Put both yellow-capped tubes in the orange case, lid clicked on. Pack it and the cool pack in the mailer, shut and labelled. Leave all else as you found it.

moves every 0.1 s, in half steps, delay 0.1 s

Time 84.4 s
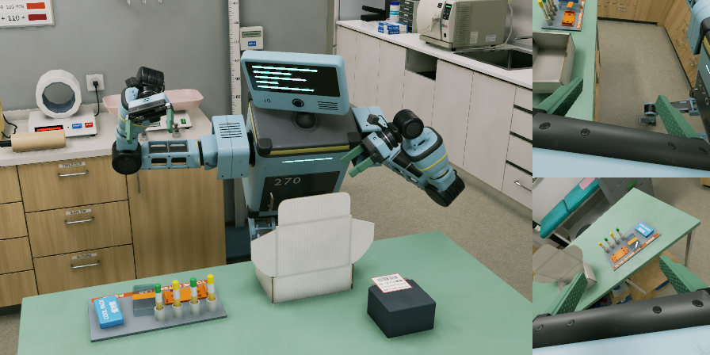C522 R418630663511554417404528505110e383670732 L555662678418557490491506599110e640691710

hold
E510507
E536525
E569549
E595567
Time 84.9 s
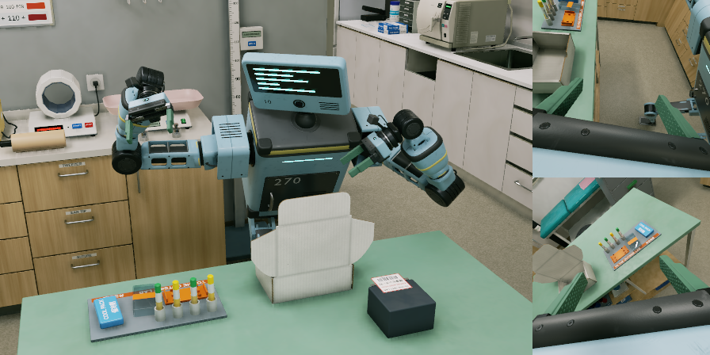C522 R418630663511554417404528505110e383670732 L555662678418557490491506599110e640691710

E603573
E589563
E558541
hold
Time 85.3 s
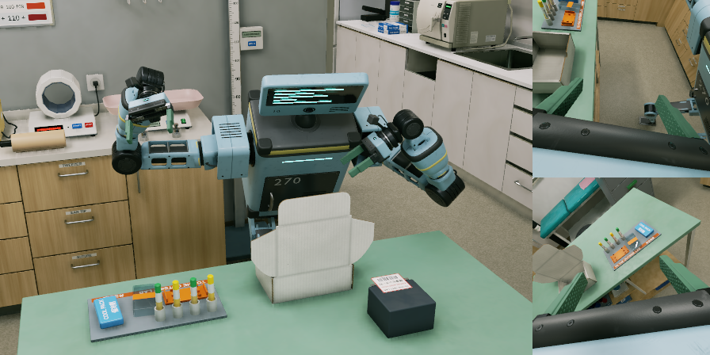C522 R418630663511554417404528505110e383670732 L555662678418557490491506599110e640691710

hold
hold
hold
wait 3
R500492500e500494498 L500492500e502490502
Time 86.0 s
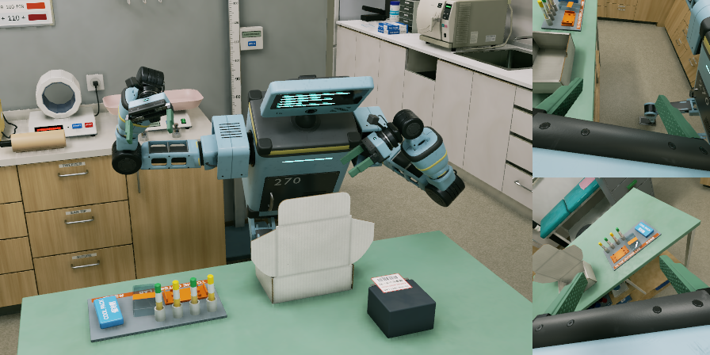C522 R418630663511554417404528505110e383670732 L555662678418557490491506599110e640691710

R500478502e500482498 L500478502e503474505
R502464502e500468500 L500464502e505458507
R502454502e500458498 L500454502498500500500e503450507
R500446500498500500500e500450498 L500446500e501444504
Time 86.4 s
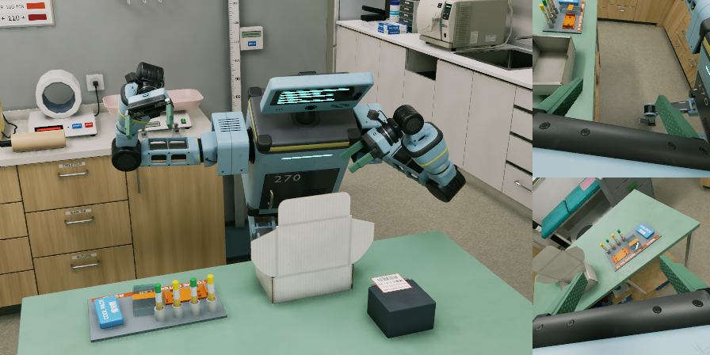C522 R418626664511554416404528505110e383666732 L555657678418557490491506599110e640686711

R500452500e500454502 L500452500e499450504
R500462498e499460504 L500460500e501458506
R502460500e499460504 L500462500e501458506
R502462500e499462504 L500462500e501460506
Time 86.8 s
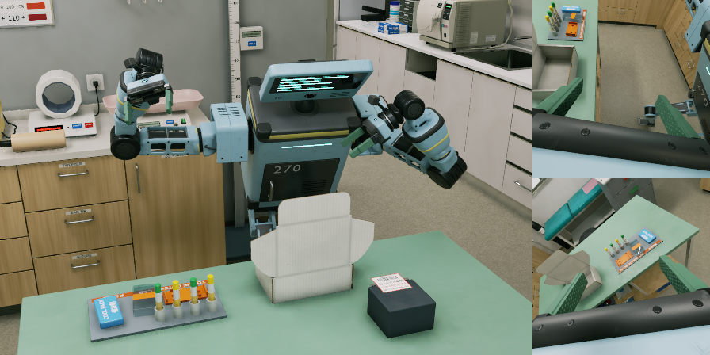C522 R418616664511553416404528505110e383656732 L555647678419557489491506599110e640675712

R500464500e499462504 L500462500e501460506
R500460498e499460504 L500460500e501458506
R500462498500498500500e499460504 L500462500e501458506
R500460500e499460504 L500462500e501458506
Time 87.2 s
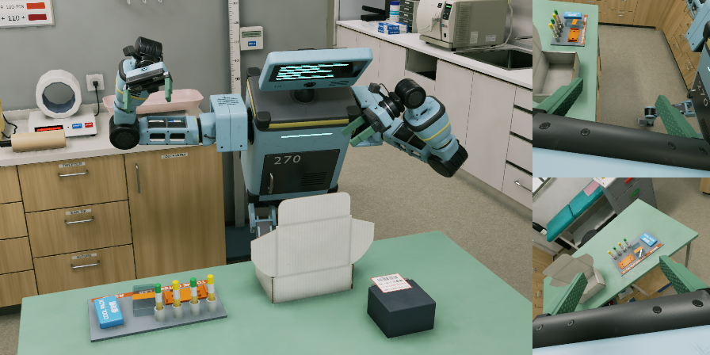C522 R418607664511553416404528505110e383647733 L555638678419557489491506599110e640666713

R500464500e499462504 L500464498e501460506
R502468498e499464504 L500468498e500464508
R503478496502500500500e500472502 L500478498e502470513
R501492496 L500492498502500500500e504484511
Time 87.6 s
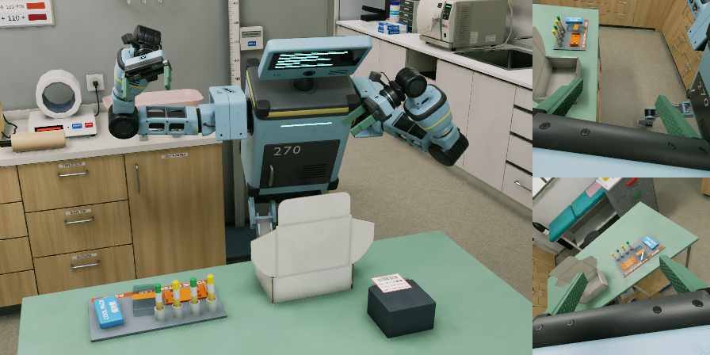C522 R418599664512553416404528504110e383639734 L555630678419557489491506599110e640657715

hold
R500504498
hold
hold
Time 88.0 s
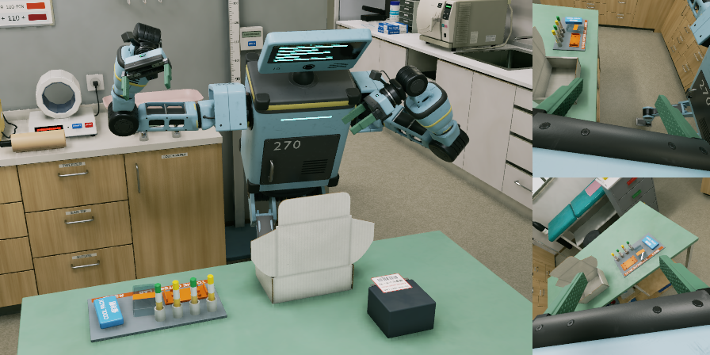C522 R418599663511554417404528505110e383637733 L555630678418557490491505599110e641655716

hold
B502498501
L500500500 B505493502
B509487504
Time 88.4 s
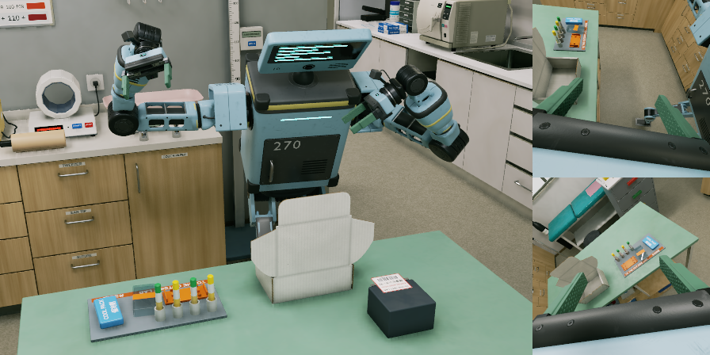C522 R418598663511554416404528505110e382637733 L555629678418557490491506599110e641655716

B512482505
B516477506
B519473508
B522470509
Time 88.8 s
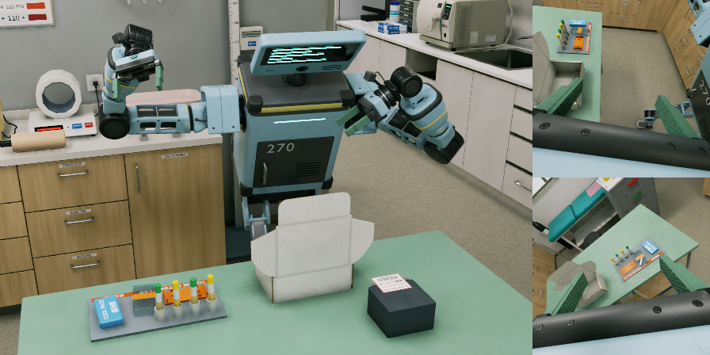C522 R412598654513554417404528503110e377637725 L550629671419557488490506599110e635655711

B523467510
B525465510
B526464511
B526464511
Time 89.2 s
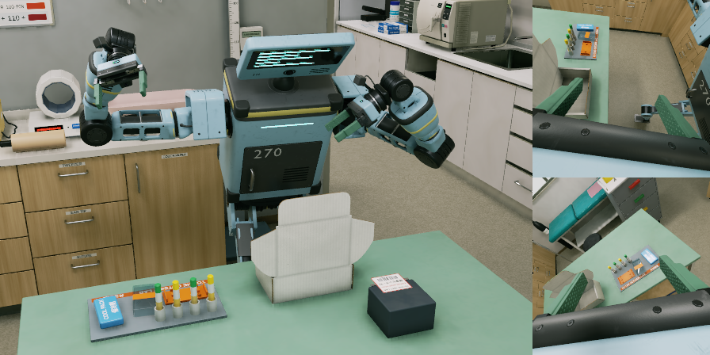C522 R404598638515554417404528500110e367637708 L541629659419557486487506599110e626655702

B526464511
B525465510
B523467509
B521470509
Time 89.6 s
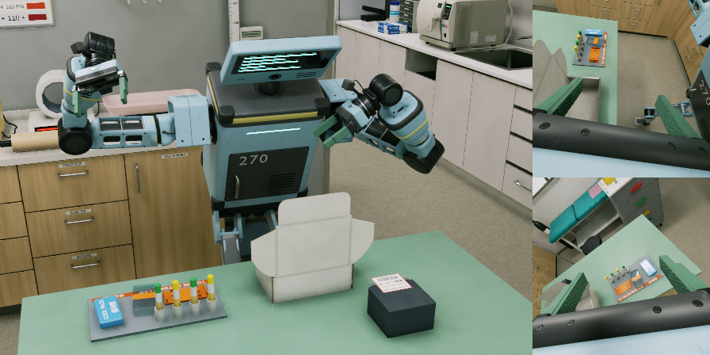C522 R396598620518554418404528497110e357637689 L532629645420557483483506598110e615655691

B519474508
B516478507
B512482505
B509487504
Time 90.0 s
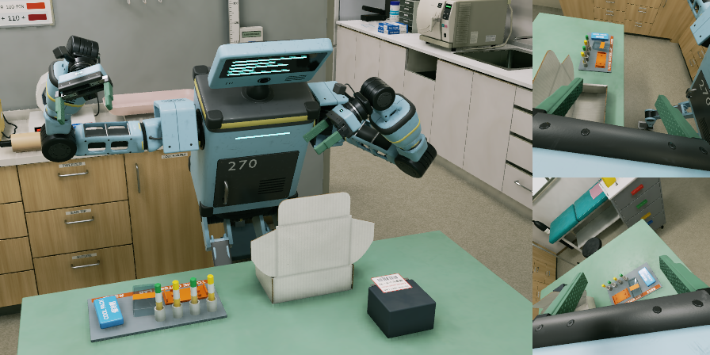C522 R391598607520554418404528495110e349637675 L526630635420557481481505598110e608655683

B505493502
hold
hold
hold
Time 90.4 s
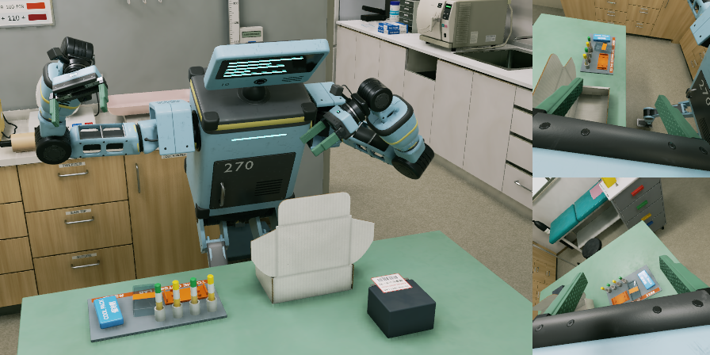C522 R389598604520554418404528494110e347637670 L525629633420557481481505598110e605655681

hold
hold
hold
hold
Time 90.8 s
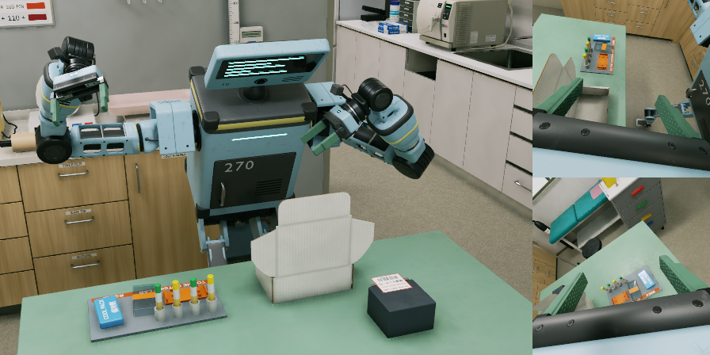C522 R389598604520554418404528494110e347637670 L525629633420557481481506598110e606655681

E500499
E500489
E500472
E500459
E500464
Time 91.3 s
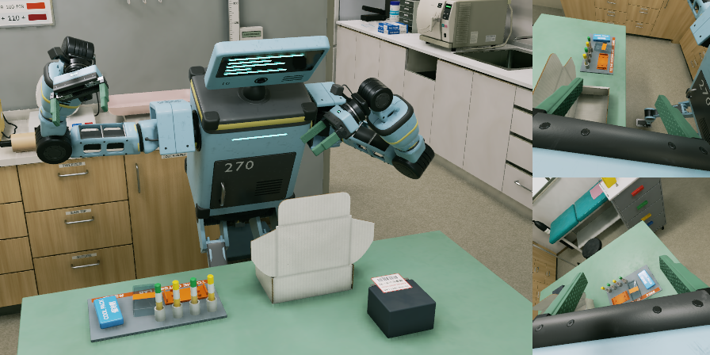C522 R389598604520554418404528494110e347637670 L525629633420557481481506598110e605655681

hold
hold
hold
hold
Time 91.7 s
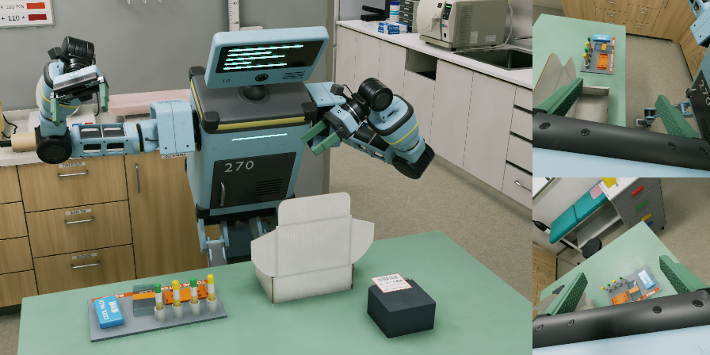C522 R389598604520554418404528494110e347637670 L525629633420557481481506598110e605655681

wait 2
R504516493498496506460 L503502499501500498460
R510536482496490513460 L508504496501498498460
R516564469493482521460 L516508495499498496460
R521584460491476529460 L526514491500498494460
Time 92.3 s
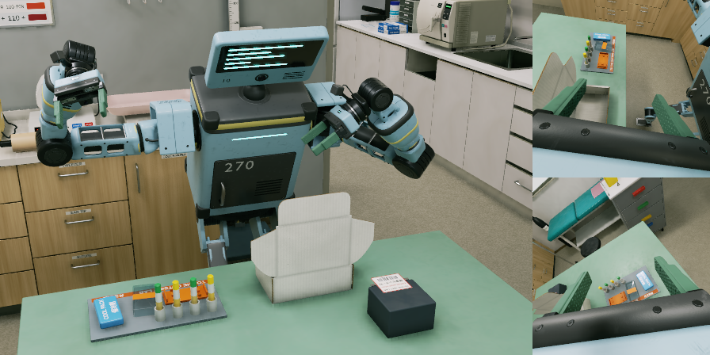C522 R390602603520554418403523491089e347640670 L525630633421558481480505598093e606655681

R523596455491474535460 L533518489501496490460
R525598455490472537467 L540522487502494488471
R526596458489470536500 L545522489502494486500
R528598457488470538500 L547522490502494486500
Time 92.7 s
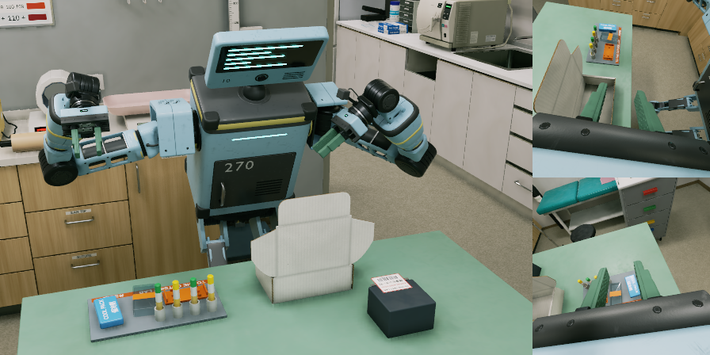C522 R395621593523554419404498472031e349656668 L532633631425563479478507597036e608655683

R532596460487468542500 L549522492502496486500
R535596463484464545500 L550522495504496487500
R540592466481462548500 L549522497504494487500
R541584471480462550500 L549520499504494489500
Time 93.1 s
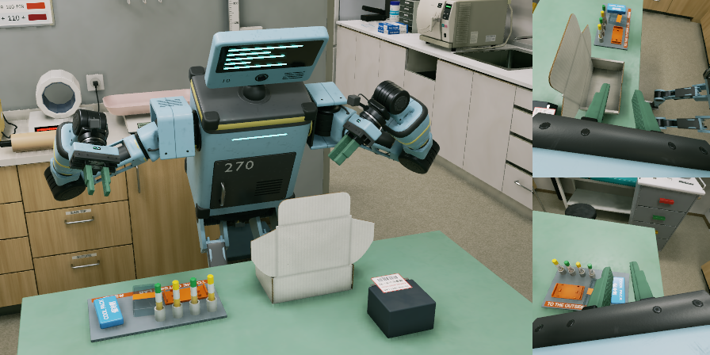C522 R401643584526553420419466451027e352668671 L543638629433571478475507597035e611653687

R543576476480462550500 L551520499504496489500
R544570480480462550500e494496511 L552520502504496487500
R544564487478462550500e493488508 L551518504504496487500
R545558491478462550500e491482503 L551516506504496489500
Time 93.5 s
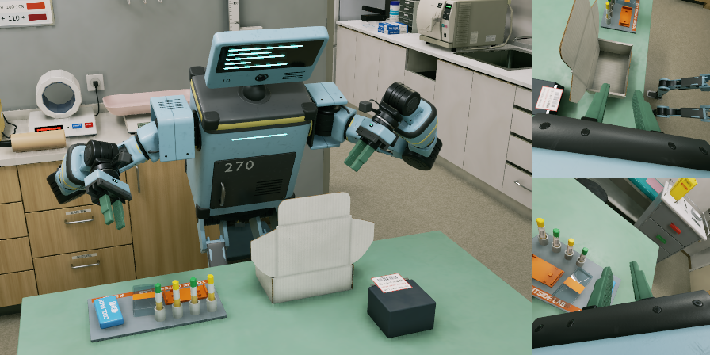C522 R410660578529552420454434440027e352671674 L554643629440577478472506596035e614653691

R546552494478460550500e490474497 L553516506506496489500
R545546495479460548500e490464491 L552516508506496489500e517484526
R546542500477462547500e492456487 L549514509505496491500e521478532
R547540504477462547500 L549512511505496491500e518482529
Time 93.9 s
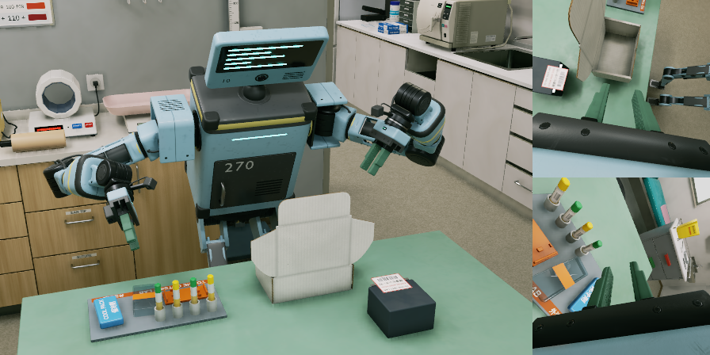C522 R419670576533551421494417444027e350665673 L563646630447582479470505595035e618651696

R546532506478464543500 L547510511505498491500e512492523
R544526506480466542500e503462471 L544510512504498493500e512490523
R546526506480466542500e513504473 L544510512504496493500e516482530
R549526509477462545500e519534474 L546510514504496493500e515482532
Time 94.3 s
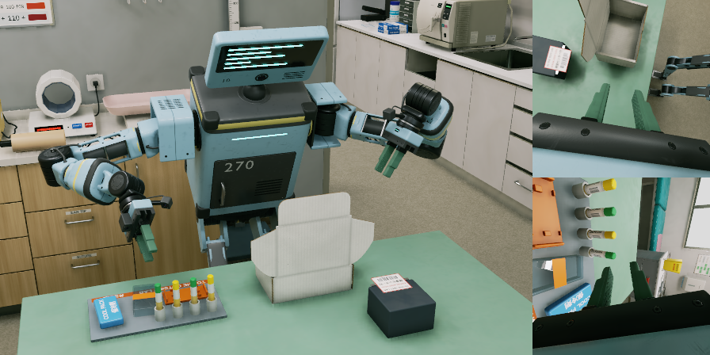C522 R429679577538550422542416466027e349655668 L575649633453586481468504595035e621648702

R553526511475460547500e523542474 L549508518504496495500
R553526512475460547500 L549508518504496495500
R553524512475460547500 L549508518503494497500
R551524512476462549500 L547508517502492501500
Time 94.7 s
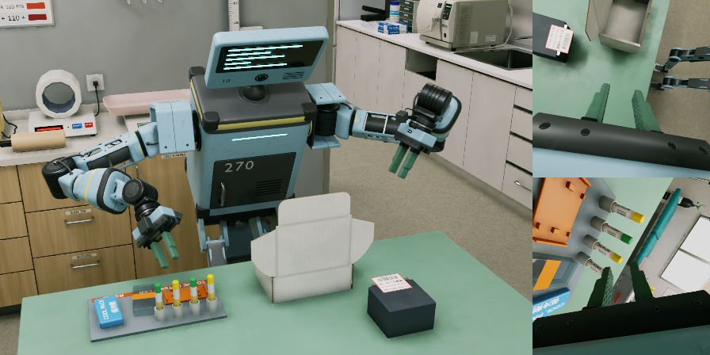C522 R440685579542551425574433496027e353663663 L585651636458589482465503594035e624645708

R551526512476462549500 L545510518501490503500
R551526512474460548500 L543510518501490504500
R549526511474460548500 L537510516500490506500
R547524511475462547500 L530508512498490506500
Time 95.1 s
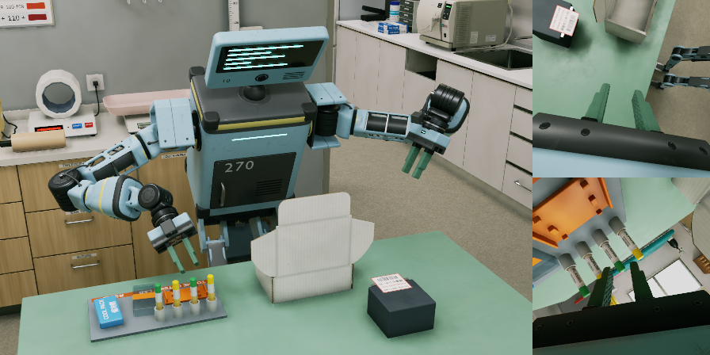C522 R450690581544554428589465529027e359669657 L595653640457588480459501591035e626646715

R541520511479468540500 L520506509499492504500
R529516507485478529500 L513504506
R515510505493486517500 L508502502
hold
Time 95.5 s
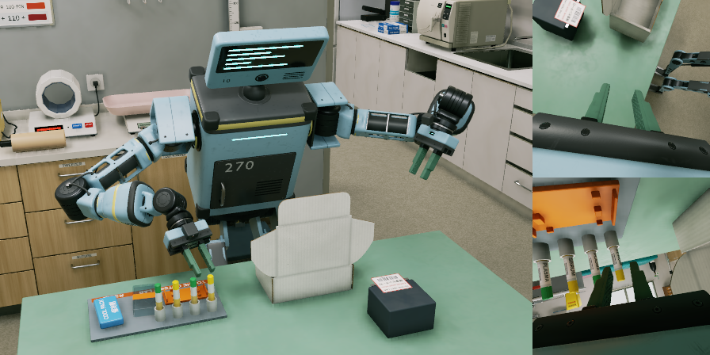C522 R459695583544557431585497552027e365673651 L600654642456587477454500589035e627647721

hold
R501500498
R501504492
R502510486
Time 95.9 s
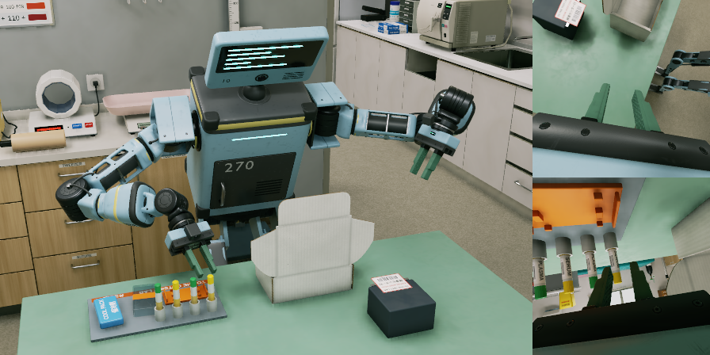C522 R459696583545558432584500555027e366673651 L600654642456587477454500589035e627647721

R504518474498500499500
R505524464
R509524465
R512522470500502500500
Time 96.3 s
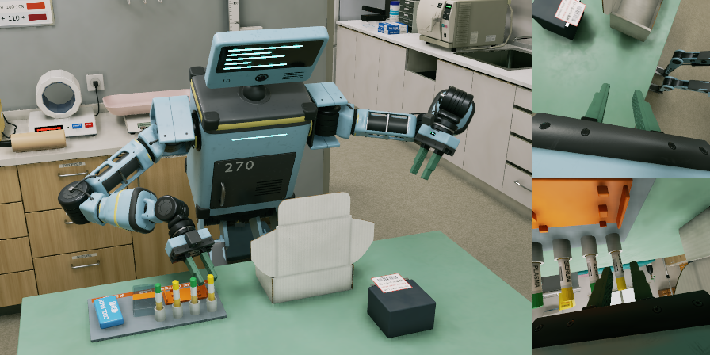C522 R460699578545557431584500555027e368676650 L600654642456587477454500589035e627647721

R510516480
R508508488
R504502495
hold
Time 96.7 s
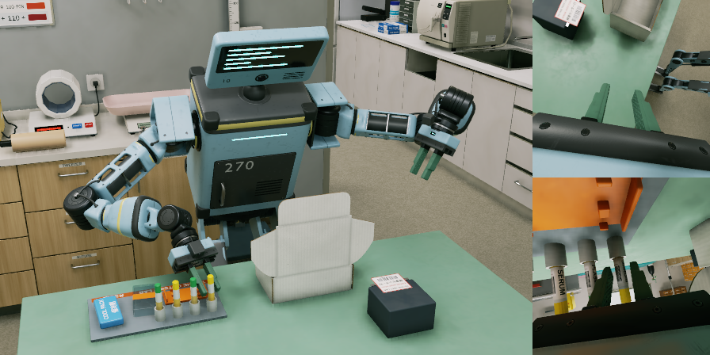C522 R462703573544557431584500554027e372679648 L600654642456587477454500589035e627647721

hold
R500502500500500500483
hold
R500500500
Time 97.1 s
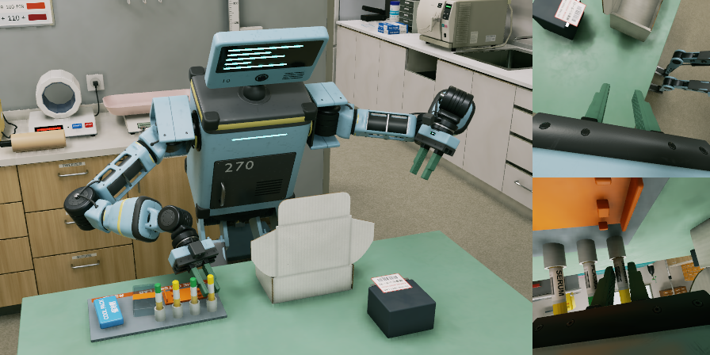C522 R462703573544557431584500554014e372679648 L600654642456587477454500589035e627647721

hold
R500494500
R500484500500500500496
R497466501
R494448505504502499500
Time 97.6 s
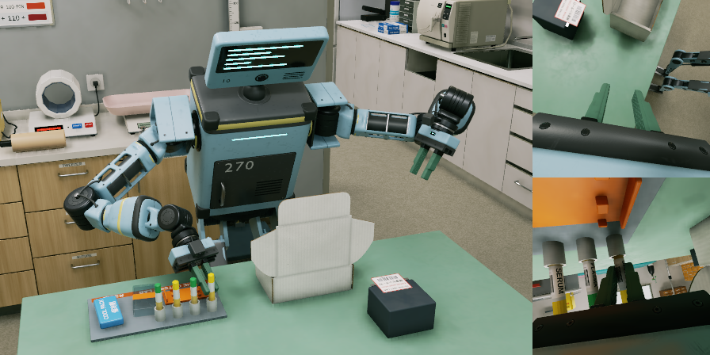C522 R462701573544557431584500554013e372678647 L600654642456587477454500589035e627647721

R486450519516512495500
R471470537533526489500
R466492542544536487500
R469504532547540485500
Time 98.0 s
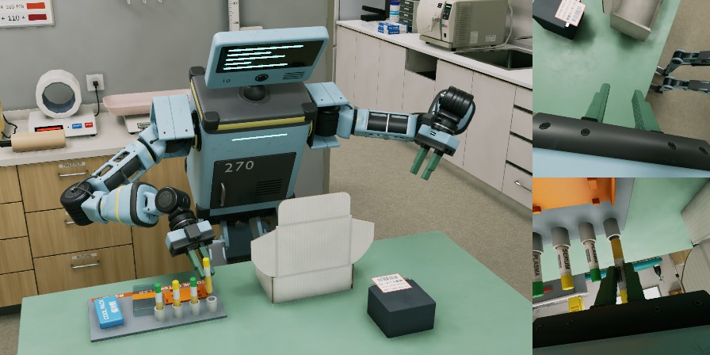C522 R459692577541563434589490545014e370674646 L600654642456587477454500589035e627647721

R477510520549540484500
R481512513549538484500
R482512509547538485500
R482514511547538485500
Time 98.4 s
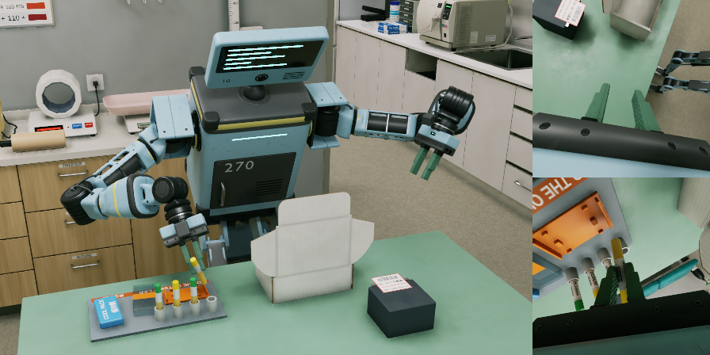C522 R454694583532580449594468510014e372673644 L600654642456587477454500589035e627647721

R482514511547540483500
R482514509547540483500
R485514508547538485500
R487516507548538486500
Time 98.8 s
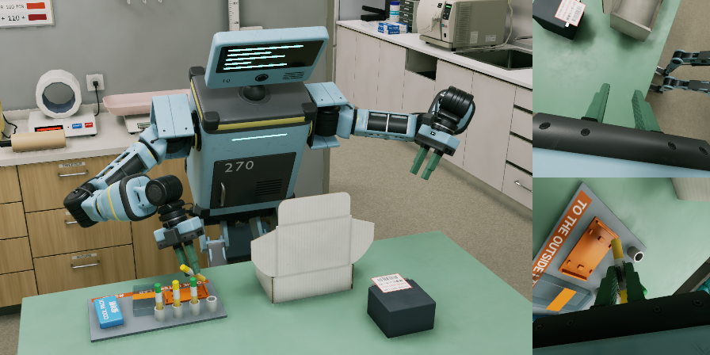C522 R450696585531590470587460470014e374674642 L600654642456587477454500589035e627647721

R488518505547538485500
R489520503547540483500
R489520501547540483500
R490520497547538485500
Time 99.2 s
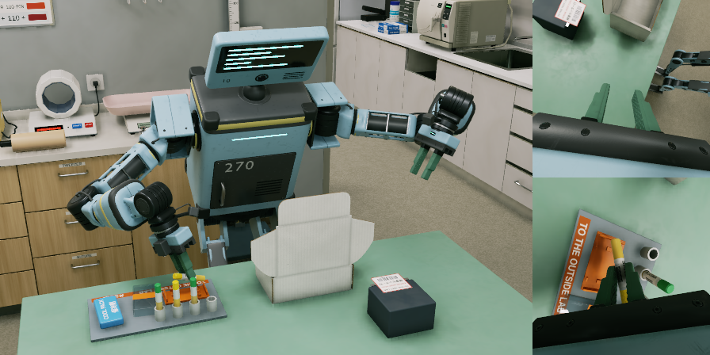C522 R447700586536593493568468434014e377676641 L600654642456587477454500589035e627647721

R490522497547538485500
R493522496545538485500
R495518494538532487500
R497514497528524490500
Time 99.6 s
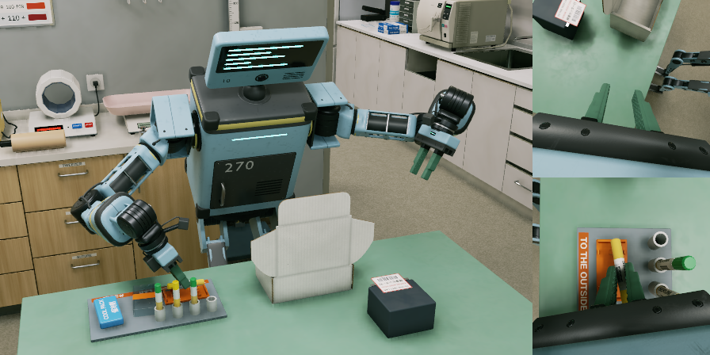C522 R445704586546588510545486412014e379679641 L600654642456587477454500589035e627647721

R497508497516514495500
hold
hold
hold
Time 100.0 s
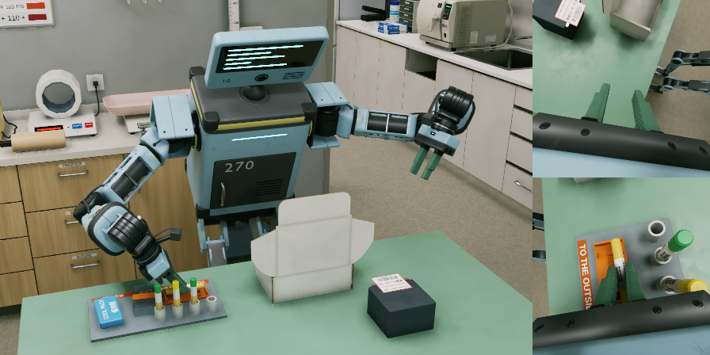C522 R445706585554582518531500405014e380680641 L600654642456587477454500589035e627647721

R501502503500502500500
R503504505
R502508507500504500500
R500512506
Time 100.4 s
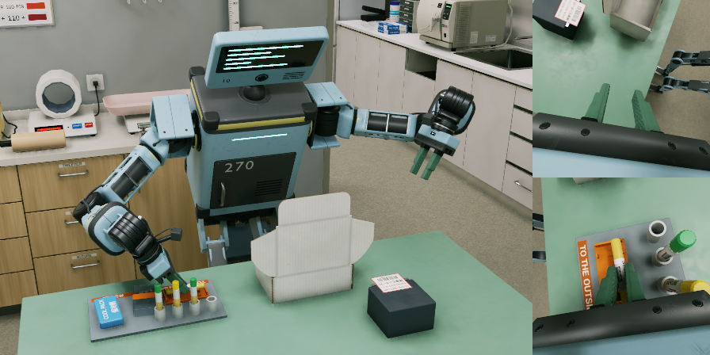C522 R445707586554582517530500405014e380680641 L600654642456587477454500589035e627647721

R501516504
R501516503
R502512501
R500508500
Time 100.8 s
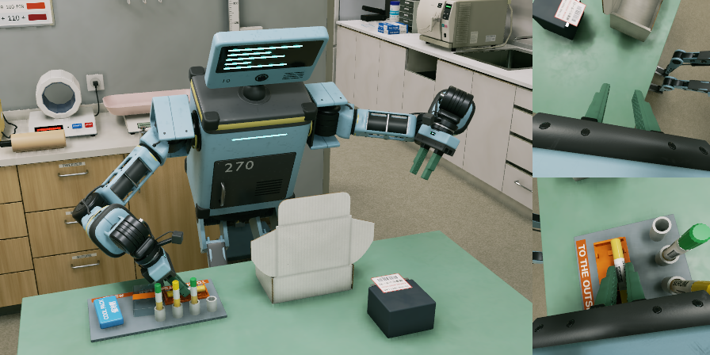C522 R445710587555582516529500404014e379681643 L600654642456587477454500589035e627647721

hold
hold
hold
R500500500500500500513
hold
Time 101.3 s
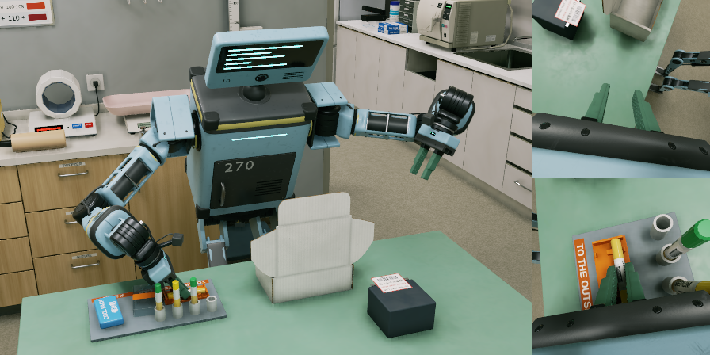C522 R445711587555582516528500404014e379682643 L600654642456587477454500589035e627647721

hold
hold
R500498500
R500490500
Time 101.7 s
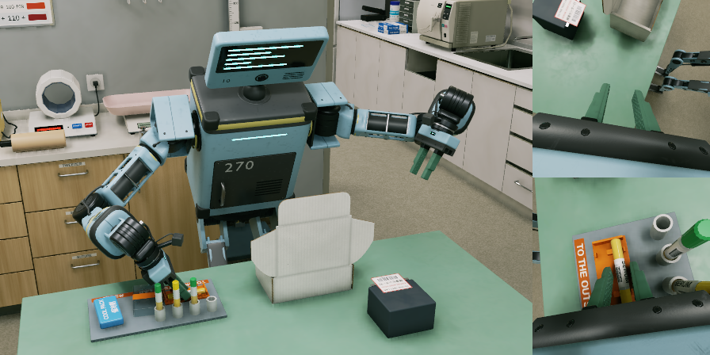C522 R445711587555582516528500404027e379682643 L600654642456587477454500589035e627647721

R500478500498500499500
R496464499491494503500
R492456499481484507500
R489464501469474511500e492484498
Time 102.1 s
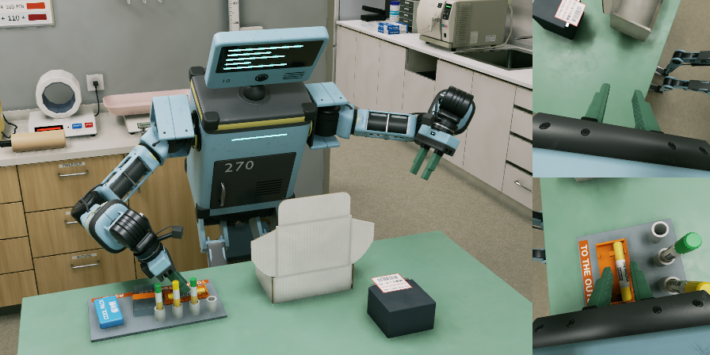C522 R445705586553584514532496405027e378680642 L600654642456587477454500589035e627647721

R487478500460466515500
R485484500455462517500
R486486498455462517500
R489486496455462515500
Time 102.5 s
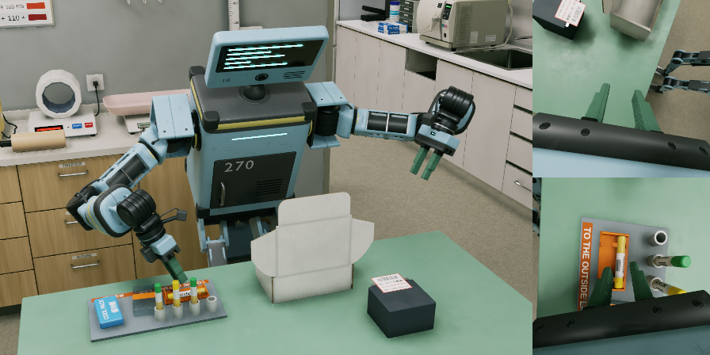C522 R442700587541591500556475421027e376676642 L600654642456587477454500589035e627646721

R489486496457462516500
R489488494455464517500
R490490493455464517500
R491492489455462517500
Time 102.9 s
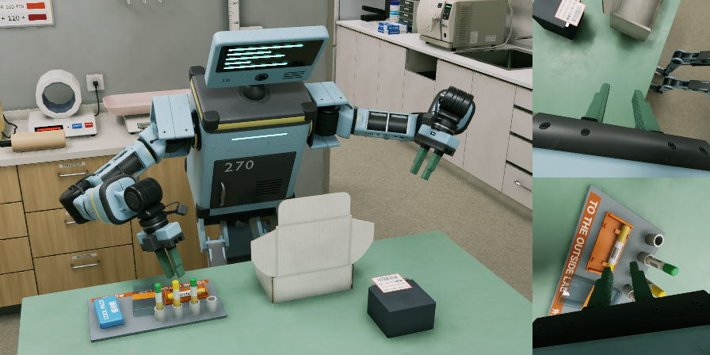C522 R440697585531593479578462451027e370673645 L600654642456587477454500589035e627646721

R492494487455462515500
R494498486455462515500
R497498484455462515500
R497500484455464515500
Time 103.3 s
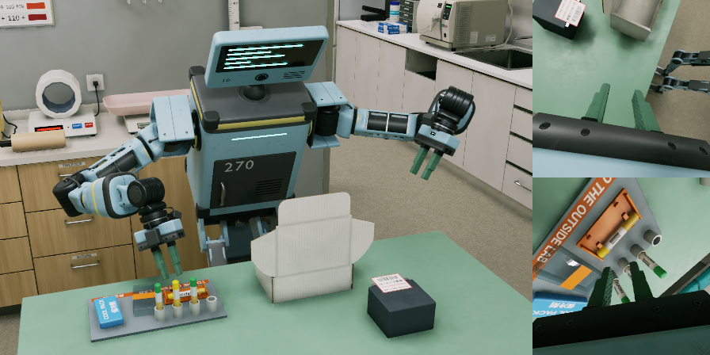C522 R438696582529586457592463489027e364670650 L600654642456587477454500589035e627646721

R497502482455464517500
R497502482455464517500
R499500483455462515500
R498500485457464516500
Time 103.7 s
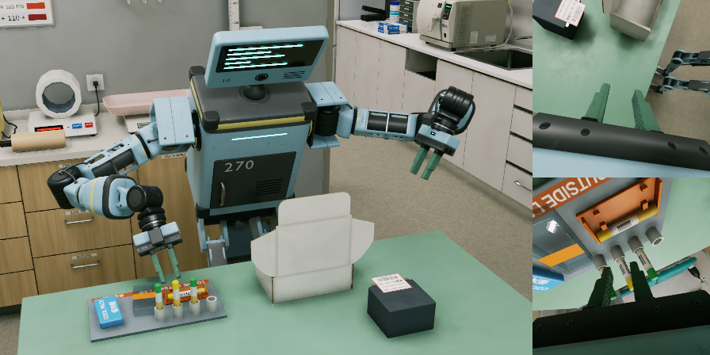C522 R437696578533572439594478526027e359666656 L600654642456587477454500589035e627646721

R498500487460466515500
R499500489469474511500
R500500494479482508500
R501500496489492503500
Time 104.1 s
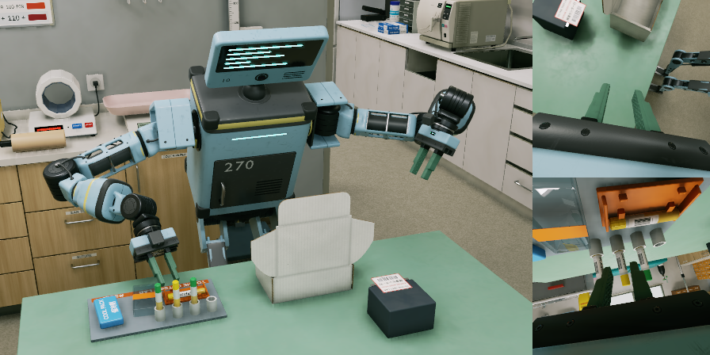C522 R437696575541559431587498550027e355662660 L600654642456587477454500589035e627646721

hold
hold
hold
R504502495
R508506488
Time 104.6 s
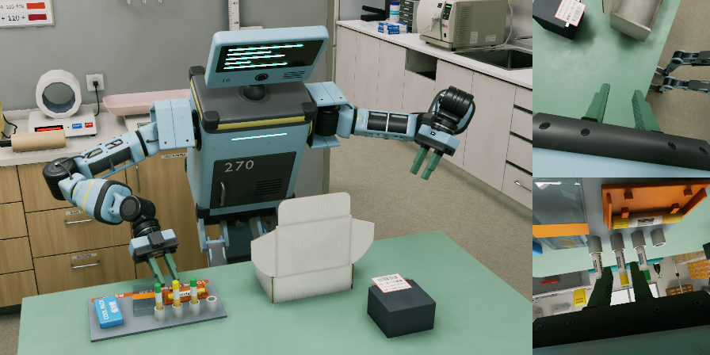C522 R437696575542557430586500552027e354662661 L600654642456587477454500589035e627646721

R514514477
R518518468
R518520468
R516518476
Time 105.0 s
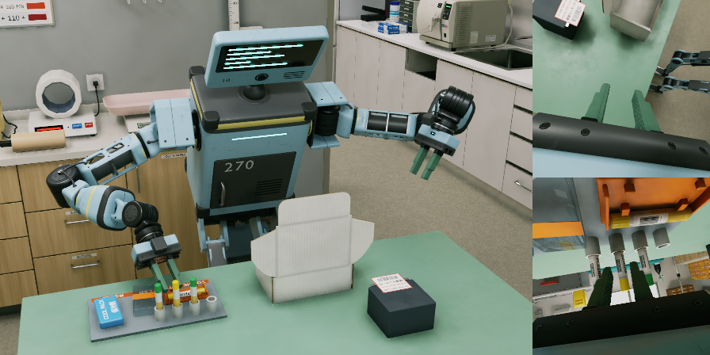C522 R440699571542557430586500552027e358668658 L600654642456587477454500589035e627646721

R512512483
R507508490
hold
hold
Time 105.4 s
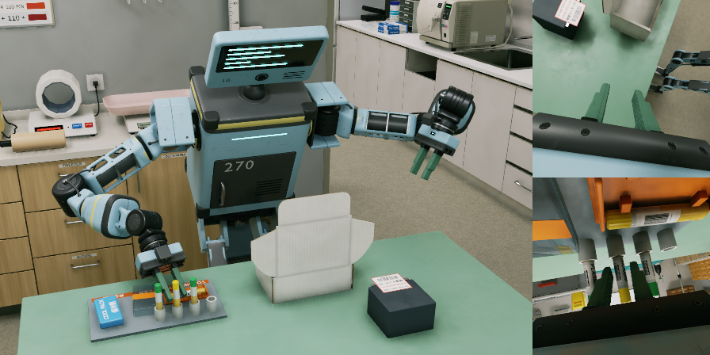C522 R442702567542557430586500552027e362672655 L600654642456587477454500589035e627646721

R500500500
hold
R500500500500500500483
hold
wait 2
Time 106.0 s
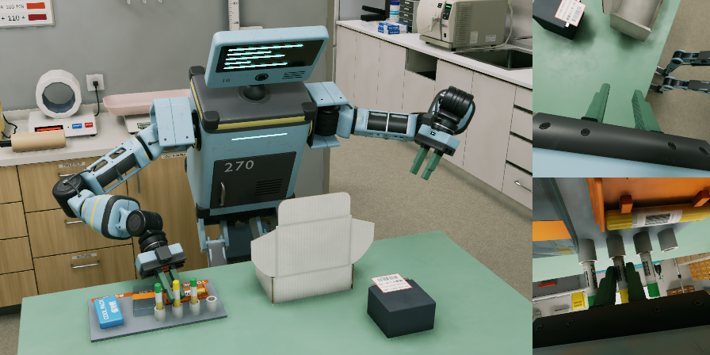C522 R442702566542557430586500551014e362672655 L600654642456587477454500589035e627646721

hold
R500490500500500500496
R497476501500500500505
R497456503503502499500
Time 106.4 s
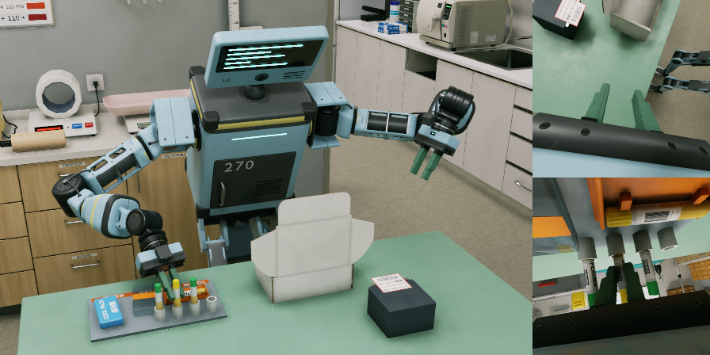C522 R442701566542557430586500551014e362672655 L600654642456587477454500589035e627646721

R493446510509506497500
R480458529523520493500
R471482545538532487500
R477500545545538483500
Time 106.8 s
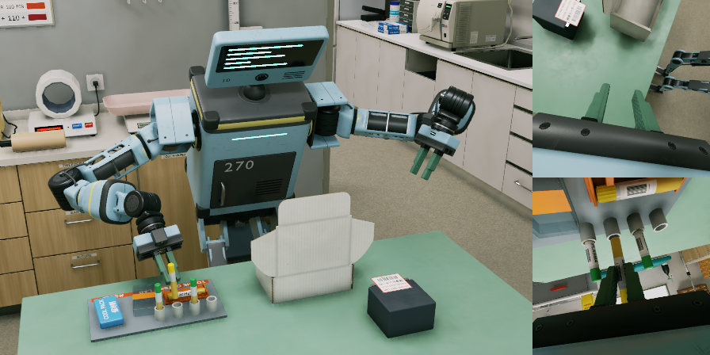C522 R440691571538564433590490542014e360667655 L600654642456587477454500589035e627646721

R490508537548538482500
R501512532547538483500
R502512528547538483500
R504512526547538483500
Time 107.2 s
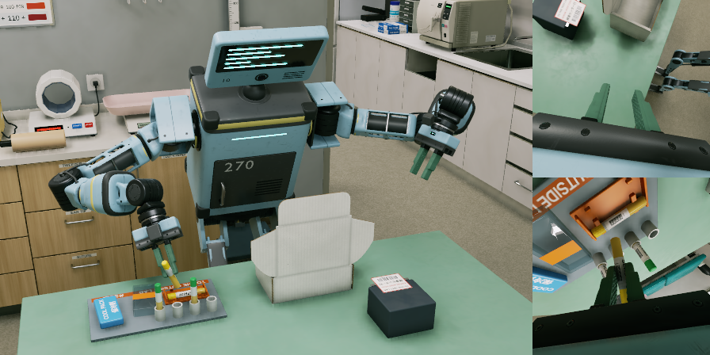C522 R438693579530580448595468507014e361667653 L600654642456587477454500589035e627646721

R504512526547540483500
R506512527547540483500
R507514525547538483500
R507514523548538482500
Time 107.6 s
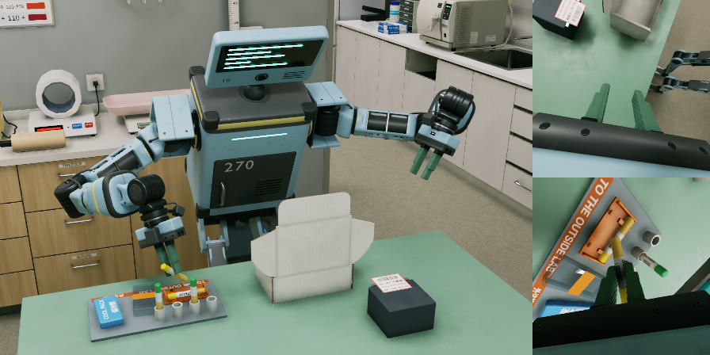C522 R439696585530590469586461467014e366670648 L600654642456587477454500589035e627646721

R506516521545538483500
R507518519545538483500
R510518516547538483500
R510520514547540483500
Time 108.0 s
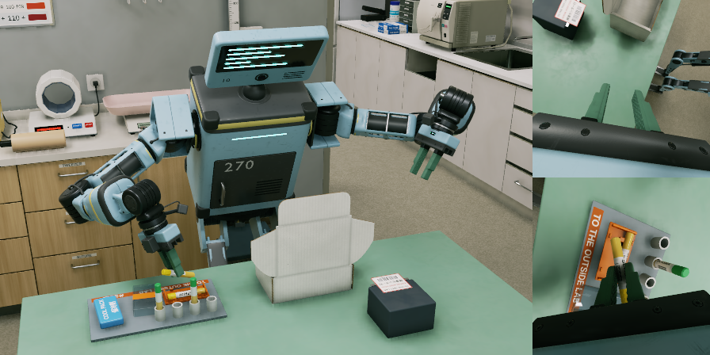C522 R440699589535593489569466436014e370673646 L600654642456587477454500589035e627646721

R509520511545540483500
R509522511545538483500
R510520507543536482500
R509516505533528487500
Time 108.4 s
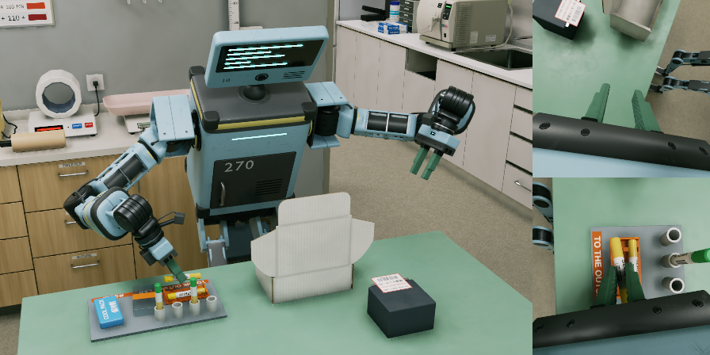C522 R443704592549587510539489409014e373677646 L600654642456587477454500589035e627646721

R505510504521518492500
hold
R500502500503502499500
hold
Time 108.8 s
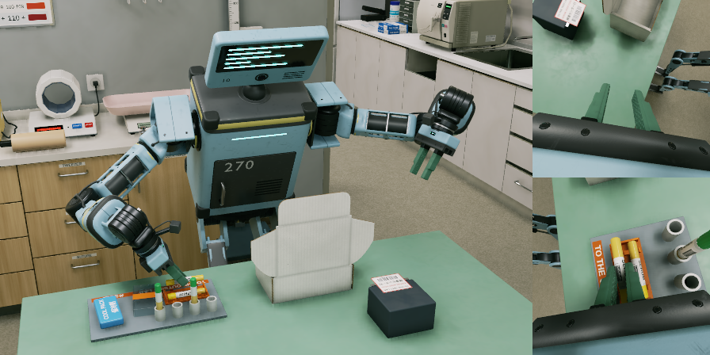C522 R444705593555582516528500404014e374679646 L600654642456587477454500589035e627646721

hold
R500502500
R498506499
R496514499501498498500
R496518501
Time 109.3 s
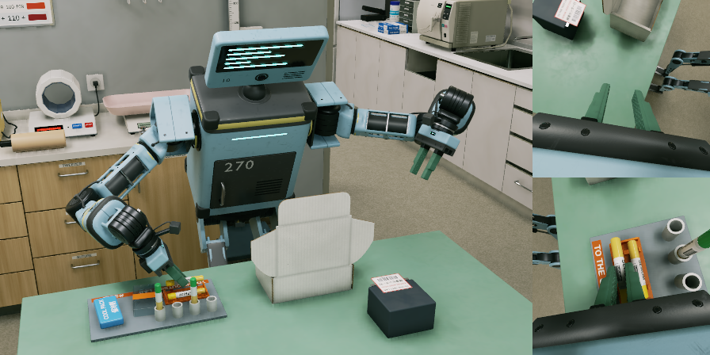C522 R444706593555582516528500404014e374679646 L600654642456587477454500589035e627646721

R499518502
R500516500
R501512498
R500508500
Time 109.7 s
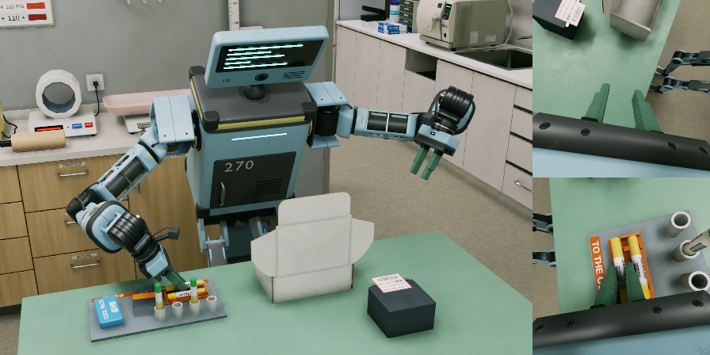C522 R443710593556581516529500404014e374681647 L600654642456587477454500589035e627646721

R500504500
hold
hold
R500502500500500500510
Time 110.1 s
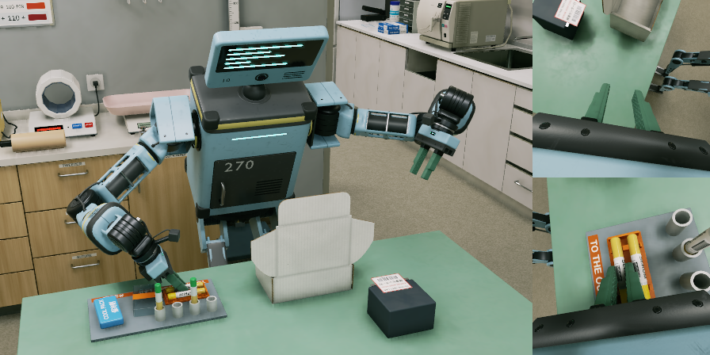C522 R443711593556581516529500404014e374681647 L600654642456587477454500589035e627646721

R500502500500500500504
hold
hold
hold
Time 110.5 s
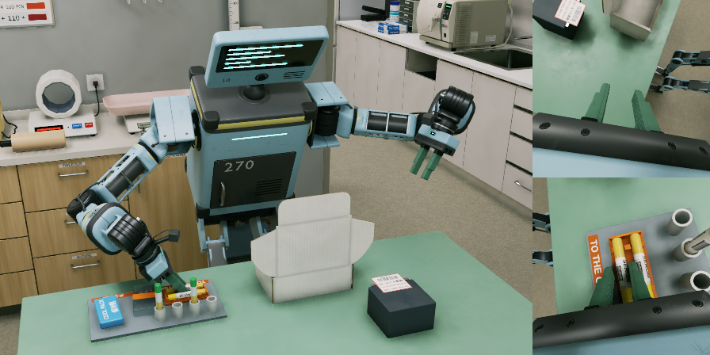C522 R443711593556581516529500404023e374681647 L600654642456587477454500589035e627646721

hold
hold
hold
R500494500
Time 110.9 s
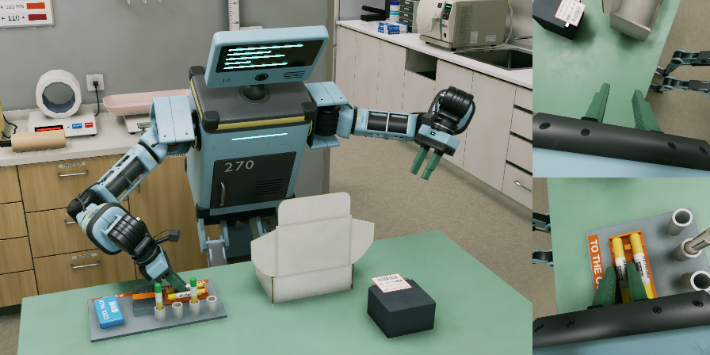C522 R443711593556581516529500404018e374681647 L600654642456587477454500589035e627646721

R499484502
R496468501500506500500
R492452499501518503500
R484454499503534505500e472484514
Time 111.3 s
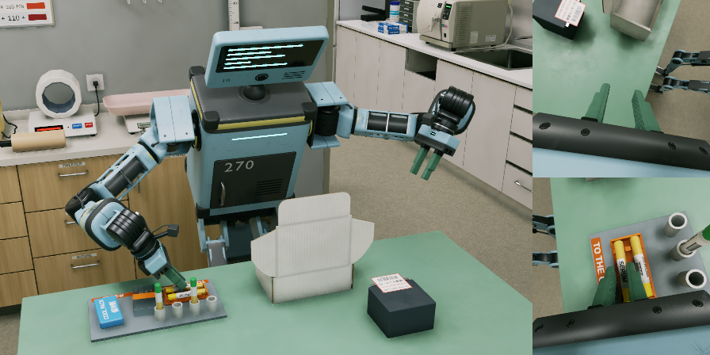C522 R442706593556582515525500403018e373680647 L600654642456587477454500589035e627646721

R473474498505552506500
R467488498506562506500
R465490497506564508500
R466494495506566508500
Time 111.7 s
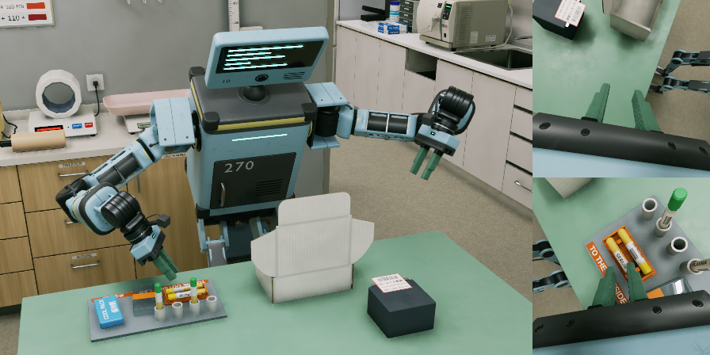C522 R437700592553584496487504401018e365675653 L600654642456587477454500589035e627647720

R467494492506566506500
R468494490506566506500
R467496485506566508500
R469498480508566509500
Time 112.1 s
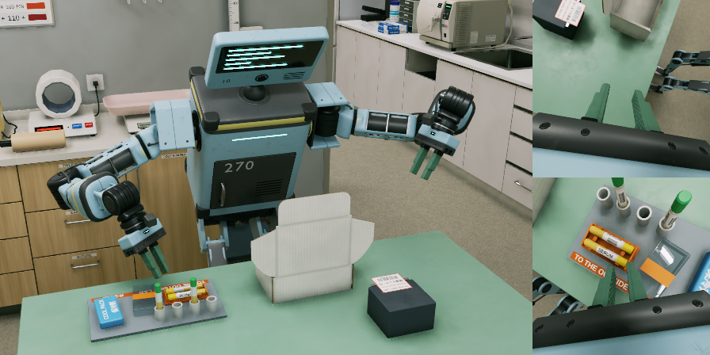C522 R430699591541588476441505419018e357668659 L600654642456587477454500589035e627647721

R470500476508566509500
R472500470506566508500
R473500466506564508500
R478500470504556508500
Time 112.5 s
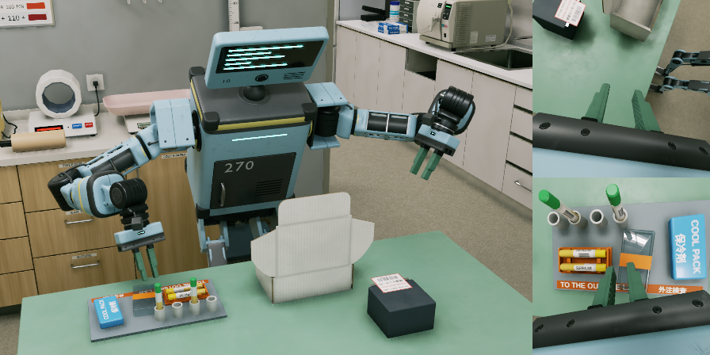C522 R423699585520591465410503457018e359668657 L600654642456587477454500589035e627647720

R484500478502542507500
R491500489501524504500
R495500494
hold
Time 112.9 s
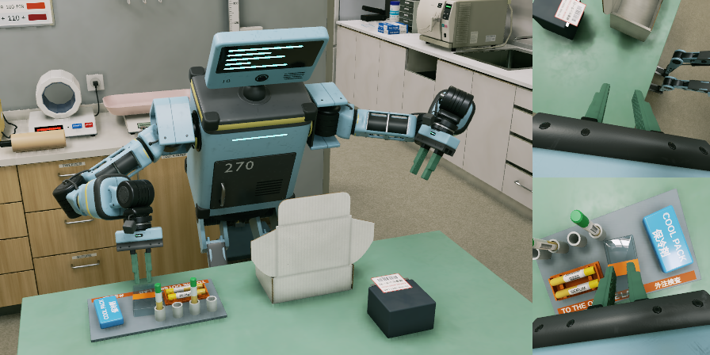C522 R420699581507592463402500482018e364672652 L600654642456587477454500589035e627647720

hold
hold
R499504502502500501540
R499508502502500501540
R499514502501500498540
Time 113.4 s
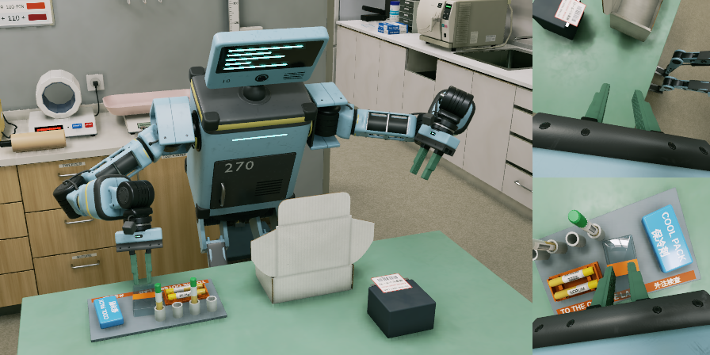C522 R420700581506593463402500482027e364672652 L600654642456587477454500589035e627647720

R499520502501500498532
R499526502
R499530502
R499534502
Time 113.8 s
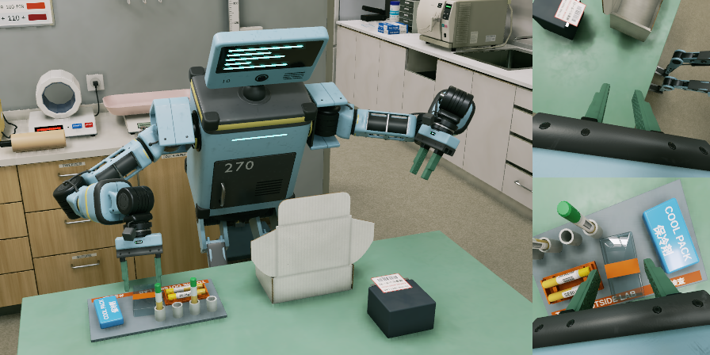C522 R419704582507593464402500482066e363673653 L600654642456587477454500589035e627647721

R500534500
R502526501
R502516501
R500508500
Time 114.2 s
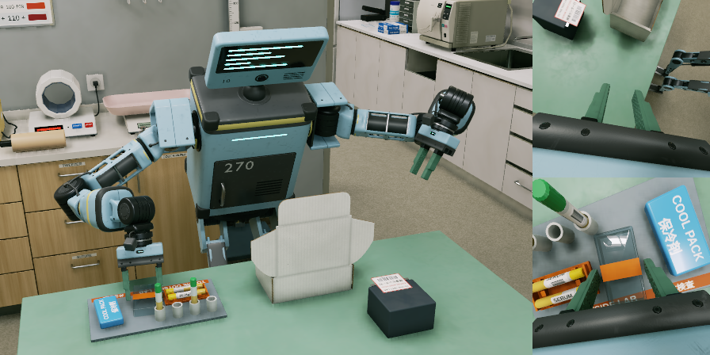C522 R420710582507593464402500482066e363675655 L600654642456587477454500589035e627647721

hold
hold
R500500500500500500482
hold
hold
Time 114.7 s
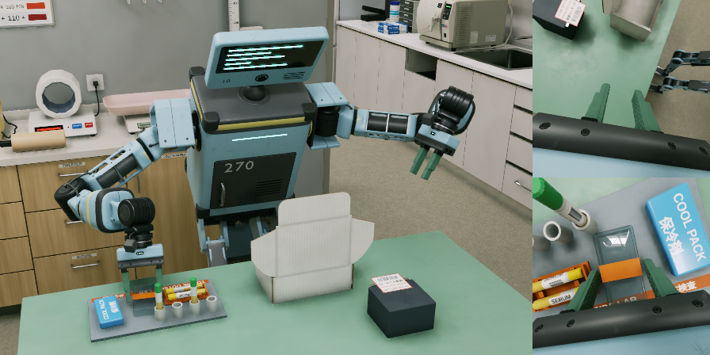C522 R420711582507593463402500482066e363675655 L600654642456587477454500589035e627647721

hold
R500498500
R500490500500500500493
R500476500
R503462503500492500500
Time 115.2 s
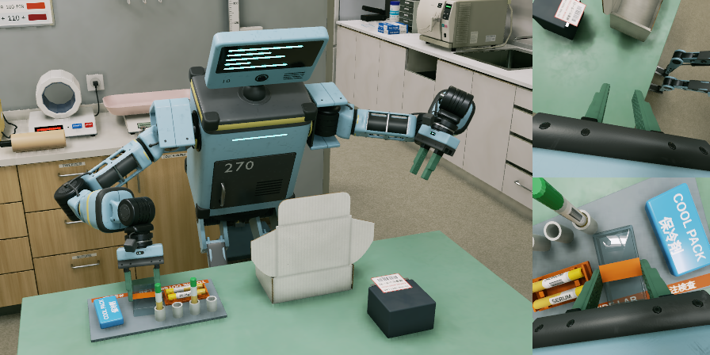C522 R420710582507593464402500482055e363675655 L600654642456587477454500589035e627647721

R508456507500482500500
R515468513500468500500
R521488519500456500500
R523498520500450500500
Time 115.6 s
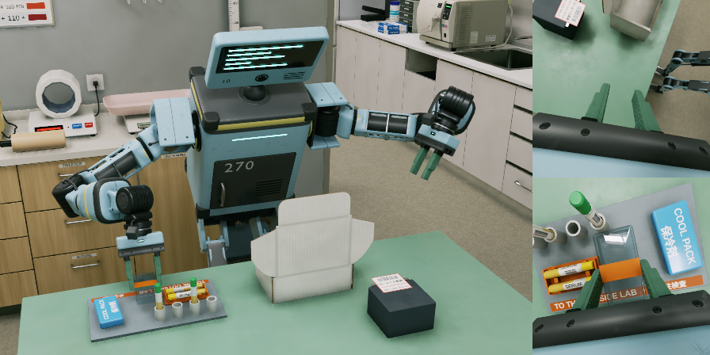C522 R421703583512593465405500469055e362672654 L600654642456587477454500589035e627647721

R525500520500448500500
R525500520500448500500
R523500520500450500500
R524500516498448499500
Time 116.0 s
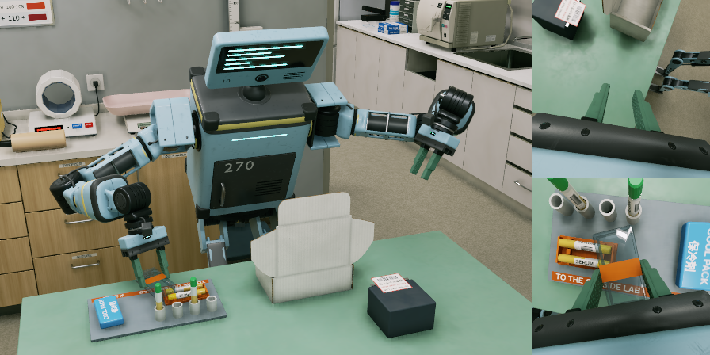C522 R427702587524593472423500436055e361670655 L600654642456587477454500589035e627647720

R525500514498448499500
R526502510499450502500
R527502507499450502500
R529502501500448500500
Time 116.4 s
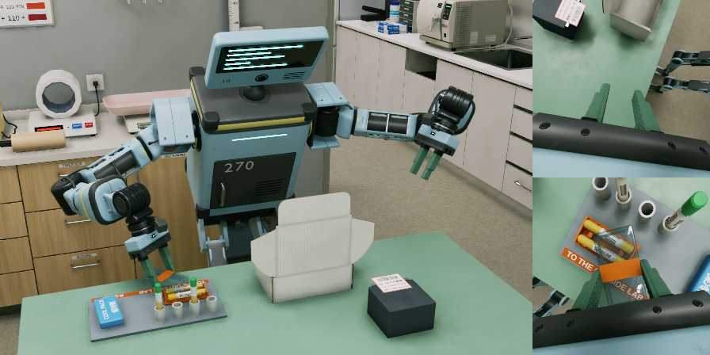C522 R432703591533593482453500412055e362671653 L600654642456587477454500589035e627647720

R528504498500448500500
R528504496499448502500
R528504496497450501500
R528504496498450499500
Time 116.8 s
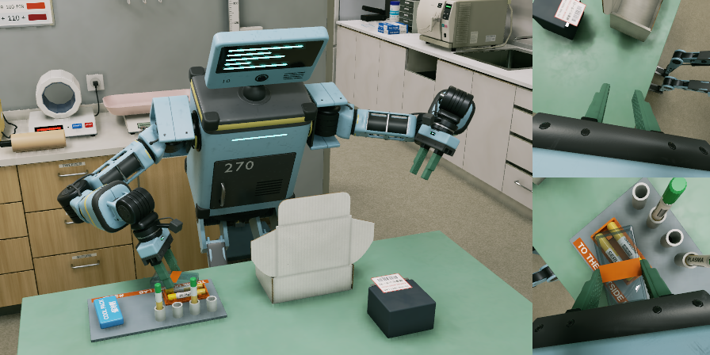C522 R438703590537593496489500401055e369674647 L600654642456587477454500589035e627647720

R526504496500452500500
R520502496499464502500
R513502498499476502500
hold
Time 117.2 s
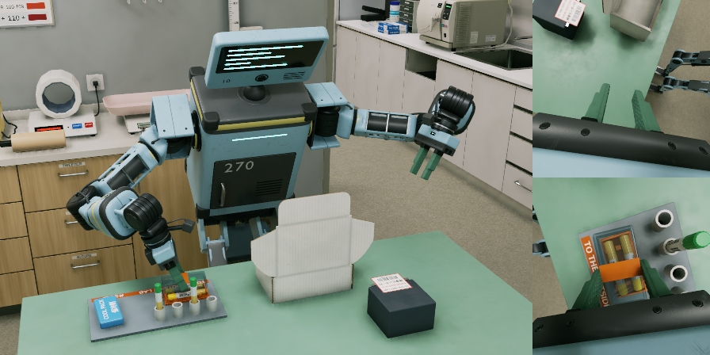C522 R444704590536593509522500403055e377675641 L600654642456587477454500589035e627647720

hold
R500500500500500500500
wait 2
R499502497
R499506497
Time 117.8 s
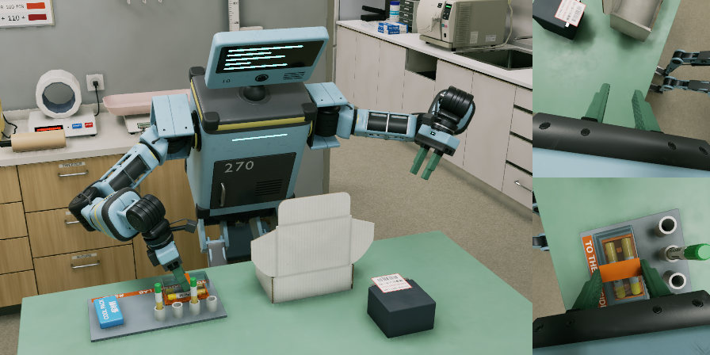C522 R444704590536593511528500404055e378676640 L600654642456587477454500589035e627647720

R499512497
R499516497500498500500
R501516498
R500516500
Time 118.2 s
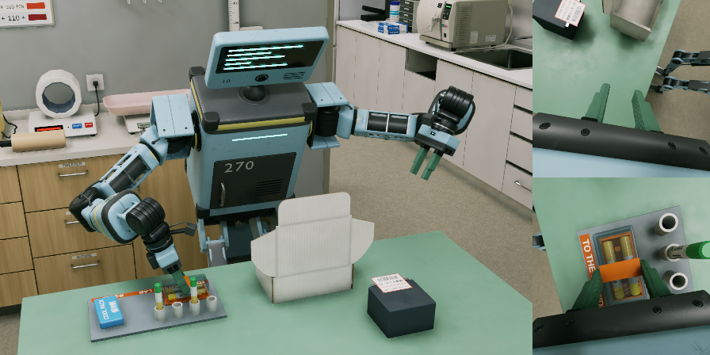C522 R444707589536593511528500404055e378676640 L600654642456587477454500589035e627647721

R500516500
R500516500
R502516501
R504522501
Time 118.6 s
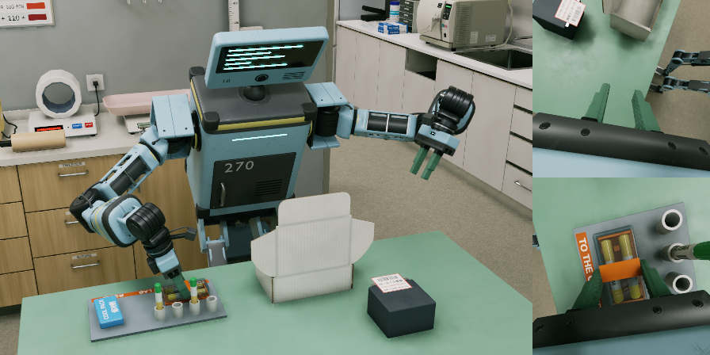C522 R444709589536593511528500404055e378677640 L600654642456587477454500589035e627647720

R504526501
R506532502
R506534502
R506534502
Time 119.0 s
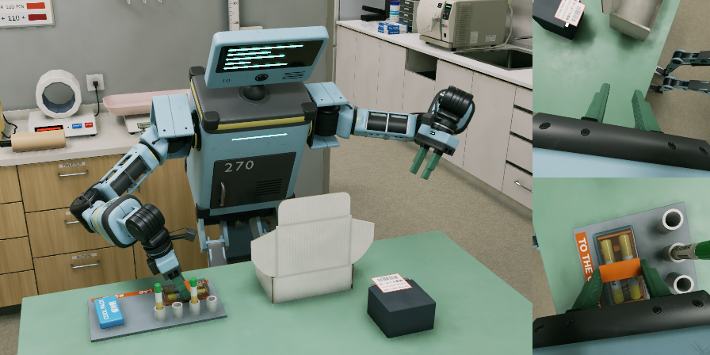C522 R444710589536593511528500404055e378677640 L600654642456587477454500589035e627647720

R506532502
R504526501
R502514501
R500502500
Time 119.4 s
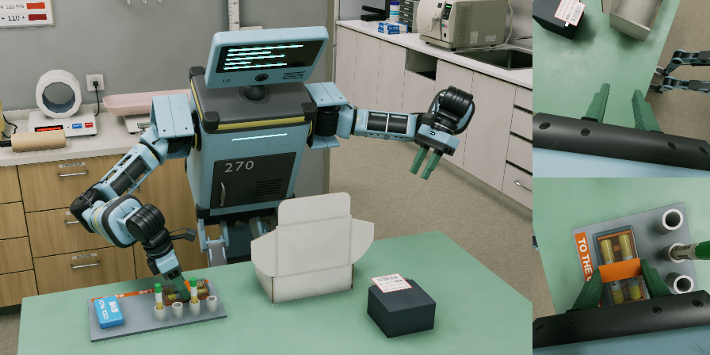C522 R444710589536593511528500404055e378677640 L600654642456587477454500589035e627647721

R500490500
R500476500
R499468502
R497468501
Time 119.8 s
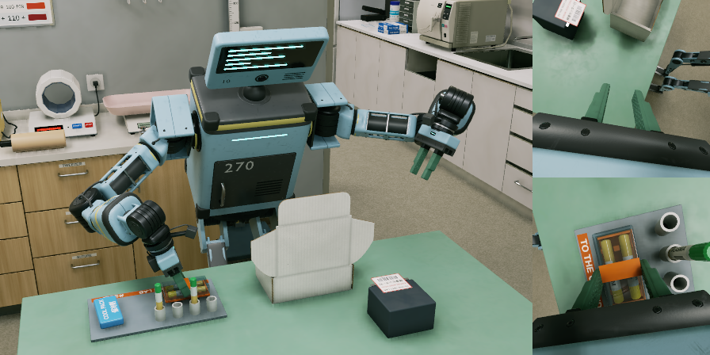C522 R444707589535593511529500404055e378677640 L600654642456587477454500589035e627647720

R498476499
R501486498
R502494501
hold
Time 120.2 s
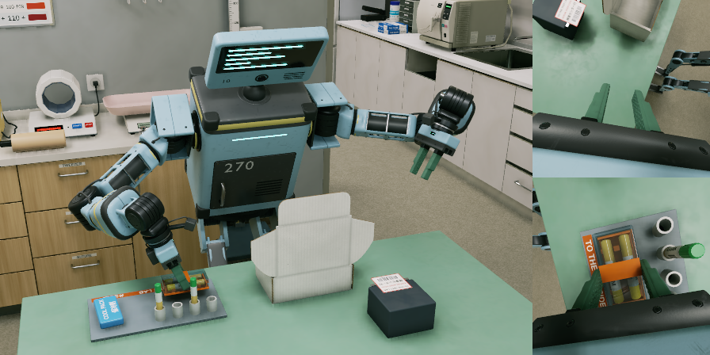C522 R444703589536593511528500404055e378675639 L600654642456587477454500589035e627647720

R500498500
hold
hold
hold
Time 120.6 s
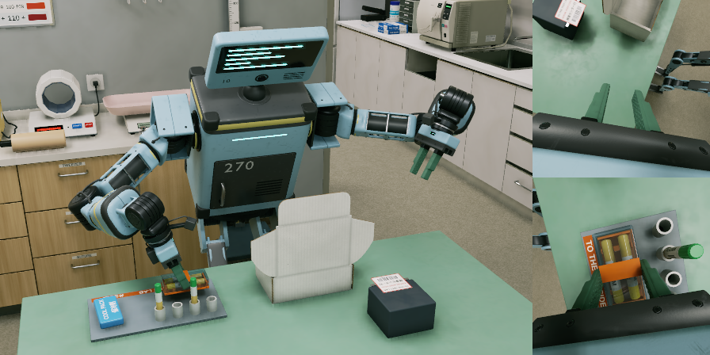C522 R444702589536593511528500404055e378675639 L600654642456587477454500589035e627647720

hold
hold
hold
hold
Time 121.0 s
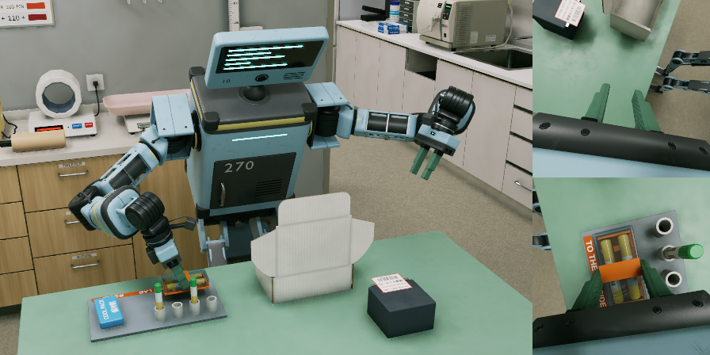C522 R444702589536593511528500404055e378675639 L600654642456587477454500589035e627647720

hold
hold
hold
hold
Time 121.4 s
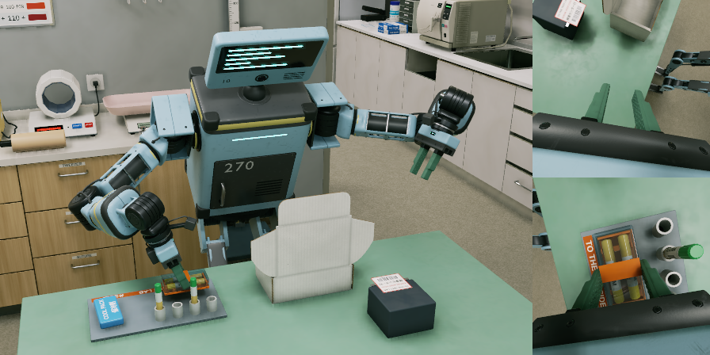C522 R444702589536593511528500404055e378675639 L600654642456587477454500589035e627647721

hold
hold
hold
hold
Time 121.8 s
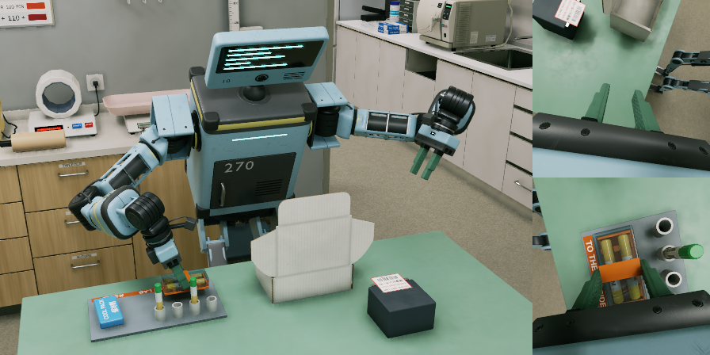C522 R444703589536593511528500404055e378675639 L600654642456587477454500589035e627647721

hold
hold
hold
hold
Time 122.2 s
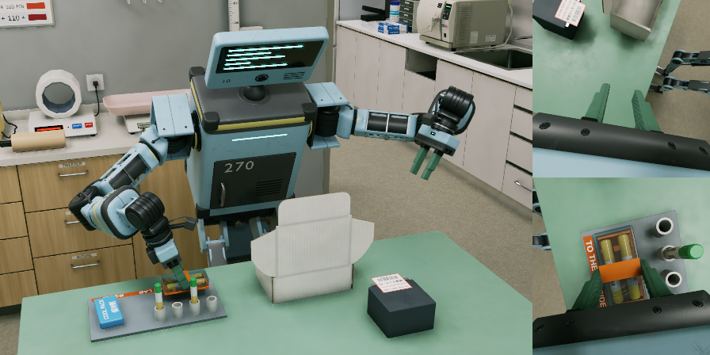C522 R444703589536593511528500404055e378675639 L600654642456587477454500589035e627647721

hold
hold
R513494506500508500500
R527486513501516498500e508510501
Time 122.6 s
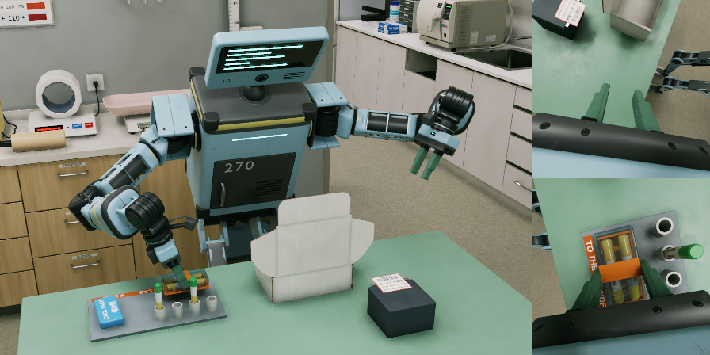C522 R444702589536593511528500404055e378675639 L600654642456587477454500589035e627647720

R551476524501526498500
R569468532500536500500
R582462539500542500500
R585460537501546498500
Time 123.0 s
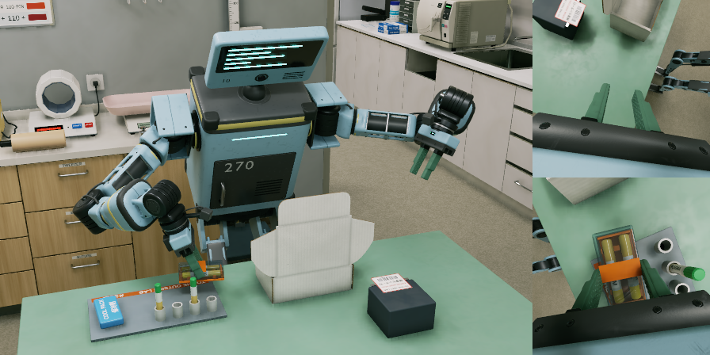C522 R456697594537593503506500400055e382677638 L600654642456587477454500589035e627647721

R585464535501546498500
R585470535501546498500
R588476534501548498500e568492465
R593480531501548498500e570476459
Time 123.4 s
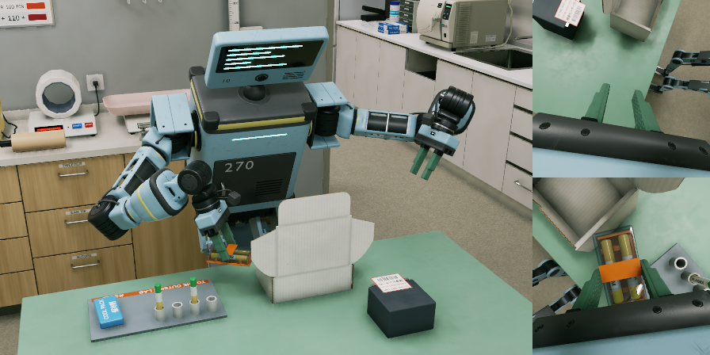C522 R475690602536593490472500404055e393679632 L600654642456587477454500589035e627647721

R592486527501548498500e576470459
R593492525501550498500e585466462
R591496523500550500500e591462466
R593500523500550500500e596450469
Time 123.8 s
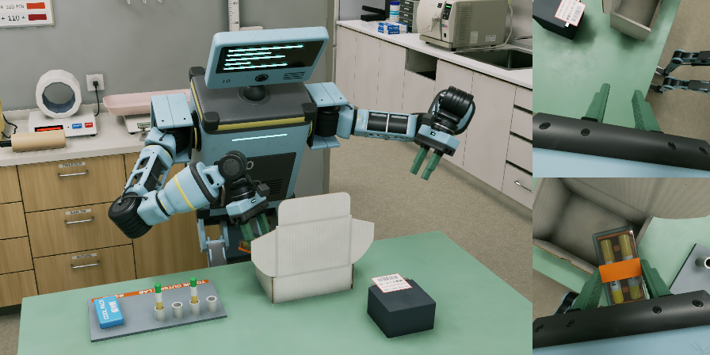C522 R496688607530593477439500421055e409673623 L600654642456587477454500589035e627647720

R592502521501550498500e599452479
R592502521501548498500e603446486
R590502522501548498500e605442493
R584500520501546498500e602442501
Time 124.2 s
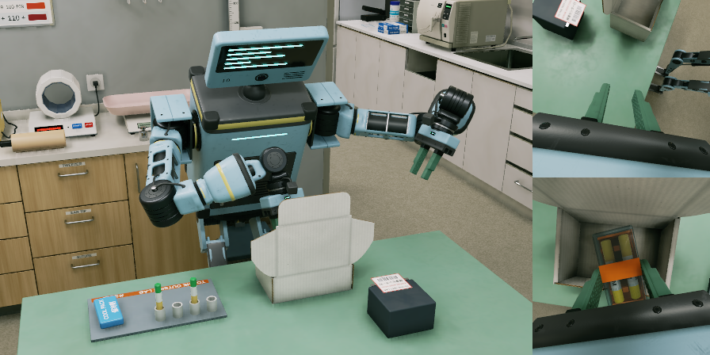C522 R516689611519593468415500448055e431662619 L600654642456587477454500589035e627646721

R564500516501536498500e580456506
R541500511500522500500e554474509
R520498504500510500500
hold
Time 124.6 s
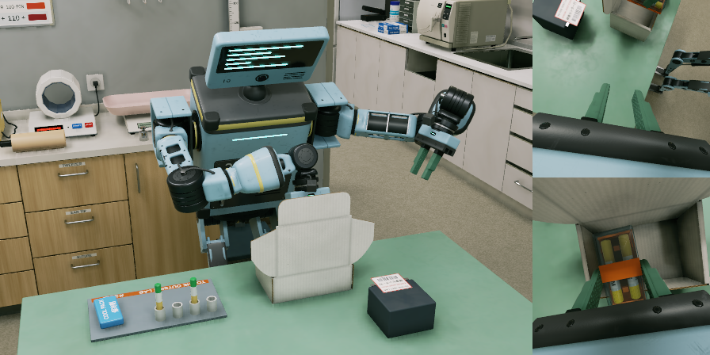C522 R528689614511593465405500469055e448653619 L600654642456587477454500589035e627647720

hold
hold
hold
R501508496500502500500
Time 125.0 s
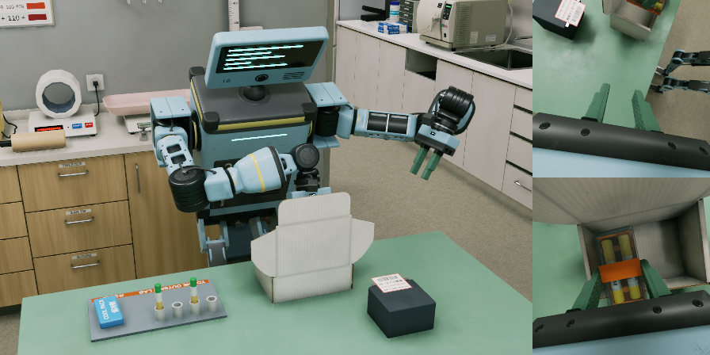C522 R528688614511593465405500469055e449653620 L600654642456587477454500589035e627647721

R504520489500504500500
R506540481501504498500
R510554476501504498500
R509568480
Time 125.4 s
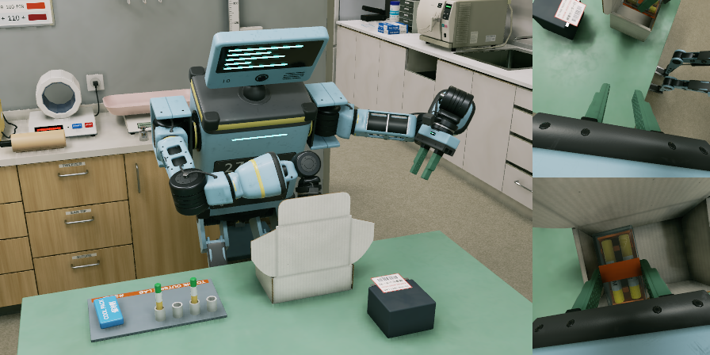C522 R529695611511593465404501472055e449655620 L600654642456587477454500589035e627647721

R506572489
R501564496
R500548500
R499530502
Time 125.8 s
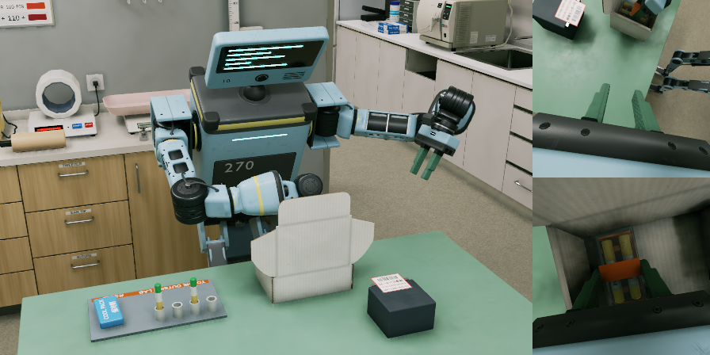C522 R530709609510593465404500472055e449662622 L600654642456587477454500589035e627647721

R500514500
R500506500
hold
hold
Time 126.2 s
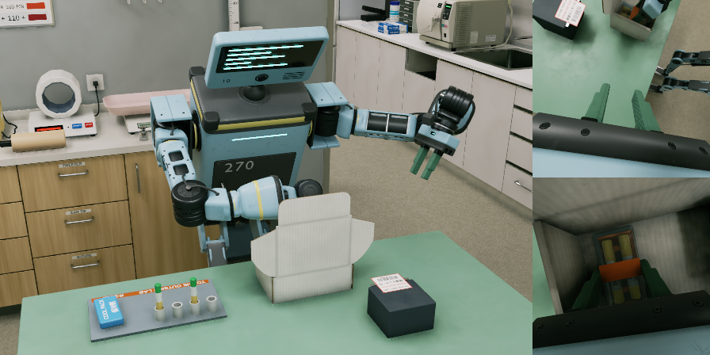C522 R530712609510593465404500472055e449664622 L600654642456587477454500589035e627647721

hold
hold
hold
hold
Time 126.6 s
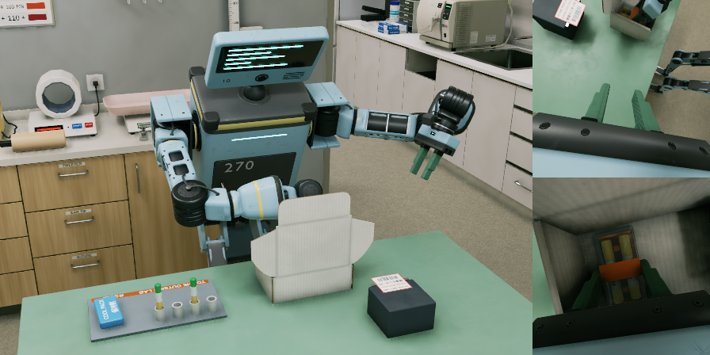C522 R530712609510593465404500472055e449664622 L600654642456587477454500589035e627647721

hold
hold
hold
R500504500498500499517
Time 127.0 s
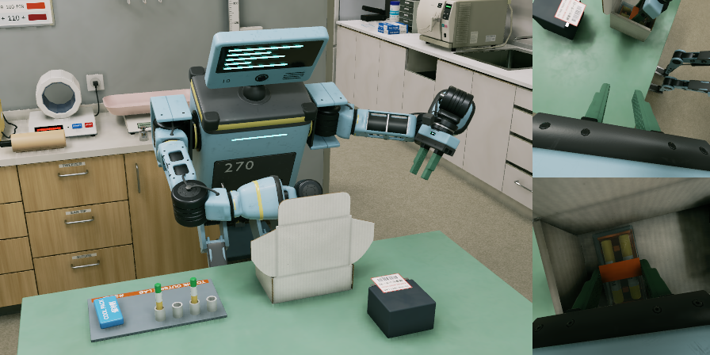C522 R530712609510593465404500472055e449664622 L600654642456587477454500589035e627647721

hold
hold
hold
R499494502
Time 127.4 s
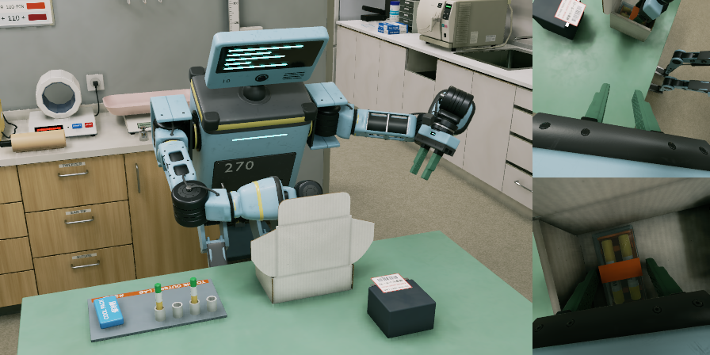C522 R530712609510593464404500472072e449664622 L600654642456587477454500589035e627647721

R499480504
R498458508
R496428511
R486414512
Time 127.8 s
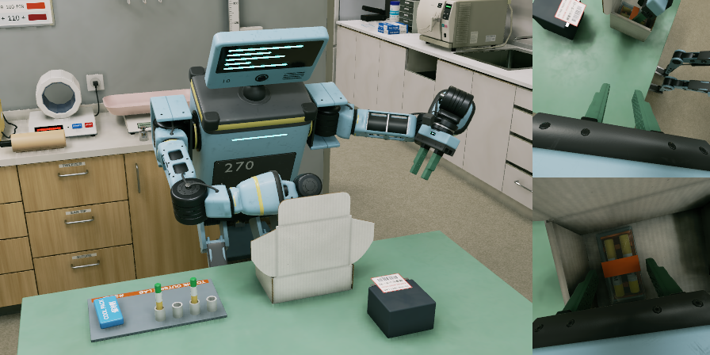C522 R530706610510593464404500472072e449662622 L600654642456587477454500589035e627647721

R465424506
R439446493
R416472482
R402492473502498501500
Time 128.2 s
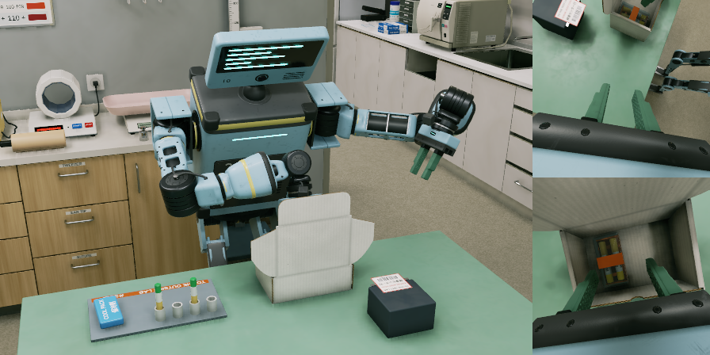C522 R521691611511593464404501472072e443655619 L600654642456587477454500589035e627647721

R396500471
R398500472
R400500472499498502500
R398500470e395492513
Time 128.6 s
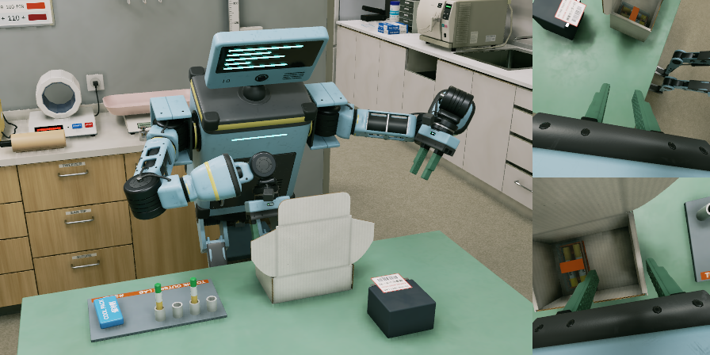C522 R498691605511593464404501471072e421656617 L600654642456587477454500589035e627647721

R398500470502498501500e393490521
R398502472502498501500e392492529
R398502470
R399502468500498500500
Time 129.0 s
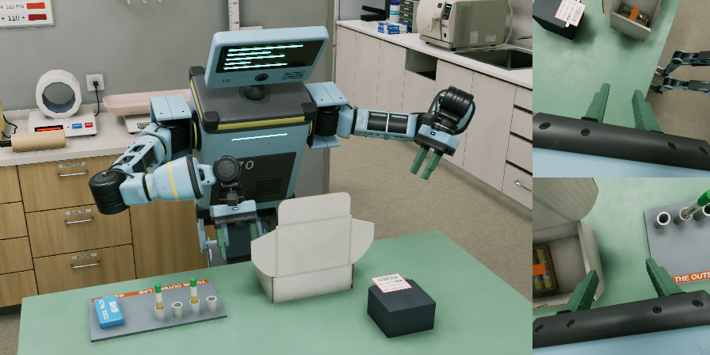C522 R476691599512593465405500469072e398655621 L600654642456587477454500589035e627646721

R400504466
R401506467500498500500
R402508465
R403512461500498500500
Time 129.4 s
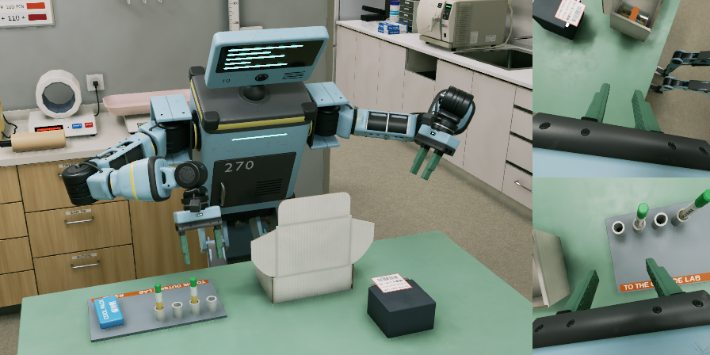C522 R454691592513593465405501468072e378653632 L600654642456587477454500589035e627647721

R404514459
R402516459499498502500
R404516457499498502500e456480545
R404516457500498500500
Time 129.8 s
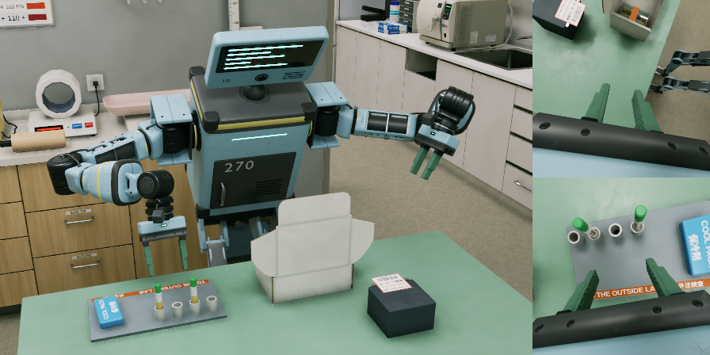C522 R435694585513593465406500467072e364651643 L600654642456587477454500589035e627646721

R405516455500498500500
R404518457
R406518458500498500500
R413516462
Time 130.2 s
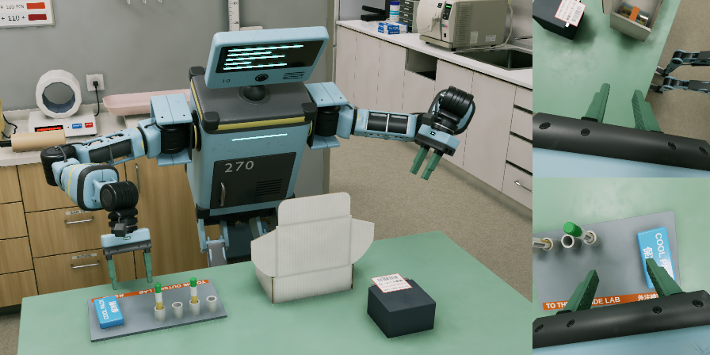C522 R412698575513593465406500465072e357648651 L600654642456587477454500589035e627647721

R434512471
R460506481
R482502490
hold
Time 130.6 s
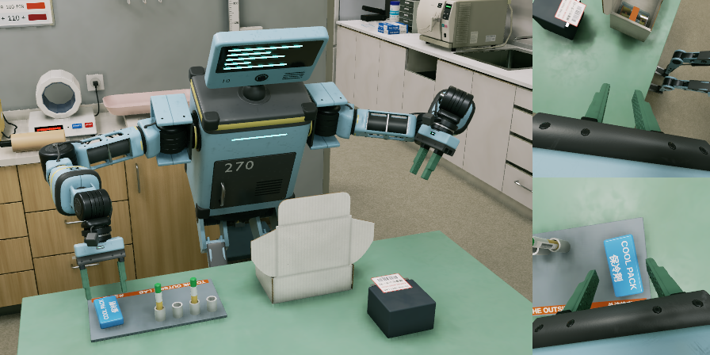C522 R400700569514593465407501464072e355647655 L600654642456587477454500589035e627647721

hold
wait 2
R502506501
R502516501
R504528501
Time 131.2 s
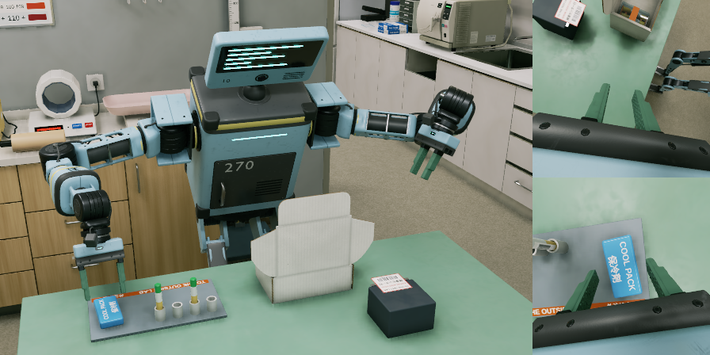C522 R400701569514593465407500464072e355647655 L600654642456587477454500589035e627647721

R504536501
R502540501
R500538500
R500530500
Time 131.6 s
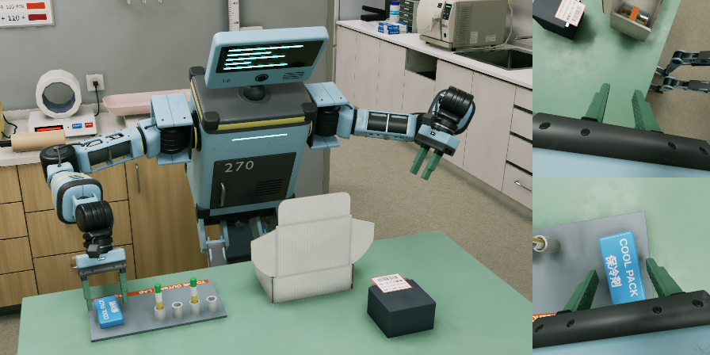C522 R400708569513593465407500464072e355649654 L600654642456587477454500589035e627647721

R500520500
hold
hold
R500500500
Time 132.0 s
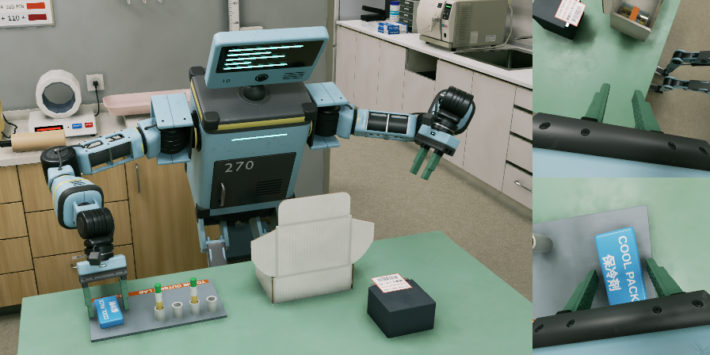C522 R400712569513593465407500464072e356650654 L600654642456587477454500589035e627647721

hold
R500500500500500500478
hold
hold
hold
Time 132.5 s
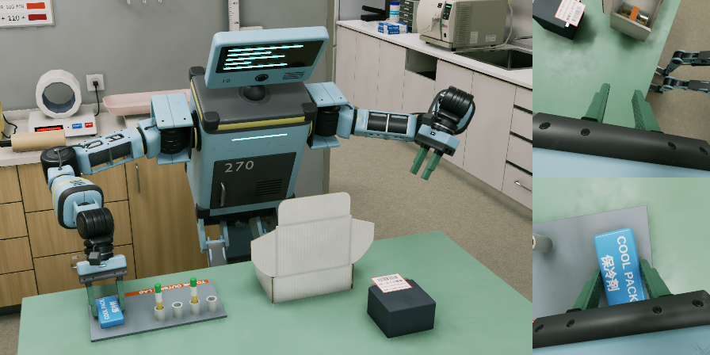C522 R400712569513593465406500465054e356650654 L600654642456587477454500589035e627647721

R500498500
R500488500500498500495
R503474503
R515456511
R533444523500502500500
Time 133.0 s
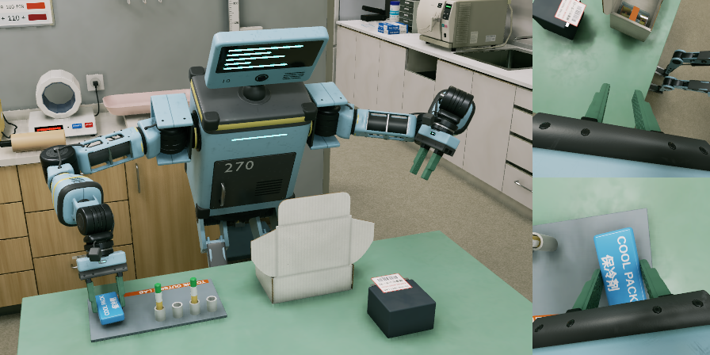C522 R401708570514593465407500464054e355649654 L600654642456587477454500589035e627647721

R555450538
R572466550500502500500e501490496
R581474557500502500500
R583474558
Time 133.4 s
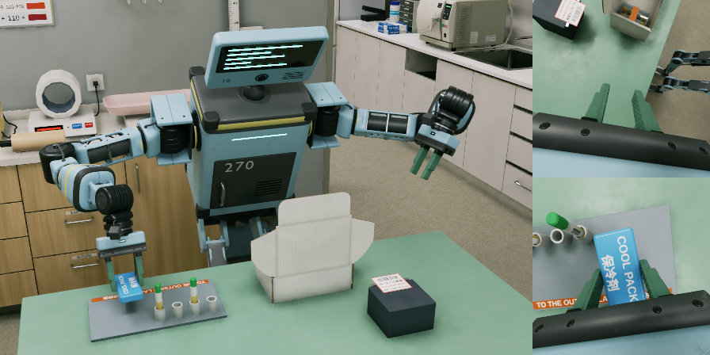C522 R413699578513593464406500465054e355647654 L600654642456587477454500589035e627647721

R585476556500502500500
R586476554
R587480550501502498500
R588482547
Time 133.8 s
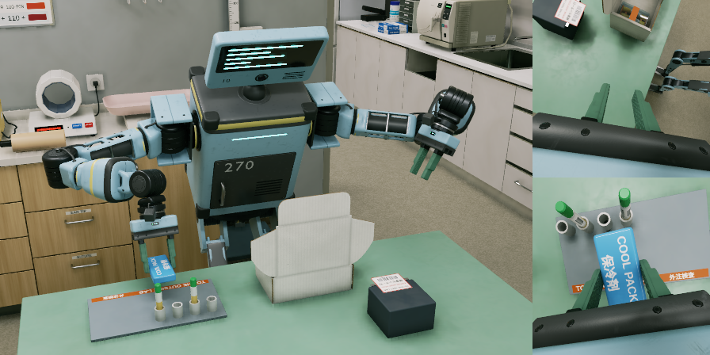C522 R432694590512593464406499467054e359648649 L600654642456587477454500589035e627647721

R592486540500502500500e557512440
R596490535e571514434
R598494527500502500500e579516435
R600496523e589516438
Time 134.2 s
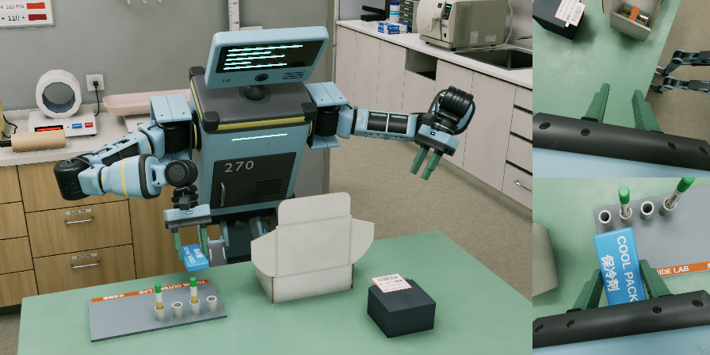C522 R452692598512593464405500468054e371652637 L600654642456587477454500589035e627647721

R601498519500502500500e594514442
R601500519500502500500
R600500517
R601500517501502498500
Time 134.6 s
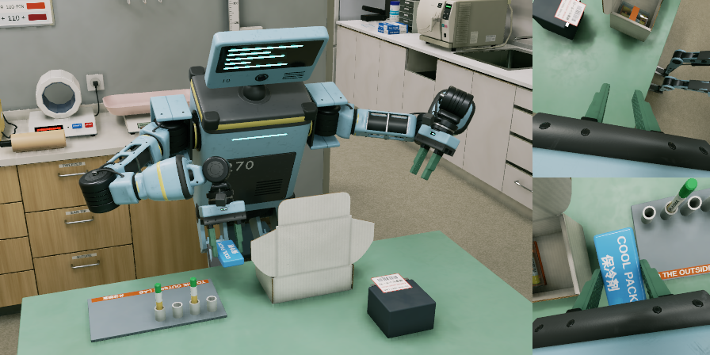C522 R471692601511593464405500470054e391655624 L600654642456587477454500589035e627646721

R601500517499502497500
R601500517498502499500
R598500516e605494485
R593500517500502500500
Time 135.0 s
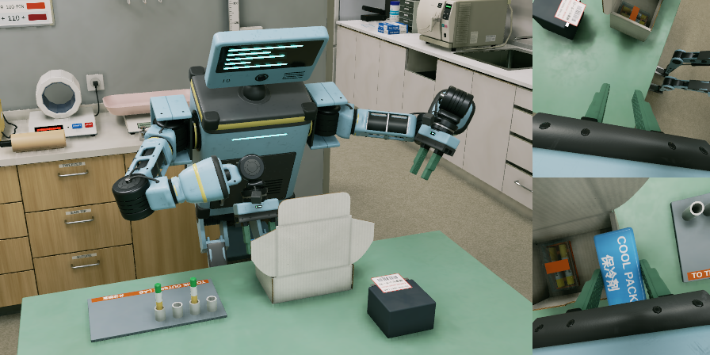C522 R496692605511593464404500471054e414657618 L600654642456587477454500589035e627646721

R571498514
R546500508
R520498502
hold
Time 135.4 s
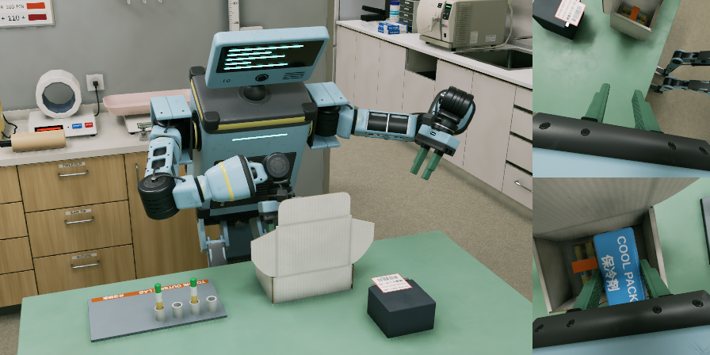C522 R510692608510593464404500472054e430656617 L600654642456587477454500589035e627647721

R500500500
R500500500
R500500500500502500500
R501506498
R502518492498504499500
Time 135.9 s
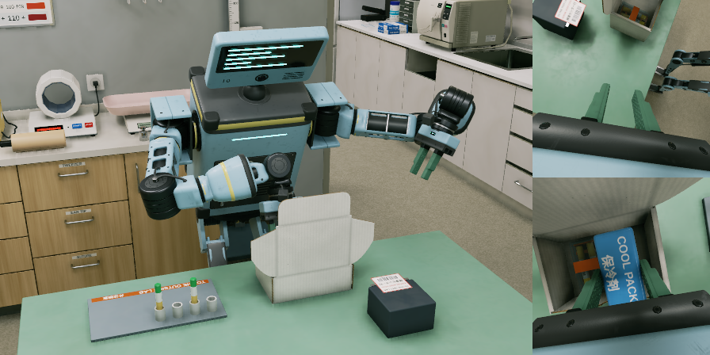C522 R510692607510593464404500473054e431656617 L600654642456587477454500589035e627647721

R503538484
R504556480500502500500
R502568486
R504568493
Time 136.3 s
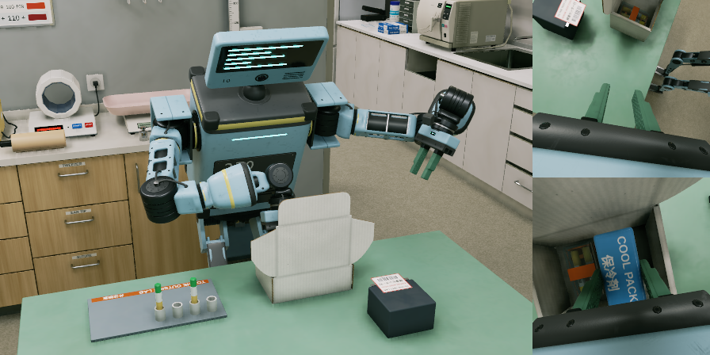C522 R511700605509593463403500475054e431660618 L600654642456587477454500589035e627647721

R503558499
R500540500
R500524500
R500514500
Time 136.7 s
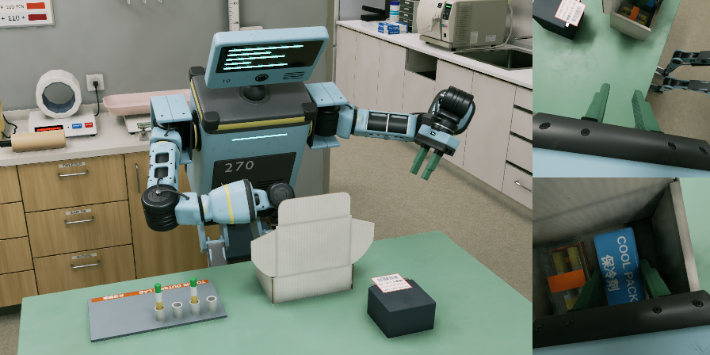C522 R511712604509593463403500475054e430666620 L600654642456587477454500589035e627647721

hold
hold
hold
R500500500500500500515
hold
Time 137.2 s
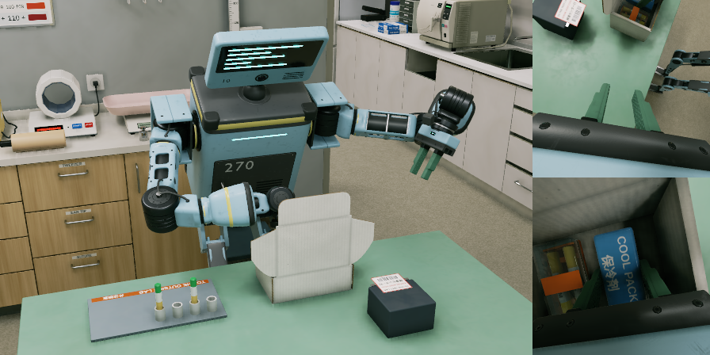C522 R511714604509593463403500475054e430667620 L600654642456587477454500589035e627647721

hold
hold
R499492502 L497500497
R498478506 L492500491
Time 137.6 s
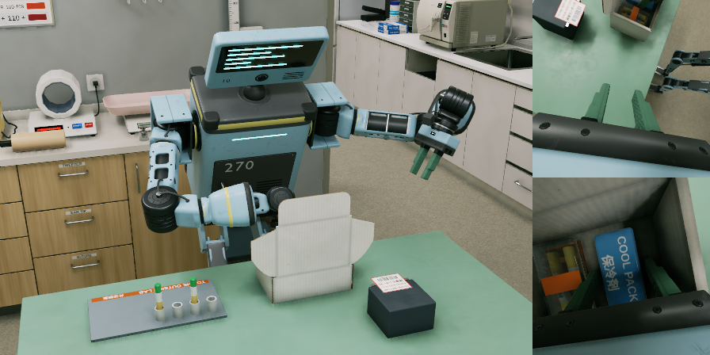C522 R511714604509593463403500475069e430667620 L600654642456587477454500589035e627647721

R497454510 L483500480500502500500
R493430515 L474502469501504498500
R486416510500490500500 L465502458501506498500
R475416498500472500500 L459502451501508496500
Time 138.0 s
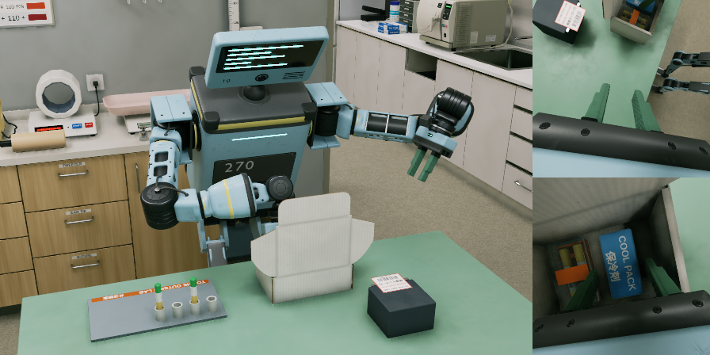C522 R510705606510593463403500475069e430663619 L597655638456587478456500590035e626647716

R466424487500456500500 L454504448501508496500
R460434481500446500500 L452504445501506496500
R459438477500440500500e422460501 L454504446501506498500
R459440477498440499500 L456502446501508498500
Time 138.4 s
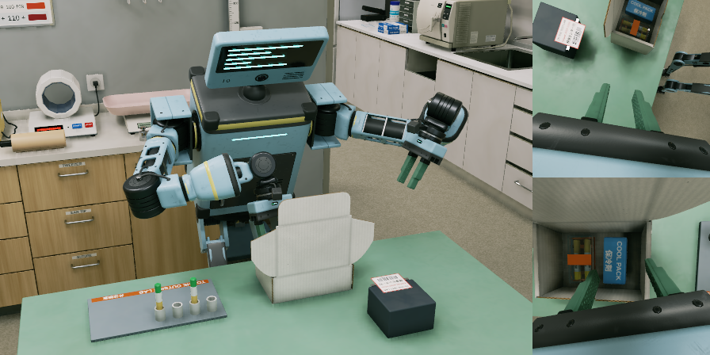C522 R504688604521592467415501448069e419655617 L587655627457588481461500592035e621647702

R459440477498440499500 L456502446501508496500
R457442476500440500500 L454504446501508496500
R460444473500440500500 L456504446501508496500
R465450470498438499500 L456504446501508496500
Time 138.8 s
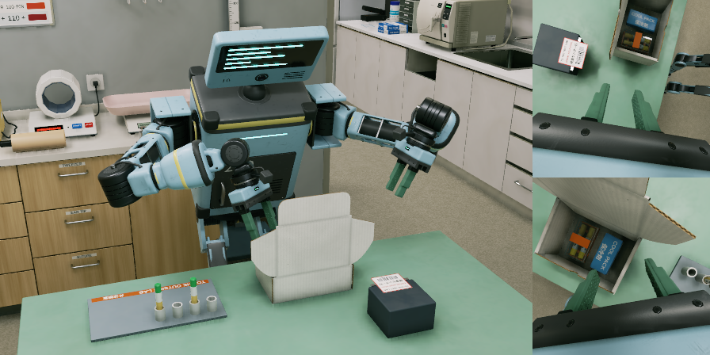C522 R495675599534592479446501416069e404648618 L578656615458589485466500594035e614645689

R472460464498438499500 L457510451499506497500
R478470455500440500500 L457522457499504497500
R489482448500440500500 L464532468501504498500
R497494442498442499500 L471536478
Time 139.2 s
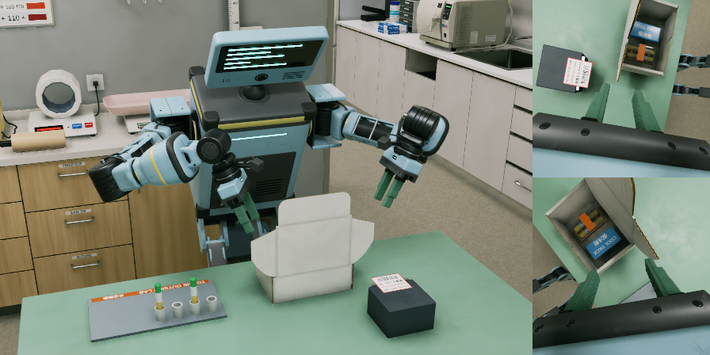C522 R488665591541591496488501401069e401645619 L568658605459590487471500596035e605644679

R502504446497450501500 L481534488
R504506459497464501500 L487522494
R504506474498478499500 L494512498
hold
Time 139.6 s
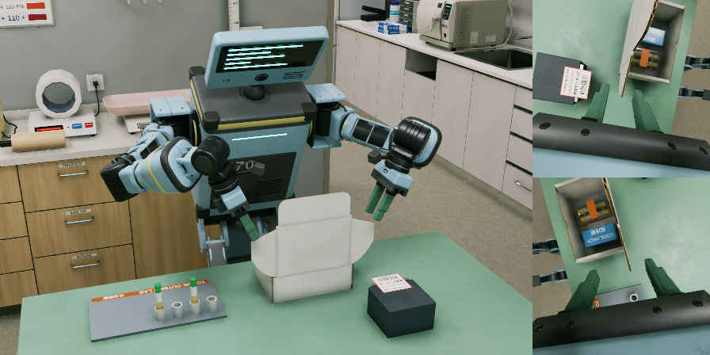C522 R488665581541591511525501403069e409644617 L563665601459591488472500596035e603647676

hold
hold
R504506499499502502465 L499506502500498500500
R508514501 L499512504
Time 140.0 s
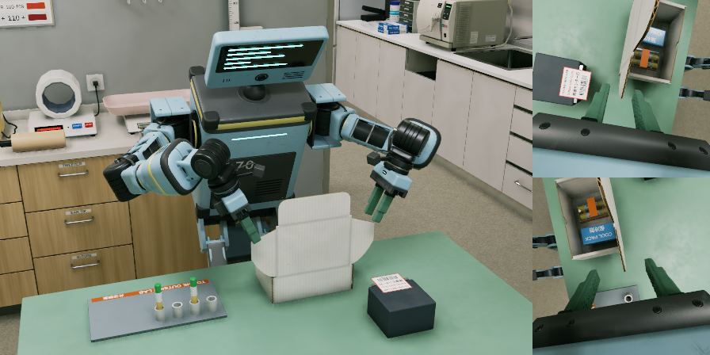C522 R488666579541590512528500404069e410644617 L563666601459591488472500596035e603647676

R513526500 L495524503500496500500
R515534500 L491530501
R516536503 L488534498500498500500
R515532505 L487530496
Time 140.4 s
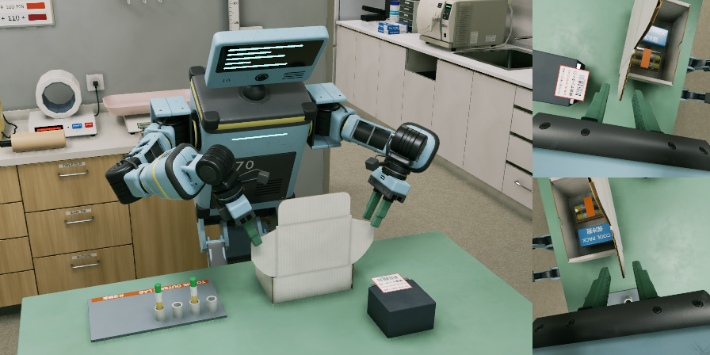C522 R491671579540591512528500404034e412646617 L562670602460591487470500595035e604650678

R511522504 L489522496
R506514502 L494512498
R502506501 L498506499
hold
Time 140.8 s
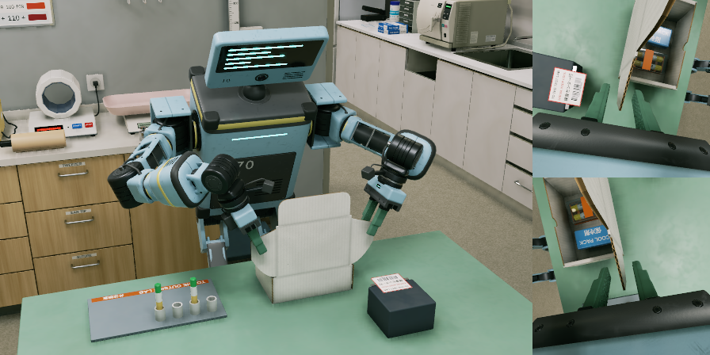C522 R493676580540591512528500404034e413649617 L560675601460591487469500595035e603653678

L500500500
hold
R500500500500500500466 L500500500500500500465
hold
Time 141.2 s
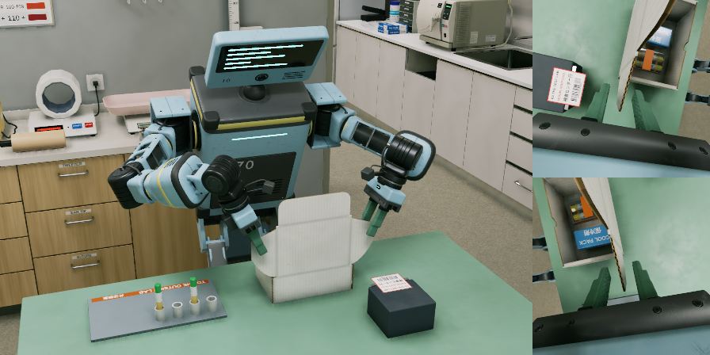C522 R493676580540591512528500404032e413649617 L560675601460591487469500595035e603653678

hold
hold
hold
hold
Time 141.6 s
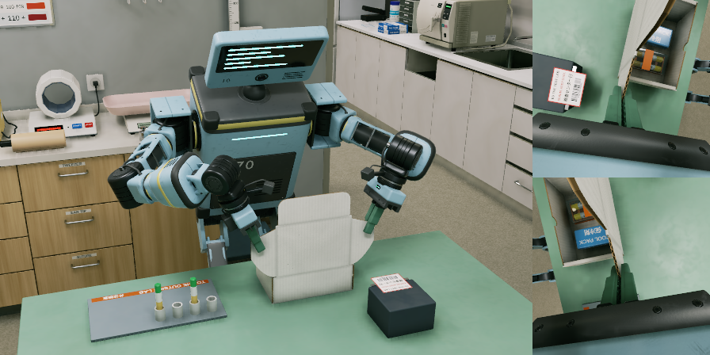C522 R493676580540591512528500404002e413649617 L560675601460591487469500595002e603653678

R500500500498502499500
R501500503498508499500 L499500504500492500500
R501500504498516499500 L496500505502484501500
R499500510499528497500 L495500509502470501500
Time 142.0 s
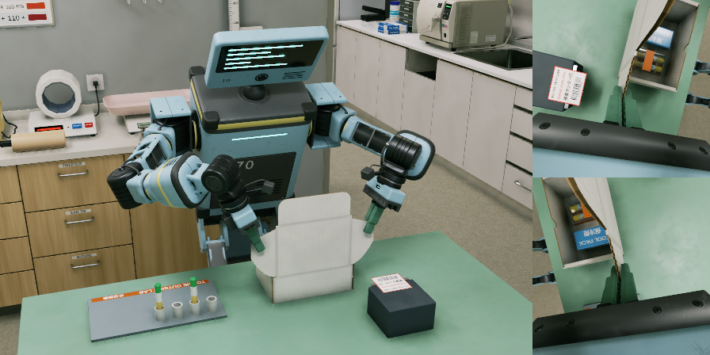C522 R493676580541591510523500403002e412649617 L560675602461591485466501594002e604653678

R498500514499540497500 L492500512502460501500
R501500517499546497500 L491500516502454501500
R501500517499548497500 L489500515502452501500
R503500518499548497500 L488500513502452501500
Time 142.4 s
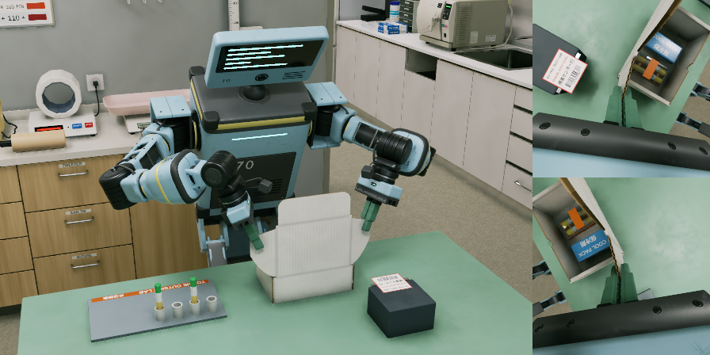C522 R493676583542591497494500400002e407650618 L558675604466590473440501580002e607655683

R505500518499548497500 L488500511504452499500
R505500516499546497500 L486500510504452499500
R508500515499546497500 L487500508504452501500
R510500516498548499500 L485502508504452501500
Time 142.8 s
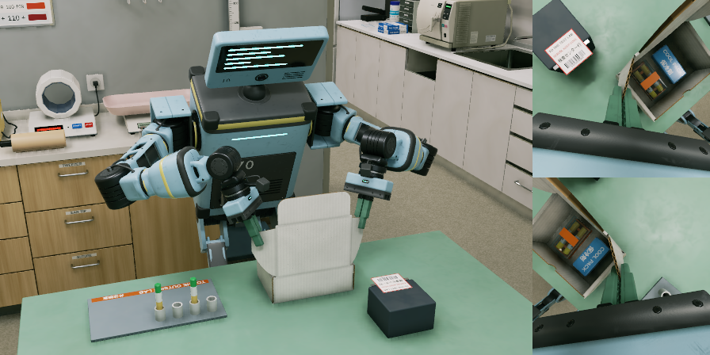C522 R493676587539591483459500409002e404650619 L556675607478590463416501554002e609656685

R510500514498548499500 L486500506504452499500
R510500514498548499500e521490494 L484500505504452499500
R511500512498546499500e525488493 L484500505504452499500e484488478
R513500511496546499500 L484502505502452501500
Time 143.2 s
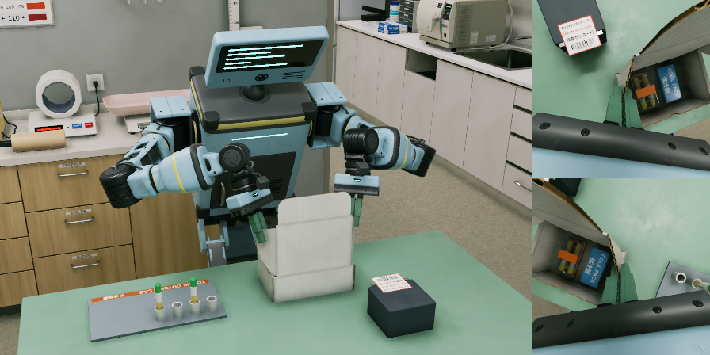C522 R495676590530591471429501429002e407649618 L552675608492590457402500520002e608655683

R513500511496548499500 L484502503502452501500
R513502512494548498500 L482502505500452500500
R512504516491546495500 L481504509498454499500e475488473
R510510522487544494500 L479510514492456499500e485482481
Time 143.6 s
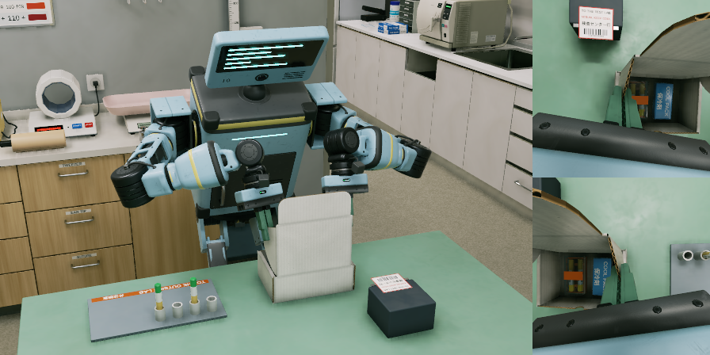C522 R498677593518590461409500458002e414648616 L549675609507589455401500484002e603654678

R506514527484540491500 L479514519487460500500e490482486
R502522532483526488500 L482522524485472500500e497488495
R497528530485514489500 L487528527485484500500e506504506
R495534530487506489500 L489534528485494500500e509518511
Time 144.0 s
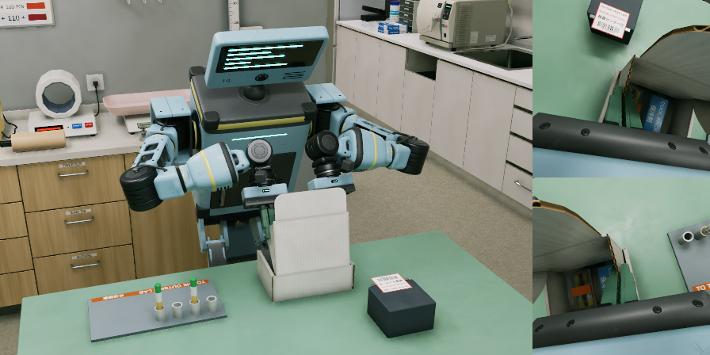C522 R499679598513582444402503482002e420650616 L545678612520582446408497461002e601651675

R493540529488500490500e482512503 L492538527486500498500
R492544527490496493500e480500502 L493542523486502498500
R493544523492496493500e482508503 L494542519489502496500
R495538517495496494500 L496536511492504498500
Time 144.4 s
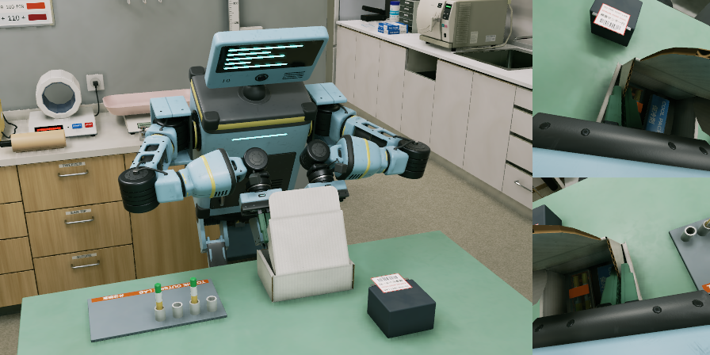C522 R498684603516571431402506482002e418652616 L543683618523571433408492461003e603655678

R496532511501494498500 L498528508499504497500
R498522508504494499500 L499520502
R499518504
hold
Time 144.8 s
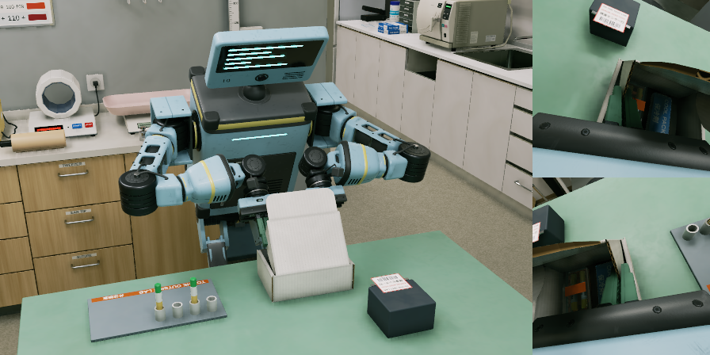C522 R497687605518566427402506481002e417654617 L543686620523566429408492463002e604658680

hold
L501510496508500501522
hold
hold
hold
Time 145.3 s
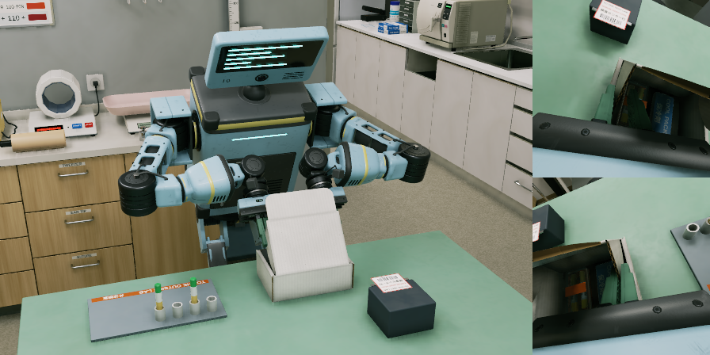C522 R497688605519566427402506481002e416654617 L543688620523568430408493462020e604658680

R500512500508498500500 L499496504
L496488511e501484496
L493476523e504460493
L490462539501500504500e508442496
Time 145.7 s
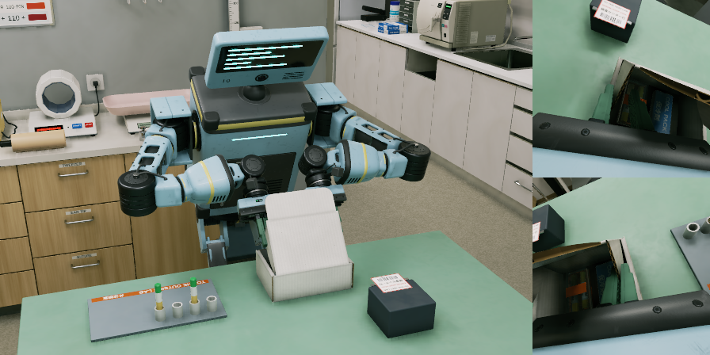C522 R497688605519566428402507481002e416654617 L542687621523569431408493463024e604657680

L498460539505500518500e528448519
L518472529515498540500e555478559
L533484517520498557500e570512591
L536488511520498563500e566524603
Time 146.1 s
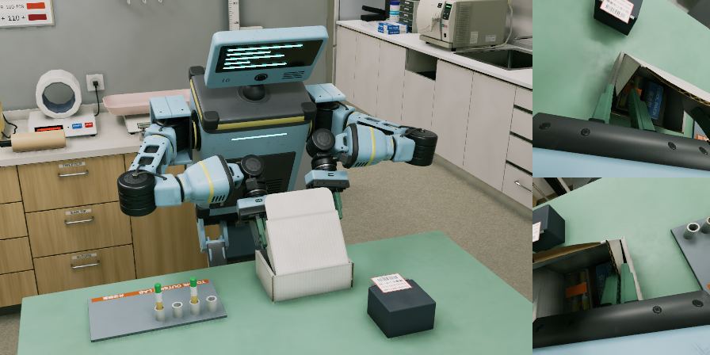C522 R497688605519566428402507480002e416654617 L543679628513575435410481462024e610648685

L531488508519498565500e555518599
L523484505519496565500
L516482503520496563500
L506480500520498563500
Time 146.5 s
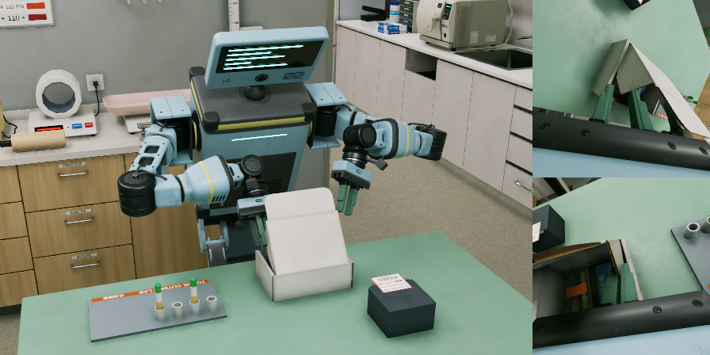C522 R497688605519566428402507481002e416654617 L550675630472580448431445453024e622652705

L499478497518498562500
L493478496518498562500
L489478494520498563500
L486476491520498563500
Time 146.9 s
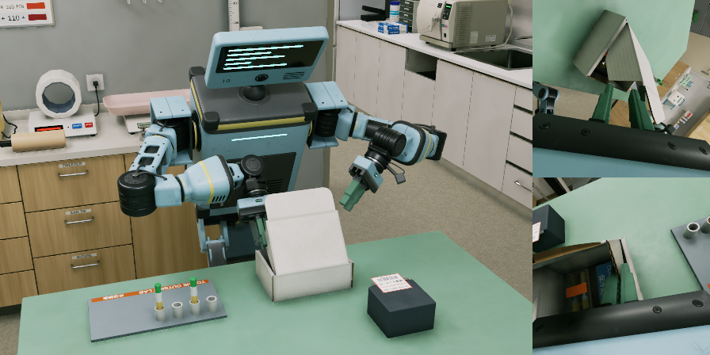C522 R497688605519567428402507481002e416654617 L549671630438566457462427443024e625655715

L488474492520498563500
L490474493518498562500
L490472493520498563500
L492472491520498563500
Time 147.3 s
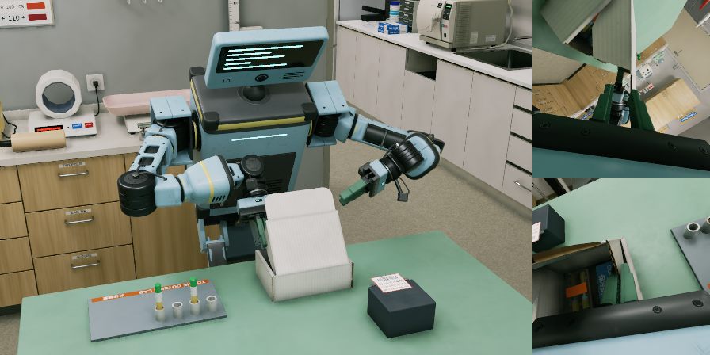C522 R497688605519567428402507481002e416654617 L547665628414536463498427432024e624663717

L494476492517498554500
L498484493511498539500
L499490496505500523500
hold
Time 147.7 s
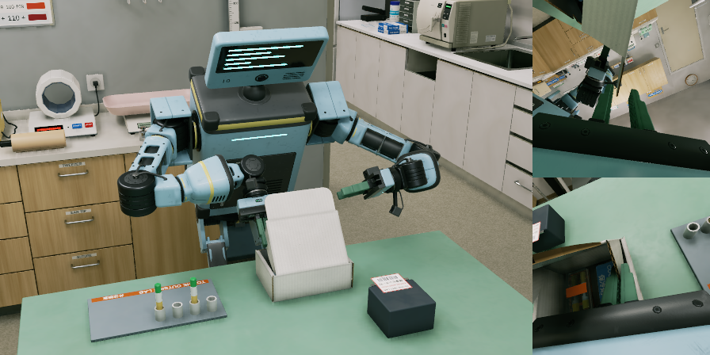C522 R497688605519567428402507481002e416654617 L546660627407509464523439424024e621671718

L498500499
hold
hold
L493500502
L486500504
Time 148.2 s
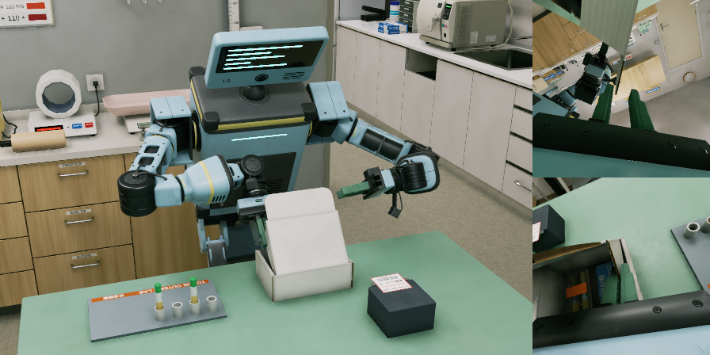C522 R497688605519567428402507481002e416654617 L546660627407507465524439424024e620672718

L477500501
L470502497
L465502491
L466502487
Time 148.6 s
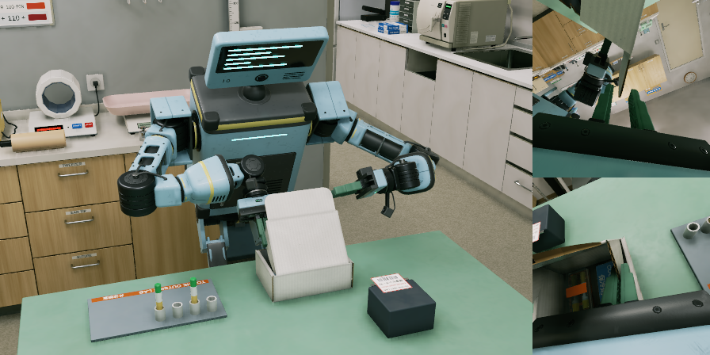C522 R497688605519567428402507481002e416654617 L540660627407507465524439424024e620673717

L474502490
L485502493
L493502496
hold
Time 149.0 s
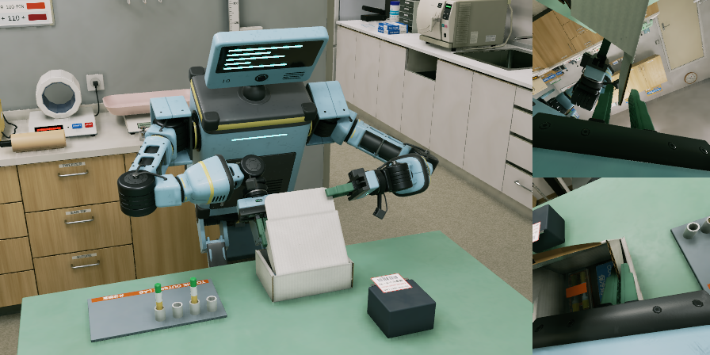C522 R497688605519567428402507481002e416654617 L535660625407507465524439424024e618674713

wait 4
L501502498
hold
hold
hold
R500512500508498501520 L503500499500498500476
hold
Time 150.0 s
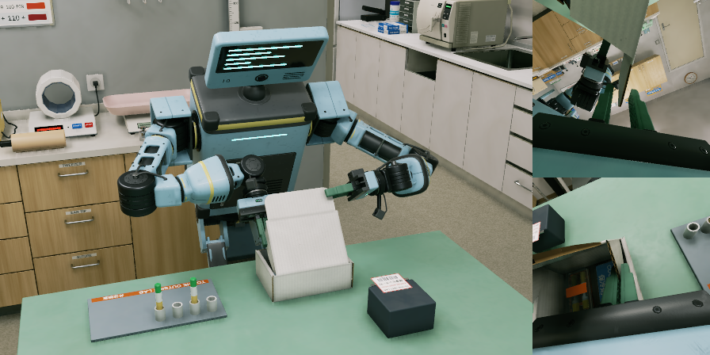C522 R497688605519567428402507481002e416654617 L535660625407507465524439424024e618674713

L501502498500500500500
hold
hold
hold
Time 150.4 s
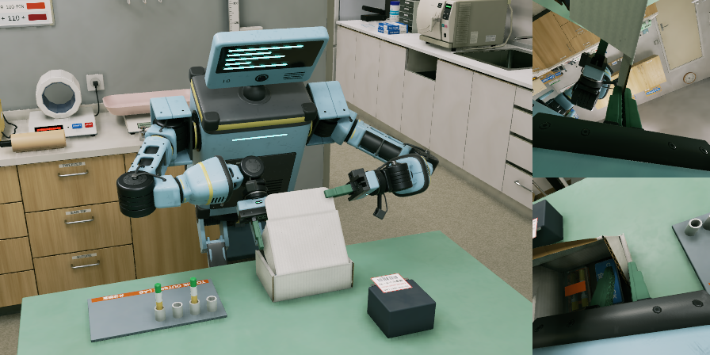C522 R497689605520569430402508480022e415655617 L536660625407507464524439425002e618674713

hold
hold
R498494506e503488499
R494482519499500502500e506470495
R490470532e509448492
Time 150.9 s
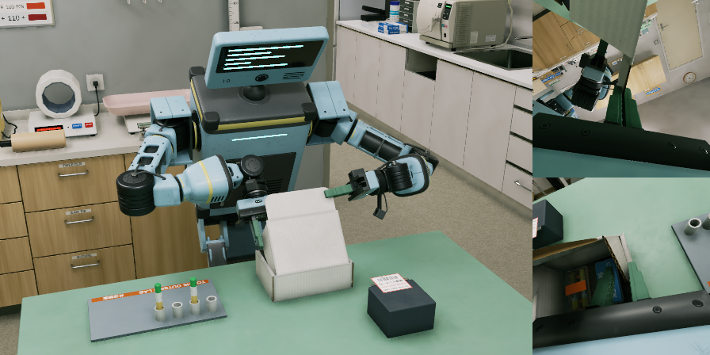C522 R497688606519569430402508480022e415654617 L536660625407507464524439425002e618674713

R487464540e509432492
R481466534e501432496 L497504501
R476476517e487450502 L499504504498500499500
R465484497501494503500e454472506 L498508508496500499500
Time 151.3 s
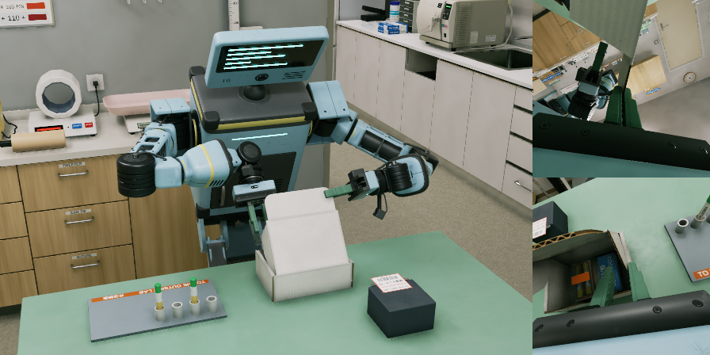C522 R494680613520569430402507480022e417641616 L536660625407507464524439425002e618674713

R458482474501484504500e415482515 L497510510492502498500
R449478461503470505500e381488532 L496514511490502497500
R445470453504460508500e362496546 L496512511490500497500
R459474449503450511500e379496552 L496512511492500498500
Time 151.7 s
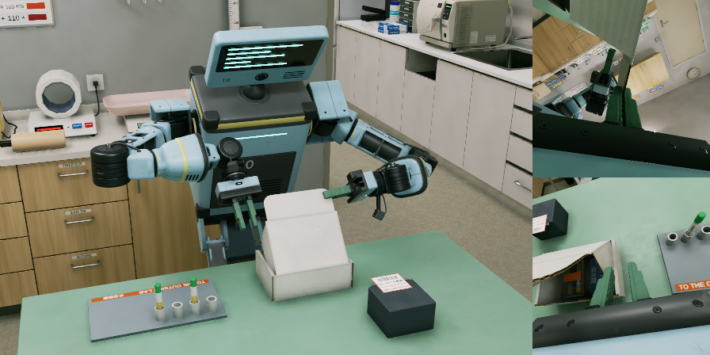C522 R484676608528570435407505465022e400636619 L535662628407506464523434429002e618675715

R489474442503444511500 L498508506494500498500
R517478440503440511500 L499506504496500499500
R533480441503440511500
R542482446502440513500
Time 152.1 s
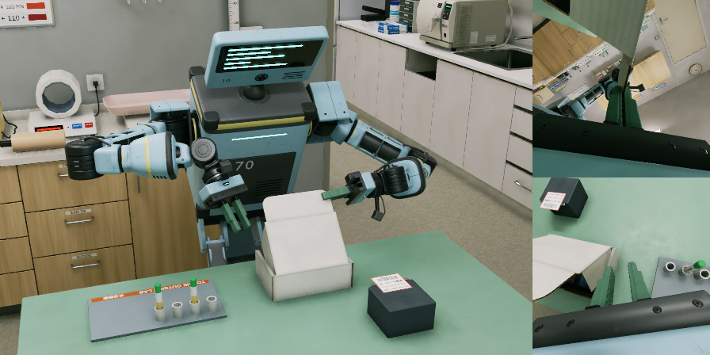C522 R483671596546575453429500430022e382635628 L534663629407506464522430432002e618676717

R550486455502440513500
R560494469503440511500
R576500486503440511500
R589504503500440513500
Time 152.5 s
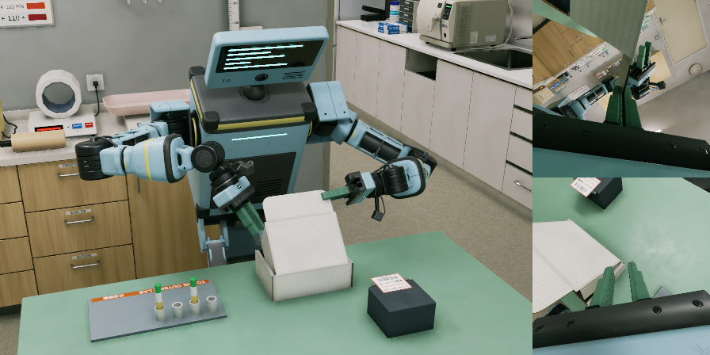C522 R495668587556580478466498406022e390633623 L534664629407506464522430432002e618676717

R594506515500442513500
R596514522501446511500e613500475
R595520526501452509500
R592528529502462507500
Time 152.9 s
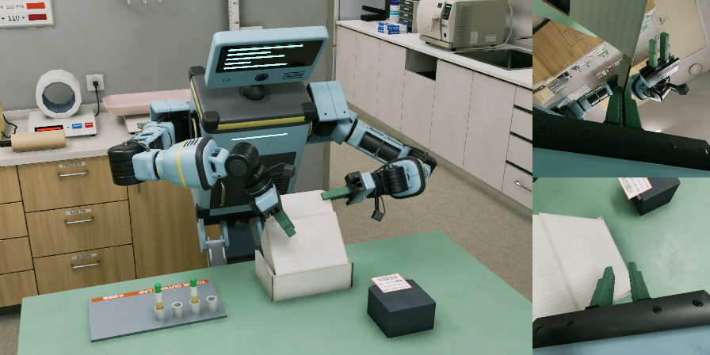C522 R515670590554584502508498400022e413634617 L534663629407506464522430432002e618676717

R586538533501472504500
R580542538501480504500
R571546539499486504500
R552544535499490502500 L502504501494500498500
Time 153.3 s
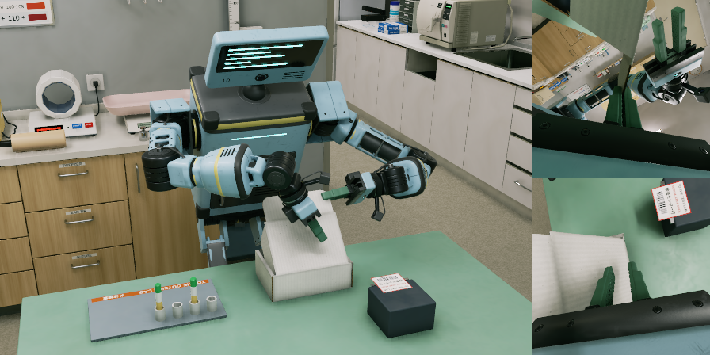C522 R533678598549586514528500404022e434637616 L534664629407506464522430432002e618676717

R521538526 L501508504481500494500
R504524514 L498514508460500487500
L497522510439500481500
R499510504 L497526510424500476500
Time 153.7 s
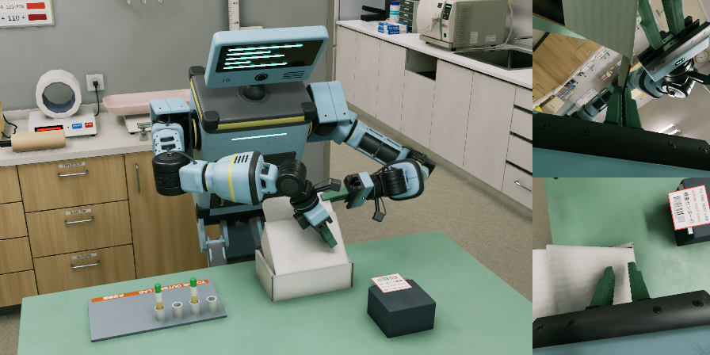C522 R538684602548586515530500405021e440641617 L534665630407505463518420443002e618678719

L496530505416500474500
L498530499414500473500
L499530496412500472500
L501528490414500473500
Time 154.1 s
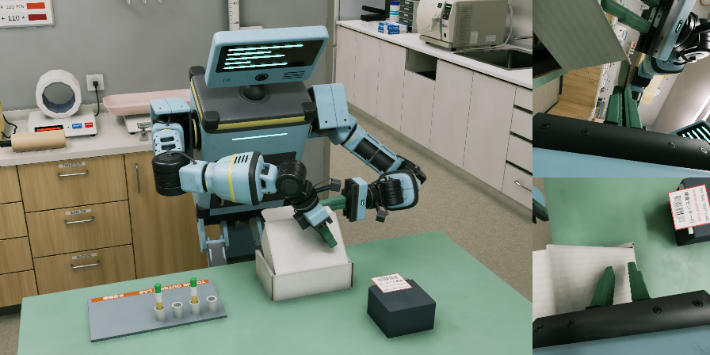C522 R538684602548586515530500405021e439641617 L534672633408499462499400503002e612689724

L502526486416500473500
L502522486428500477500
L502514488445500483500
L500504494471500491500
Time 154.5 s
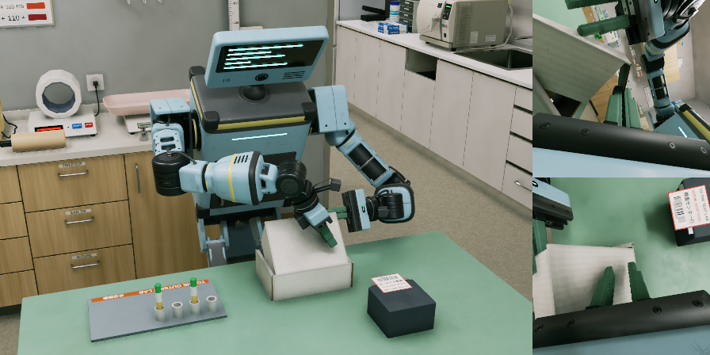C522 R538684602548586515530500405022e439641617 L534678631407494464484417554002e603700724

L499494497500500500500
L497486503527500508500
L496478507550500514500
L496474505564500518500
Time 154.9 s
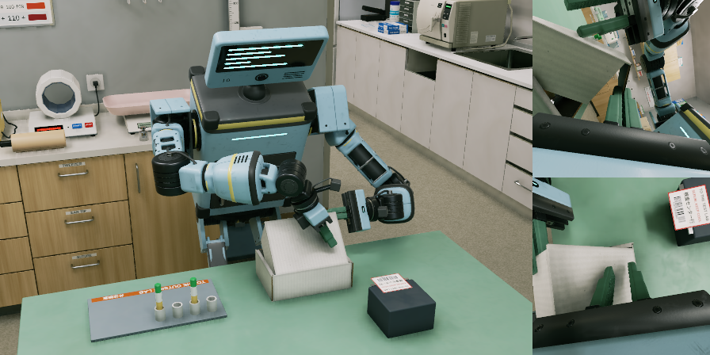C522 R538684602548586515530500405021e439641617 L534677631407495463486413547002e603700724

L497472503567500521500
L499476502559500519500
L501484498542500513500
L501490498525500508500
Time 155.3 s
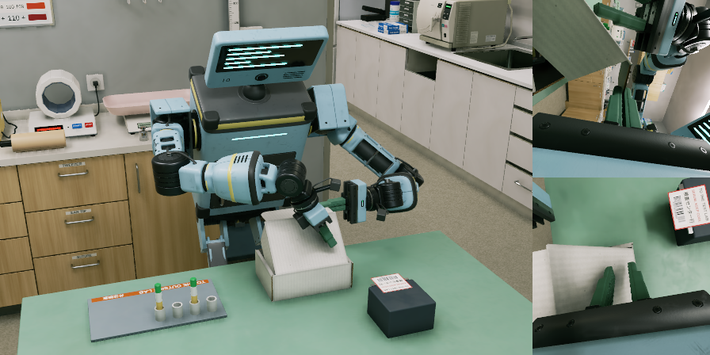C522 R538684602548586515530500405021e439641617 L533672632408499461499400504002e610691724

hold
hold
hold
L501500496500500500512
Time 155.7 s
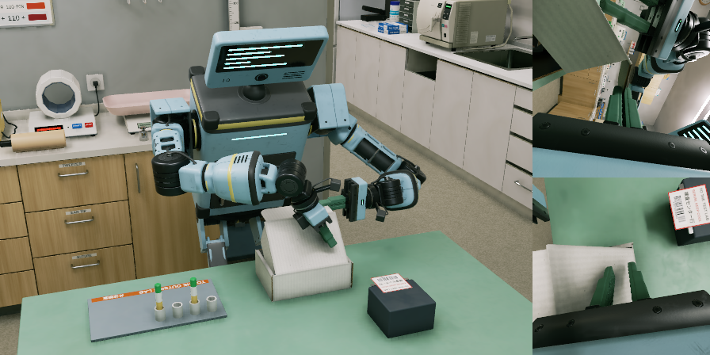C522 R538684602548586515530500405021e439641617 L533671633408500461502400496002e612689724

hold
hold
hold
R499506502 L499500504
R499506504501500498500 L496500513
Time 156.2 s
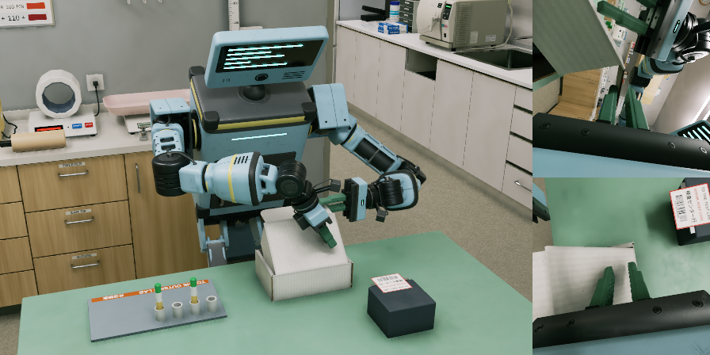C522 R538684603548586516530500405022e439641617 L533671632408500461502400496014e612689723

R498506506501500496500 L491498529498500499500
R498506508501502496500 L485496548493502496500
R498506506 L480494550479510487500
R499504504501500498500 L478494537457518476500
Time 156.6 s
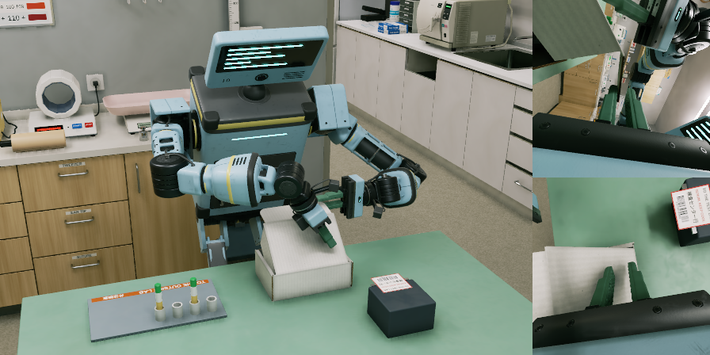C522 R538685603550585516530500405022e438642616 L532671638408500462500400499014e613688728

L476496524443524467500
L478498518438528464500
L479498514438528464500
L482500509438528464500
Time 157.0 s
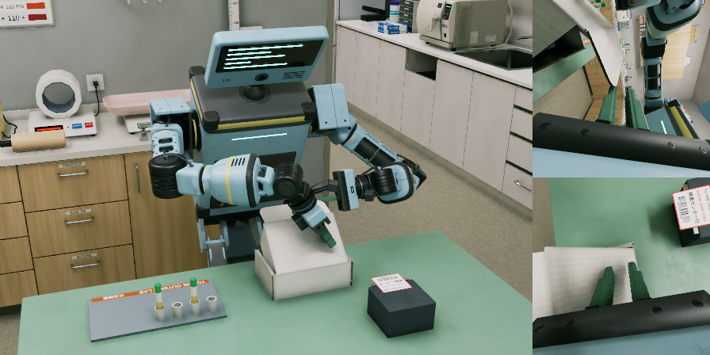C522 R538685604551585516530500405022e437642616 L527670645404509475482409537014e612689724

L484500505440526464500
L485500500442526465500
L488502498451522470500
L492502498464516480500
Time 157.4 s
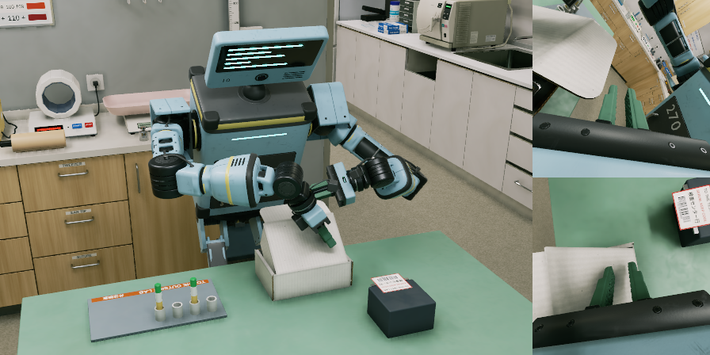C522 R538685604551585516530500405022e437642616 L523670646404524485473437572014e611687714

L496500501478508489500
hold
hold
hold
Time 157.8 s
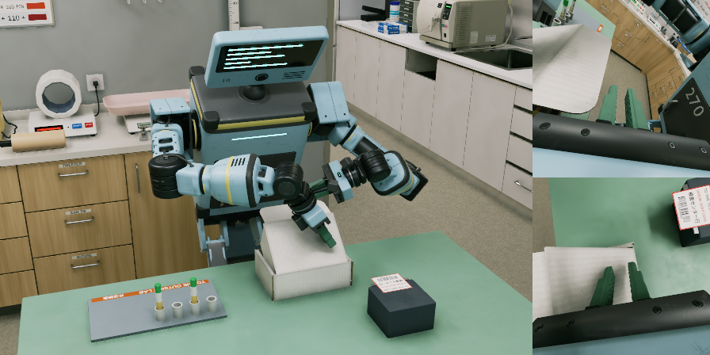C522 R538685604551585516530500405022e437642616 L522670646407534488474460588014e610686711

L500504494502498501500
L499508489504498501500
L497518491500498500500
R498504499 L497528495496498499500
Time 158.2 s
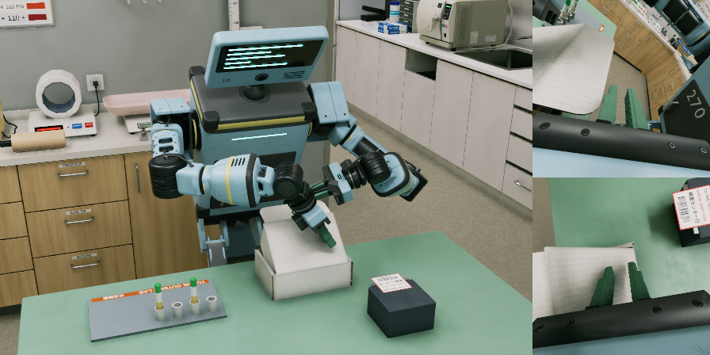C522 R538685604551585516530500405022e437642616 L521671645407534487473459587014e610686710

L499534496492498498500
L502538492489500496500
L504538489485500495500
R499506502 L505538485483500495500
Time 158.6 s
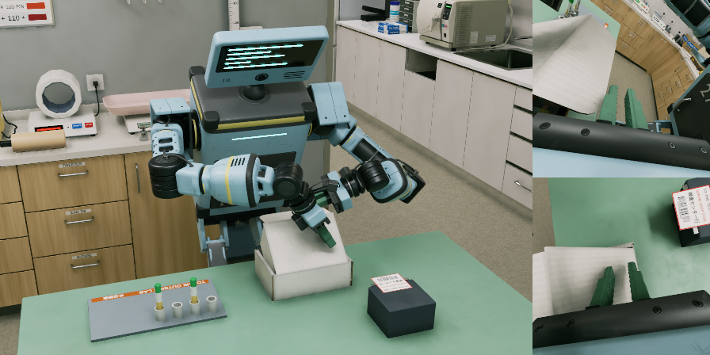C522 R538685604551585516530500405022e437642616 L521677644408535485472464589013e609689713

L506534481483498495500
L507534477485498495500
L508532473487500496500
L510528469489500496500
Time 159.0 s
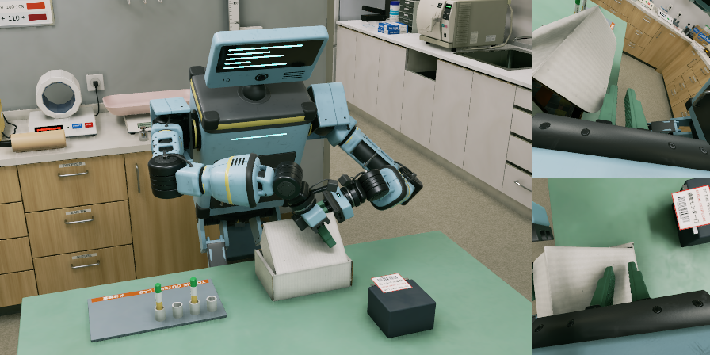C522 R538685604551585516530500405021e437642616 L522685641409536480470476592013e608692715

R499508504 L510522468492500498500
L510516468
L508510473498500499500
L508506482
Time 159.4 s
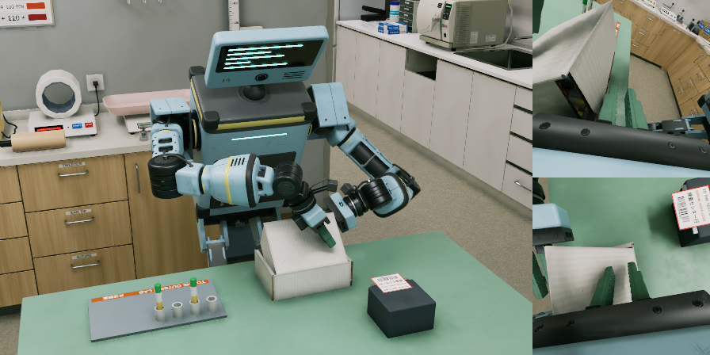C522 R538685604551585516530500405021e437642616 L524690635409537479470481594013e605693713

hold
L502500494
hold
hold
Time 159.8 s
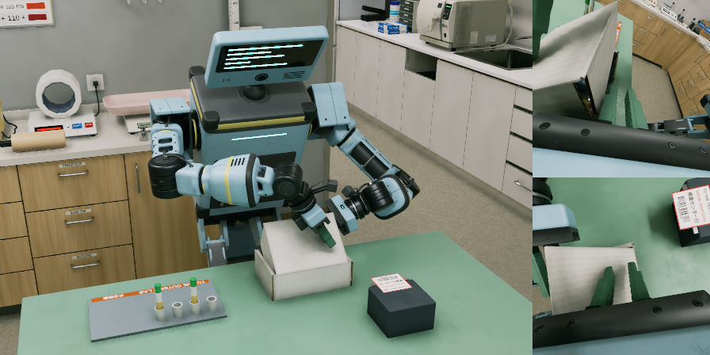C522 R538685604551585516530500405021e437642616 L524691633409537479470481594013e605694712

R499508504 L501504498498498499500
R498510506 L500508500494496498500
R498512508 L500508500490498497500
R497516510 L501504498489500496500
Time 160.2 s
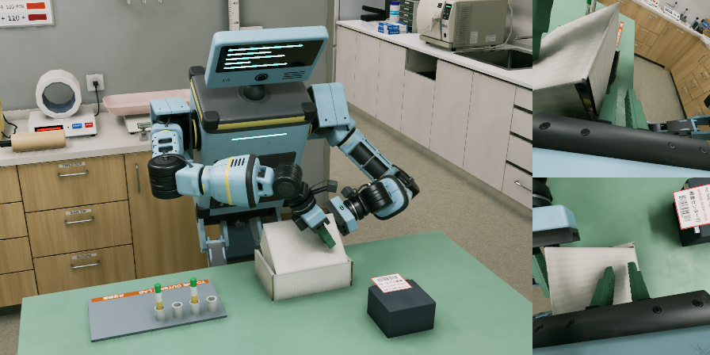C522 R538685604551585516530500405021e437642616 L524692634410537476469484594013e605694713

R494518511 L501502496483500495500
R494522511 L501502498479500493500
R494524511 L499504502477500493500
R494526511 L498504508479500493500
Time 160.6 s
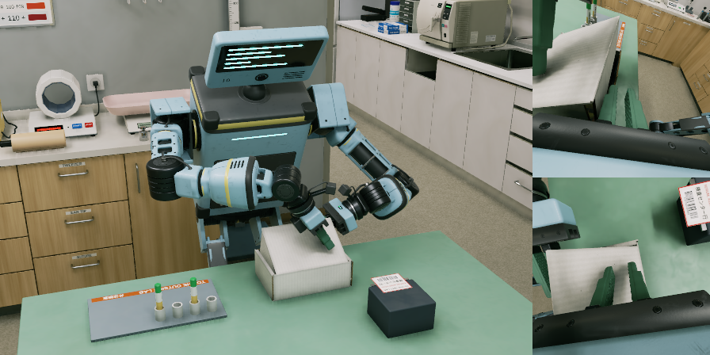C522 R537688606551585516530500405021e436644616 L524693634412537472469498595013e605695715

R497526510 L496502513481500494500
R498526508 L497500522485500495500
R498528508 L508496528
R498528506e494506500 L521490532500498500500
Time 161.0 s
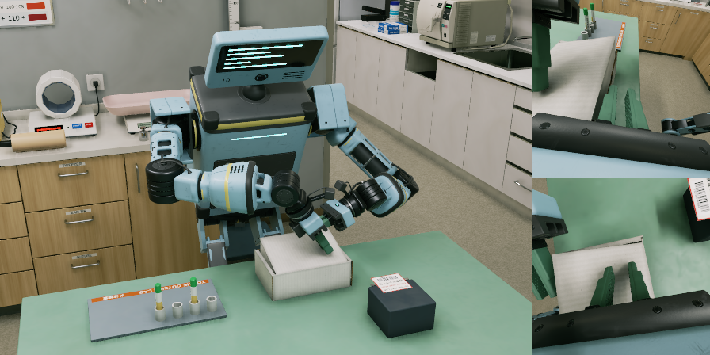C522 R537692608551585516530500405022e435646616 L524693637413537467469511594014e606696720

R499526504 L547484530510496507500
R497522503 L572480525520494517500
R499520502 L587480509530490524500
R499516502 L592484493539488529500
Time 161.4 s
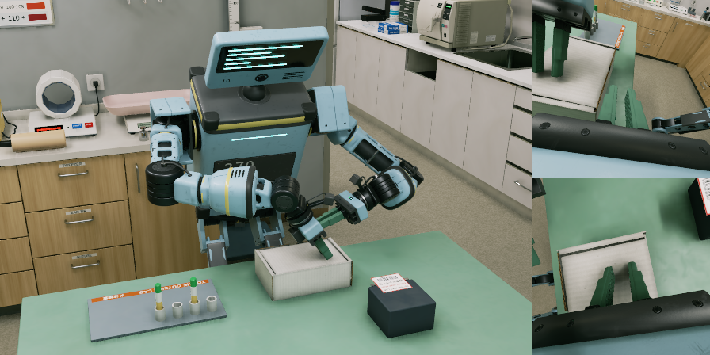C522 R536696608551585515530499405022e434647616 L536690643412534467464499593014e611691729

R497504501 L593488477544486533500
R493488502 L589490463546484533500
R477468501 L576492451546484533500
R458456499499500502500 L567494441547484536500
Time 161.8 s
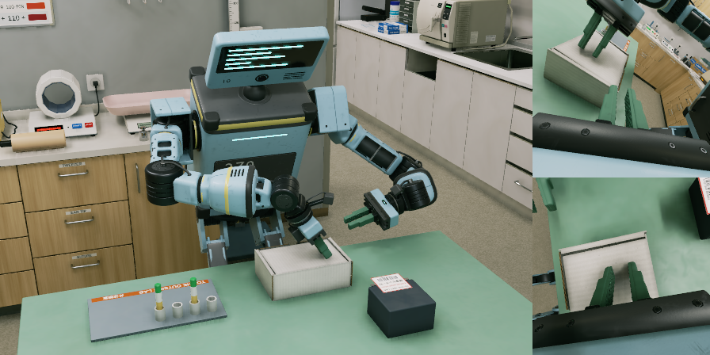C522 R536694609550585516530500405022e434647616 L555687637409523466460460582014e614688732

R442464498 L560496437547484536500
R434474498501498503500 L561498433548482534500
R430480497501498503500 L560500429546482533500
R434480498499498502500 L556502428546484533500
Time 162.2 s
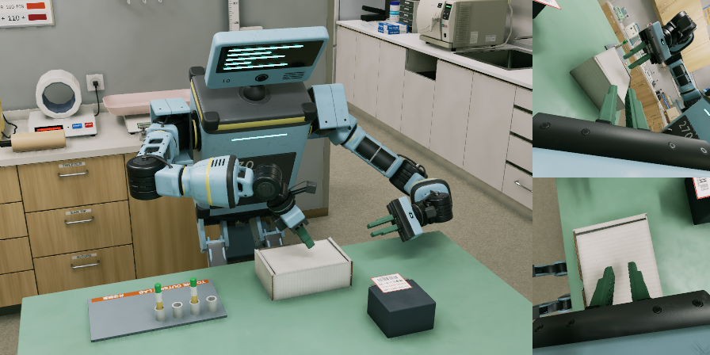C522 R523687608549586516531500405022e423643615 L569687623408511461467425557014e613688723

R441484500 L556504423546484533500
R454488500499500504500 L553508420546482533500
R473494500 L548512414544484533500
L544514415541484530500
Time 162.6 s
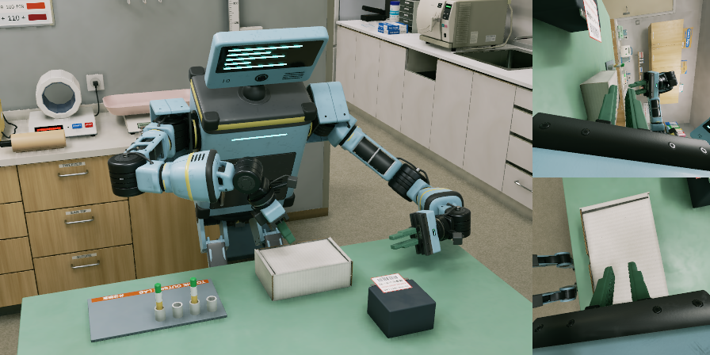C522 R511683608548587515531499405022e412641616 L580688607412503453484404524014e610686709

R500500500 L534514427535486523500
L522514444526490517500
L510508468514494509500
hold
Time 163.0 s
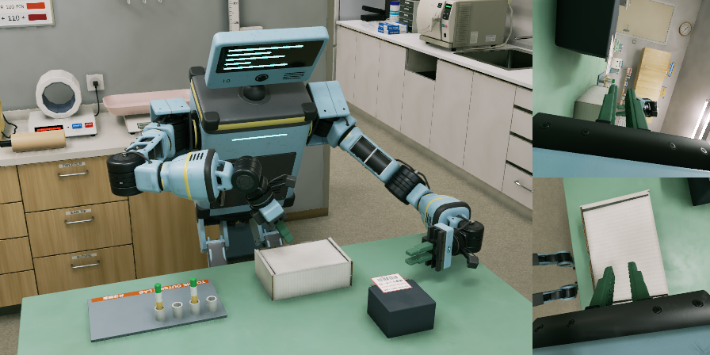C522 R511683608547587515531500405022e411641617 L586690594415500447499400502014e604682694

hold
L502500501
L500502500500500500516
L497506495
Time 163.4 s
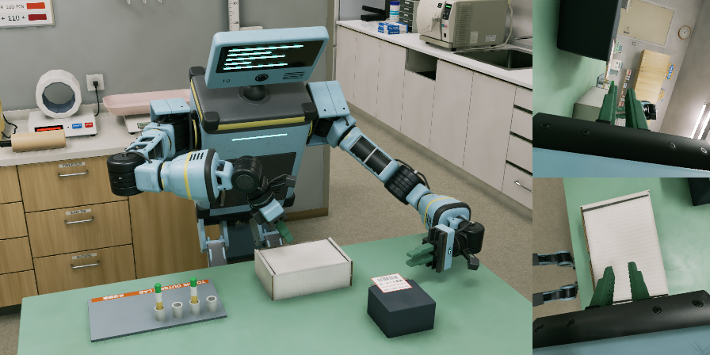C522 R511683608547587515531500405022e411641617 L586691592416500446500400500015e604681693

L490514491
L482524484
L474528477
L469518473500498500500
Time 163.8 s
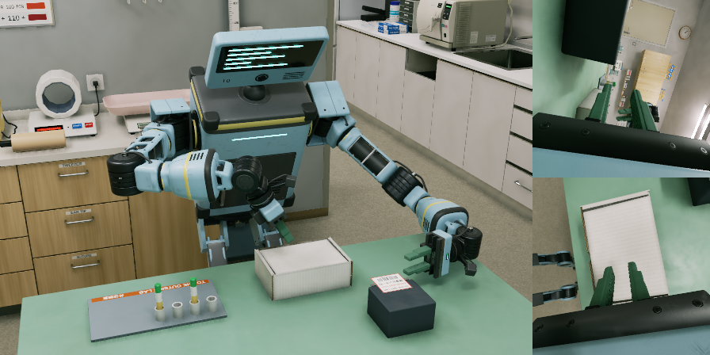C522 R511683608547587515531500405022e411641617 L584694590416500446500400500030e601682690

L466508475
L472502483
L483500488
L491500495
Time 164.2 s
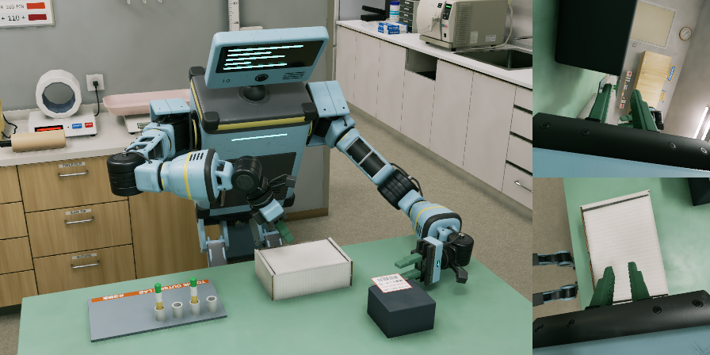C522 R511683608547587515531500405022e411641617 L577696585416500446500400500030e597682686

hold
L500500500
hold
L500500500500500500470
hold
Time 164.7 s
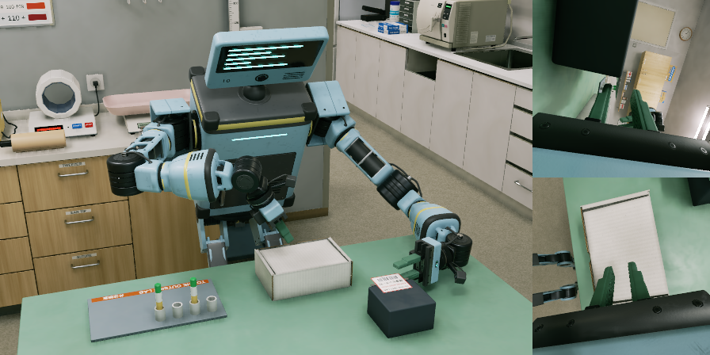C522 R511683608547587515531500405022e411641617 L577696584416500446500400500030e597682686

hold
hold
hold
hold
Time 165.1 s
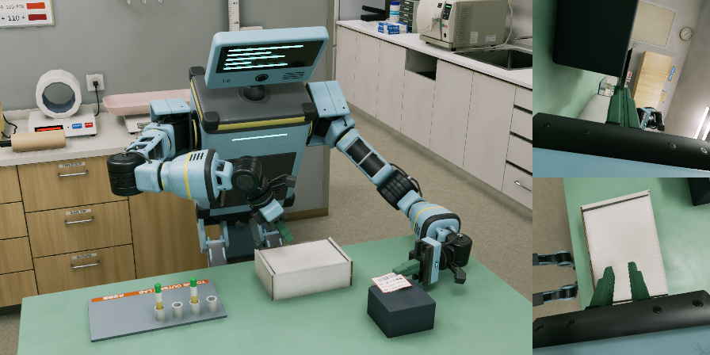C522 R511683608547587515531500405022e411641617 L576696585416500446500400500000e597683686

hold
L503494499
L501488498
L500486500
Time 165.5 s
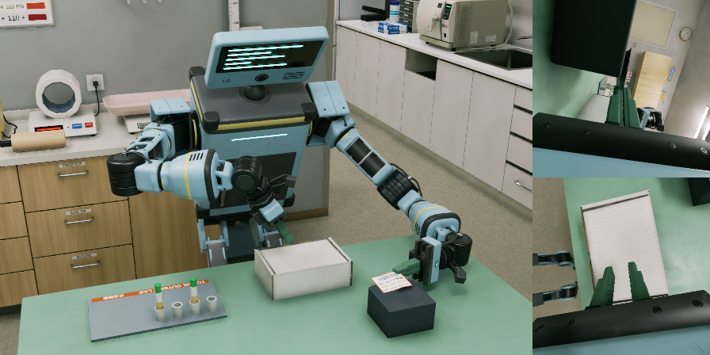C522 R511683608547587515531500405022e411641617 L577695584416500446500400500000e597682686

L499488502
hold
hold
hold
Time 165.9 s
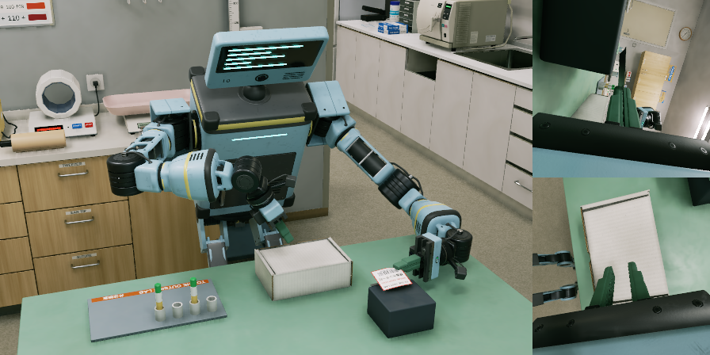C522 R511683608547587515531500405022e411641617 L577693585416500446500400500000e598682687

R500500500500500500492 L497490510
L491480520
L484468537
R500500500 L471460552
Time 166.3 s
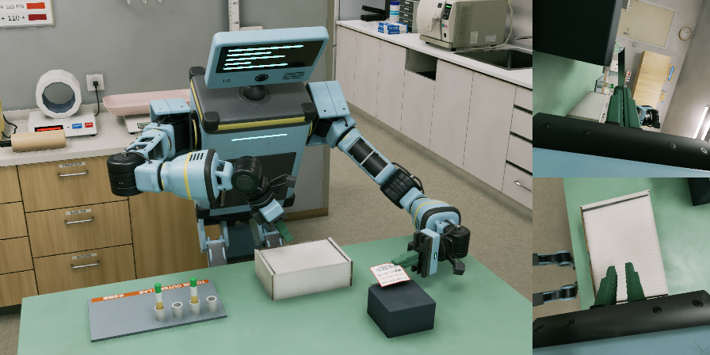C522 R511683608547587515531500405014e411641617 L575690587416500445500400500000e600683690

L445472562501502498500
L423488564503502497500
L411500562504500495500
L407502561502500494500
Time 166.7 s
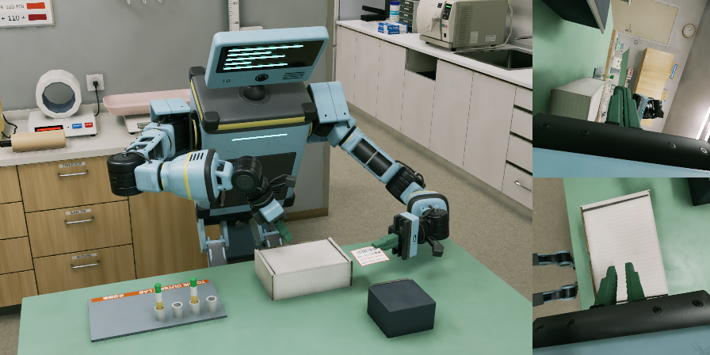C522 R511683608547587515531500405014e411641617 L563685600416503445498400498000e607688706

L407506561502502494500
L408506559504502495500
L410506558504500495500
L415504557504500495500
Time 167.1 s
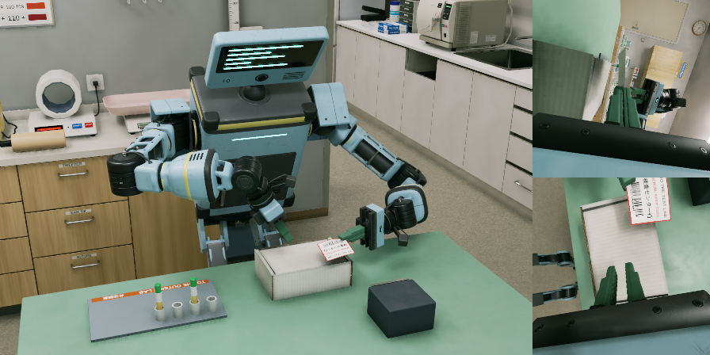C522 R511683608547587515531500405014e411641617 L543686613417508445494400496000e611689716

R500502494 L436504545
R499504489 L457502529501500498500
L477502514
hold
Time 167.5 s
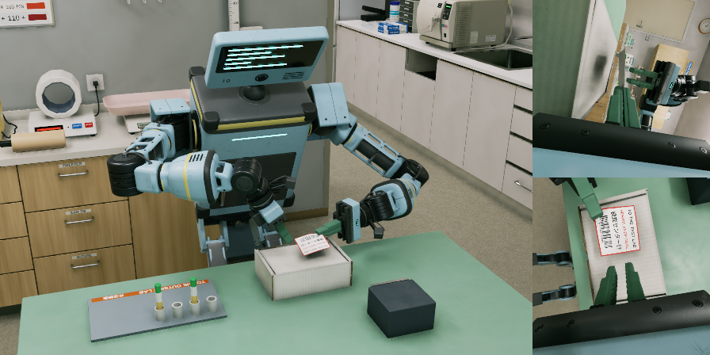C522 R511684607547587515531500405014e411641617 L531687621417510445492400495000e613687720

hold
hold
R508504501 L501504498
R518510504 L501508498
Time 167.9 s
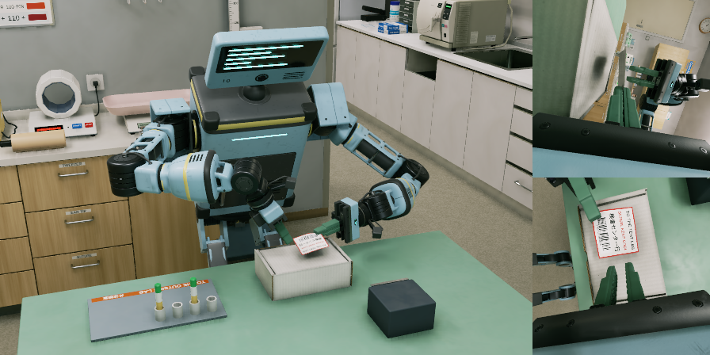C522 R511684607547587515531500405014e411641617 L530687622417510445491401495000e613686720

R532518510500498500500e528502496 L500516500
R542522513e539504496 L500520500503500499500
R542526513e537510497 L500522500
R534530511501500498500e532514498 L500518500500500500500
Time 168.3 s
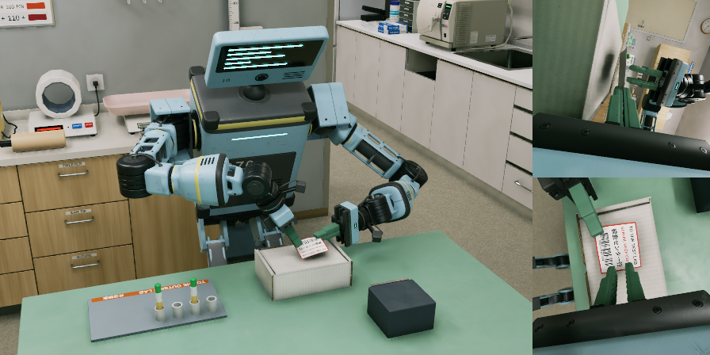C522 R518688609547587516532500405014e417642616 L530690622417511445491401494000e612688720

R523532507 L500512500
R511532504 L500508500
R504526501
R502520501
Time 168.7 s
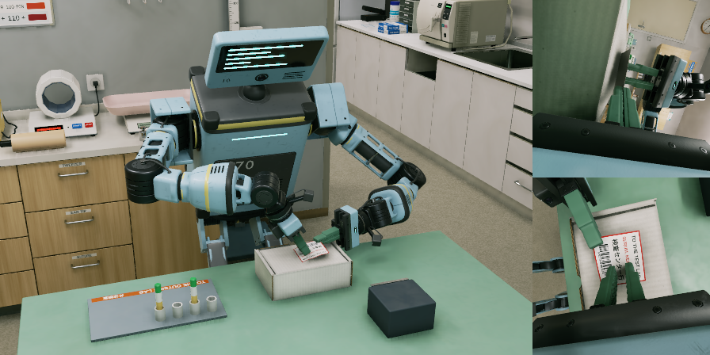C522 R523695610548586516532500405014e422645616 L530693622417511445491401494000e611689721

R500516500
R500516500
R498514499501500503500
hold
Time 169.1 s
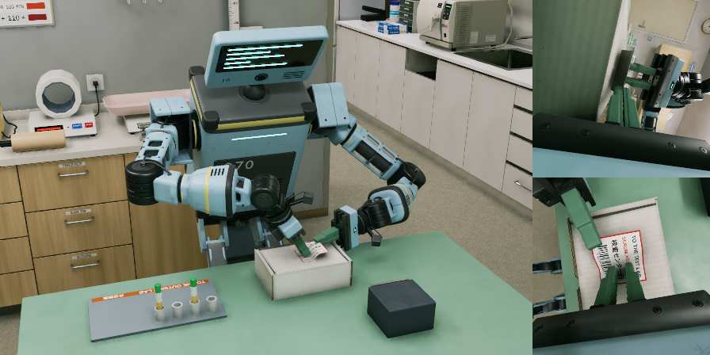C522 R523696610549586516532499405014e422646616 L530693622417511445491401494000e611689720

hold
R498512499 L500496500500500500513
R498508499 L503492499
hold
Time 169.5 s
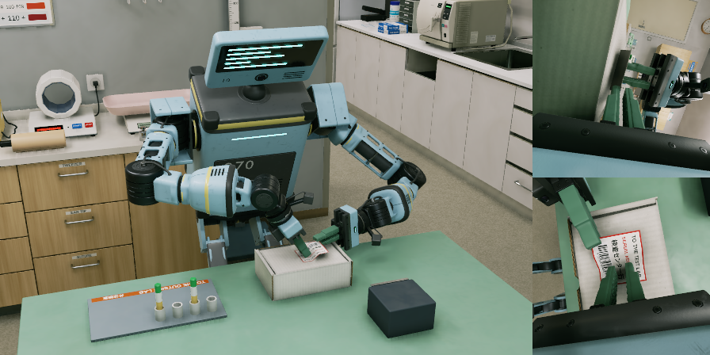C522 R523696610548586516532500405014e422646616 L530692622417511445491401494013e611689720

L502498501
L507498504
R500506500 L514496509
R500498500 L528490517
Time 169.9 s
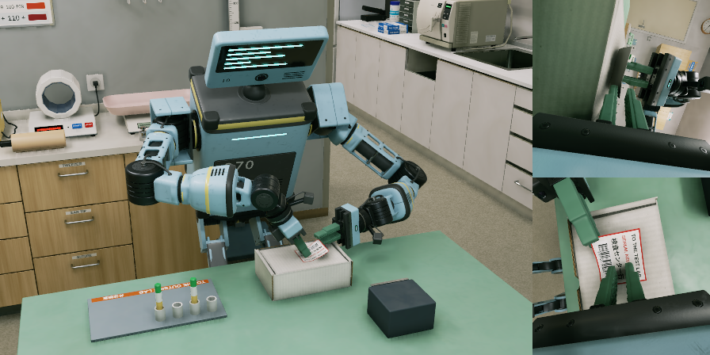C522 R523696610548586516532500405014e422646616 L531691622417511445491401494013e612689721

R506490502 L540484525
R518484508 L549470532
R530484512 L548456534
R527498508 L547448532
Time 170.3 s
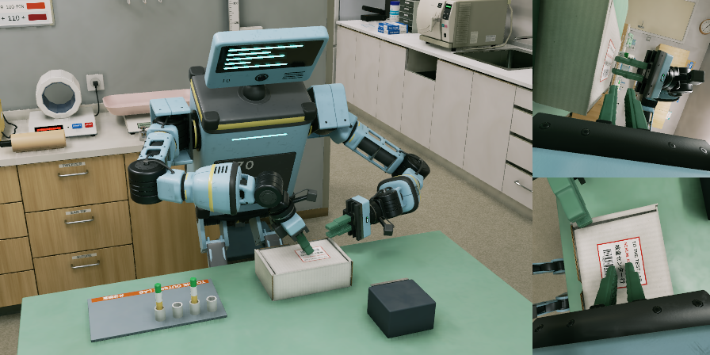C522 R526694611548586516532500405014e424645615 L540686628417511445491401494013e616685728

R515512505 L542446526
R504520501 L529458520
R502516501 L519472514
R502500501 L510486507
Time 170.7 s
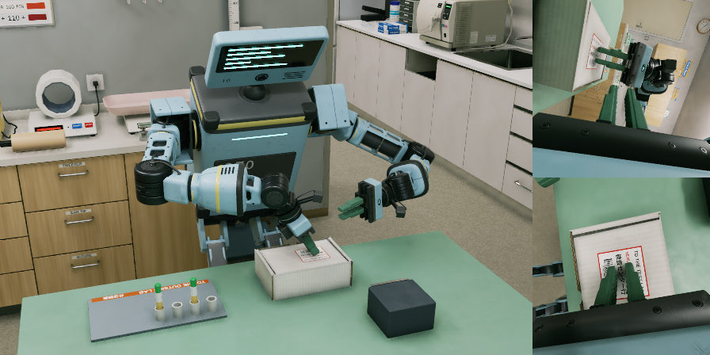C522 R528696612548586516532500405014e427646616 L548677633417511445491401494013e621677735

R505490504
R521484507
R532486510
R527500508
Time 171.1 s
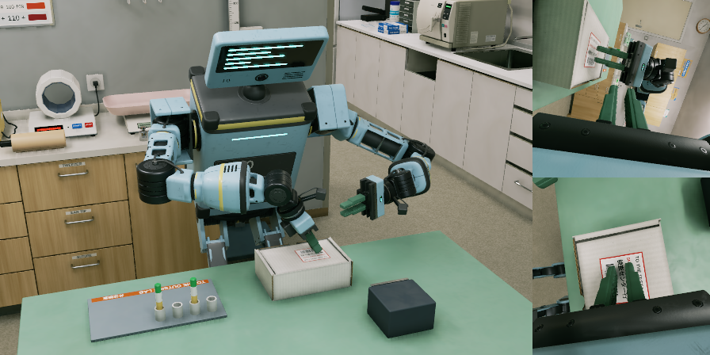C522 R530694613548586516532500405014e429645616 L549675634417511445491401494013e621675736

R515512507
R506518502
R502516501
R500510500
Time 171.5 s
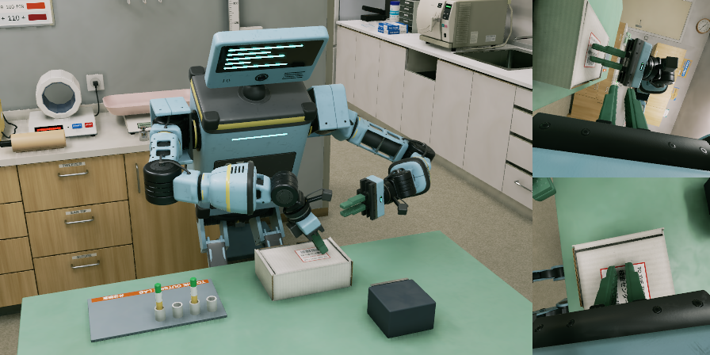C522 R534696614548586516532500405014e433646616 L549676634417511445491401494013e621675736

hold
R498500499
R498490499
R490468497
R479448493e482466496
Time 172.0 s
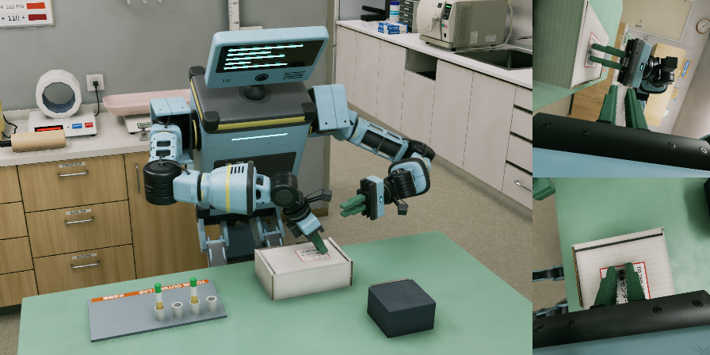C522 R534695614548586516532500405014e433646616 L549676634417511445491401494013e621675736

R452440485
R429442478
R419446472
R421448473
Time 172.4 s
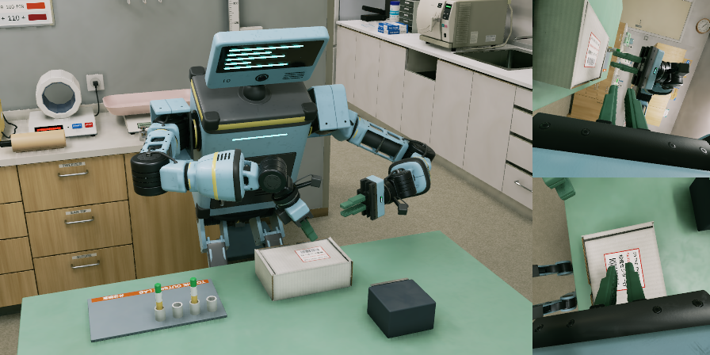C522 R527685612548586516532500405014e424640615 L549676634417511445491401494013e621675736

R439460481499500502500
R462474488
R483488493
hold
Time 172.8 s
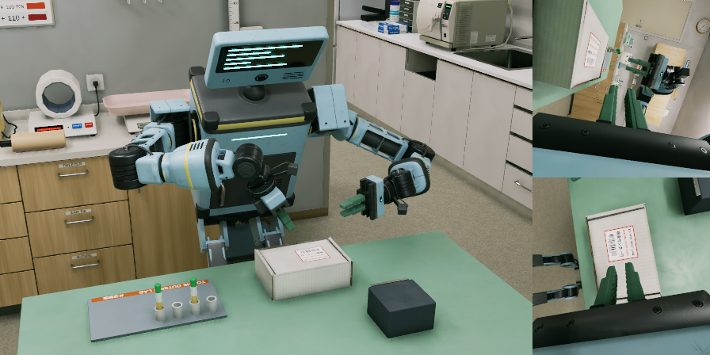C522 R512674607548586516532500405014e412636616 L549675634417511445491401494013e621675736

R500500500
hold
hold
hold
R513510506 L508494502500500500540
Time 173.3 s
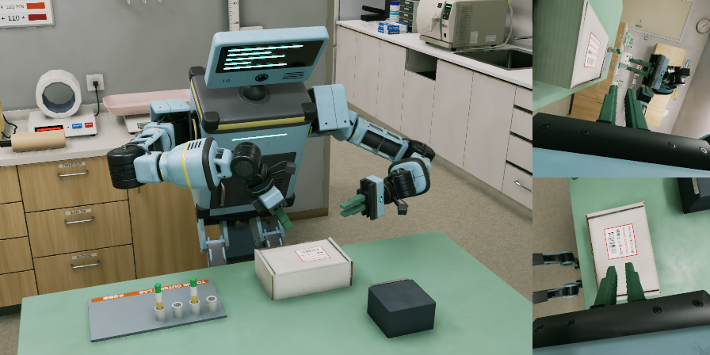C522 R511674607547587516532500405014e412636617 L549676634417511445491401494013e621675736

R529522515 L517486505500500500540
R548538528 L532476510500500500540
R564548535 L542468513
R571554539e562516496 L538472514
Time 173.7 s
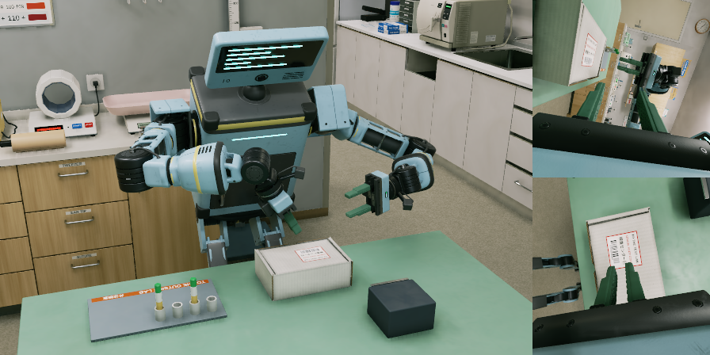C522 R518680611547587516532500405014e417638616 L554672635417511445491401494053e622673738

R571554539e563516499 L525480508
R557550531 L511490504
R541548521
R524538510
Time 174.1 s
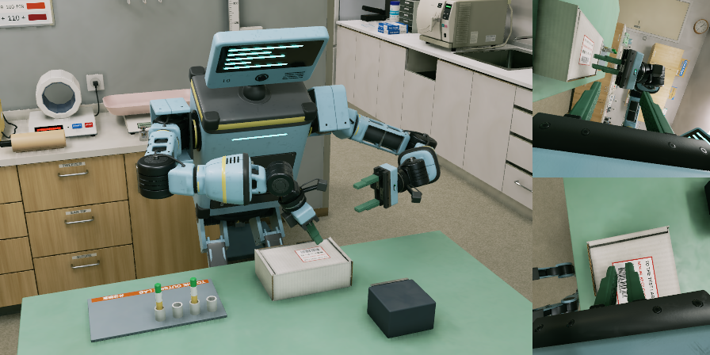C522 R532691618547587516532500405014e430642615 L559668637417511445491401494060e624669741

R509530505501500498500
R502520501
R500510500
R500510500
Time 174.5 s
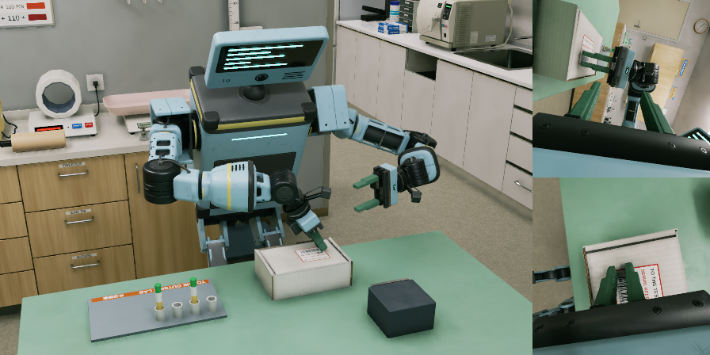C522 R534696619548586516532500405014e433646616 L558668637417511445491401494060e624669741

hold
R500506500
R498498499
R494482498
R487464494
R472452489
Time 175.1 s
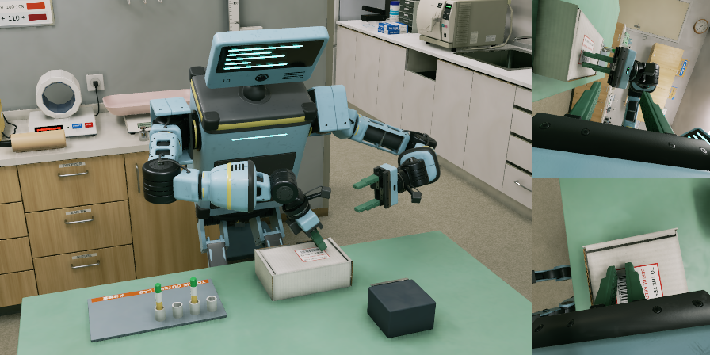C522 R534695619548586516532500405014e432645616 L558668637417511445491401494060e624669741

R460454487
R466464489
R479478493
R491490495
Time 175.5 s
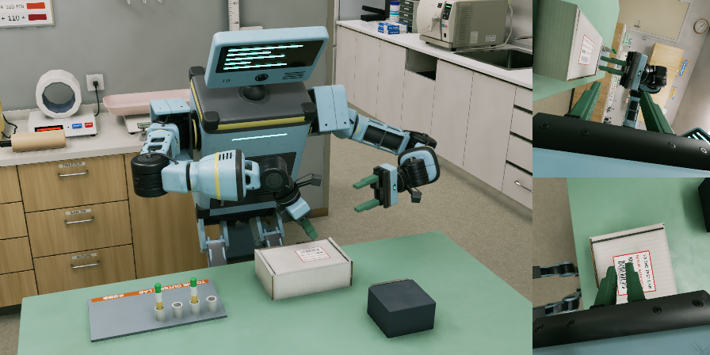C522 R527685617548586516532500405014e426641615 L558668637417511445491401494060e624669741

hold
R500500500
hold
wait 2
R487494496500500500540
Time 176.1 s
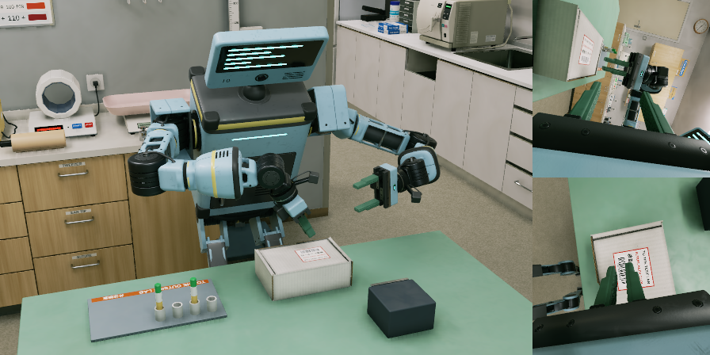C522 R526684616548586516532500405014e424640615 L558668637417511445491401494060e624669741

R468484488500502500540
R443472480500502500540
R424464474e431480507
R413458470
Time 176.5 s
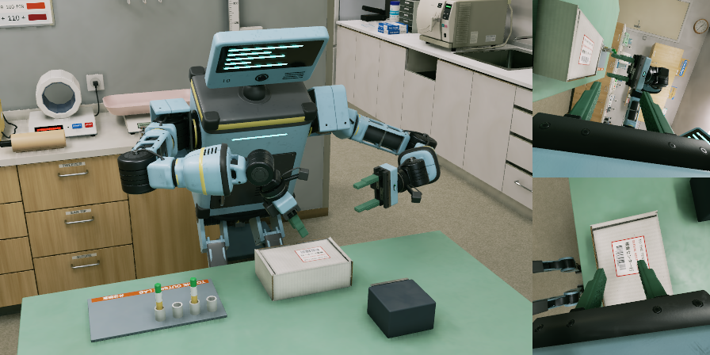C522 R517680613548586516531500405055e418639616 L558668637417511445491401494060e624669741

R412456468
R413456468
R419460470
R438470478
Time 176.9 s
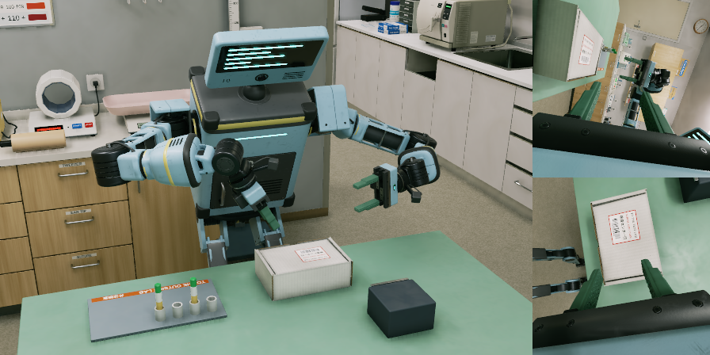C522 R498670607548586515531500405059e402636619 L558668637417511445491401494060e624669741

R459480485
R481492494
R494498498499500502500
R500500500
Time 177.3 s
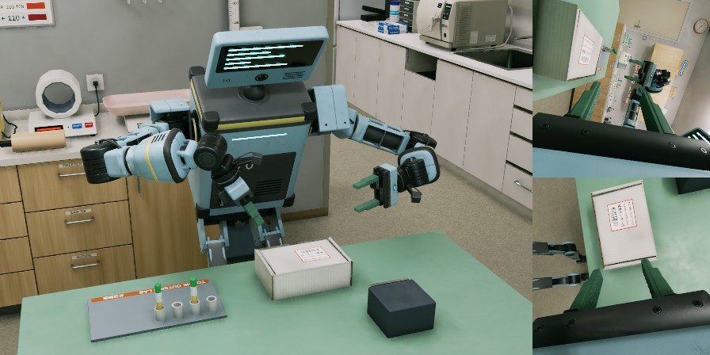C522 R491667604548586516531500405059e395635621 L558668637417511445491401494060e624669741

hold
hold
hold
hold
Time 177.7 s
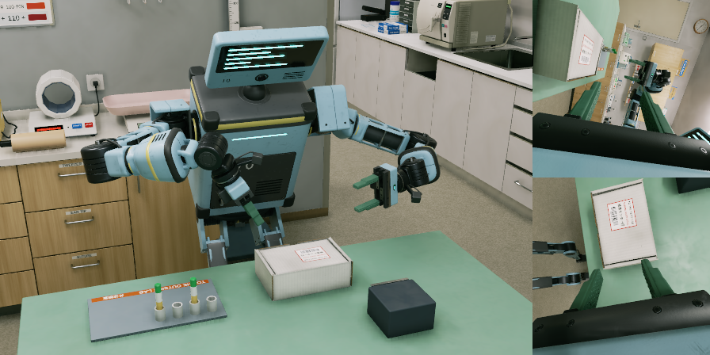C522 R491667604548587515531500405059e395635621 L558668637417511445491401494060e624669741

hold
hold
hold
hold
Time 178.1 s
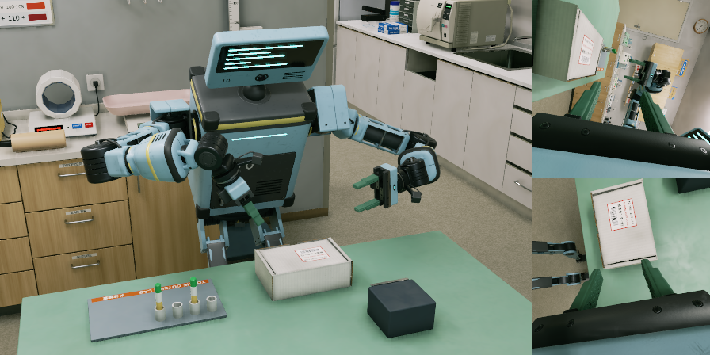C522 R491667604548587515531500405059e395635621 L558668637417511445491401494060e624669741

done
